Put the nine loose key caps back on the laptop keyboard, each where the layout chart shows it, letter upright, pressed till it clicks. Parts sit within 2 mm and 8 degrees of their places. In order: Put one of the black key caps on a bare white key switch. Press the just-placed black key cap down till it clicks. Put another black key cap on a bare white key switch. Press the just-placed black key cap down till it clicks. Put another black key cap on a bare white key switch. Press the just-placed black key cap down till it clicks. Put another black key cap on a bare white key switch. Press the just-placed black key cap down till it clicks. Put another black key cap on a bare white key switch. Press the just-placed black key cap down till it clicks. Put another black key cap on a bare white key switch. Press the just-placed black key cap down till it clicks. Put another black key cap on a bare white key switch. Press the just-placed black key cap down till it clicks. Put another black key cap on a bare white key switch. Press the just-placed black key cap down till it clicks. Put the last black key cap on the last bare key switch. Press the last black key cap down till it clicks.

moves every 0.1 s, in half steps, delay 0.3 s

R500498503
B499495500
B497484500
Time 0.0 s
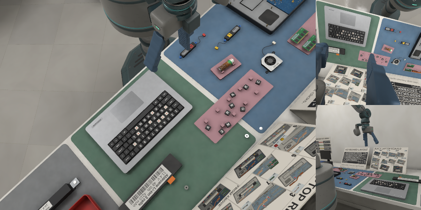C568 R499642342500600501577499564090e472526417

B494469500
B492454500
B490444500
B490440500
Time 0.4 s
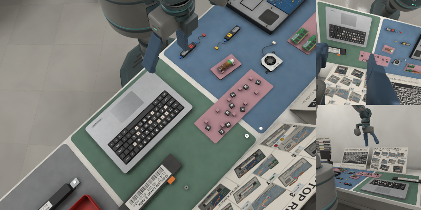C568 R495642340500600501577500564090e467526414

B490442500
B491449500
B493461500
B496476500
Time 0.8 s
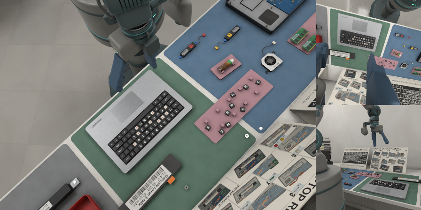C568 R473643327500600501577499564090e447526402

hold
hold
hold
hold
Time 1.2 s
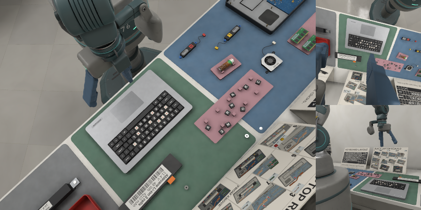C568 R463643322500600501577499564090e437526397

hold
hold
hold
R513508503496504499460
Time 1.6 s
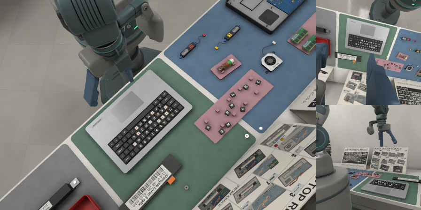C568 R464643322500600501577499564090e437526397

R526520500490510497500
R537528499485518493500
R541530499480524490500
R544532500478530486500
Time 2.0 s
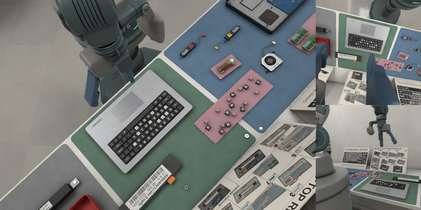C568 R466645322501600498579500562088e438526397

R548532500479532484500
R552536498482532483500
R557540498487532482500
R566548498489532480500
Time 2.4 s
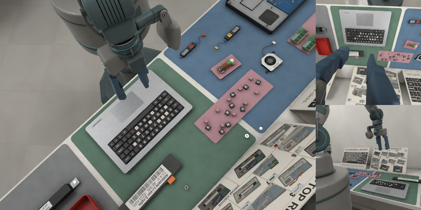C568 R475652321507598484589501545050e440526398

R573554498492532480500
R581562500497526482500
R588568500499520485500
R591572502503508490500
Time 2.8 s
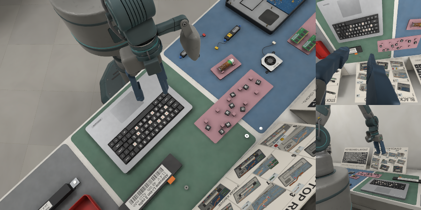C568 R488661320514596474597492524050e447529393

R588572503509500495500
R582570503516504497500
R574568505524512498500
R562558507530518498500
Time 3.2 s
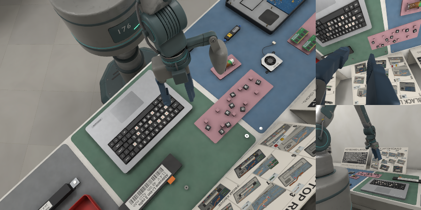C568 R505676320518595475598486515050e460538382

R550548506532520495500
R540538506532522494500
R534534507532522493500
R530530506534522492500
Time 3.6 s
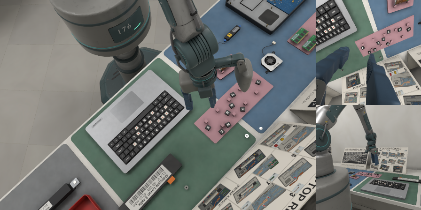C568 R518688321516598492599484501050e470550373

R529528507533520490500
R527526506533518491500
R525524505535518489500
R522524507534518488500
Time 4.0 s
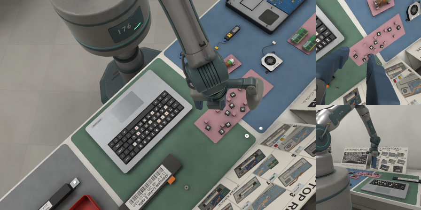C568 R525695322521597512597482481050e474560364

R520522505533516485500
R521520507533514484500
R521520506534514483500
R517520507534514482500
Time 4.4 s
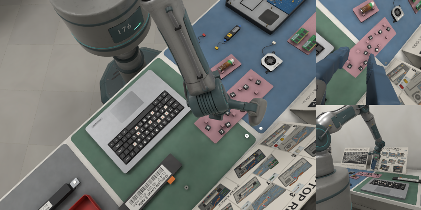C568 R530701323530590531592481465050e474571356

R515520505534512481500
R513518506533512481500
R513520505531510481500
R509518505526508485500
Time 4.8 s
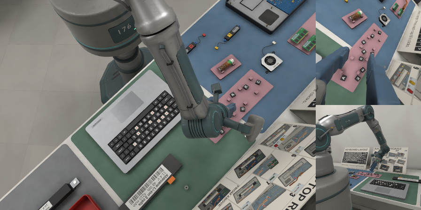C568 R534705324543577547586481453050e473584348

R504516505517506488500
R502508504508504494500
hold
R501500502
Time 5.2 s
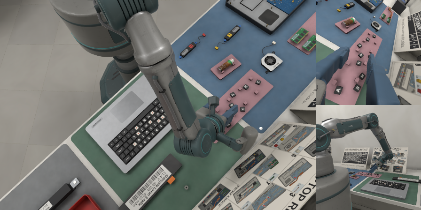C568 R536709324553562557581482444050e471597343

hold
hold
hold
hold
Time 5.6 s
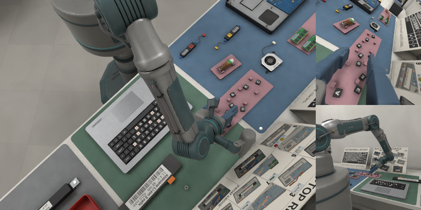C568 R536710324554561558580482443050e471598342

hold
R500496504
R498494505
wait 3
R499498503500500500462
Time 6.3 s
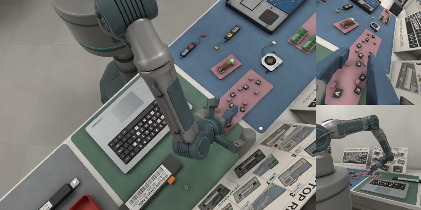C568 R536709325554561558580482444050e471598342

R496502506503500505500
R493504508502500510500
R491506509502500514500
R491506509503500514500
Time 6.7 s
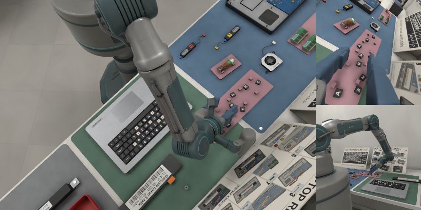C568 R536710325554561558581483443033e471598342

R491506509503502514500
R493508508503502514500
R493506509501500513500
R494508509503500512500
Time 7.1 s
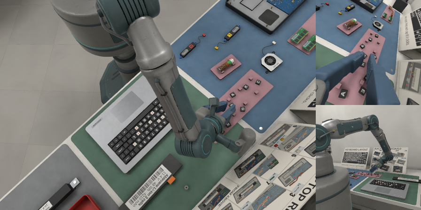C568 R534712326548565559582492443012e472598343

R494508506502500511500
R495510506501500509500
R496506505
R498502504
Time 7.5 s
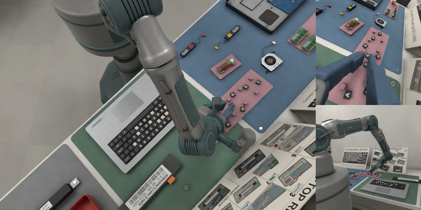C568 R533714327543567560582500442012e474599343

R500502503
hold
R500502503
hold
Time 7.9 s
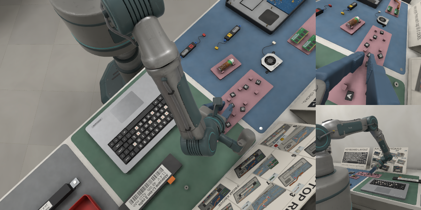C568 R533715328541568560582502442012e474599343

R498502501
hold
R500502503
hold
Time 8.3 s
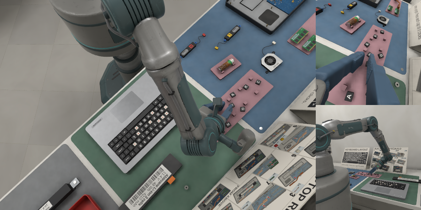C568 R533716328541568560582502442012e474600343

R500502503
hold
R500502503
R500502503
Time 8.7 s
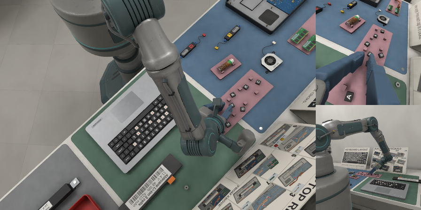C568 R533716328541568560582502442012e474601343

R500502503
R500498503
hold
hold
hold
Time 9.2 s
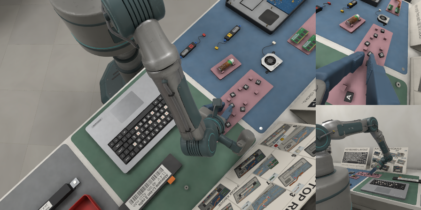C568 R533717328541568560582502442012e474601343

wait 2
R496500501
R492502499
R483504493
R473504490
R466504487
R463504487
R467504489
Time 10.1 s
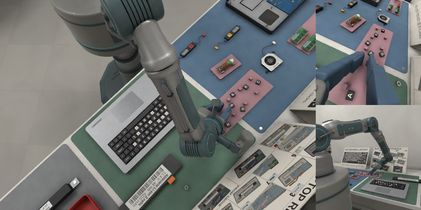C568 R531717327541568560582502442012e473601342

R473504493
R479504495
R485502496
R490494500
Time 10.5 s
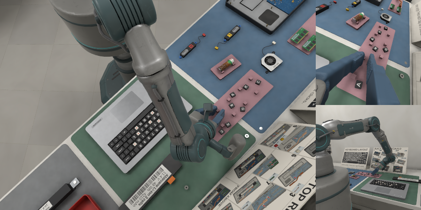C568 R525717324541568560582501442012e469601340

R498482504
R500480503
R500488503
hold
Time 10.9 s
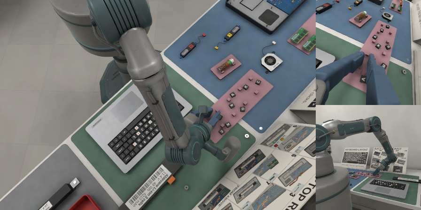C568 R523717323541568560582502442012e468600340

hold
hold
R506490501498500487500
R510484497496498474516
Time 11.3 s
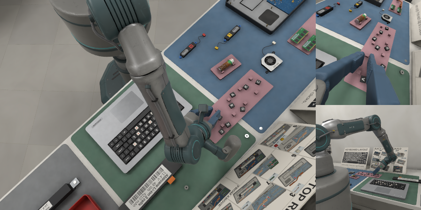C568 R522715323541568560582502442012e468599340

R513486494494498467500
R515494493494500471500
R510498497495500482500
hold
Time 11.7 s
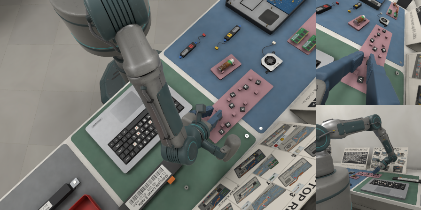C568 R524713322550563559582489443028e466599339

hold
R502498504
hold
hold
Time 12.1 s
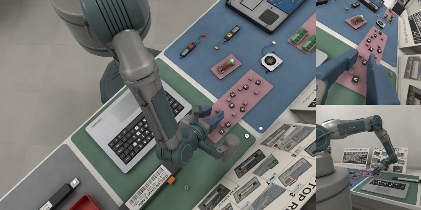C568 R525713321555561558581481444028e465600339

hold
R499498503500500500491
R503500503500502500500
R508500503500504500500
R511502506500504500500
R512502506500504500500
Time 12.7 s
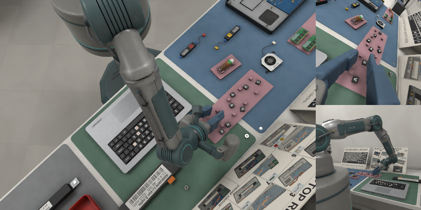C568 R526713321555560558580481443019e465600339

R512504506500504500500
R511504504500504500500
R508506503500504500500
R505506502
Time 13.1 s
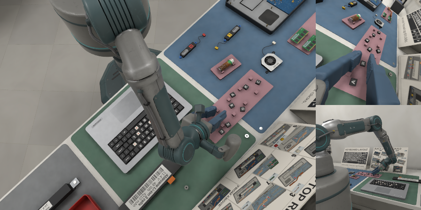C568 R528714322556560556579482441019e466600339

R502508504
R498508505
R496508505
R497506504
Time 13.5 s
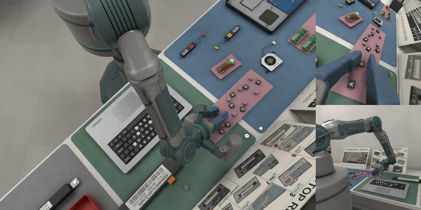C568 R529716322557560556578482440019e467602339

R499504503
R499502503
R499502503
R499504503
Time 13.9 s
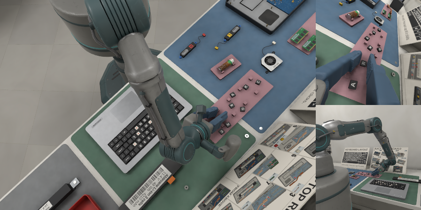C568 R529718323557560556578482440019e467603339

R499498503
hold
hold
hold
hold
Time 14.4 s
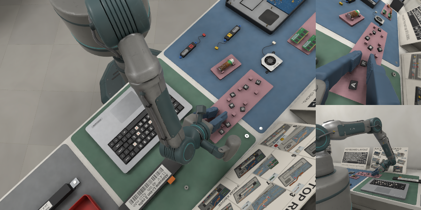C568 R529718323557560556578482440019e467603339

hold
R501500502
R501502502500500500493
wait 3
R501500502
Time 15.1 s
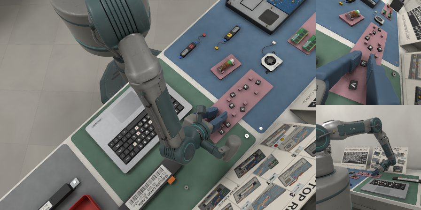C568 R529718323557560556578482440017e467604339

R501492502
R501484502
R499476503
R499476503
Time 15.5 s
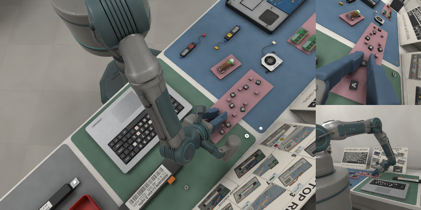C568 R529718322557560556578482440014e467603339

R499482503
hold
hold
R501498502
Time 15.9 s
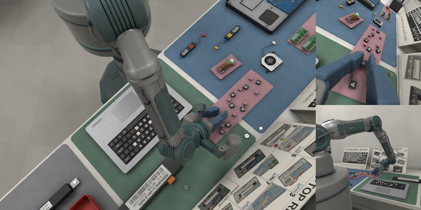C568 R529714322557560555578482440014e467600339

hold
R499492503496498500500
R496482502488496502500
R494478501479490502500
R491480500470484503500
R491486500465480505500
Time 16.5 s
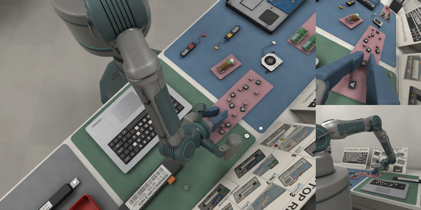C568 R529714322557561555578481441014e467597340

R491486499464480506500
R489488500464478506500
R485488498466476504500
R485490500466474505500
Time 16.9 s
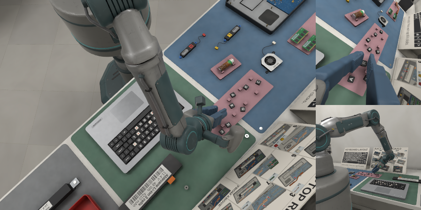C568 R527710322550573547584472454014e468586345

R485490499466474505500
R486488498466474505500
R484488498468474506500
R482490499470472506500
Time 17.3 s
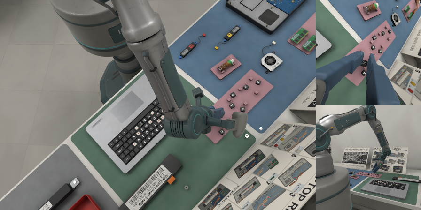C568 R524709321541584535591466477014e470577350

R482490500472470507500
R482490500472470507500
R482490499471470506500
R480492499473468506500
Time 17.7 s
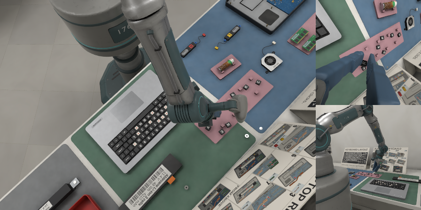C568 R521707321532592523594466502014e471570355

R480492500474468507500
R480492499476468506500
R480492498477466507500
R477492498478466507500
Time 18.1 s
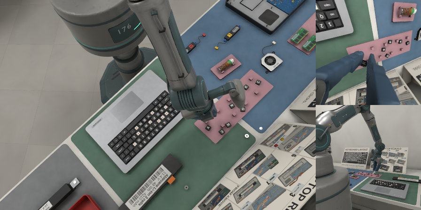C568 R517706320525596511592473529014e471565359

R478492501477466507500
R477492501478466506500
R476492501480464509500
R473494500483464510500
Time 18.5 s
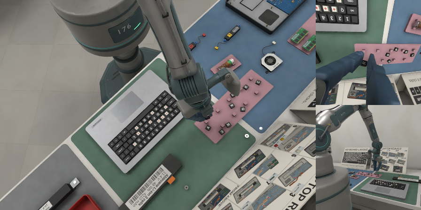C568 R513705319519598501583483553014e471561362

R472492499484464510500
R469494500484462510500
R466494500485462510500
R463494500488462511500
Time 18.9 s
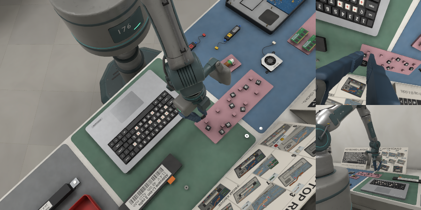C568 R508704319515599492567496574014e470558365

R459494502492464514500
R455496501495464516500
R455498502497464519500
R456500503499464522500
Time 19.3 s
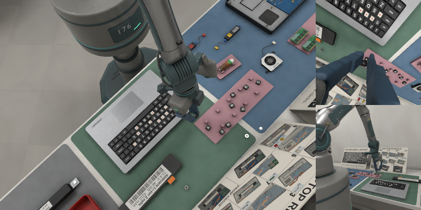C568 R501703319511598486545507589014e468555366

R459500501498464523500
R460500502501466524500
R462500501502468526500
R464500501502468528500
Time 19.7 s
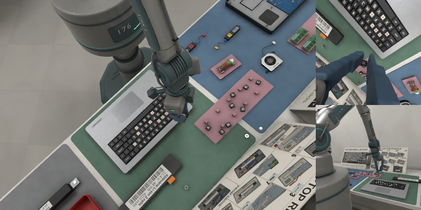C568 R493703319502599486519513597014e467555365

R466502503501470528500
R466502503501470530500
R468502503501472530500
R472502500501474533500
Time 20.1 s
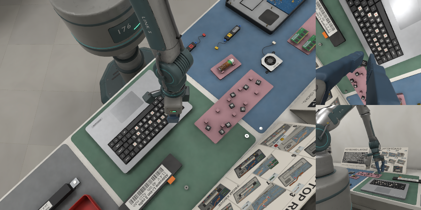C568 R485703319488598486494513599014e469556365

R473502501502474533500
R473504502500474533500
R475502501500474534500
R474504501498476535500
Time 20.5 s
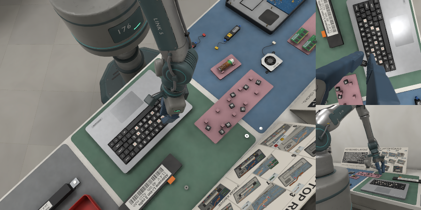C568 R479704319470594483472508596014e473559365

R478504500498476536500
R478506500497478534500
R480504498497478535500
R481506500497478536500
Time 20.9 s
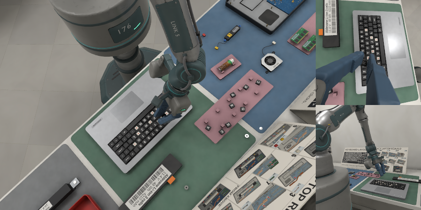C568 R474706319453585476454500589014e480565365

R486508500495476535500
R486508499495480532500
R490510499497484524500
R494508500497492514500
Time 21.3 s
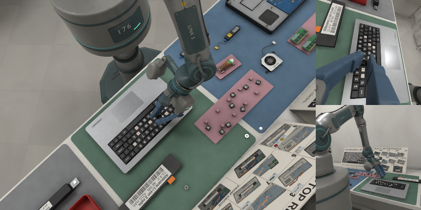C568 R470707318438571466442488581014e487573365

R496504501498496507500
hold
hold
hold
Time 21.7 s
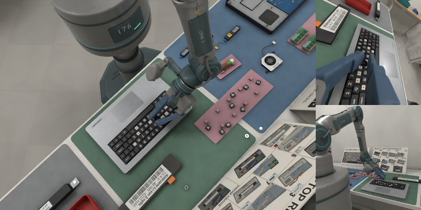C568 R469709318432561459437481575014e491579365

hold
R501508504
R502516506499502498500
R504522505
R503518503
R500514503
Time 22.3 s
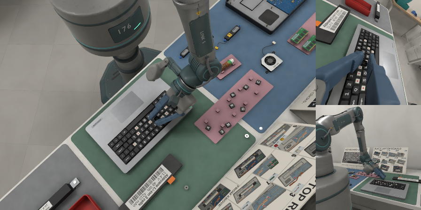C568 R469710318432560458437481575014e492581365

R498508501
R498506501
hold
R498500501
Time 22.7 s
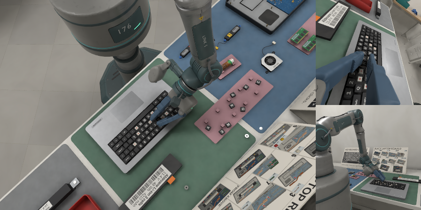C568 R469714318432560459438481576014e493584364

R498498501500502500503
hold
R498498501500500500500
R500496500
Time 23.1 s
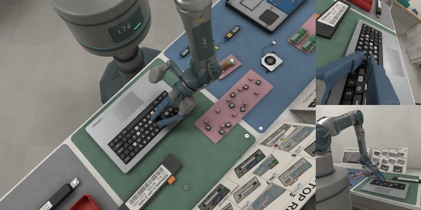C568 R469715318432560459437481576014e494585364

R498492501
R498490501
R498490501
hold
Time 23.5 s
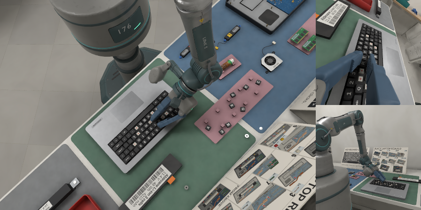C568 R469715318432560459438481576017e494584364

hold
hold
R504498499500502487500
R510500497498502476500
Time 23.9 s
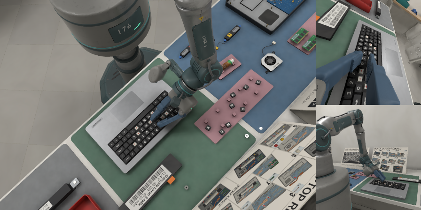C568 R469714318432560459438481576017e493584364

R509500495499502474500
R507502499500502480500
R503506500500502489500
R500508500
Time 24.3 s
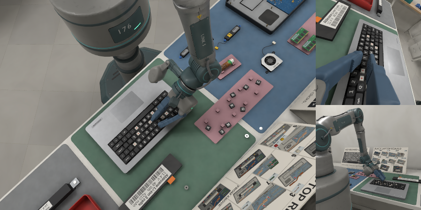C568 R471714318438567459437489577017e490579364

R500510500
R500510500
R500514500
R499516499
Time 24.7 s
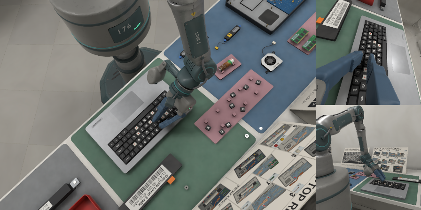C568 R471715318442571460437493577017e490579363

hold
hold
R506496500504498496500
R517476502508496491500
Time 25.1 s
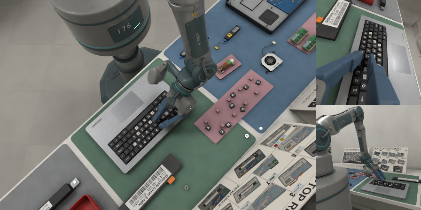C568 R472716318441570459437493578017e490580363

R541456505515488489500
R564444511519480488511
R586450515521472490500
R597464514517466492500
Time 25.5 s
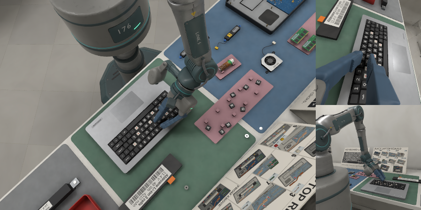C568 R474713317444574461436492576017e488574365

R608476513512466493500
R616482512505466494500
R619488514500470496500
R617494514494472497500
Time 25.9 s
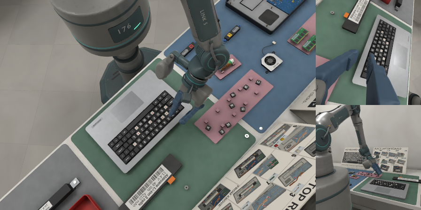C568 R492705320457582461421487560028e489566373

R607500511489470501500
R597502508485466506500
R586502507480466509500
R579498506478466511500
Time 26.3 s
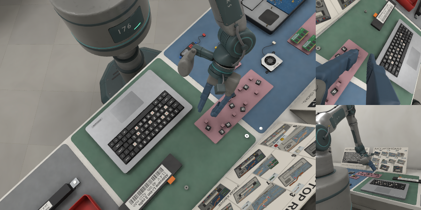C568 R516703322468582453410489542028e498569381

R571498504476468510500
R563502504475470508500
R549520504477474508500
R534536501482480509500
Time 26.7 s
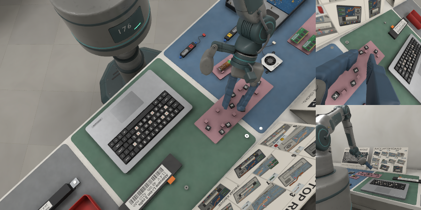C568 R533704324475573436403486521028e507576389

R518544500490488506500
R506538500
R498522502498498500500
hold
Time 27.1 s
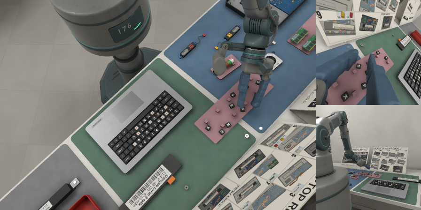C568 R543709324482562423402482508028e513586392

R498500500
R498498500
hold
hold
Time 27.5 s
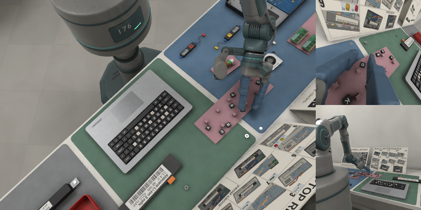C568 R543713324483560422402482507028e514589392

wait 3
R496496500
hold
R496498498
R496498500
hold
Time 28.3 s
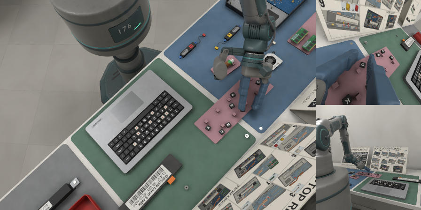C568 R543713324483560422402482507028e514589392

hold
R496500500500500500491
R494504497
R492506497
R492508497
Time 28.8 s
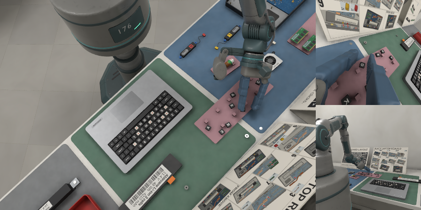C568 R543714324483560422402482507028e514589391

R494508499
R496508500
R498508500
R500508500
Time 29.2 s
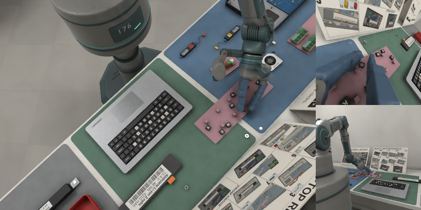C568 R542715324483560422402481507019e514591391

R500506500
R500502500
R498502500
R498502500
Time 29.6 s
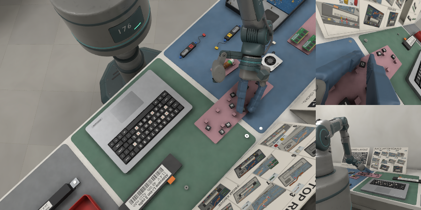C568 R542718323483560422402481507019e515593390

R498504500
R498498500
hold
hold
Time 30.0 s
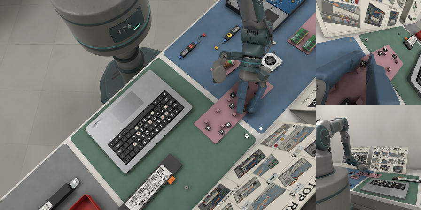C568 R543718323483560422402482507018e515594390

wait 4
R498502502500500500494
hold
hold
hold
R496500500
R496492500
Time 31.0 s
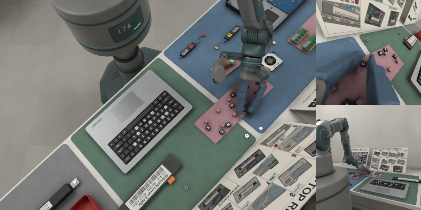C568 R543718323483560422402482507014e515594390

R496484500
R498476500
R498476502
R496484502
hold
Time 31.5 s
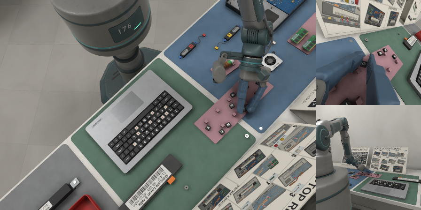C568 R543717323483560422402481507014e515592391

R498496500
hold
hold
R496476500
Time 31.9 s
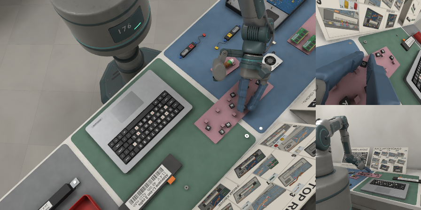C568 R543715323483561422402481507014e514590391

R494454499500502498500
R478440500509510495500
R456446500519518494500
R434462495525526492500
R418480496524530493500
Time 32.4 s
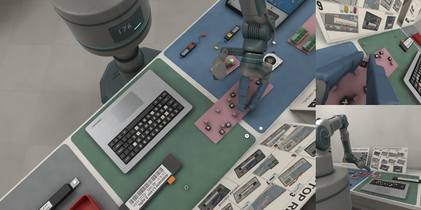C568 R542709323483561423402482508014e512583391

R406488495524534493500
R397484496522534494500
R388482494517534495500
R379486492514532499500
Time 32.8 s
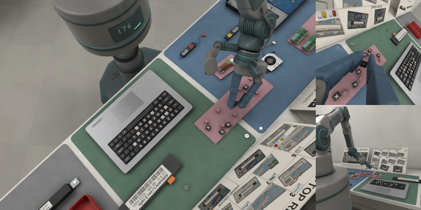C568 R529703323474573437404485523014e503572386

R379492491509530504500
R378498491506526506500
R379504492499526509500
R376508491494528511500
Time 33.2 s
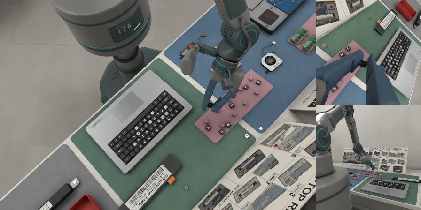C568 R507700321463580453411484542014e492564378

R378516490485530516500
R383524490480528518500
R399532491476522519500
R418536492476514518500
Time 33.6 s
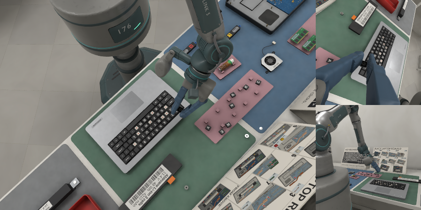C568 R482702319451577460421480558014e486565370

R447536494480508514500
R472532499487502510500
R490518500
R497508502
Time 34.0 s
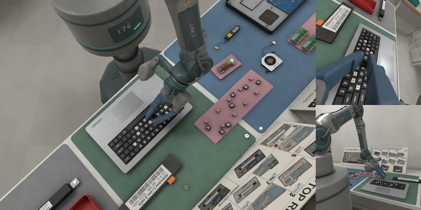C568 R463708317437564457432481571014e487576363

hold
hold
hold
hold
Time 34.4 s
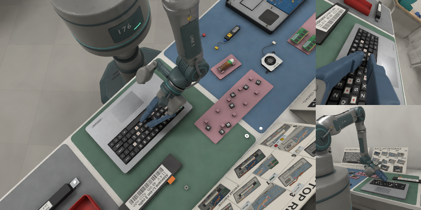C568 R461712317435561455433481572014e489580362

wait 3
R501502502
R501504502
R501506502
R498504501
R498506501
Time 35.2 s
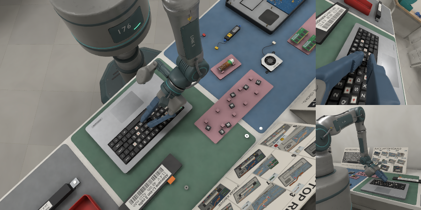C568 R462713317435561455433481572014e489581362

R498506501
R498506501
R498504501
hold
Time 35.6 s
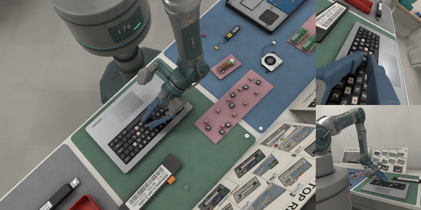C568 R462714317435561455433481572014e489582361

R498498501500500500503
hold
hold
R498496501
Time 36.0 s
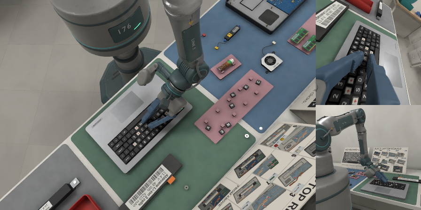C568 R462715317435561455433481572014e490583361

R500492503
R500490503
R498490501
hold
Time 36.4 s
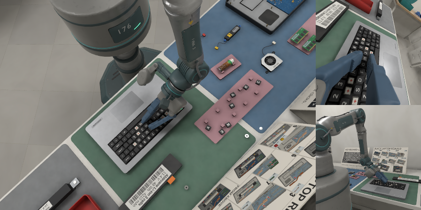C568 R462715317435561455433481572017e489583361

R498496501
hold
hold
R506498501499500488500
R512500499498502477500
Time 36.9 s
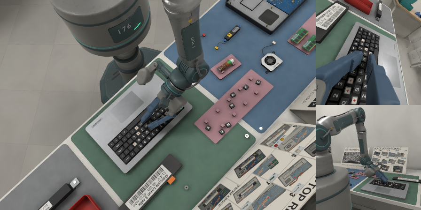C568 R462714317435561455433481572017e489582361

R512500499500502474500
R510502499502502480500
R506506500501502489500
R501510501
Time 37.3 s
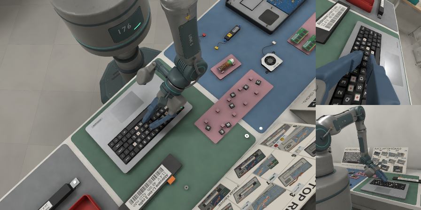C568 R463714317441568455432490573017e487578361

R499510501
R499510501
R499514501
R499516501
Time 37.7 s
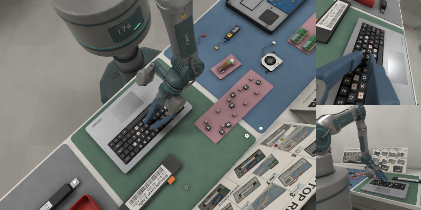C568 R464715316444570456432493573017e486577361

hold
hold
R504496501500492500500
R514478503500484500500
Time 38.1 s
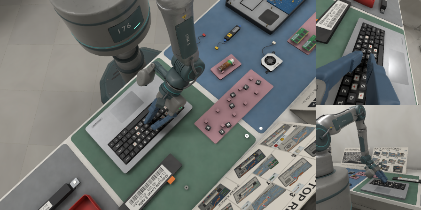C568 R464716316444570455433493573017e486578361

R530460505499474501500
R542452508497468503511
R553458509497462505500
R560466509499462506500
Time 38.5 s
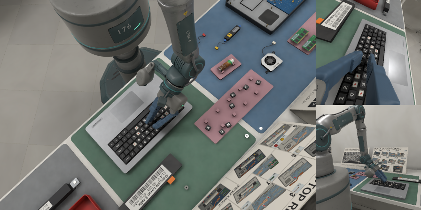C568 R467712317448570450426492566017e487574364

R563474509499462505500
R564476508497462504500
R565482512497462503500
R569484513497462505500
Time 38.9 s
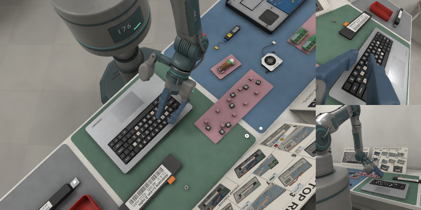C568 R479705318461567437411490545028e490569372

R571488513497462505500
R573490512496462503500
R574492513496460502500
R574494512496460502500
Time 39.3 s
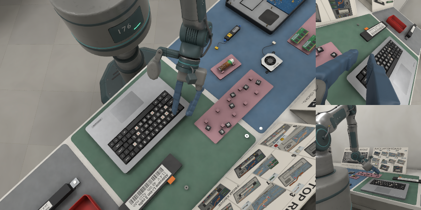C568 R493703320477565428403487520028e494567378

R577498514496462502500
R579502514496462501500
R582504516496460501500
R581504516496460501500
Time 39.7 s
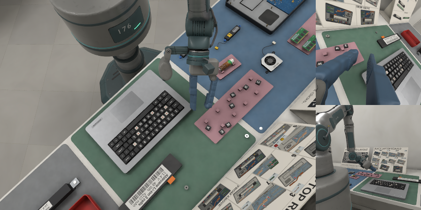C568 R509702323496563422401485494028e497568382

R581502516496462501500
R578504517496462500500
R565524514497468501500
R546544510499474502500
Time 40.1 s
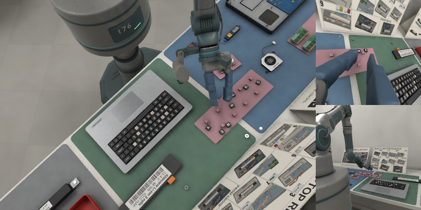C568 R525703326516561422407483468028e501570385

R524550505500484503500
R506540502
R496522502
hold
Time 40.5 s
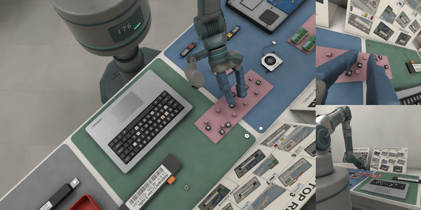C568 R536710328529560425414481452028e505578384

R497500500
hold
hold
hold
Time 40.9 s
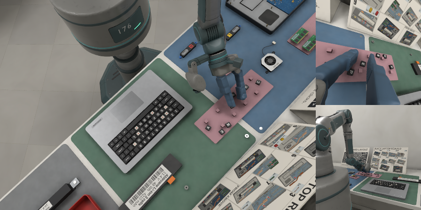C568 R536713328529560425415481452028e506580383

hold
hold
R497496500
hold
R496496499
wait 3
R498498499500500500490
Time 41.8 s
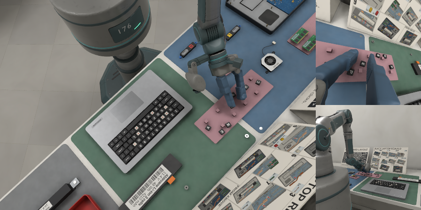C568 R536714328529560426415481452028e506580383

R498502496500502500500
R496506492
R495508493
R495506493
R497508495
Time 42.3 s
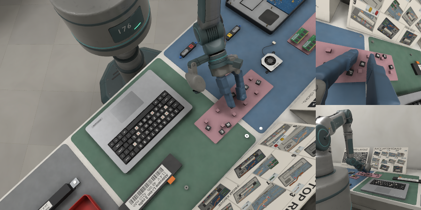C568 R536714328528560425414481452019e506581382

R497508497
R499508502
R500506503
R503504503
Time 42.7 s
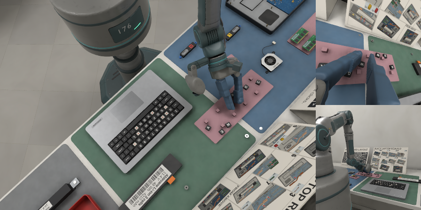C568 R536716326528560425414481452018e506583381

R502504501
R499504502
R496504502
R497498500
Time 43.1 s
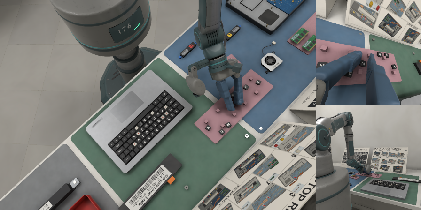C568 R536718327528560425414481452018e507585381

hold
hold
hold
hold
hold
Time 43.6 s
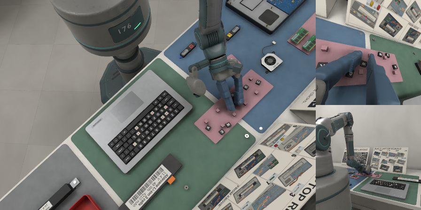C568 R536718327528560425414481452018e507585381

R497500500
R497502500500500500494
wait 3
R494500501
R494494501
R494484501
R497476500
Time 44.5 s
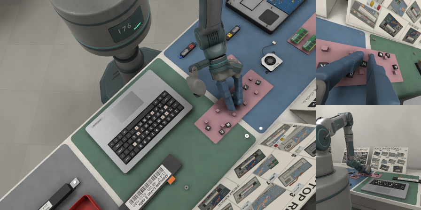C568 R536718327529560425414481452014e507585381

R499474502
R500484500
hold
hold
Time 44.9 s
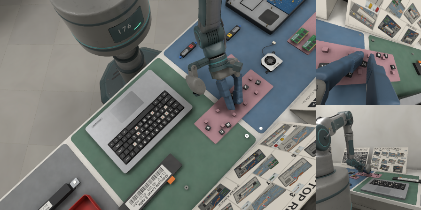C568 R536715327528560425414481452014e506582382

R497496500
hold
R497484500
R497464500500502497500
R494452498500508497500
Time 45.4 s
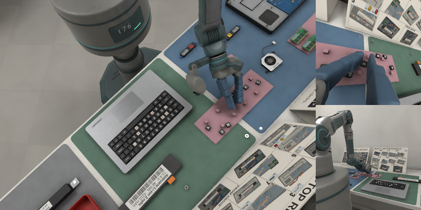C568 R536715327528560425414481452014e506581382

R488456498504520498500
R486468499508530499500
R484478501512536496500
R483488501515538495500
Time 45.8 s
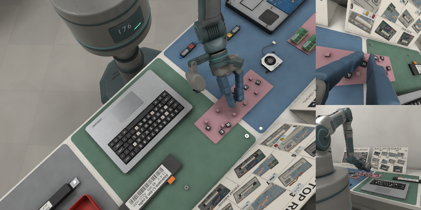C568 R535708326526560424412482455014e504575384

R482492500514538494500
R480494501514536491500
R480496502516536490500
R479496502517538489500
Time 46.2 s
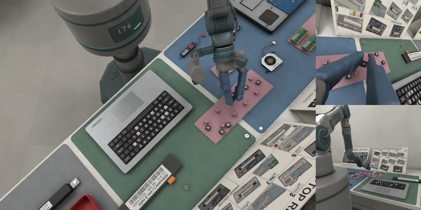C568 R533705326509566425403488477014e503570388

R480498501516536488500
R480500501515536487500
R480500501516536488500
R482498500515536486500
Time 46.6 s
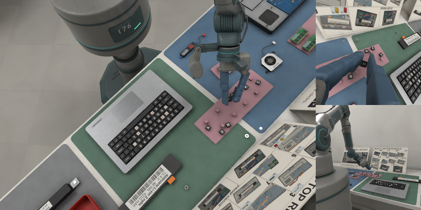C568 R529704327496573432400496502014e501568387

R480498502516534485500
R480498503514534484500
R480498503514536485500
R482498503514536486500
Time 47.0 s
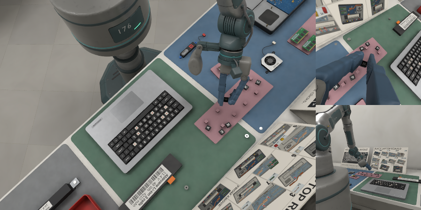C568 R526705327487581442404504527014e498566385

R481496503514536484500
R480494502514536485500
R480494502513536484500
R478496502513534484500
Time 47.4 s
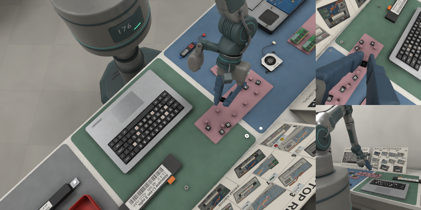C568 R523705328483587454414510550014e495564382

R479498503512536484500
R479496502513536484500
R479496503512536486500
R476496502511536486500
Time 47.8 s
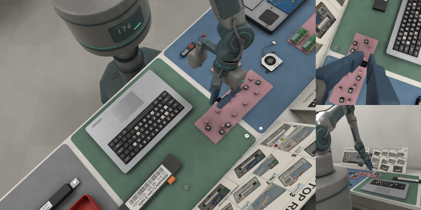C568 R519704328483593466431513571014e490562379

R476498504512536486500
R474498501512538486500
R470498501512538488500
R464500503511538489500
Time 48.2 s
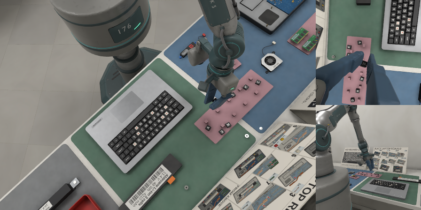C568 R515704328486596478453513587014e486560375

R455500502511538493500
R450500502511538497500
R447500500514536503500
R448500500515536508500
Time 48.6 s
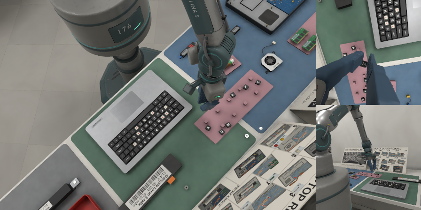C568 R509704329489599489479509597014e480559371

R452500502517534513500
R456500503518534516500
R460502505519532519500
R462504505519530520500
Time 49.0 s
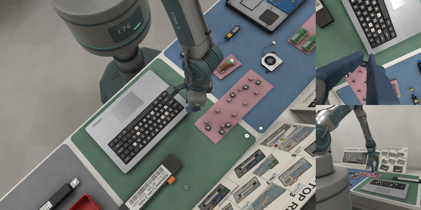C568 R499705328485599502505499600014e476560366

R464504505520528521500
R466504504520528522500
R468506505521526523500
R470508506521526525500
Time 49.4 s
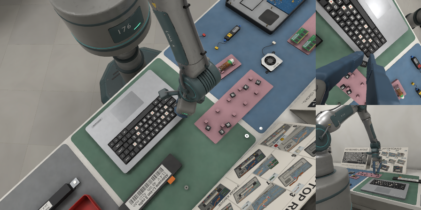C568 R491705329475595519527488596014e475567360

R472510506523524526500
R472510505523524527500
R474510506522522527500
R476510506519520528500
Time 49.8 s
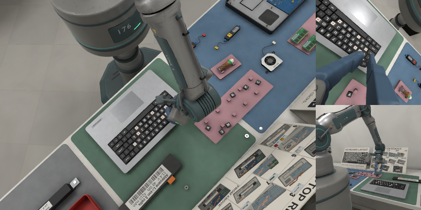C568 R485707329466586538547480586014e475578353

R478510506521520529500
R483512506518516526500
R487514506513512520500
R492510506506506513500
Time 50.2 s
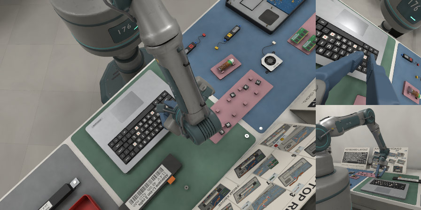C568 R480709330458572556563479575014e475593346

hold
R500500503501500502500
hold
hold
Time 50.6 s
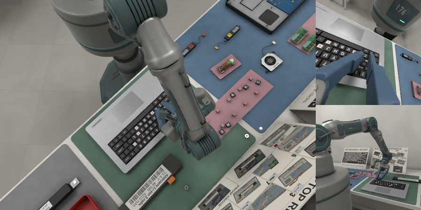C568 R478712330454561565571482568014e475602344

hold
hold
hold
hold
hold
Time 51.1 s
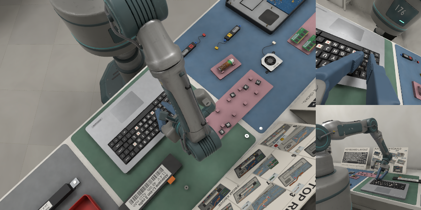C568 R478712330454560565571482568014e475602344

hold
R501500502
R503504500
R503506500
R503506500
R501506502
R500506503
R498506501
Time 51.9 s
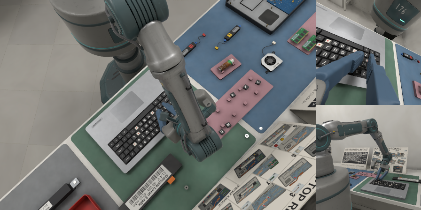C568 R479713330454560565571482568014e476604343

R498504501
hold
R500498503500500500503
hold
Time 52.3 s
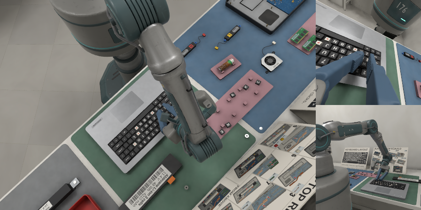C568 R479715330454560565571481568014e476606343

hold
R501494502
R500492503
R500490503
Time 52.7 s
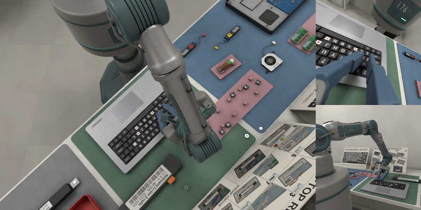C568 R479715330454560565571481568017e476606343

R500490503
hold
hold
hold
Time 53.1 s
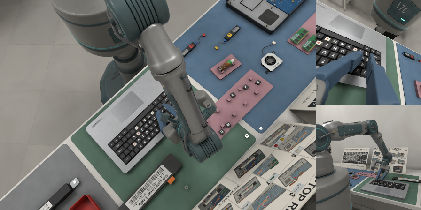C568 R479714330454560565571481568017e476605343

R496500495487500499500
R497500490474502499500
R497498490474502499500
R499500493482502500500
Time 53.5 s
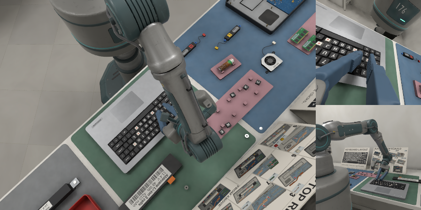C568 R479714330454561565571482568017e476603344

R499506496489500499500
R499508499494500500500
R499510501
R499510501
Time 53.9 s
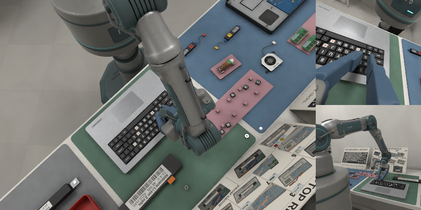C568 R479715328455570555572492569017e476597345

R499514501
R499516501
R500516503
hold
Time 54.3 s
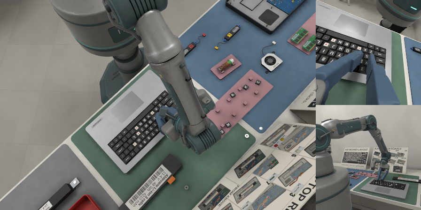C568 R478716327455570555572493569017e476598345

hold
R503500500497494497500
R509486497497484497500
R517474492497474497500
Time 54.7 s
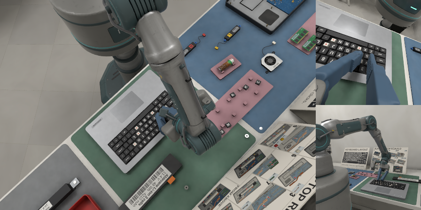C568 R478716327454570555572493569017e476599345

R522468492497466497511
R529468488498460497500
R533474488498460497500
R536478486497460499500
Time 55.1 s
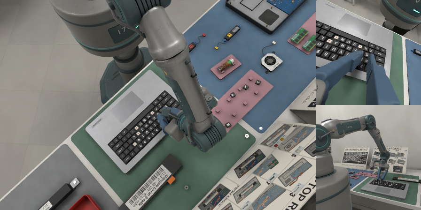C568 R481713326449571548563493578017e480594348

R537480484497460499500
R539480484500460500500
R539476483500460500500
R539478482500460502500
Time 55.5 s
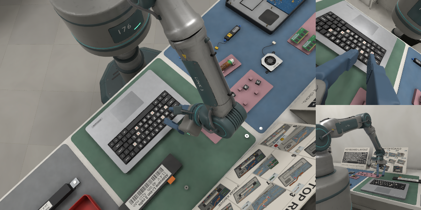C568 R487708323439573531538493592028e487591355

R540480483498460502500
R540486482500460504500
R543490483500460504500
R543498482502460506500
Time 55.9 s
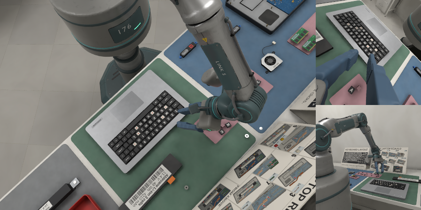C568 R496705319433573513511492599028e493590360

R542504481501460506500
R542512482502462509500
R545516481502462509500
R545520482501462509500
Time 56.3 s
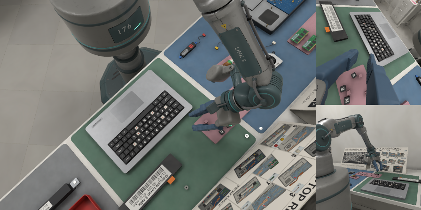C568 R505704315429570494484491598028e499593365

R545520482502462510500
R541522483502462513500
R540522482501464513500
R528522486501472508500
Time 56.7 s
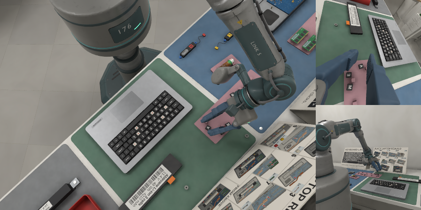C568 R514707311429566477459488590028e505601370

R517520493502480507500
R504512496
hold
hold
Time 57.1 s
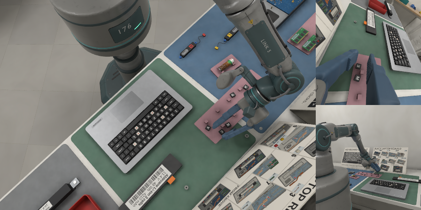C568 R521712308431561462442482579028e508608372

hold
hold
hold
hold
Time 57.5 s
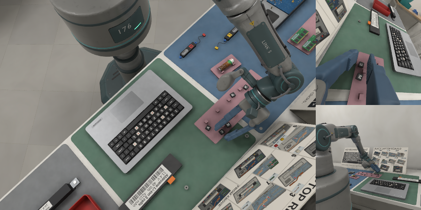C568 R522714308431561461440481577028e509609373

R496498501
hold
hold
R497496500
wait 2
R497500500500500500491
R496504498
R494508500500502500500
R494510500
R497510500
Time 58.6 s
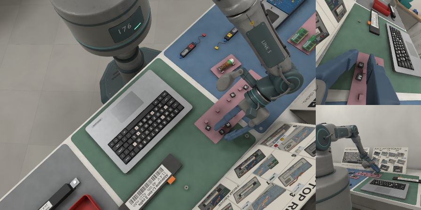C568 R522714308431560461440481578020e509610372

R497510500
R497508500
R499506499
R500504497
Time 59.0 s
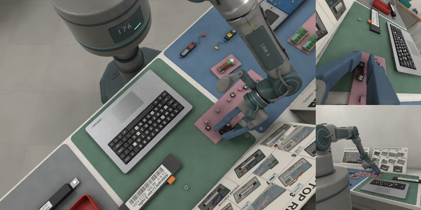C568 R521717307430560461440481578019e509612372

R499504499
R497504500
hold
R497498500
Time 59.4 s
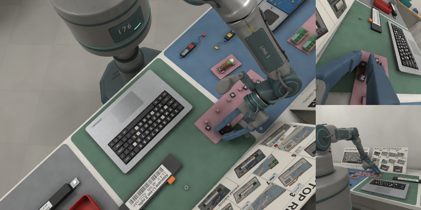C568 R522718307430560461440481578019e509614372

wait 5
R499500501
R499502501499500499493
hold
hold
hold
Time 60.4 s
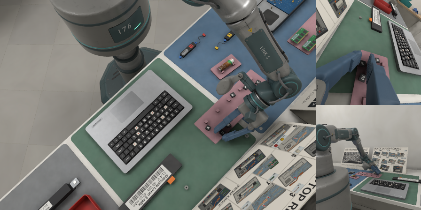C568 R522719307430560461440481578019e509615372

R497500500
R497494500
R497484500
R497476500
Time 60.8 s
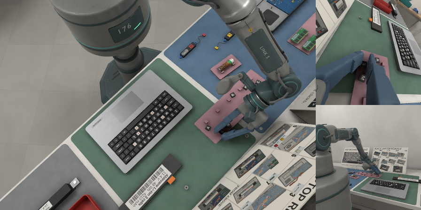C568 R522719307430560461440482578014e509615372

R497476503
R497484503
hold
R497496500
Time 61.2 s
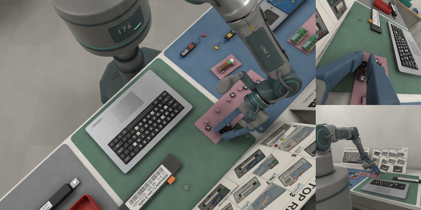C568 R522716307431561461440482578014e509611372

hold
hold
R493484504504502496500
R484470506506502489500
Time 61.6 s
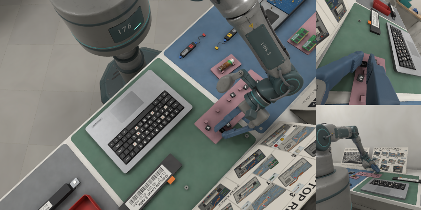C568 R522715307431561461440482578014e508611372

R468460510511504479500
R452462516515506472500
R432464522516510468500
R416468527512512470500
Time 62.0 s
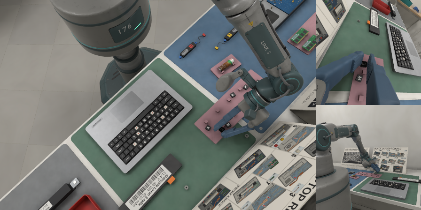C568 R520711308433565463440483578014e506600371

R402476533510514480500
R396484533508514494500
R392496532502512510500
R394506529495506519500
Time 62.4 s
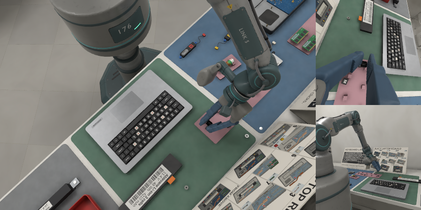C568 R506705312446580473442488580014e494577369

R402508527490498527500
R413506522484492531500
R435512515485488529500
R457524509488486524500
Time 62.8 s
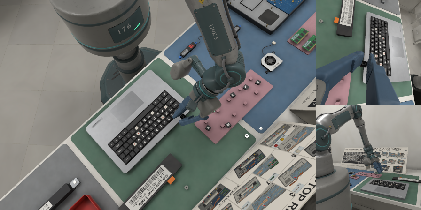C568 R485705318440577477448485584014e489573367

R478530504494492516500
R490532505497496509500
R499520501
hold
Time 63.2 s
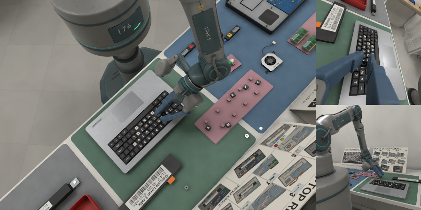C568 R473709321430563465444482581014e493580366

R499498501500500500500
R499498501
hold
hold
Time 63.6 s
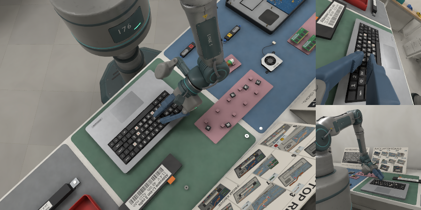C568 R472712321429561465444481581014e494583366

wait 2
R497500503
R497504503
R497506503
R497506503500498500500
R497504503
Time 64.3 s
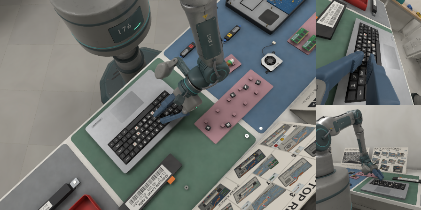C568 R472713321429561465444481581014e495584365

R497506503
R500504500
R500504500
hold
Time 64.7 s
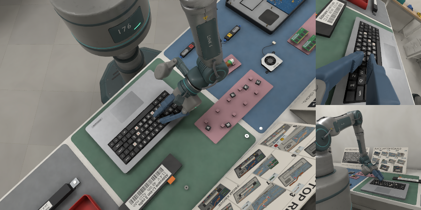C568 R472714321429561464443481580014e495585365

R497500503500500500503
hold
hold
R499494501
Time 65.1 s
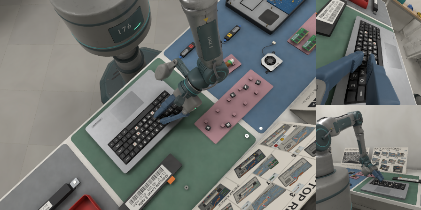C568 R472715321429561464443481580014e495586365

R499492501
R499490501
R499490501
hold
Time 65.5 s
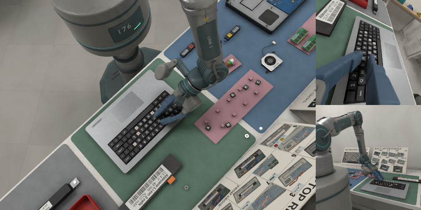C568 R472715321429561464443481580017e495585365

hold
hold
hold
hold
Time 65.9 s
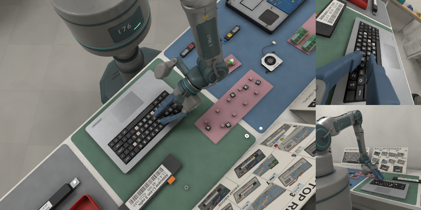C568 R472714321429561464443481580017e495584366

R507500499499502487500
R513502496496502476500
R513500496494502475500
R508502500496502480500
R504504501
R500508500
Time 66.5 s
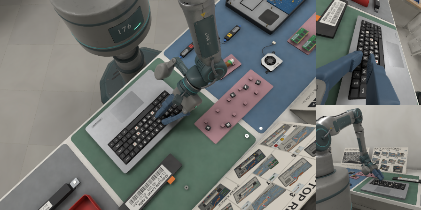C568 R474714321436568463442490581017e493580366

R497510500
R499510502
R499514502
R497516500501500498500
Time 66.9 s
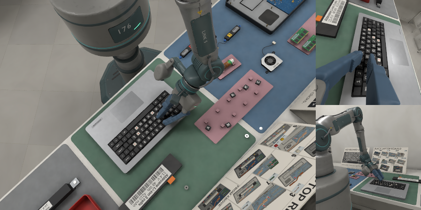C568 R475715321439570463443493582017e492580365

R497516500
hold
hold
R500494500500500497500
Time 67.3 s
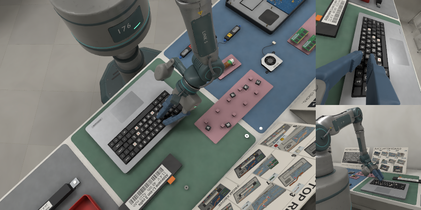C568 R475716321439570463443493582017e493581365

R504472498498498496500
R518442494497492498500
R537428491496486502511
R571450483498478509500
R599486474500472516500
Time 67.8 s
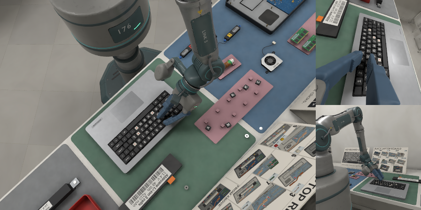C568 R476713320440571462442494581017e491576367

R614502470501470517500
R612504471499472514500
R595516475500478513500
R574534480501484512500
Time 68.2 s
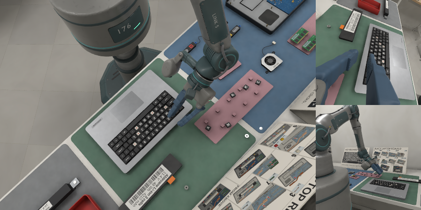C568 R491706316442566452430490571028e498578373

R548540487501488509500
R527532491498492505500
R510518497
R503506501500498500500
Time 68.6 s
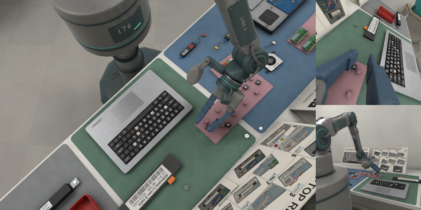C568 R510710311443562445422482560028e505590375

hold
hold
hold
hold
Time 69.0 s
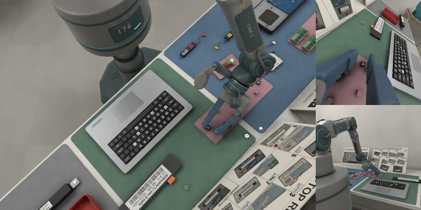C568 R512714310444560444421481558028e507594375

R496500500500500500490
R493504499
R488506499
R488508499499500498500
R491508500
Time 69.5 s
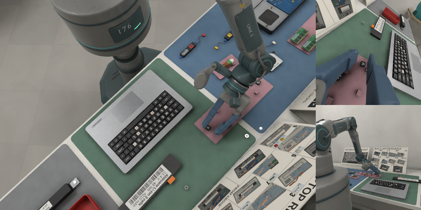C568 R512714310444560444421481558020e507594375

R493508499
R496508500
R499508498
R502506499
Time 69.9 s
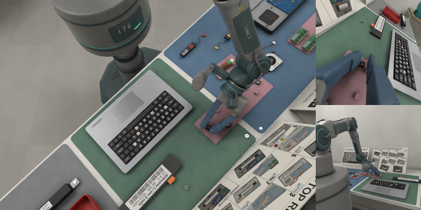C568 R511716310444561443421482558018e506595374

R502504499
R500504500
R497504499
R497504499
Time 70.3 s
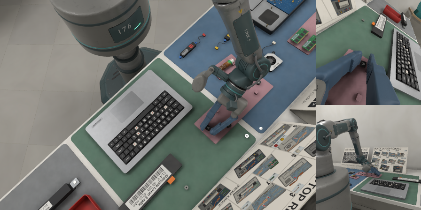C568 R511718310444561443421481558018e507597374

R498498501
hold
hold
hold
hold
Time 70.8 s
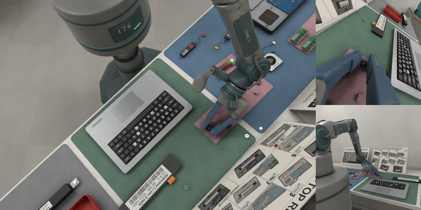C568 R511718310444561443421482558018e507597374

hold
R496500500
R496502500500500500494
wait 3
R496500502
R496494502
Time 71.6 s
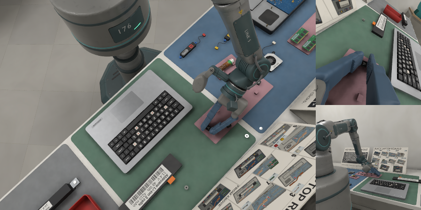C568 R511718310444560443421482558014e507597374

R496484502
R497476499
R497476499
R497484499
hold
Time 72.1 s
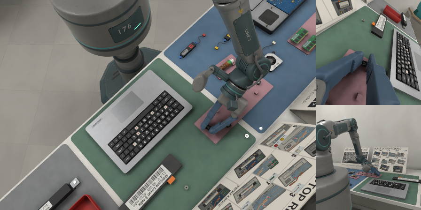C568 R511716310444561443421482558014e506595374

R498496501
hold
hold
R495488503500506496500
R491478504498514492500
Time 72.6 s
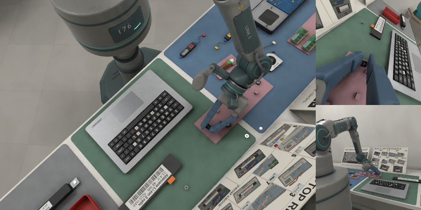C568 R511715310444561443421482558014e506594374

R488476506500524487500
R485482511499532482500
R485486510499536481500
R484486513499538480500
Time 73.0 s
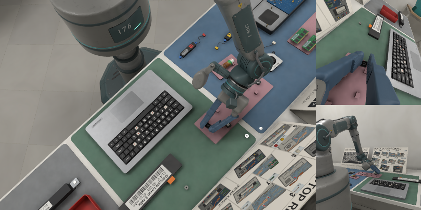C568 R510712311442563448426486565014e505591374

R484488512500538480500
R481488513500538482500
R483486513501536481500
R483486513502536482500
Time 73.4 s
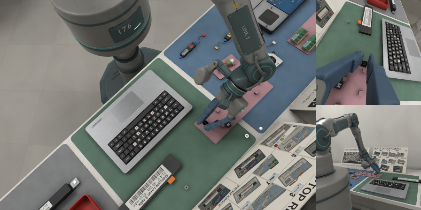C568 R507710313440571463443495582014e501587371

R484486514502538483500
R483486514503538484500
R483486513503538484500
R484488514502538486500
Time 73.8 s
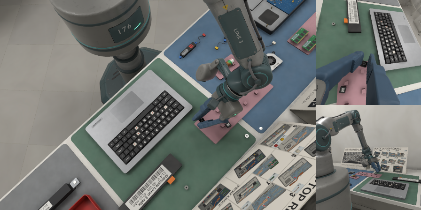C568 R505707315442578479466500594014e496583368

R485490513503540486500
R484492514504540486500
R483492513505538486500
R484494514504538486500
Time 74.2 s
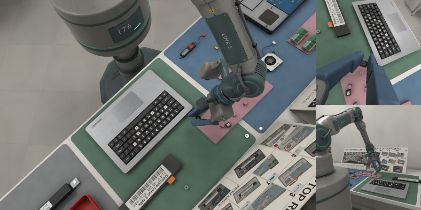C568 R502705318446584495493501600014e491579365

R485496515505540488500
R486498514505540489500
R486498513506540489500
R487496514506538490500
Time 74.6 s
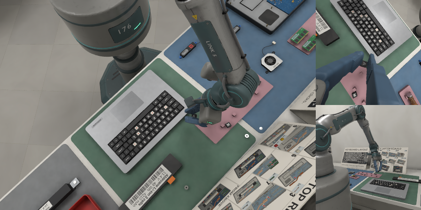C568 R499704321455589511520498598014e485576361

R487496513507538489500
R488496513507540491500
R486498513507540492500
R487498514508540493500
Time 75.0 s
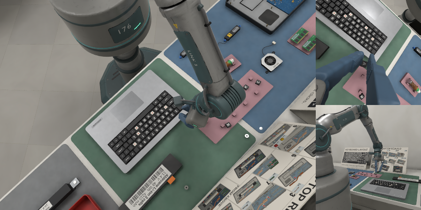C568 R497704323466591526545492589014e480575357

R487498513509540492500
R487498512510540493500
R488498513509538492500
R489498514510538493500
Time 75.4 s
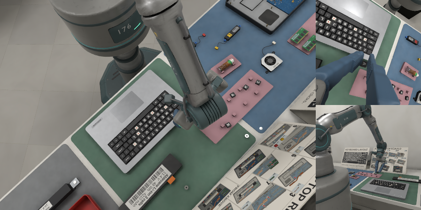C568 R494704325480590538568485572014e473574354

R489498512510540495500
R490498513511540496500
R489500512511540495500
R488498512512538496500
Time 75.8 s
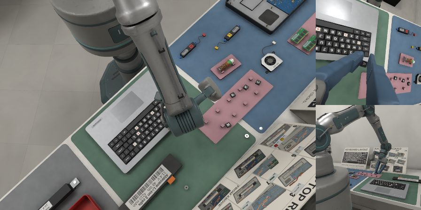C568 R492704327496588547584477549014e466574350

R490498511512538495500
R491500511513538495500
R491502512514540497500
R490502512513538498500
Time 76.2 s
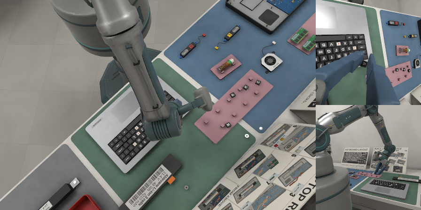C568 R490704329512584553593472523014e460574347

R489502512515538497500
R490504511515538496500
R491506509516538498500
R492508508516538499500
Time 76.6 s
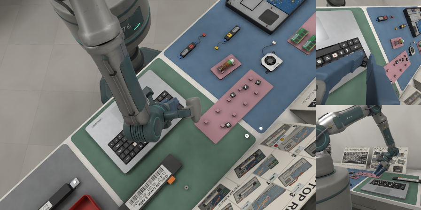C568 R488705331529578556595469494014e453575344

R492508508516536499500
R491510511516536498500
R491510510516536499500
R492510508518538500500
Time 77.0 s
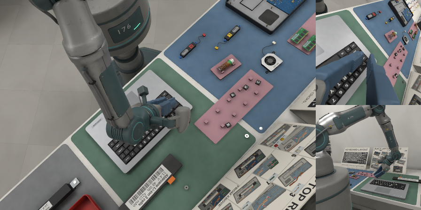C568 R486707332544571555589470466014e446577341

R494510506518536499500
R494510507519534499500
R495512504513528500500
R496510505510520501500
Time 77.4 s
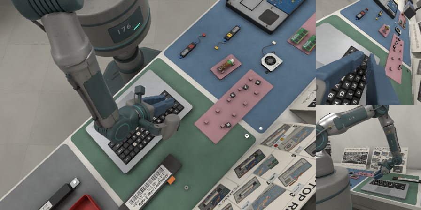C568 R485710333558564550577476441014e440581338

R498506504504510499500
R500502503502504499500
hold
hold
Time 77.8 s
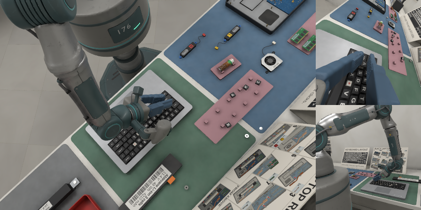C568 R484712334565560545567481428014e437584336

hold
hold
hold
R502498503
R504498505
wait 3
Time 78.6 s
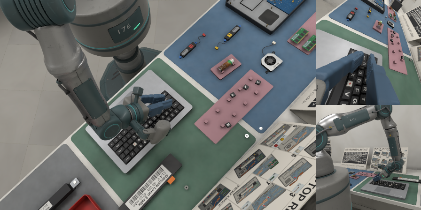C568 R484712334566560545567481428014e437584336

R500500500
R500504500
R500506500
R498506501
R498506501
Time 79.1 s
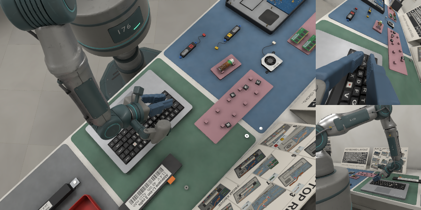C568 R484713334566560545567481428014e437584336

R500506503
R501504502
R501502502
R500500503
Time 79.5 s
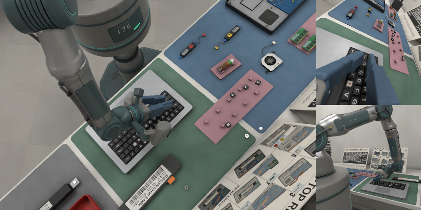C568 R484714333566560545567481428014e437586335

R500500503500500500503
R500498503
hold
R501496504
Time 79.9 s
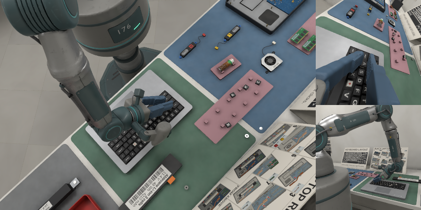C568 R484715333566560545567481428014e437587335

R501492504
R500490503
R501490502
hold
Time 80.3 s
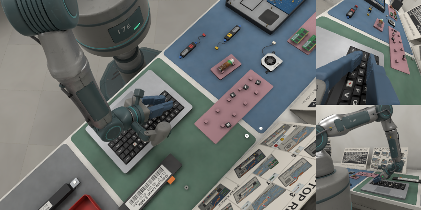C568 R484715333566560545567481428017e437586335

hold
R500498503
hold
hold
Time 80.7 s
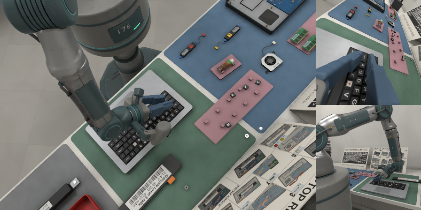C568 R484714333566560545567481428017e437585336

R492500503500502513500
R486500505499502526500
R486500505500502526500
R491500505500502521500
R494504503
R499506501
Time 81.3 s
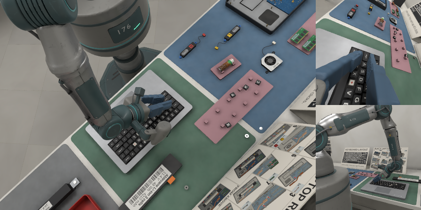C568 R483714334560567545568488427017e439581338

R500512503
R500512503
R500516503
R500516503
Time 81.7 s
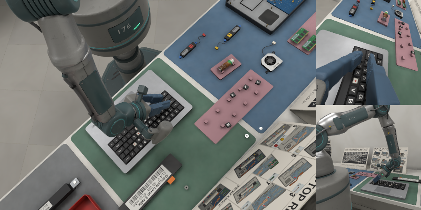C568 R482715334555570544568493427017e440581338

hold
R501518504
hold
hold
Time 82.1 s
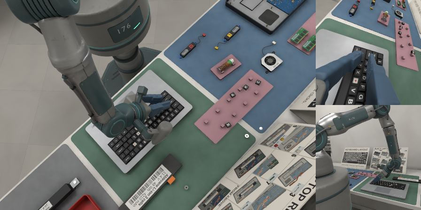C568 R481716334556570544568493427017e439582338

R507500504498502507500
R518482505495504513500
R544462508491506520500
R565448514487504521511
R587450516485500519500
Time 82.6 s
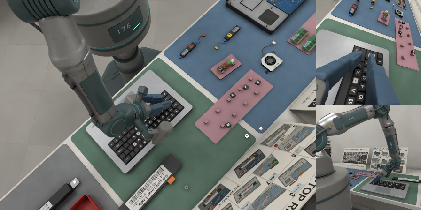C568 R483715334554572543567494426017e441579339

R598462514486496512500
R607472514487494505500
R608480517491492497500
R612490520497498486500
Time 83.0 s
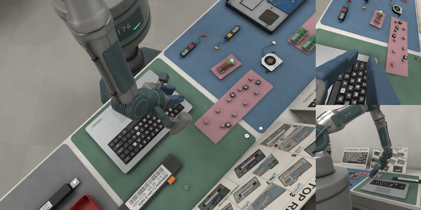C568 R499706336544582536567496426028e455566350

R612504519503506477500
R603516515508514473500
R590522513512520469500
R578526510510524468500
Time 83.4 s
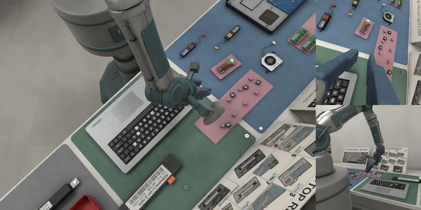C568 R521705339549580534568490427028e468568355

R565528510509524467500
R544526505506518476500
R523526501505512483500
R508514499502508491500
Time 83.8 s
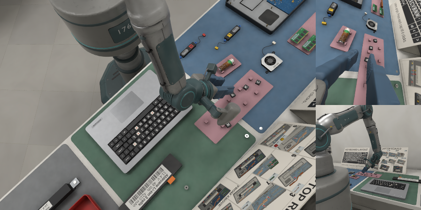C568 R538710342568567531554484417028e474578352

R502506501
hold
hold
hold
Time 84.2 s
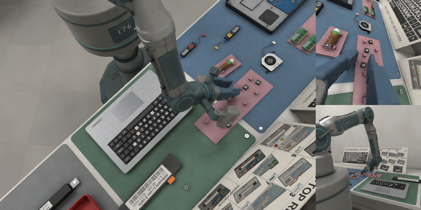C568 R541714342574561528548482414028e476584350

hold
hold
hold
R497498500
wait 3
R500498503500500500491
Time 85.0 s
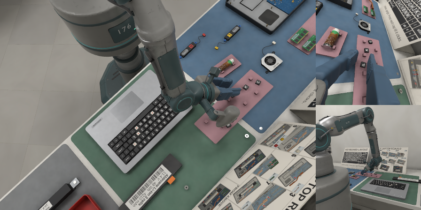C568 R541714342574561528547482414028e475584350

R503502500
R504506498
R505508497
R504508498
R503508500498500499500
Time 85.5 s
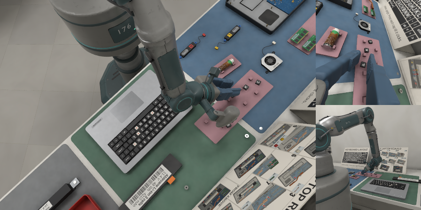C568 R541714341574561528547482414019e476585349

R500508500
R499508502
R497506503
R498506506
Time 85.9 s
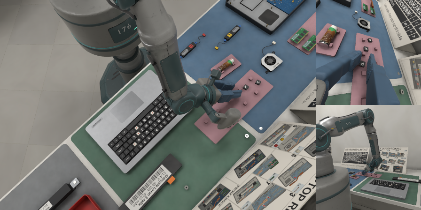C568 R542716341574561528547481414019e476588349

R498504506
R499504504
R499498502
hold
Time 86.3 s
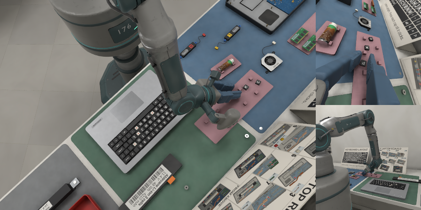C568 R542718341575560528547481414018e477589348

hold
hold
hold
hold
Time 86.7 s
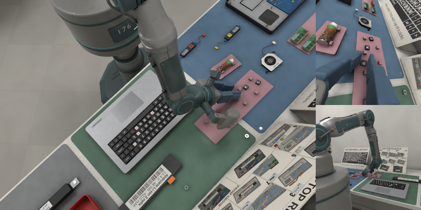C568 R542718341575560528547481414019e477589348

R500500503
R500502503500500500493
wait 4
R499492502
R499484502
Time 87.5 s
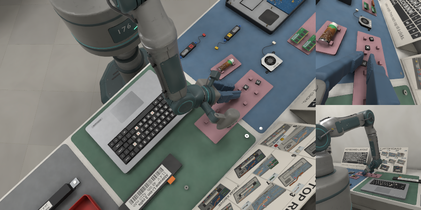C568 R542718341575560528547481414014e477589348

R499476502
R500476503
hold
R500492503
hold
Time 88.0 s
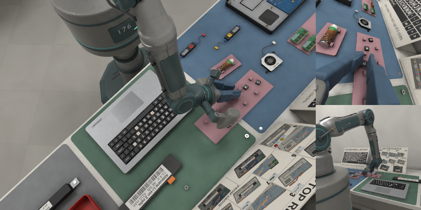C568 R542716341575561528547481414014e476586349

hold
R499498502
R497490500497498500500
R493476499493492502500
R484462497488482505500
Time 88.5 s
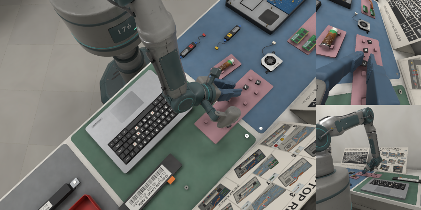C568 R542714341575561528547481414014e476585349

R475460492482474508500
R466464487479468510500
R458470484478468512500
R455472482477468513500
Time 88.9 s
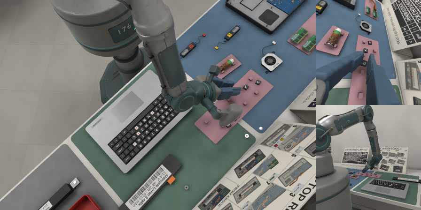C568 R539709340570565531557477421014e474579351

R453476482478468513500
R451480481478466514500
R447484479478466514500
R445484477478466515500
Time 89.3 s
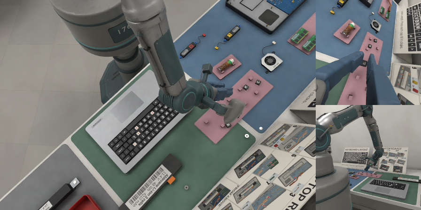C568 R531703337556575534575471440014e470571354

R443486476480468515500
R441488476480468515500
R436490475480466516500
R434492472481466517500
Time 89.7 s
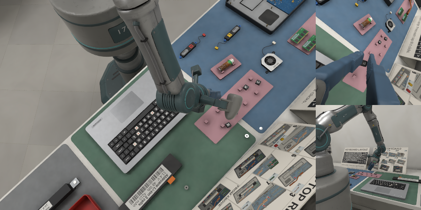C568 R520700332541585534589471464014e467566355

R427494468483466517500
R419496465484468520500
R411496462485466521500
R409498460490466520500
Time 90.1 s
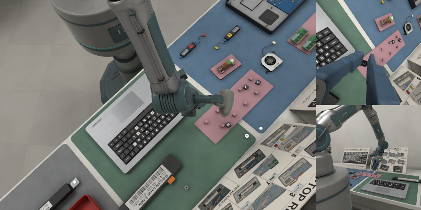C568 R507699326524592530597478489014e464563356

R409502463497464520500
R417506468504464518500
R425506472509464518500
R432506475515464517500
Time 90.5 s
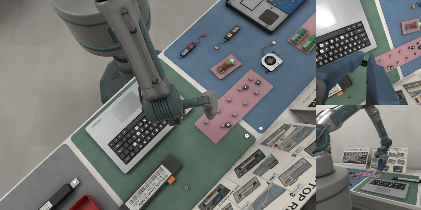C568 R489699317506596527599490514014e460563354

R437508479519466516500
R441510482522468516500
R444510484524470514500
R446512483526470515500
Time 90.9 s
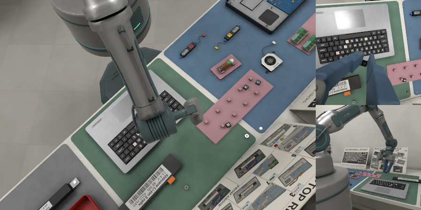C568 R475701311488593534593498537014e458570349

R447512485529472513500
R450516486532474512500
R451518486534478511500
R454522488534480511500
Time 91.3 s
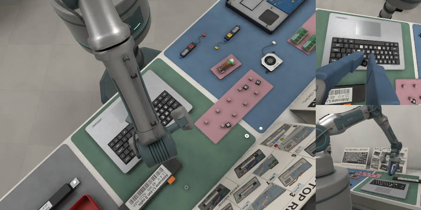C568 R464703307472584547583497555014e458583342

R458526491535482508500
R467530494533486506500
R479528498524490505500
R490520501513494502500
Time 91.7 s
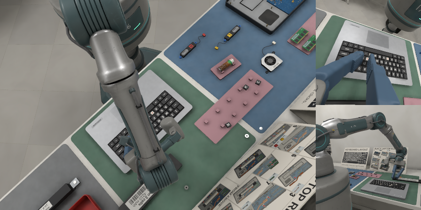C568 R455708304459569560575488565014e457603335

R498508504
hold
hold
R500498503
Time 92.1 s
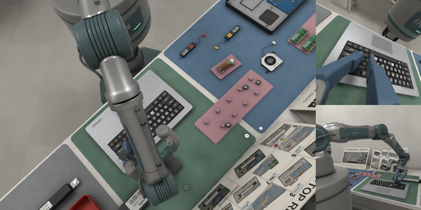C568 R452712303455561565572481567014e456616333

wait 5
R501498504
hold
R501496504
hold
hold
hold
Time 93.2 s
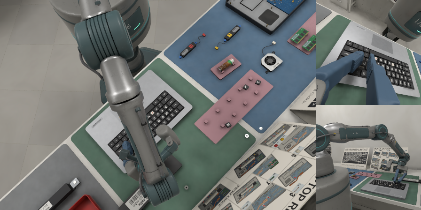C568 R452713303455561565572482567014e457616333

R502500503500502500500
R504502502
R504502502501504502500
R501502502
R501504502
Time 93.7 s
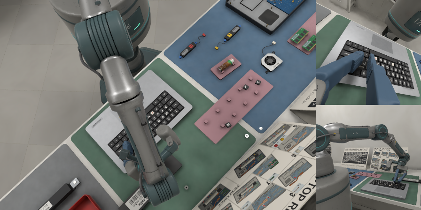C568 R452713303455561566573482566014e457617333

R500504503
R501504504
R500504503
hold
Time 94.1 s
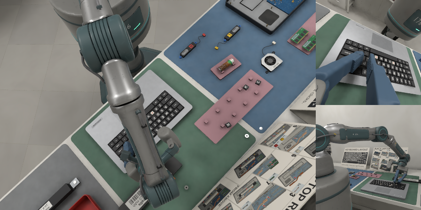C568 R452714303456560567574482565014e457619333

R500498503500500500503
hold
hold
R501494504
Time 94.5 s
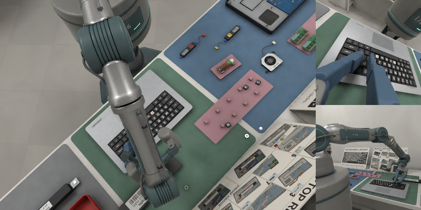C568 R452715303456560567573482565014e457620333

R501492504
R500490503
R500490503
hold
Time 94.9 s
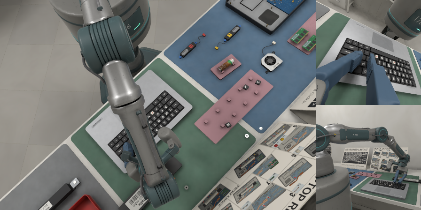C568 R453715303456560567574482565017e457620333

R500494503
hold
hold
R499498498487502500500
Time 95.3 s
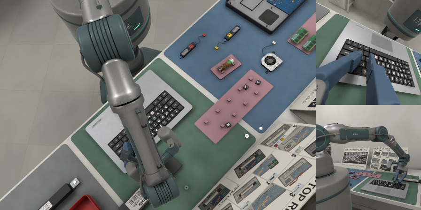C568 R452714303456560567573482565017e457619333

R495500494476502499500
R495498491473502499500
R496500496479502500500
R499504496
R500506500
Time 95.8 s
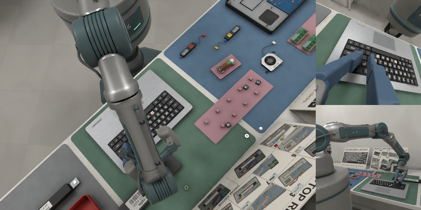C568 R452714301457568560574489566017e456610334

R500510503
R500510503
R500510503
R499514504
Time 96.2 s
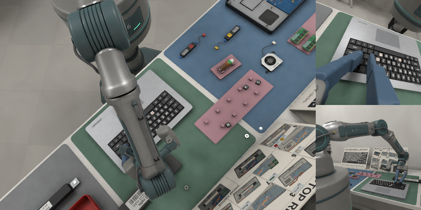C568 R452715301457570557575493566017e456609334

hold
R499512504
hold
hold
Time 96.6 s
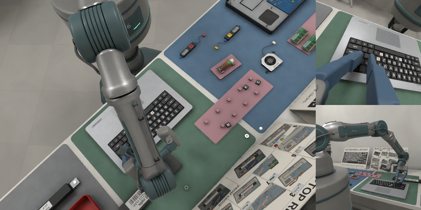C568 R452716300457570557575493566017e456610334

R504492507497496497500
R511472511494492494500
R531448520492482489500
R549434528490474484511
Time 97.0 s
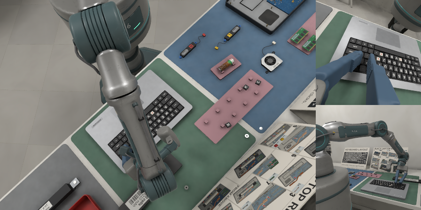C568 R452716301457571556574492567017e456609334

R565438533491466484500
R573452537492464486500
R577464537495462489500
R576470538497462490500
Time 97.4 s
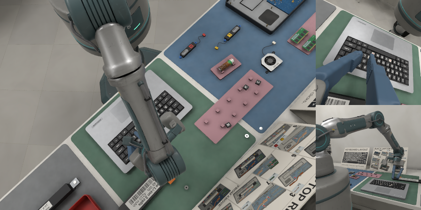C568 R460705305455578544561490579021e462590341

R576476540497462490500
R578480541497462493500
R580484540498462494500
R582488542499462496500
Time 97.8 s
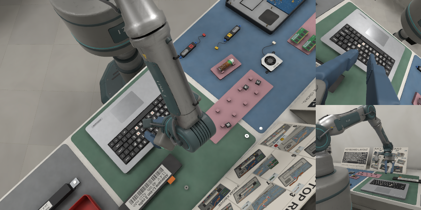C568 R476700312451582529537490592028e472578351

R582490541501460496500
R580492542502460498500
R580496542502462502500
R581498543500462504500
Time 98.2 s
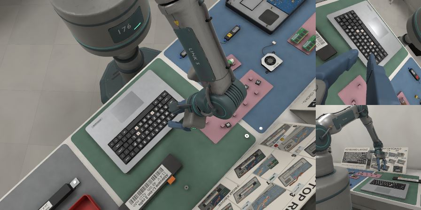C568 R492697320448584514510490599028e483573361

R581502541500460504500
R577504540499460506500
R573506539500462508500
R572508537499462510500
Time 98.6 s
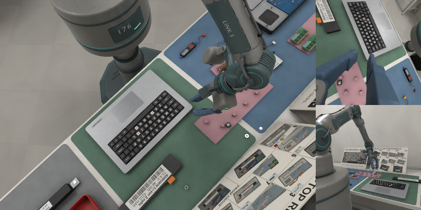C568 R509697329444583499483489598028e494574372

R573510534498462512500
R572514536496462514500
R569512536495464513500
R568510535493464514500
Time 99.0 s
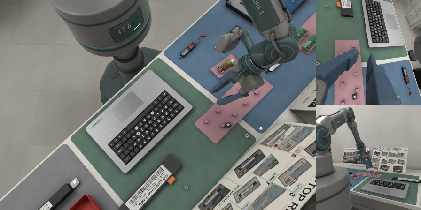C568 R524699336441579483458488590028e505580382

R566510532492466517500
R563516531490468518500
R550530524490474518500
R533546516492480518500
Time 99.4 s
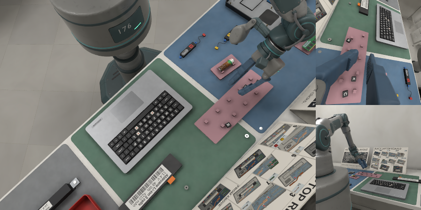C568 R538702343439571465438485577028e514589392

R515550506494488512500
R504542502496494505500
R497522499
R496508501
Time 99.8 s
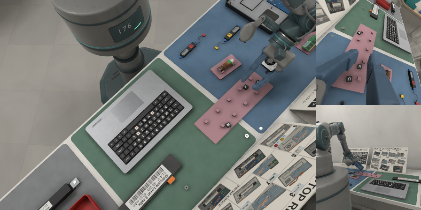C568 R546710347437561452430481568028e521605399

hold
hold
hold
hold
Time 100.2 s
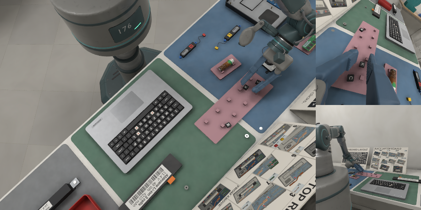C568 R546714347437561451429481568028e522608399

hold
R494496499
hold
hold
R497498499
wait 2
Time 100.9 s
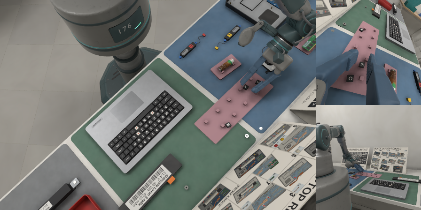C568 R546713346437561451429481568028e521607399

R500498500498500494484
R505502497494502484500
R508504497491502477500
R508504497489502476500
R506502498492502481500
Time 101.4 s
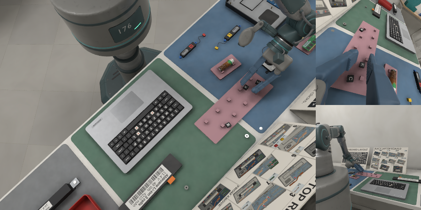C568 R546714346439562451429484568028e521606399

R506504498495502486500
R503504497498502489500
R499504499
R497502500
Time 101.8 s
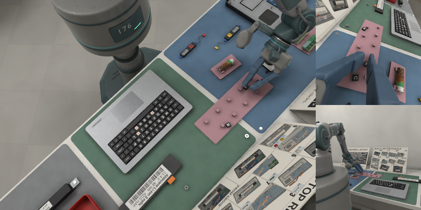C568 R548715346447567448429498570012e520602399

R497502500
R497500500
R497502500
hold
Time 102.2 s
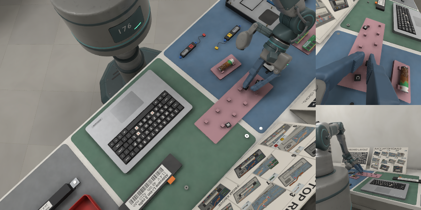C568 R549716345449568447429502570012e520601399

R499502501
R497498500
hold
hold
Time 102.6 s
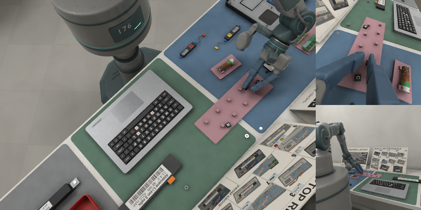C568 R549717345449568447429502570012e520602399

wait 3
R497498503
R499500504
R502502507
R503502511
R506502514
R506502514
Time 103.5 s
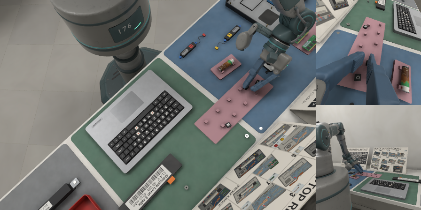C568 R549717345449568447429502570012e521602399

R503502511
hold
R499492504
R497482503
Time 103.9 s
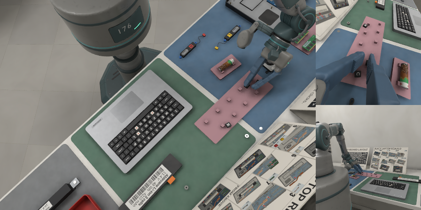C568 R550717348449568447429502570012e521603401

hold
hold
hold
R497496500
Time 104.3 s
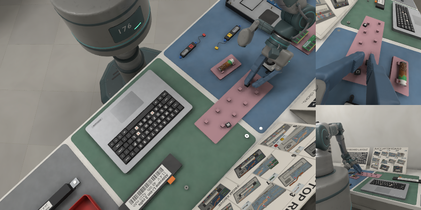C568 R550715348449568447429502570012e521601401

hold
R497486500501498504500
R496472501503498511500
R492466503506498520500
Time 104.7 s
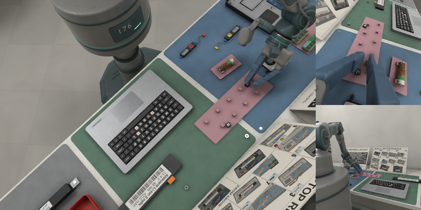C568 R550715348449568448429502570012e521600401

R489478505509500524500
R487498506509500525516
R488514505508500519500
R491518504504500512500
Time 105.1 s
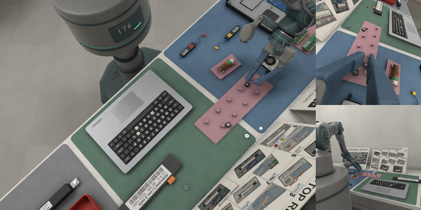C568 R549710349442564450429490569012e521602401

hold
hold
hold
hold
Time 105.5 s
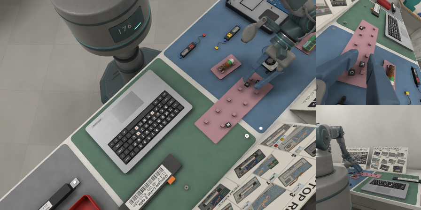C568 R548714350436560452430481569028e522609401

hold
R497500499500498500491
R494504499
R492506498500496500500
R490508499
R492508498499496498500
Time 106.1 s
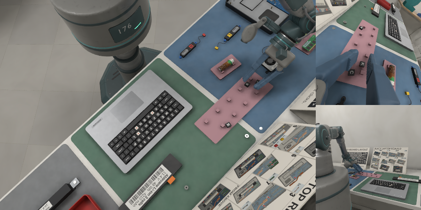C568 R548714349437560451429481568027e522609401

R494508499
R497508499
R499508498
R501506497
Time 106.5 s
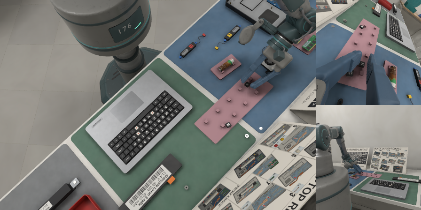C568 R547716349438560450428482567019e522609401

R499504498
R497502499
R497502499
R497502499
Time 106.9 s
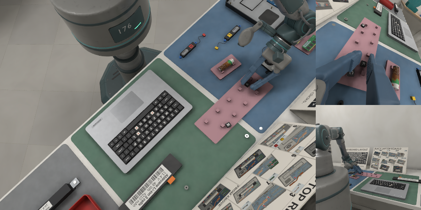C568 R547718349438560449428482567019e522611401

R498504501
R498496501
hold
hold
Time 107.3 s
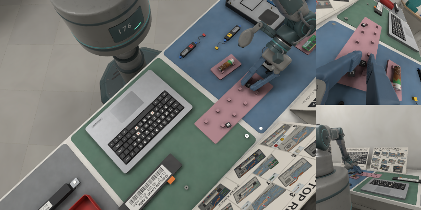C568 R547718349438560449428482567018e523612401

R496498500
hold
hold
R496500500
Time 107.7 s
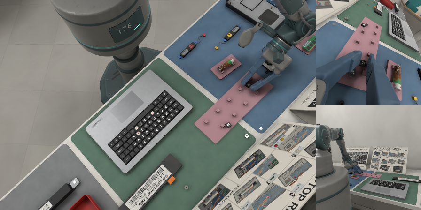C568 R547718349438560449428482567019e523612401

R496502500502500499493
hold
hold
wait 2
R496492500
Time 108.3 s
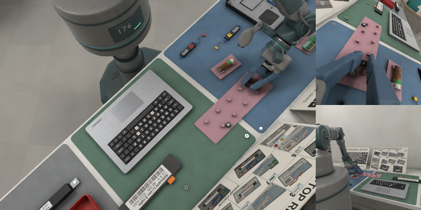C568 R547718349439561450428482567014e522612400

R496484500
R497476499
R498476501
R498484501
hold
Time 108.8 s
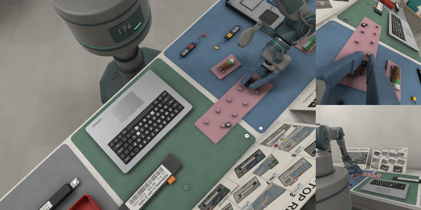C568 R547717349439561450428482566014e522609400

hold
R496474500
R494454499500502496500
R494448499502506485500
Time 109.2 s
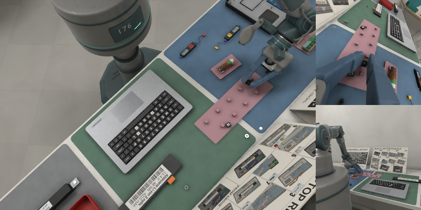C568 R547715349439561450428482566014e522608401

R491460497504512473500
R488470496506516467500
R485476497507518464500
R482482495506520465500
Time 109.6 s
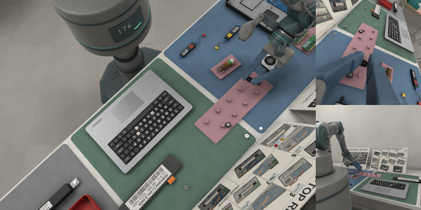C568 R547707348443567453429488569014e519596399

R482486493505522466500
R480492493505526467500
R478494493505526468500
R474494492506528470500
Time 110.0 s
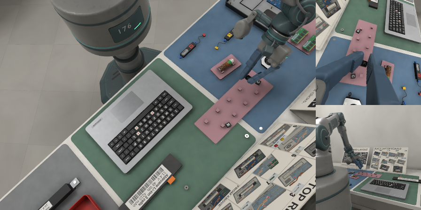C568 R544703347455581462438502578014e512581395

R475492492506528471500
R476492490504528471500
R474492490502530472500
R474492490502532473500
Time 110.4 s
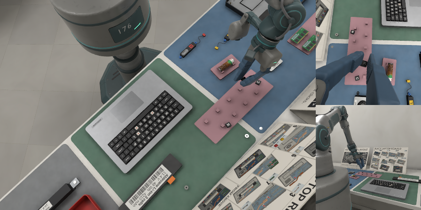C568 R539703346467590473455510589014e505572390

R474490489504532476500
R472488488502532476500
R472488488503532476500
R469490489502532476500
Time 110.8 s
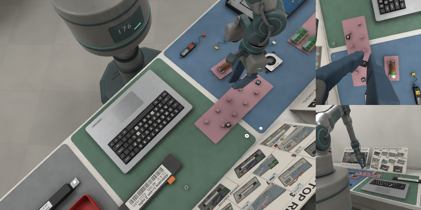C568 R535702343479596480478515596014e498564386

R471490487502534478500
R468490487501534480500
R470490485502536480500
R467492487502536482500
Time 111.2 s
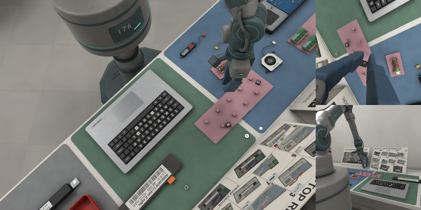C568 R529700341491598485503516599014e490558383

R467490485501536482500
R464490485500536484500
R462492484502536485500
R462494484502538487500
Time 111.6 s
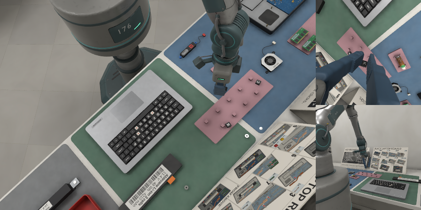C568 R523699338500599487530513595014e483554380

R462494484501538487500
R461492482502538487500
R458494482503538489500
R455496479503538490500
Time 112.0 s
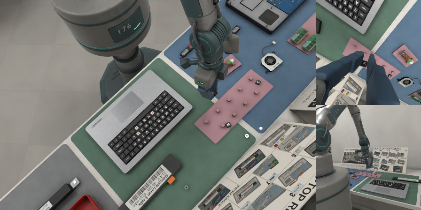C568 R516698334507599487555508583014e477551377

R452496480504538492500
R451496478504540493500
R449498479505540494500
R448498479508538496500
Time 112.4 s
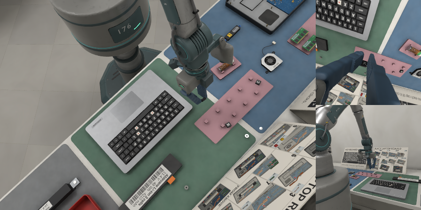C568 R508697330510599487575501566014e471550374

R449498479509538496500
R450500479511538497500
R449502481512538497500
R451504482514538497500
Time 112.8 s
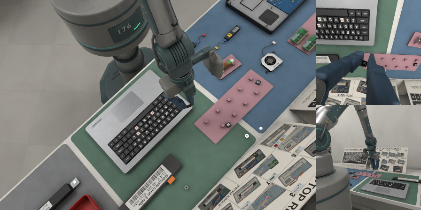C568 R498697325510599489590495543014e465549370

R453504482516538496500
R454506484517536496500
R454506483517534496500
R455506484518534495500
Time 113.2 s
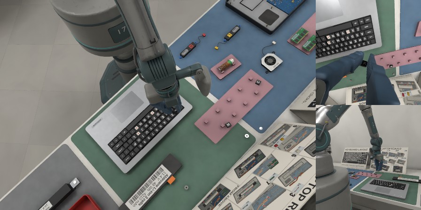C568 R488698321511599496598490516014e459551365

R458504485520534494500
R459506488524532493500
R463508488523530492500
R464506488525530490500
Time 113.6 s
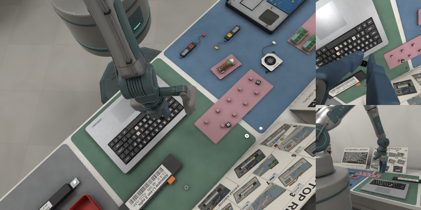C568 R479699318515599506599486490014e452554359

R465506489526530488500
R468502488525528487500
R469500489524528484500
R470496490525526482500
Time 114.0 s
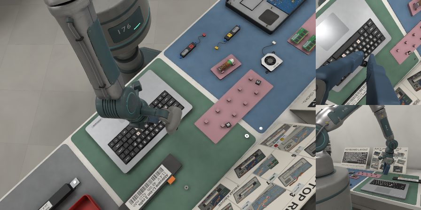C568 R472701315524595520593483467014e444559352

R472496491527524482500
R474498493528522480500
R476502493527520479500
R478506494525518476500
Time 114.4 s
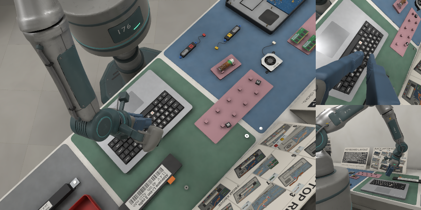C568 R466701312540587530583481447014e434566345

R482512495527516476500
R489524498527514475500
R492536499524512478500
R497542502517508485500
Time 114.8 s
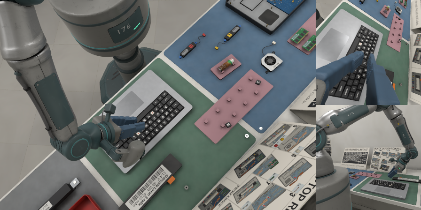C568 R462703310557572539572480433014e424577338

R498538504510504493500
R501524504
hold
hold
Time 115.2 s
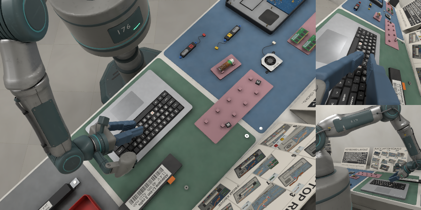C568 R460711309567560544565482427014e420592333

hold
hold
hold
hold
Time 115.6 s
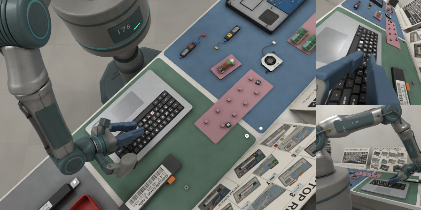C568 R460712309567560544565482426014e419593333

R502498503
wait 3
R500500503
R498504504
R498506504
R498506501
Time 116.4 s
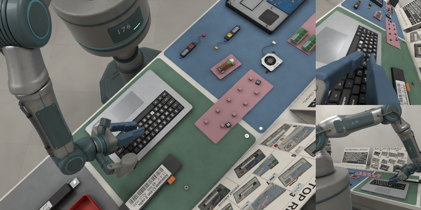C568 R461712309567560544565482427014e420593333

R501506502
R500506503
R500504503
R500504503
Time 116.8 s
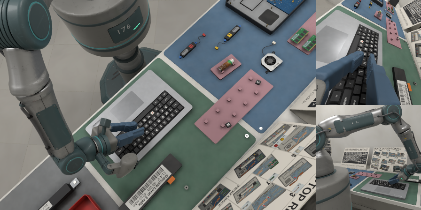C568 R460714309567560544565482427014e419595332

hold
R501498502497500500503
hold
R500496503
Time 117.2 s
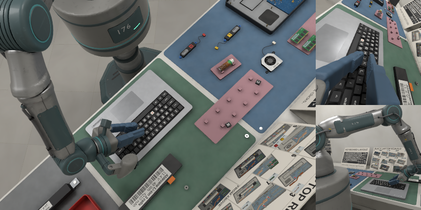C568 R460715310567560544565482427014e419596332

R500494503
R500492503
R500490503
R501490504
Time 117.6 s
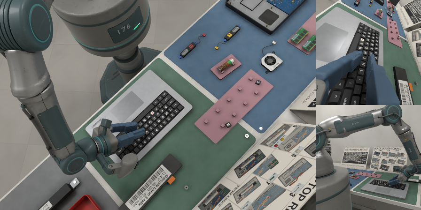C568 R460715310567560544565481427017e419595332

hold
hold
hold
R492500503503502513500
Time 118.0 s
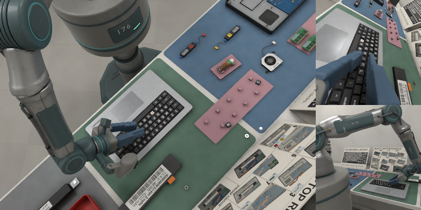C568 R460714310567560544565481427017e419594332

R488502504501502524500
R488500504500502526500
R491500505499502520500
R493504504500502511500
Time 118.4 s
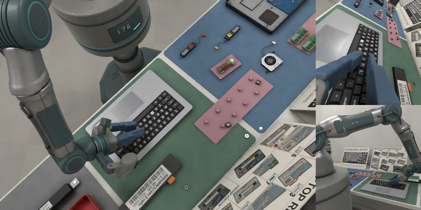C568 R459714310564563544566485426017e421592333

R497506503
R500510503501500501500
R501510501
R501514501
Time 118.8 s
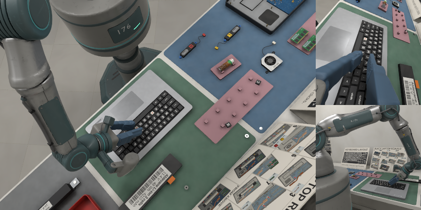C568 R458715310557570543566493425017e422589334

R503516503
hold
hold
R503494503497500500500
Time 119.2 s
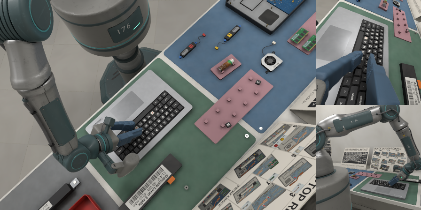C568 R458716310557570544566493425017e422591333

R503472503494500503500
R510438501492502506500
R521416504490506513511
R551434505490508518500
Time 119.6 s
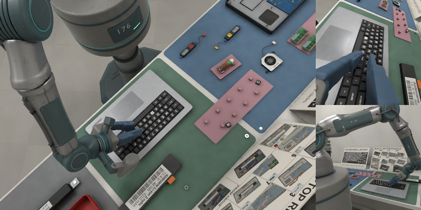C568 R458714310556571543566493425017e422588334

R582466507489508523500
R604494505490506520500
R608502507490504515500
R609502508491500508500
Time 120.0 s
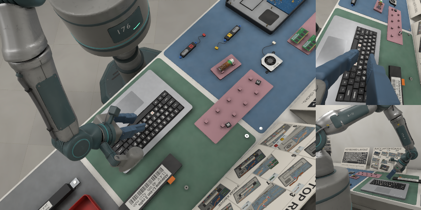C568 R467703311549580535563495423028e431572341

R610494508490498502500
R613490509491496495500
R613494510496496489500
R614502510500500482500
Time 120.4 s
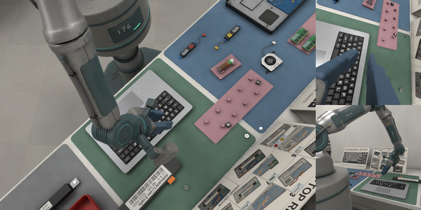C568 R489703311543585529563495422028e447570345

R615508510505506477500
R614516510507512471500
R608520509510514468500
R594528506511516467500
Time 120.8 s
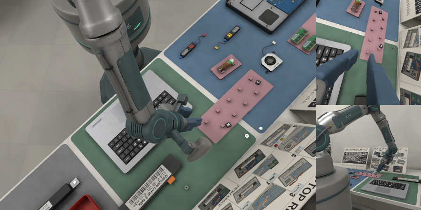C568 R512704313551581529562488423028e458574346

R577532506509514468500
R549534505508512475500
R526530503506508484500
R510516500503506490500
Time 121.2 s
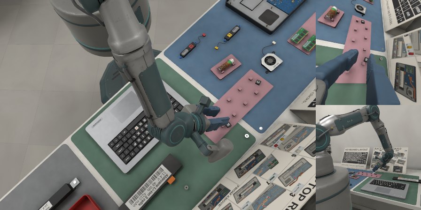C568 R532709315569567529552483416028e465586343

R503506500
hold
hold
hold
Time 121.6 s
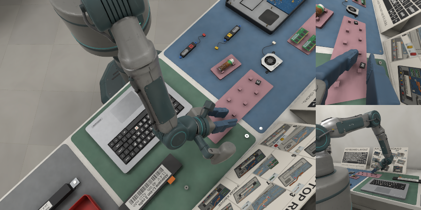C568 R536714315575560528547482414028e466593341

R499500502500500500491
R503502500
R504506498
R507508498
R506508499
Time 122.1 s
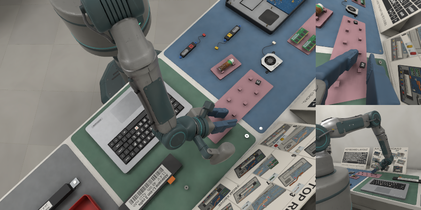C568 R536714314575560528547482413020e466593341

R502508501
R500508503
R499508504
R498506506
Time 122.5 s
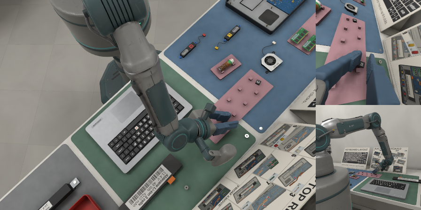C568 R537716314575560528547482414019e466596341

R498504506
R497502503
R500504503
R500498503
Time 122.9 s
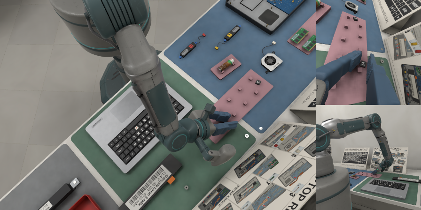C568 R536718314575560528547482413019e467597340

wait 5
R499500502
R499502502499498502493
hold
R500502500498500499500
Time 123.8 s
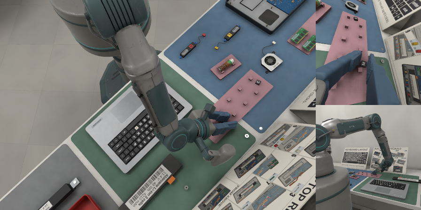C568 R536718314575560528547482413019e467597340

hold
R502500501
R500492503
R500484503
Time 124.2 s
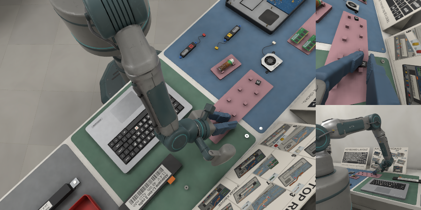C568 R536718314575560528547481414014e467598340

R500476503
R499476502
R499484502
hold
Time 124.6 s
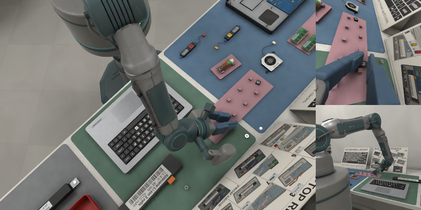C568 R536716314575560528547481414014e466595341

R500496503
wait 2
R496484502501500508500
R490472502503498515500
R483466502503500525500
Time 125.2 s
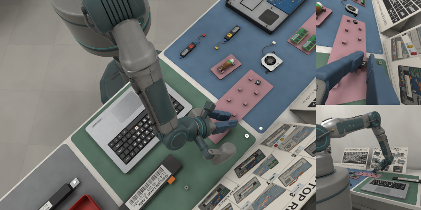C568 R536714314575560528547481414014e466594341

R476474504504502534500
R473476503503506540500
R470478502504510541500
R465480500502514539500
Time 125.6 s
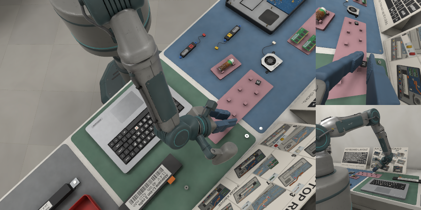C568 R534710314567568529549489413014e467585344

R463482501501518537500
R462486501499522535500
R461486500497524532500
R460488500496526528500
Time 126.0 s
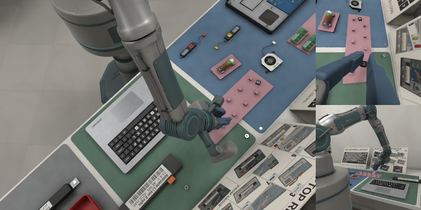C568 R527706314549583527543504410014e468576350

R460488500493530527500
R459488499493532525500
R459488500494534521500
R456490500493536517500
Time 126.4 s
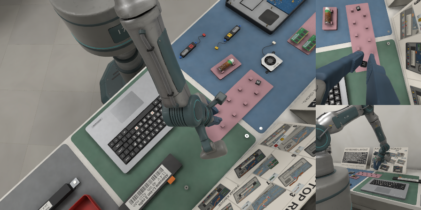C568 R519704314534592518525509404014e468568354

R456492500491536515500
R456492499490536512500
R458492500490538508500
R456494500490540505500
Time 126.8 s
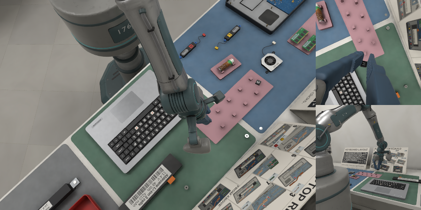C568 R511702313524597506500506400014e466562359

R453494500490538504500
R451496500490538502500
R452496501488538502500
R453498501487538499500
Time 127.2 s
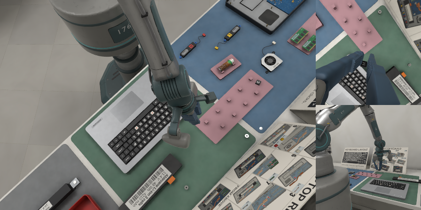C568 R502701313519598493473499404014e464557361

R454498502488536497500
R463498500492528498500
R474498500494520499500
R481500501496516498500
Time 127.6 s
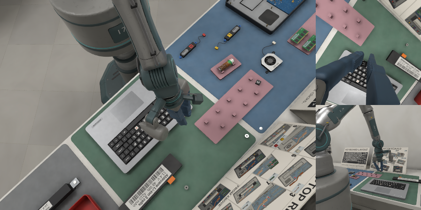C568 R493701312516597481448492415014e461553363

R482500503496516498500
R478502505494518499500
R471502503493526498500
R465502499492534497500
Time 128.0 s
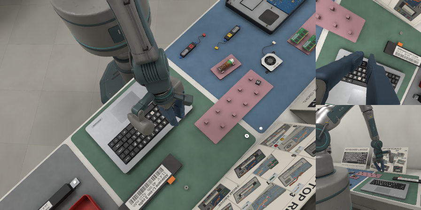C568 R488701312514596475436490424014e460552364

R462502501490538496500
R463502502490538496500
R465502503490538497500
R466502501489538498500
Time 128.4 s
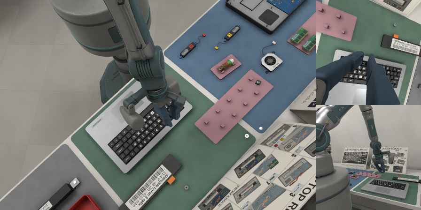C568 R483701311511594468422488438014e459552364

R465504500487538499500
R466504501487538500500
R466504503487538501500
R468504502487538500500
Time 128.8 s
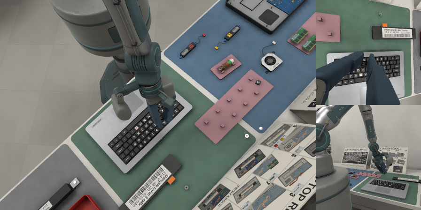C568 R476702311503591459408487462014e460553363

R466504501487538503500
R467504501487538503500
R469504502485538504500
R470506502486536505500
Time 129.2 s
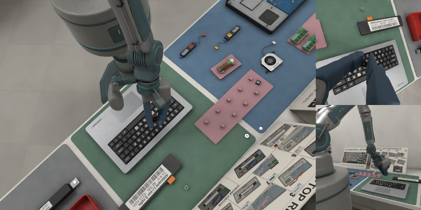C568 R469703311491587452402484489014e463555363

R470506502484536508500
R470506502484536509500
R470506503485536508500
R472508503485536509500
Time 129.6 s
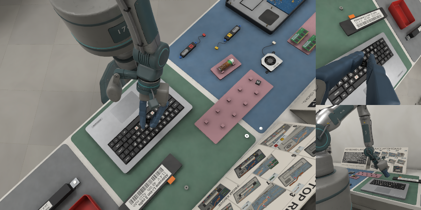C568 R463704311476582448403482516014e468559361

R472508502484538510500
R474508504484538511500
R476510504484536510500
R477510503486536508500
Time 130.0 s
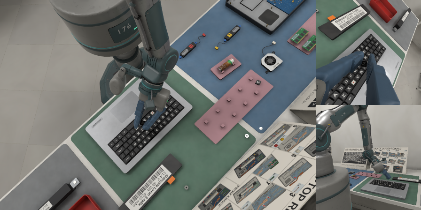C568 R457706311458574448412480542014e474566360

R479512504487536509500
R484512505488534507500
R489514505490528507500
R492512503494518505500
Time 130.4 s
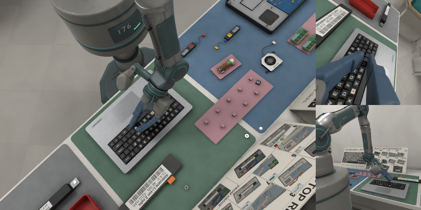C568 R452709311440566454427480566014e479574357

R494508502497508503500
R497502503
hold
hold
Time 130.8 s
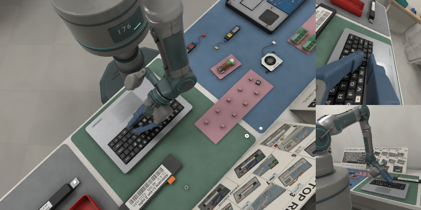C568 R450712312430560462441481578014e481581355

hold
hold
hold
R499498501
R497498500
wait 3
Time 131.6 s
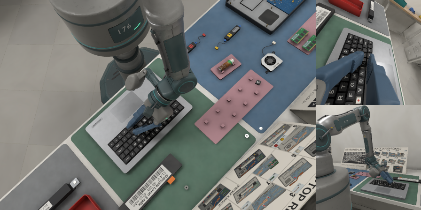C568 R450712312430560462441481578014e481581355

R500502503500502500500
R500506506
R498508507
R497506506
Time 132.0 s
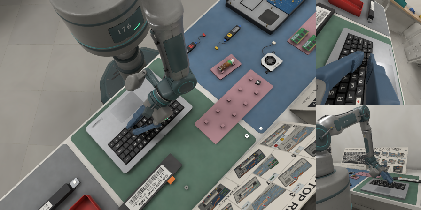C568 R450712311430560462441481579014e481581355

R497506503
R499506501
R500506503
hold
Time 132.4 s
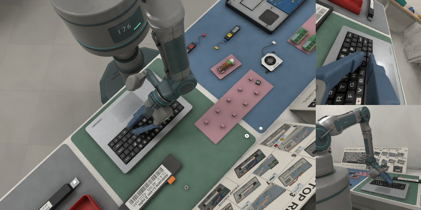C568 R449714312430560462441481579014e481583354

R499500501
R499498501499500499503
hold
hold
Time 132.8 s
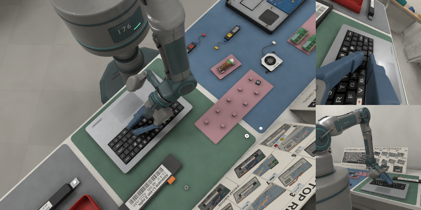C568 R450715312430560462441481579014e482584354

R499494501
R499492501
R499490501
R500492503
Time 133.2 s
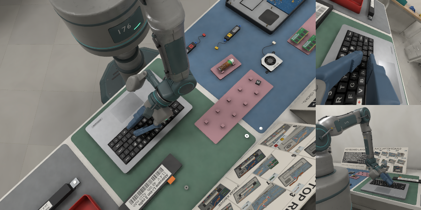C568 R450715312430561462441482579017e481583354

R500494503
hold
hold
R506498500499502487500
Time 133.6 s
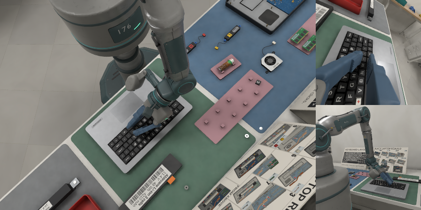C568 R450714312430561462441482579017e481582354

R511500497498502477500
R511500497497502475500
R508502500499502480500
R506504500499502489500
R503508500
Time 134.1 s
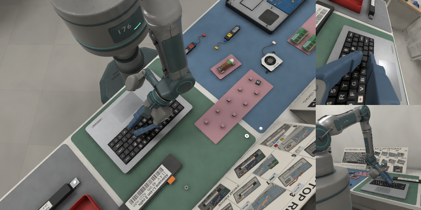C568 R451714312436567462441488580017e479578355

R499510502
R499510502
R499514502
R499516502
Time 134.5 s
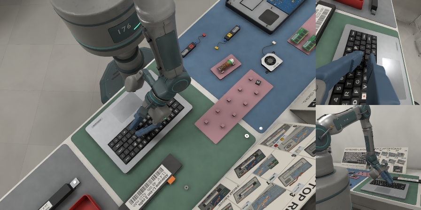C568 R452715311440571462441493580017e478577354

R499516502
hold
hold
R503498503503492497500
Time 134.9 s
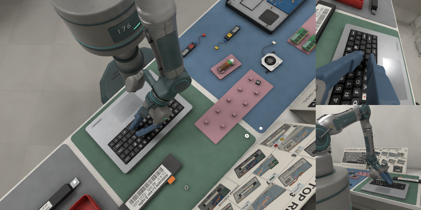C568 R452716311440570462441493580017e478578354

R507482504504484495500
R519466506505474494500
R529456510507466495511
R535456513508462497500
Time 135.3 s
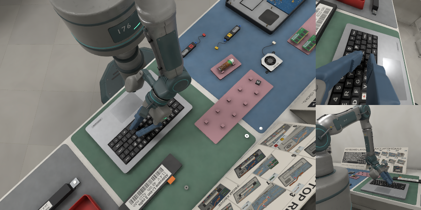C568 R453715311442571460437492577017e477576355

R541462514507462499500
R546468515506462498500
R549472516506460498500
R550476516506460499500
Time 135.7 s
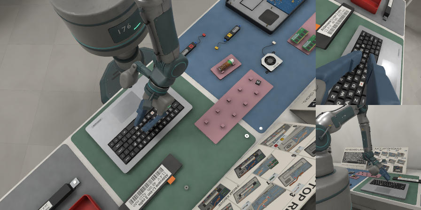C568 R460707313455575451420490559028e476566362

R552478518506460499500
R556480518506462500500
R557482519504462501500
R559484520504460501500
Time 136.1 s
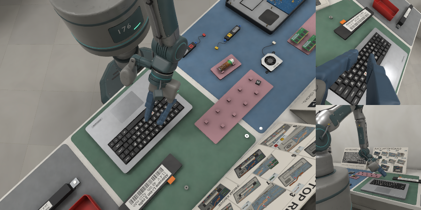C568 R470702316470577444407489534028e477559368

R562484522504460499500
R564484522504460500500
R564488524502462500500
R568490525500460500500
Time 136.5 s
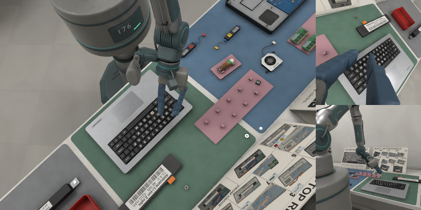C568 R482699320486579440401487507028e478555373

R571492524500460500500
R576492527500460502500
R579492528499460502500
R584496531498460499500
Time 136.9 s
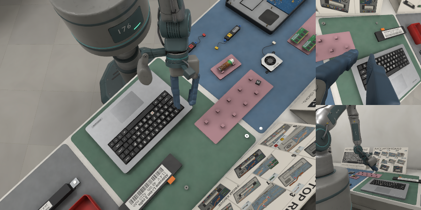C568 R496697325502580439403487479028e480553378

R587498531496460498500
R589500533494460499500
R593502533492460497500
R596506535491462496500
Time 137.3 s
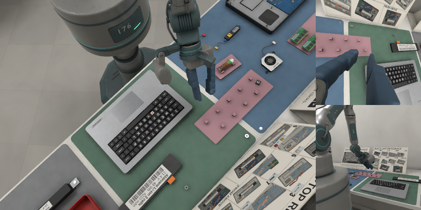C568 R513697331518579441413485454028e484553382

R599510536490462494500
R603514539489462491500
R608516539487464488500
R611516539485466484500
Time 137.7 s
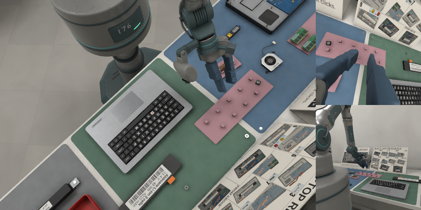C568 R532699338534575443428482433028e492558386

R606516539485470481500
R584532531488478482500
R555550522493484486500
R526556510497492493500
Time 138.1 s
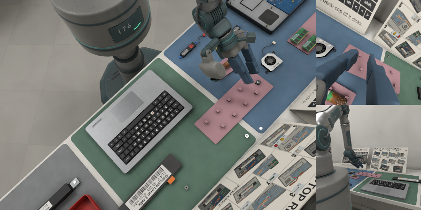C568 R555702345554565447443481420028e501567389

R508544503
R498524501500500500500
hold
hold
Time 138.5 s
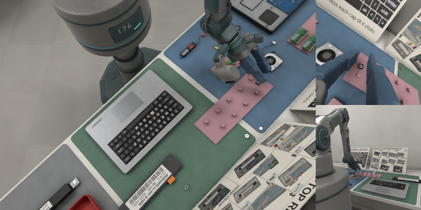C568 R563713349561560448448481417028e509580389

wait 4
R497496497
hold
hold
R496498501
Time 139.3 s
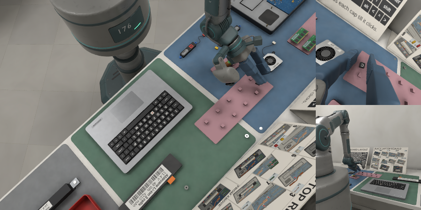C568 R562714348561561448448481417028e509581388

hold
hold
R498500501500500500491
R497504499
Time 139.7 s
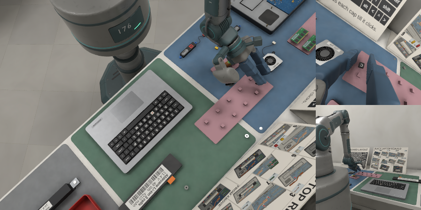C568 R562714348560561448448481417028e509581388

R497508499
R497508497
R497508499
R497508499
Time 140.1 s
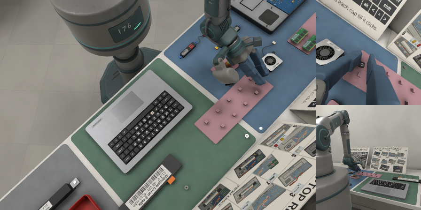C568 R562715348560561448448481417019e509582388

R499508503
R500506504
R500504504
R499504503
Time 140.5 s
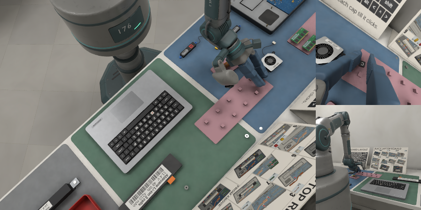C568 R562717348560561448448481417019e510584387

R498504501
R498496501
hold
hold
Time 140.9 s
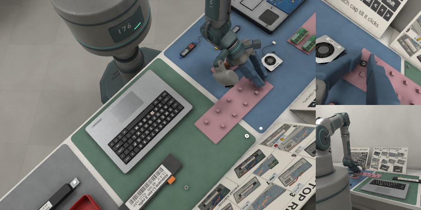C568 R562718348561561448448481417018e511585388

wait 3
R497498499
R497500499
R497502499502500499493
hold
R498502501500500500500
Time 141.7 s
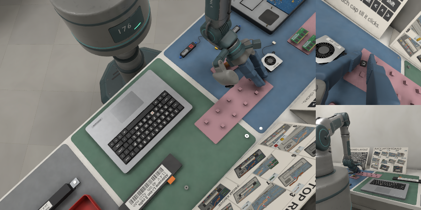C568 R563718348560561448448481417019e511585388

hold
R498498501
R496492501
R496484501
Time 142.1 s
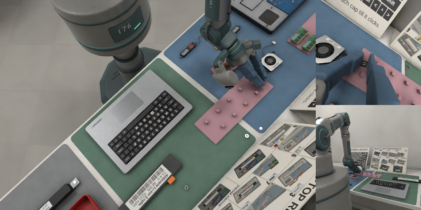C568 R563718348561561449448482417014e511585387

R498476501
R498474501
hold
R497492499
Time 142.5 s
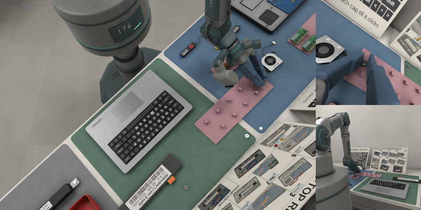C568 R562717348560561449448481417014e510583388

hold
hold
hold
R496474501499500498500
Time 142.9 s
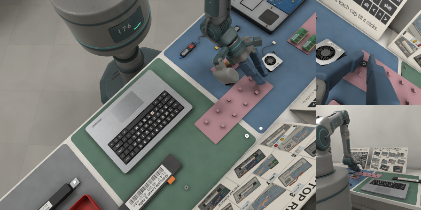C568 R562715348560561449448481417014e509581388

R494454500497500499500
R488444498494492507500
R481454497490482519500
R475466494490476527500
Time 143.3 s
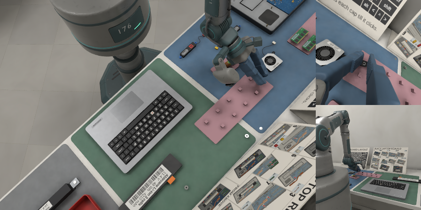C568 R562712348561560448448482417014e508578389

R467478495490476530500
R462486494492476530500
R461490494492474531500
R457492492493474531500
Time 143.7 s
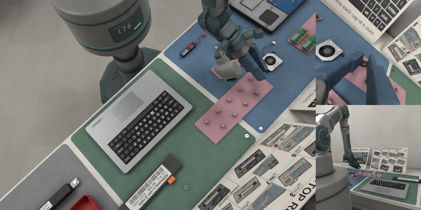C568 R559704348559565452462470413014e501568388

R456492491493474530500
R456492491495474530500
R457490491496472530500
R455490492494472530500
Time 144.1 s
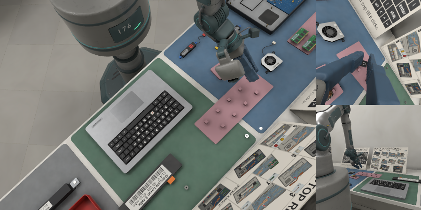C568 R551702346552575458486459410014e495562386

R453490492495472528500
R453490491496470528500
R453490491499470527500
R454492493499470527500
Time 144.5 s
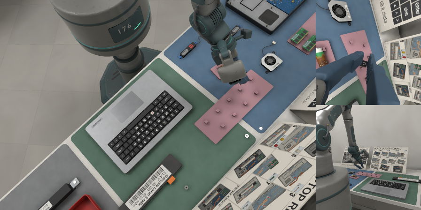C568 R542701344543583464512455411014e489556384

R454492492500470526500
R453494491500468524500
R455494492501470523500
R462496493502476520500
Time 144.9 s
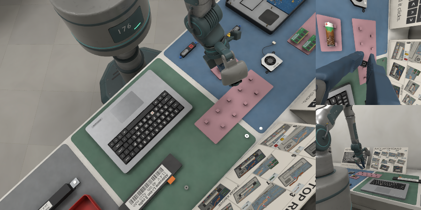C568 R533700343534590471539459418014e483553382

R470496494501482516500
R475498496500484513500
R475496496503484512500
R468496494505478515500
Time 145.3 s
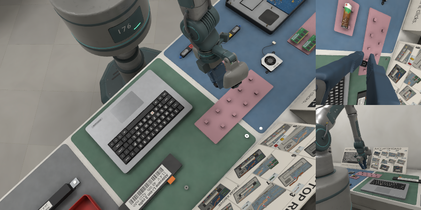C568 R525699341525594478560467427014e480551381

R460496493508472518500
R456498493509468520500
R452498492509466522500
R451500493509466521500
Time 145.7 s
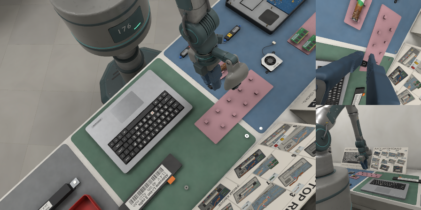C568 R520699340518597483572475435014e477550379

R453500491511466519500
R455500494514466520500
R454500494514466520500
R455500495516468517500
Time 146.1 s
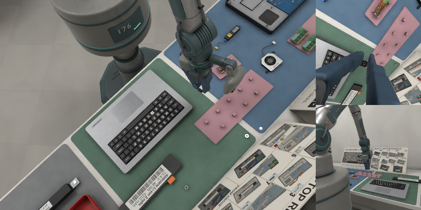C568 R511699338507599493588490454014e475551376

R455500492516468516500
R455502494518468514500
R456502495519468514500
R457504494522468513500
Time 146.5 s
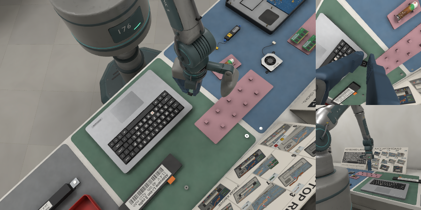C568 R502699337496600504597505475014e473553371

R457504494523468512500
R456504494524470511500
R458504495524470509500
R458504497525470508500
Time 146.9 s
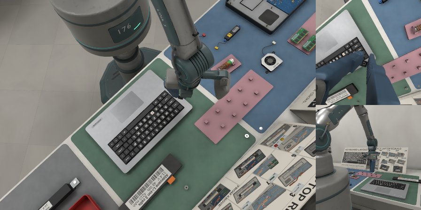C568 R493700335484598516599516500014e472558366

R458506497527472507500
R460506497530472505500
R460508497532474505500
R461510497532474503500
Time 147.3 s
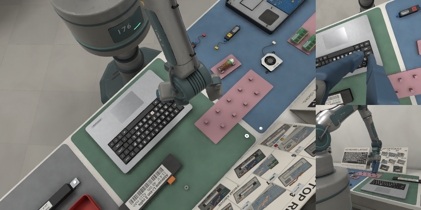C568 R485701334474592528595519524014e471564360

R461510495531476502500
R463510496532476500500
R464512497533478500500
R464514499535478498500
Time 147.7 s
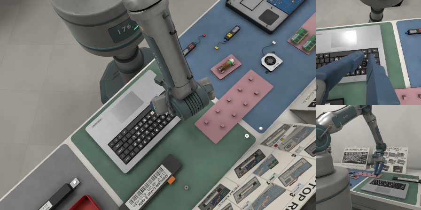C568 R477704333466584542588514545014e470573352

R468516499534480497500
R471518500535480495500
R474522500533482493500
R483522501527486495500
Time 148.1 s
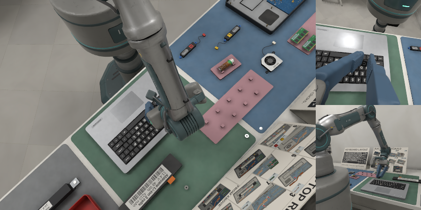C568 R470706332459573555580500560014e469585346

R489520502519490496500
R495512504510496499500
R498504504503498500500
hold
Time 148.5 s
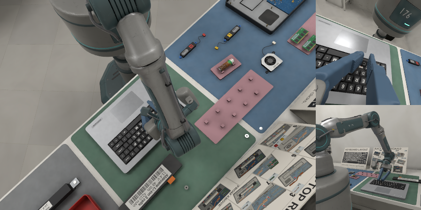C568 R466711331455562564573483567014e469597341

hold
hold
hold
hold
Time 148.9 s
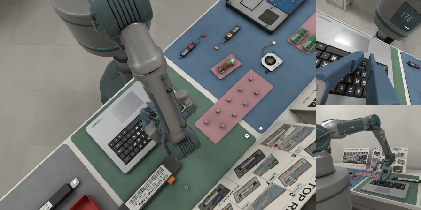C568 R466712331454560565572481567014e469598341

R502498503
hold
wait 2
R494502495
R486504485
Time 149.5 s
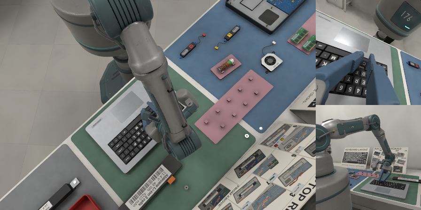C568 R466712331454560565572482567014e469598341

R485506484500498500500
R489504488
R495506494
R497506500
R500506503
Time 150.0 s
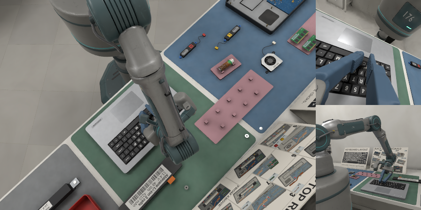C568 R464714328454560565571481568014e468601340

hold
R501500502
R501498502500500500503
hold
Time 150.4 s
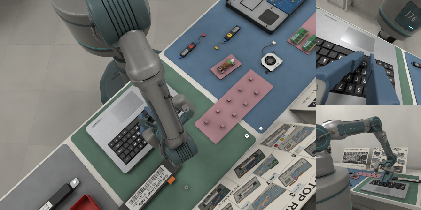C568 R463715328453560565571481568014e467602339

R500498503
R500496503
R500492503
R500490503
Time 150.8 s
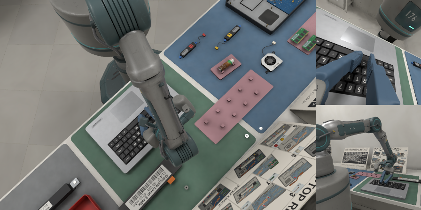C568 R463715328453560565571481568017e468602339

R500490503
hold
hold
hold
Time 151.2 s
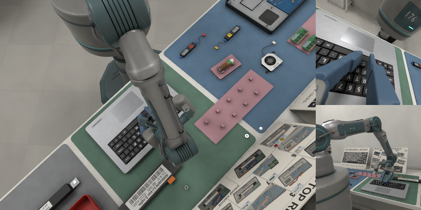C568 R463714328453560565571481568017e467601340

R502498503
R504500505
R504502505
R501504504
R498504501
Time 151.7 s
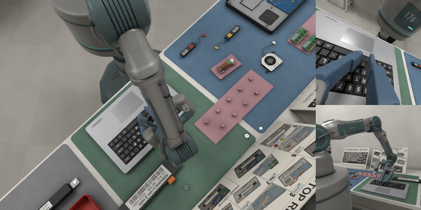C568 R464714328453560565571481568017e468601340

R497502500
hold
R498498501499500498503
R500498503499500498496
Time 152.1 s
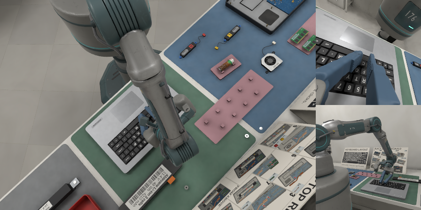C568 R463715328453560565571481568016e468602339

hold
R500500503
R500500503
R500498503
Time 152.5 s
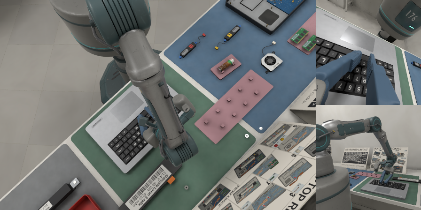C568 R463715328454561565571481568018e467602340

R500494503
R501488504
R506484508
R513484515
R516488518
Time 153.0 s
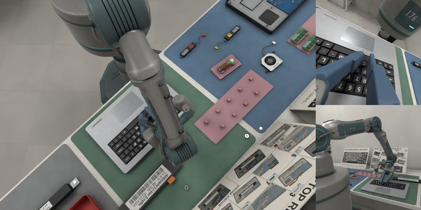C568 R463715328454560565571481568014e467601340

R516492518
R509494513
hold
hold
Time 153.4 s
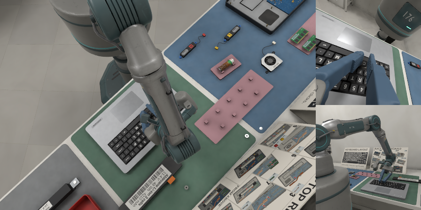C568 R466713330454561565571481568014e469598341

hold
R501502502500502500500
R501506502500504500500
hold
R501500502498502501500
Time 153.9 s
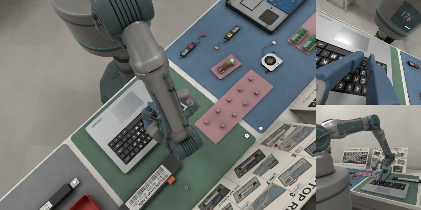C568 R467712331454560565571481568014e470598341

hold
hold
hold
R498498501
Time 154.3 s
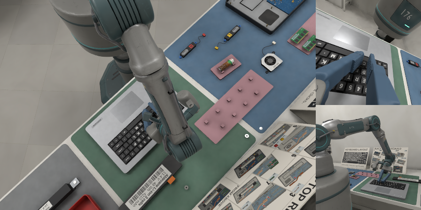C568 R467713331455560566572482567014e469599341

hold
R498500501500502500500
hold
R498502501
R500504503
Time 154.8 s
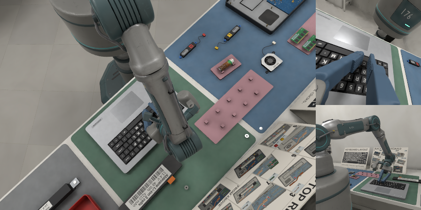C568 R467714331455560566573482566014e469600341

R500506503
R500504503
hold
R500498503500500500503
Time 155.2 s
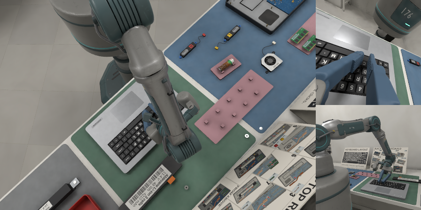C568 R467715331455560566573482566014e469601341

hold
hold
R500494503
R500492503
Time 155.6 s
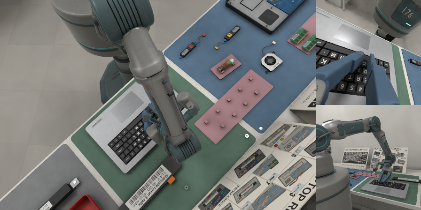C568 R467715331455560566573482566015e469601340

R500490503
R501490502
hold
hold
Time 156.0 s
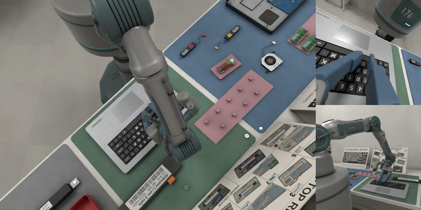C568 R467714331455560566573482566017e469600341

R500498503
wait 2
R498500497487502500500
R495500491476502498500
R495498491474502500500
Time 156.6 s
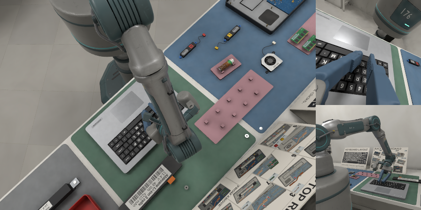C568 R467714331455560566573482566017e469600341

R498500494480502502500
R500506497
R500508497496500499500
R499510501
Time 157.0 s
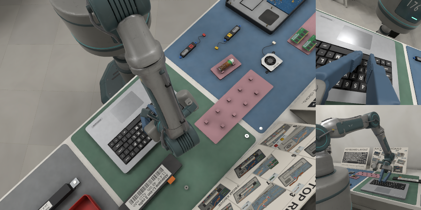C568 R466714329456569557574492567017e469593342

R500510503
R500514503
R499516504
hold
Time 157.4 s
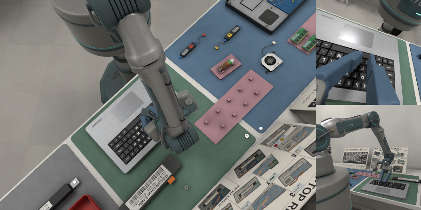C568 R466716328457570556574492567017e469593342

hold
R499494504493500496500
R500472503486500489523
R500446503477502480500
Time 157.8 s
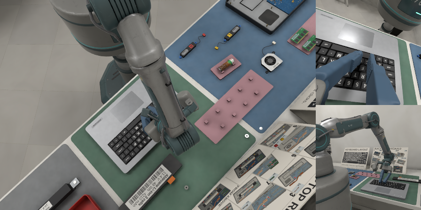C568 R466716328456570556574492567017e469594342

R501428504475502475500
R501422504470502473500
R503424506470504473500
R500426508469504475500
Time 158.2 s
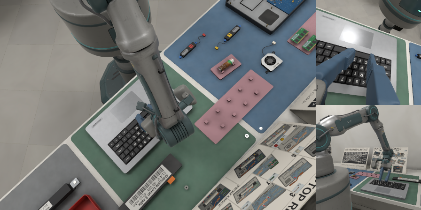C568 R466708328466581547574493567040e464577347

R497428511467502477500
R496428516467502477500
R495430520467502477500
R490434529468502479500
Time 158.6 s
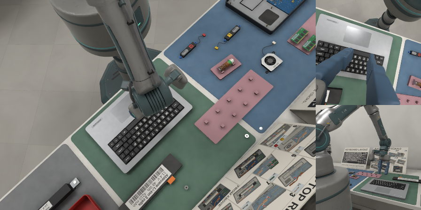C568 R466693329482594527574494567040e456553361

R486442539468502482500
R485458540477502487500
R486476536487502494500
R493492520
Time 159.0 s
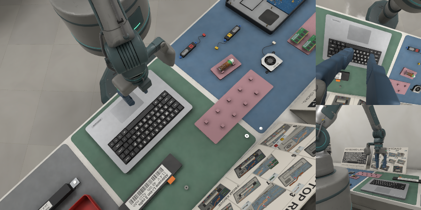C568 R464680334497600505574499567040e446536379

R498498509499500499500
hold
hold
hold
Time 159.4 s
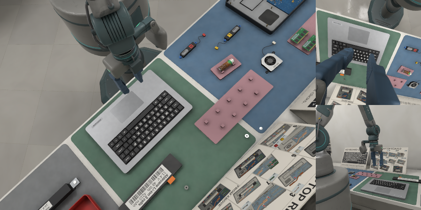C568 R463678339500600499575501567040e444532385

hold
hold
hold
hold
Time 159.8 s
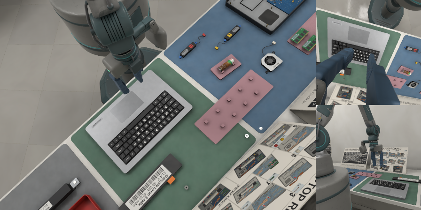C568 R463678339501600498575501567040e443532386

hold
hold
hold
hold
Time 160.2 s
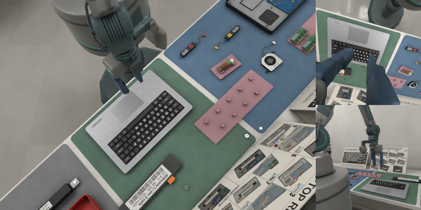C568 R463678339501600499575501567040e443532386

done
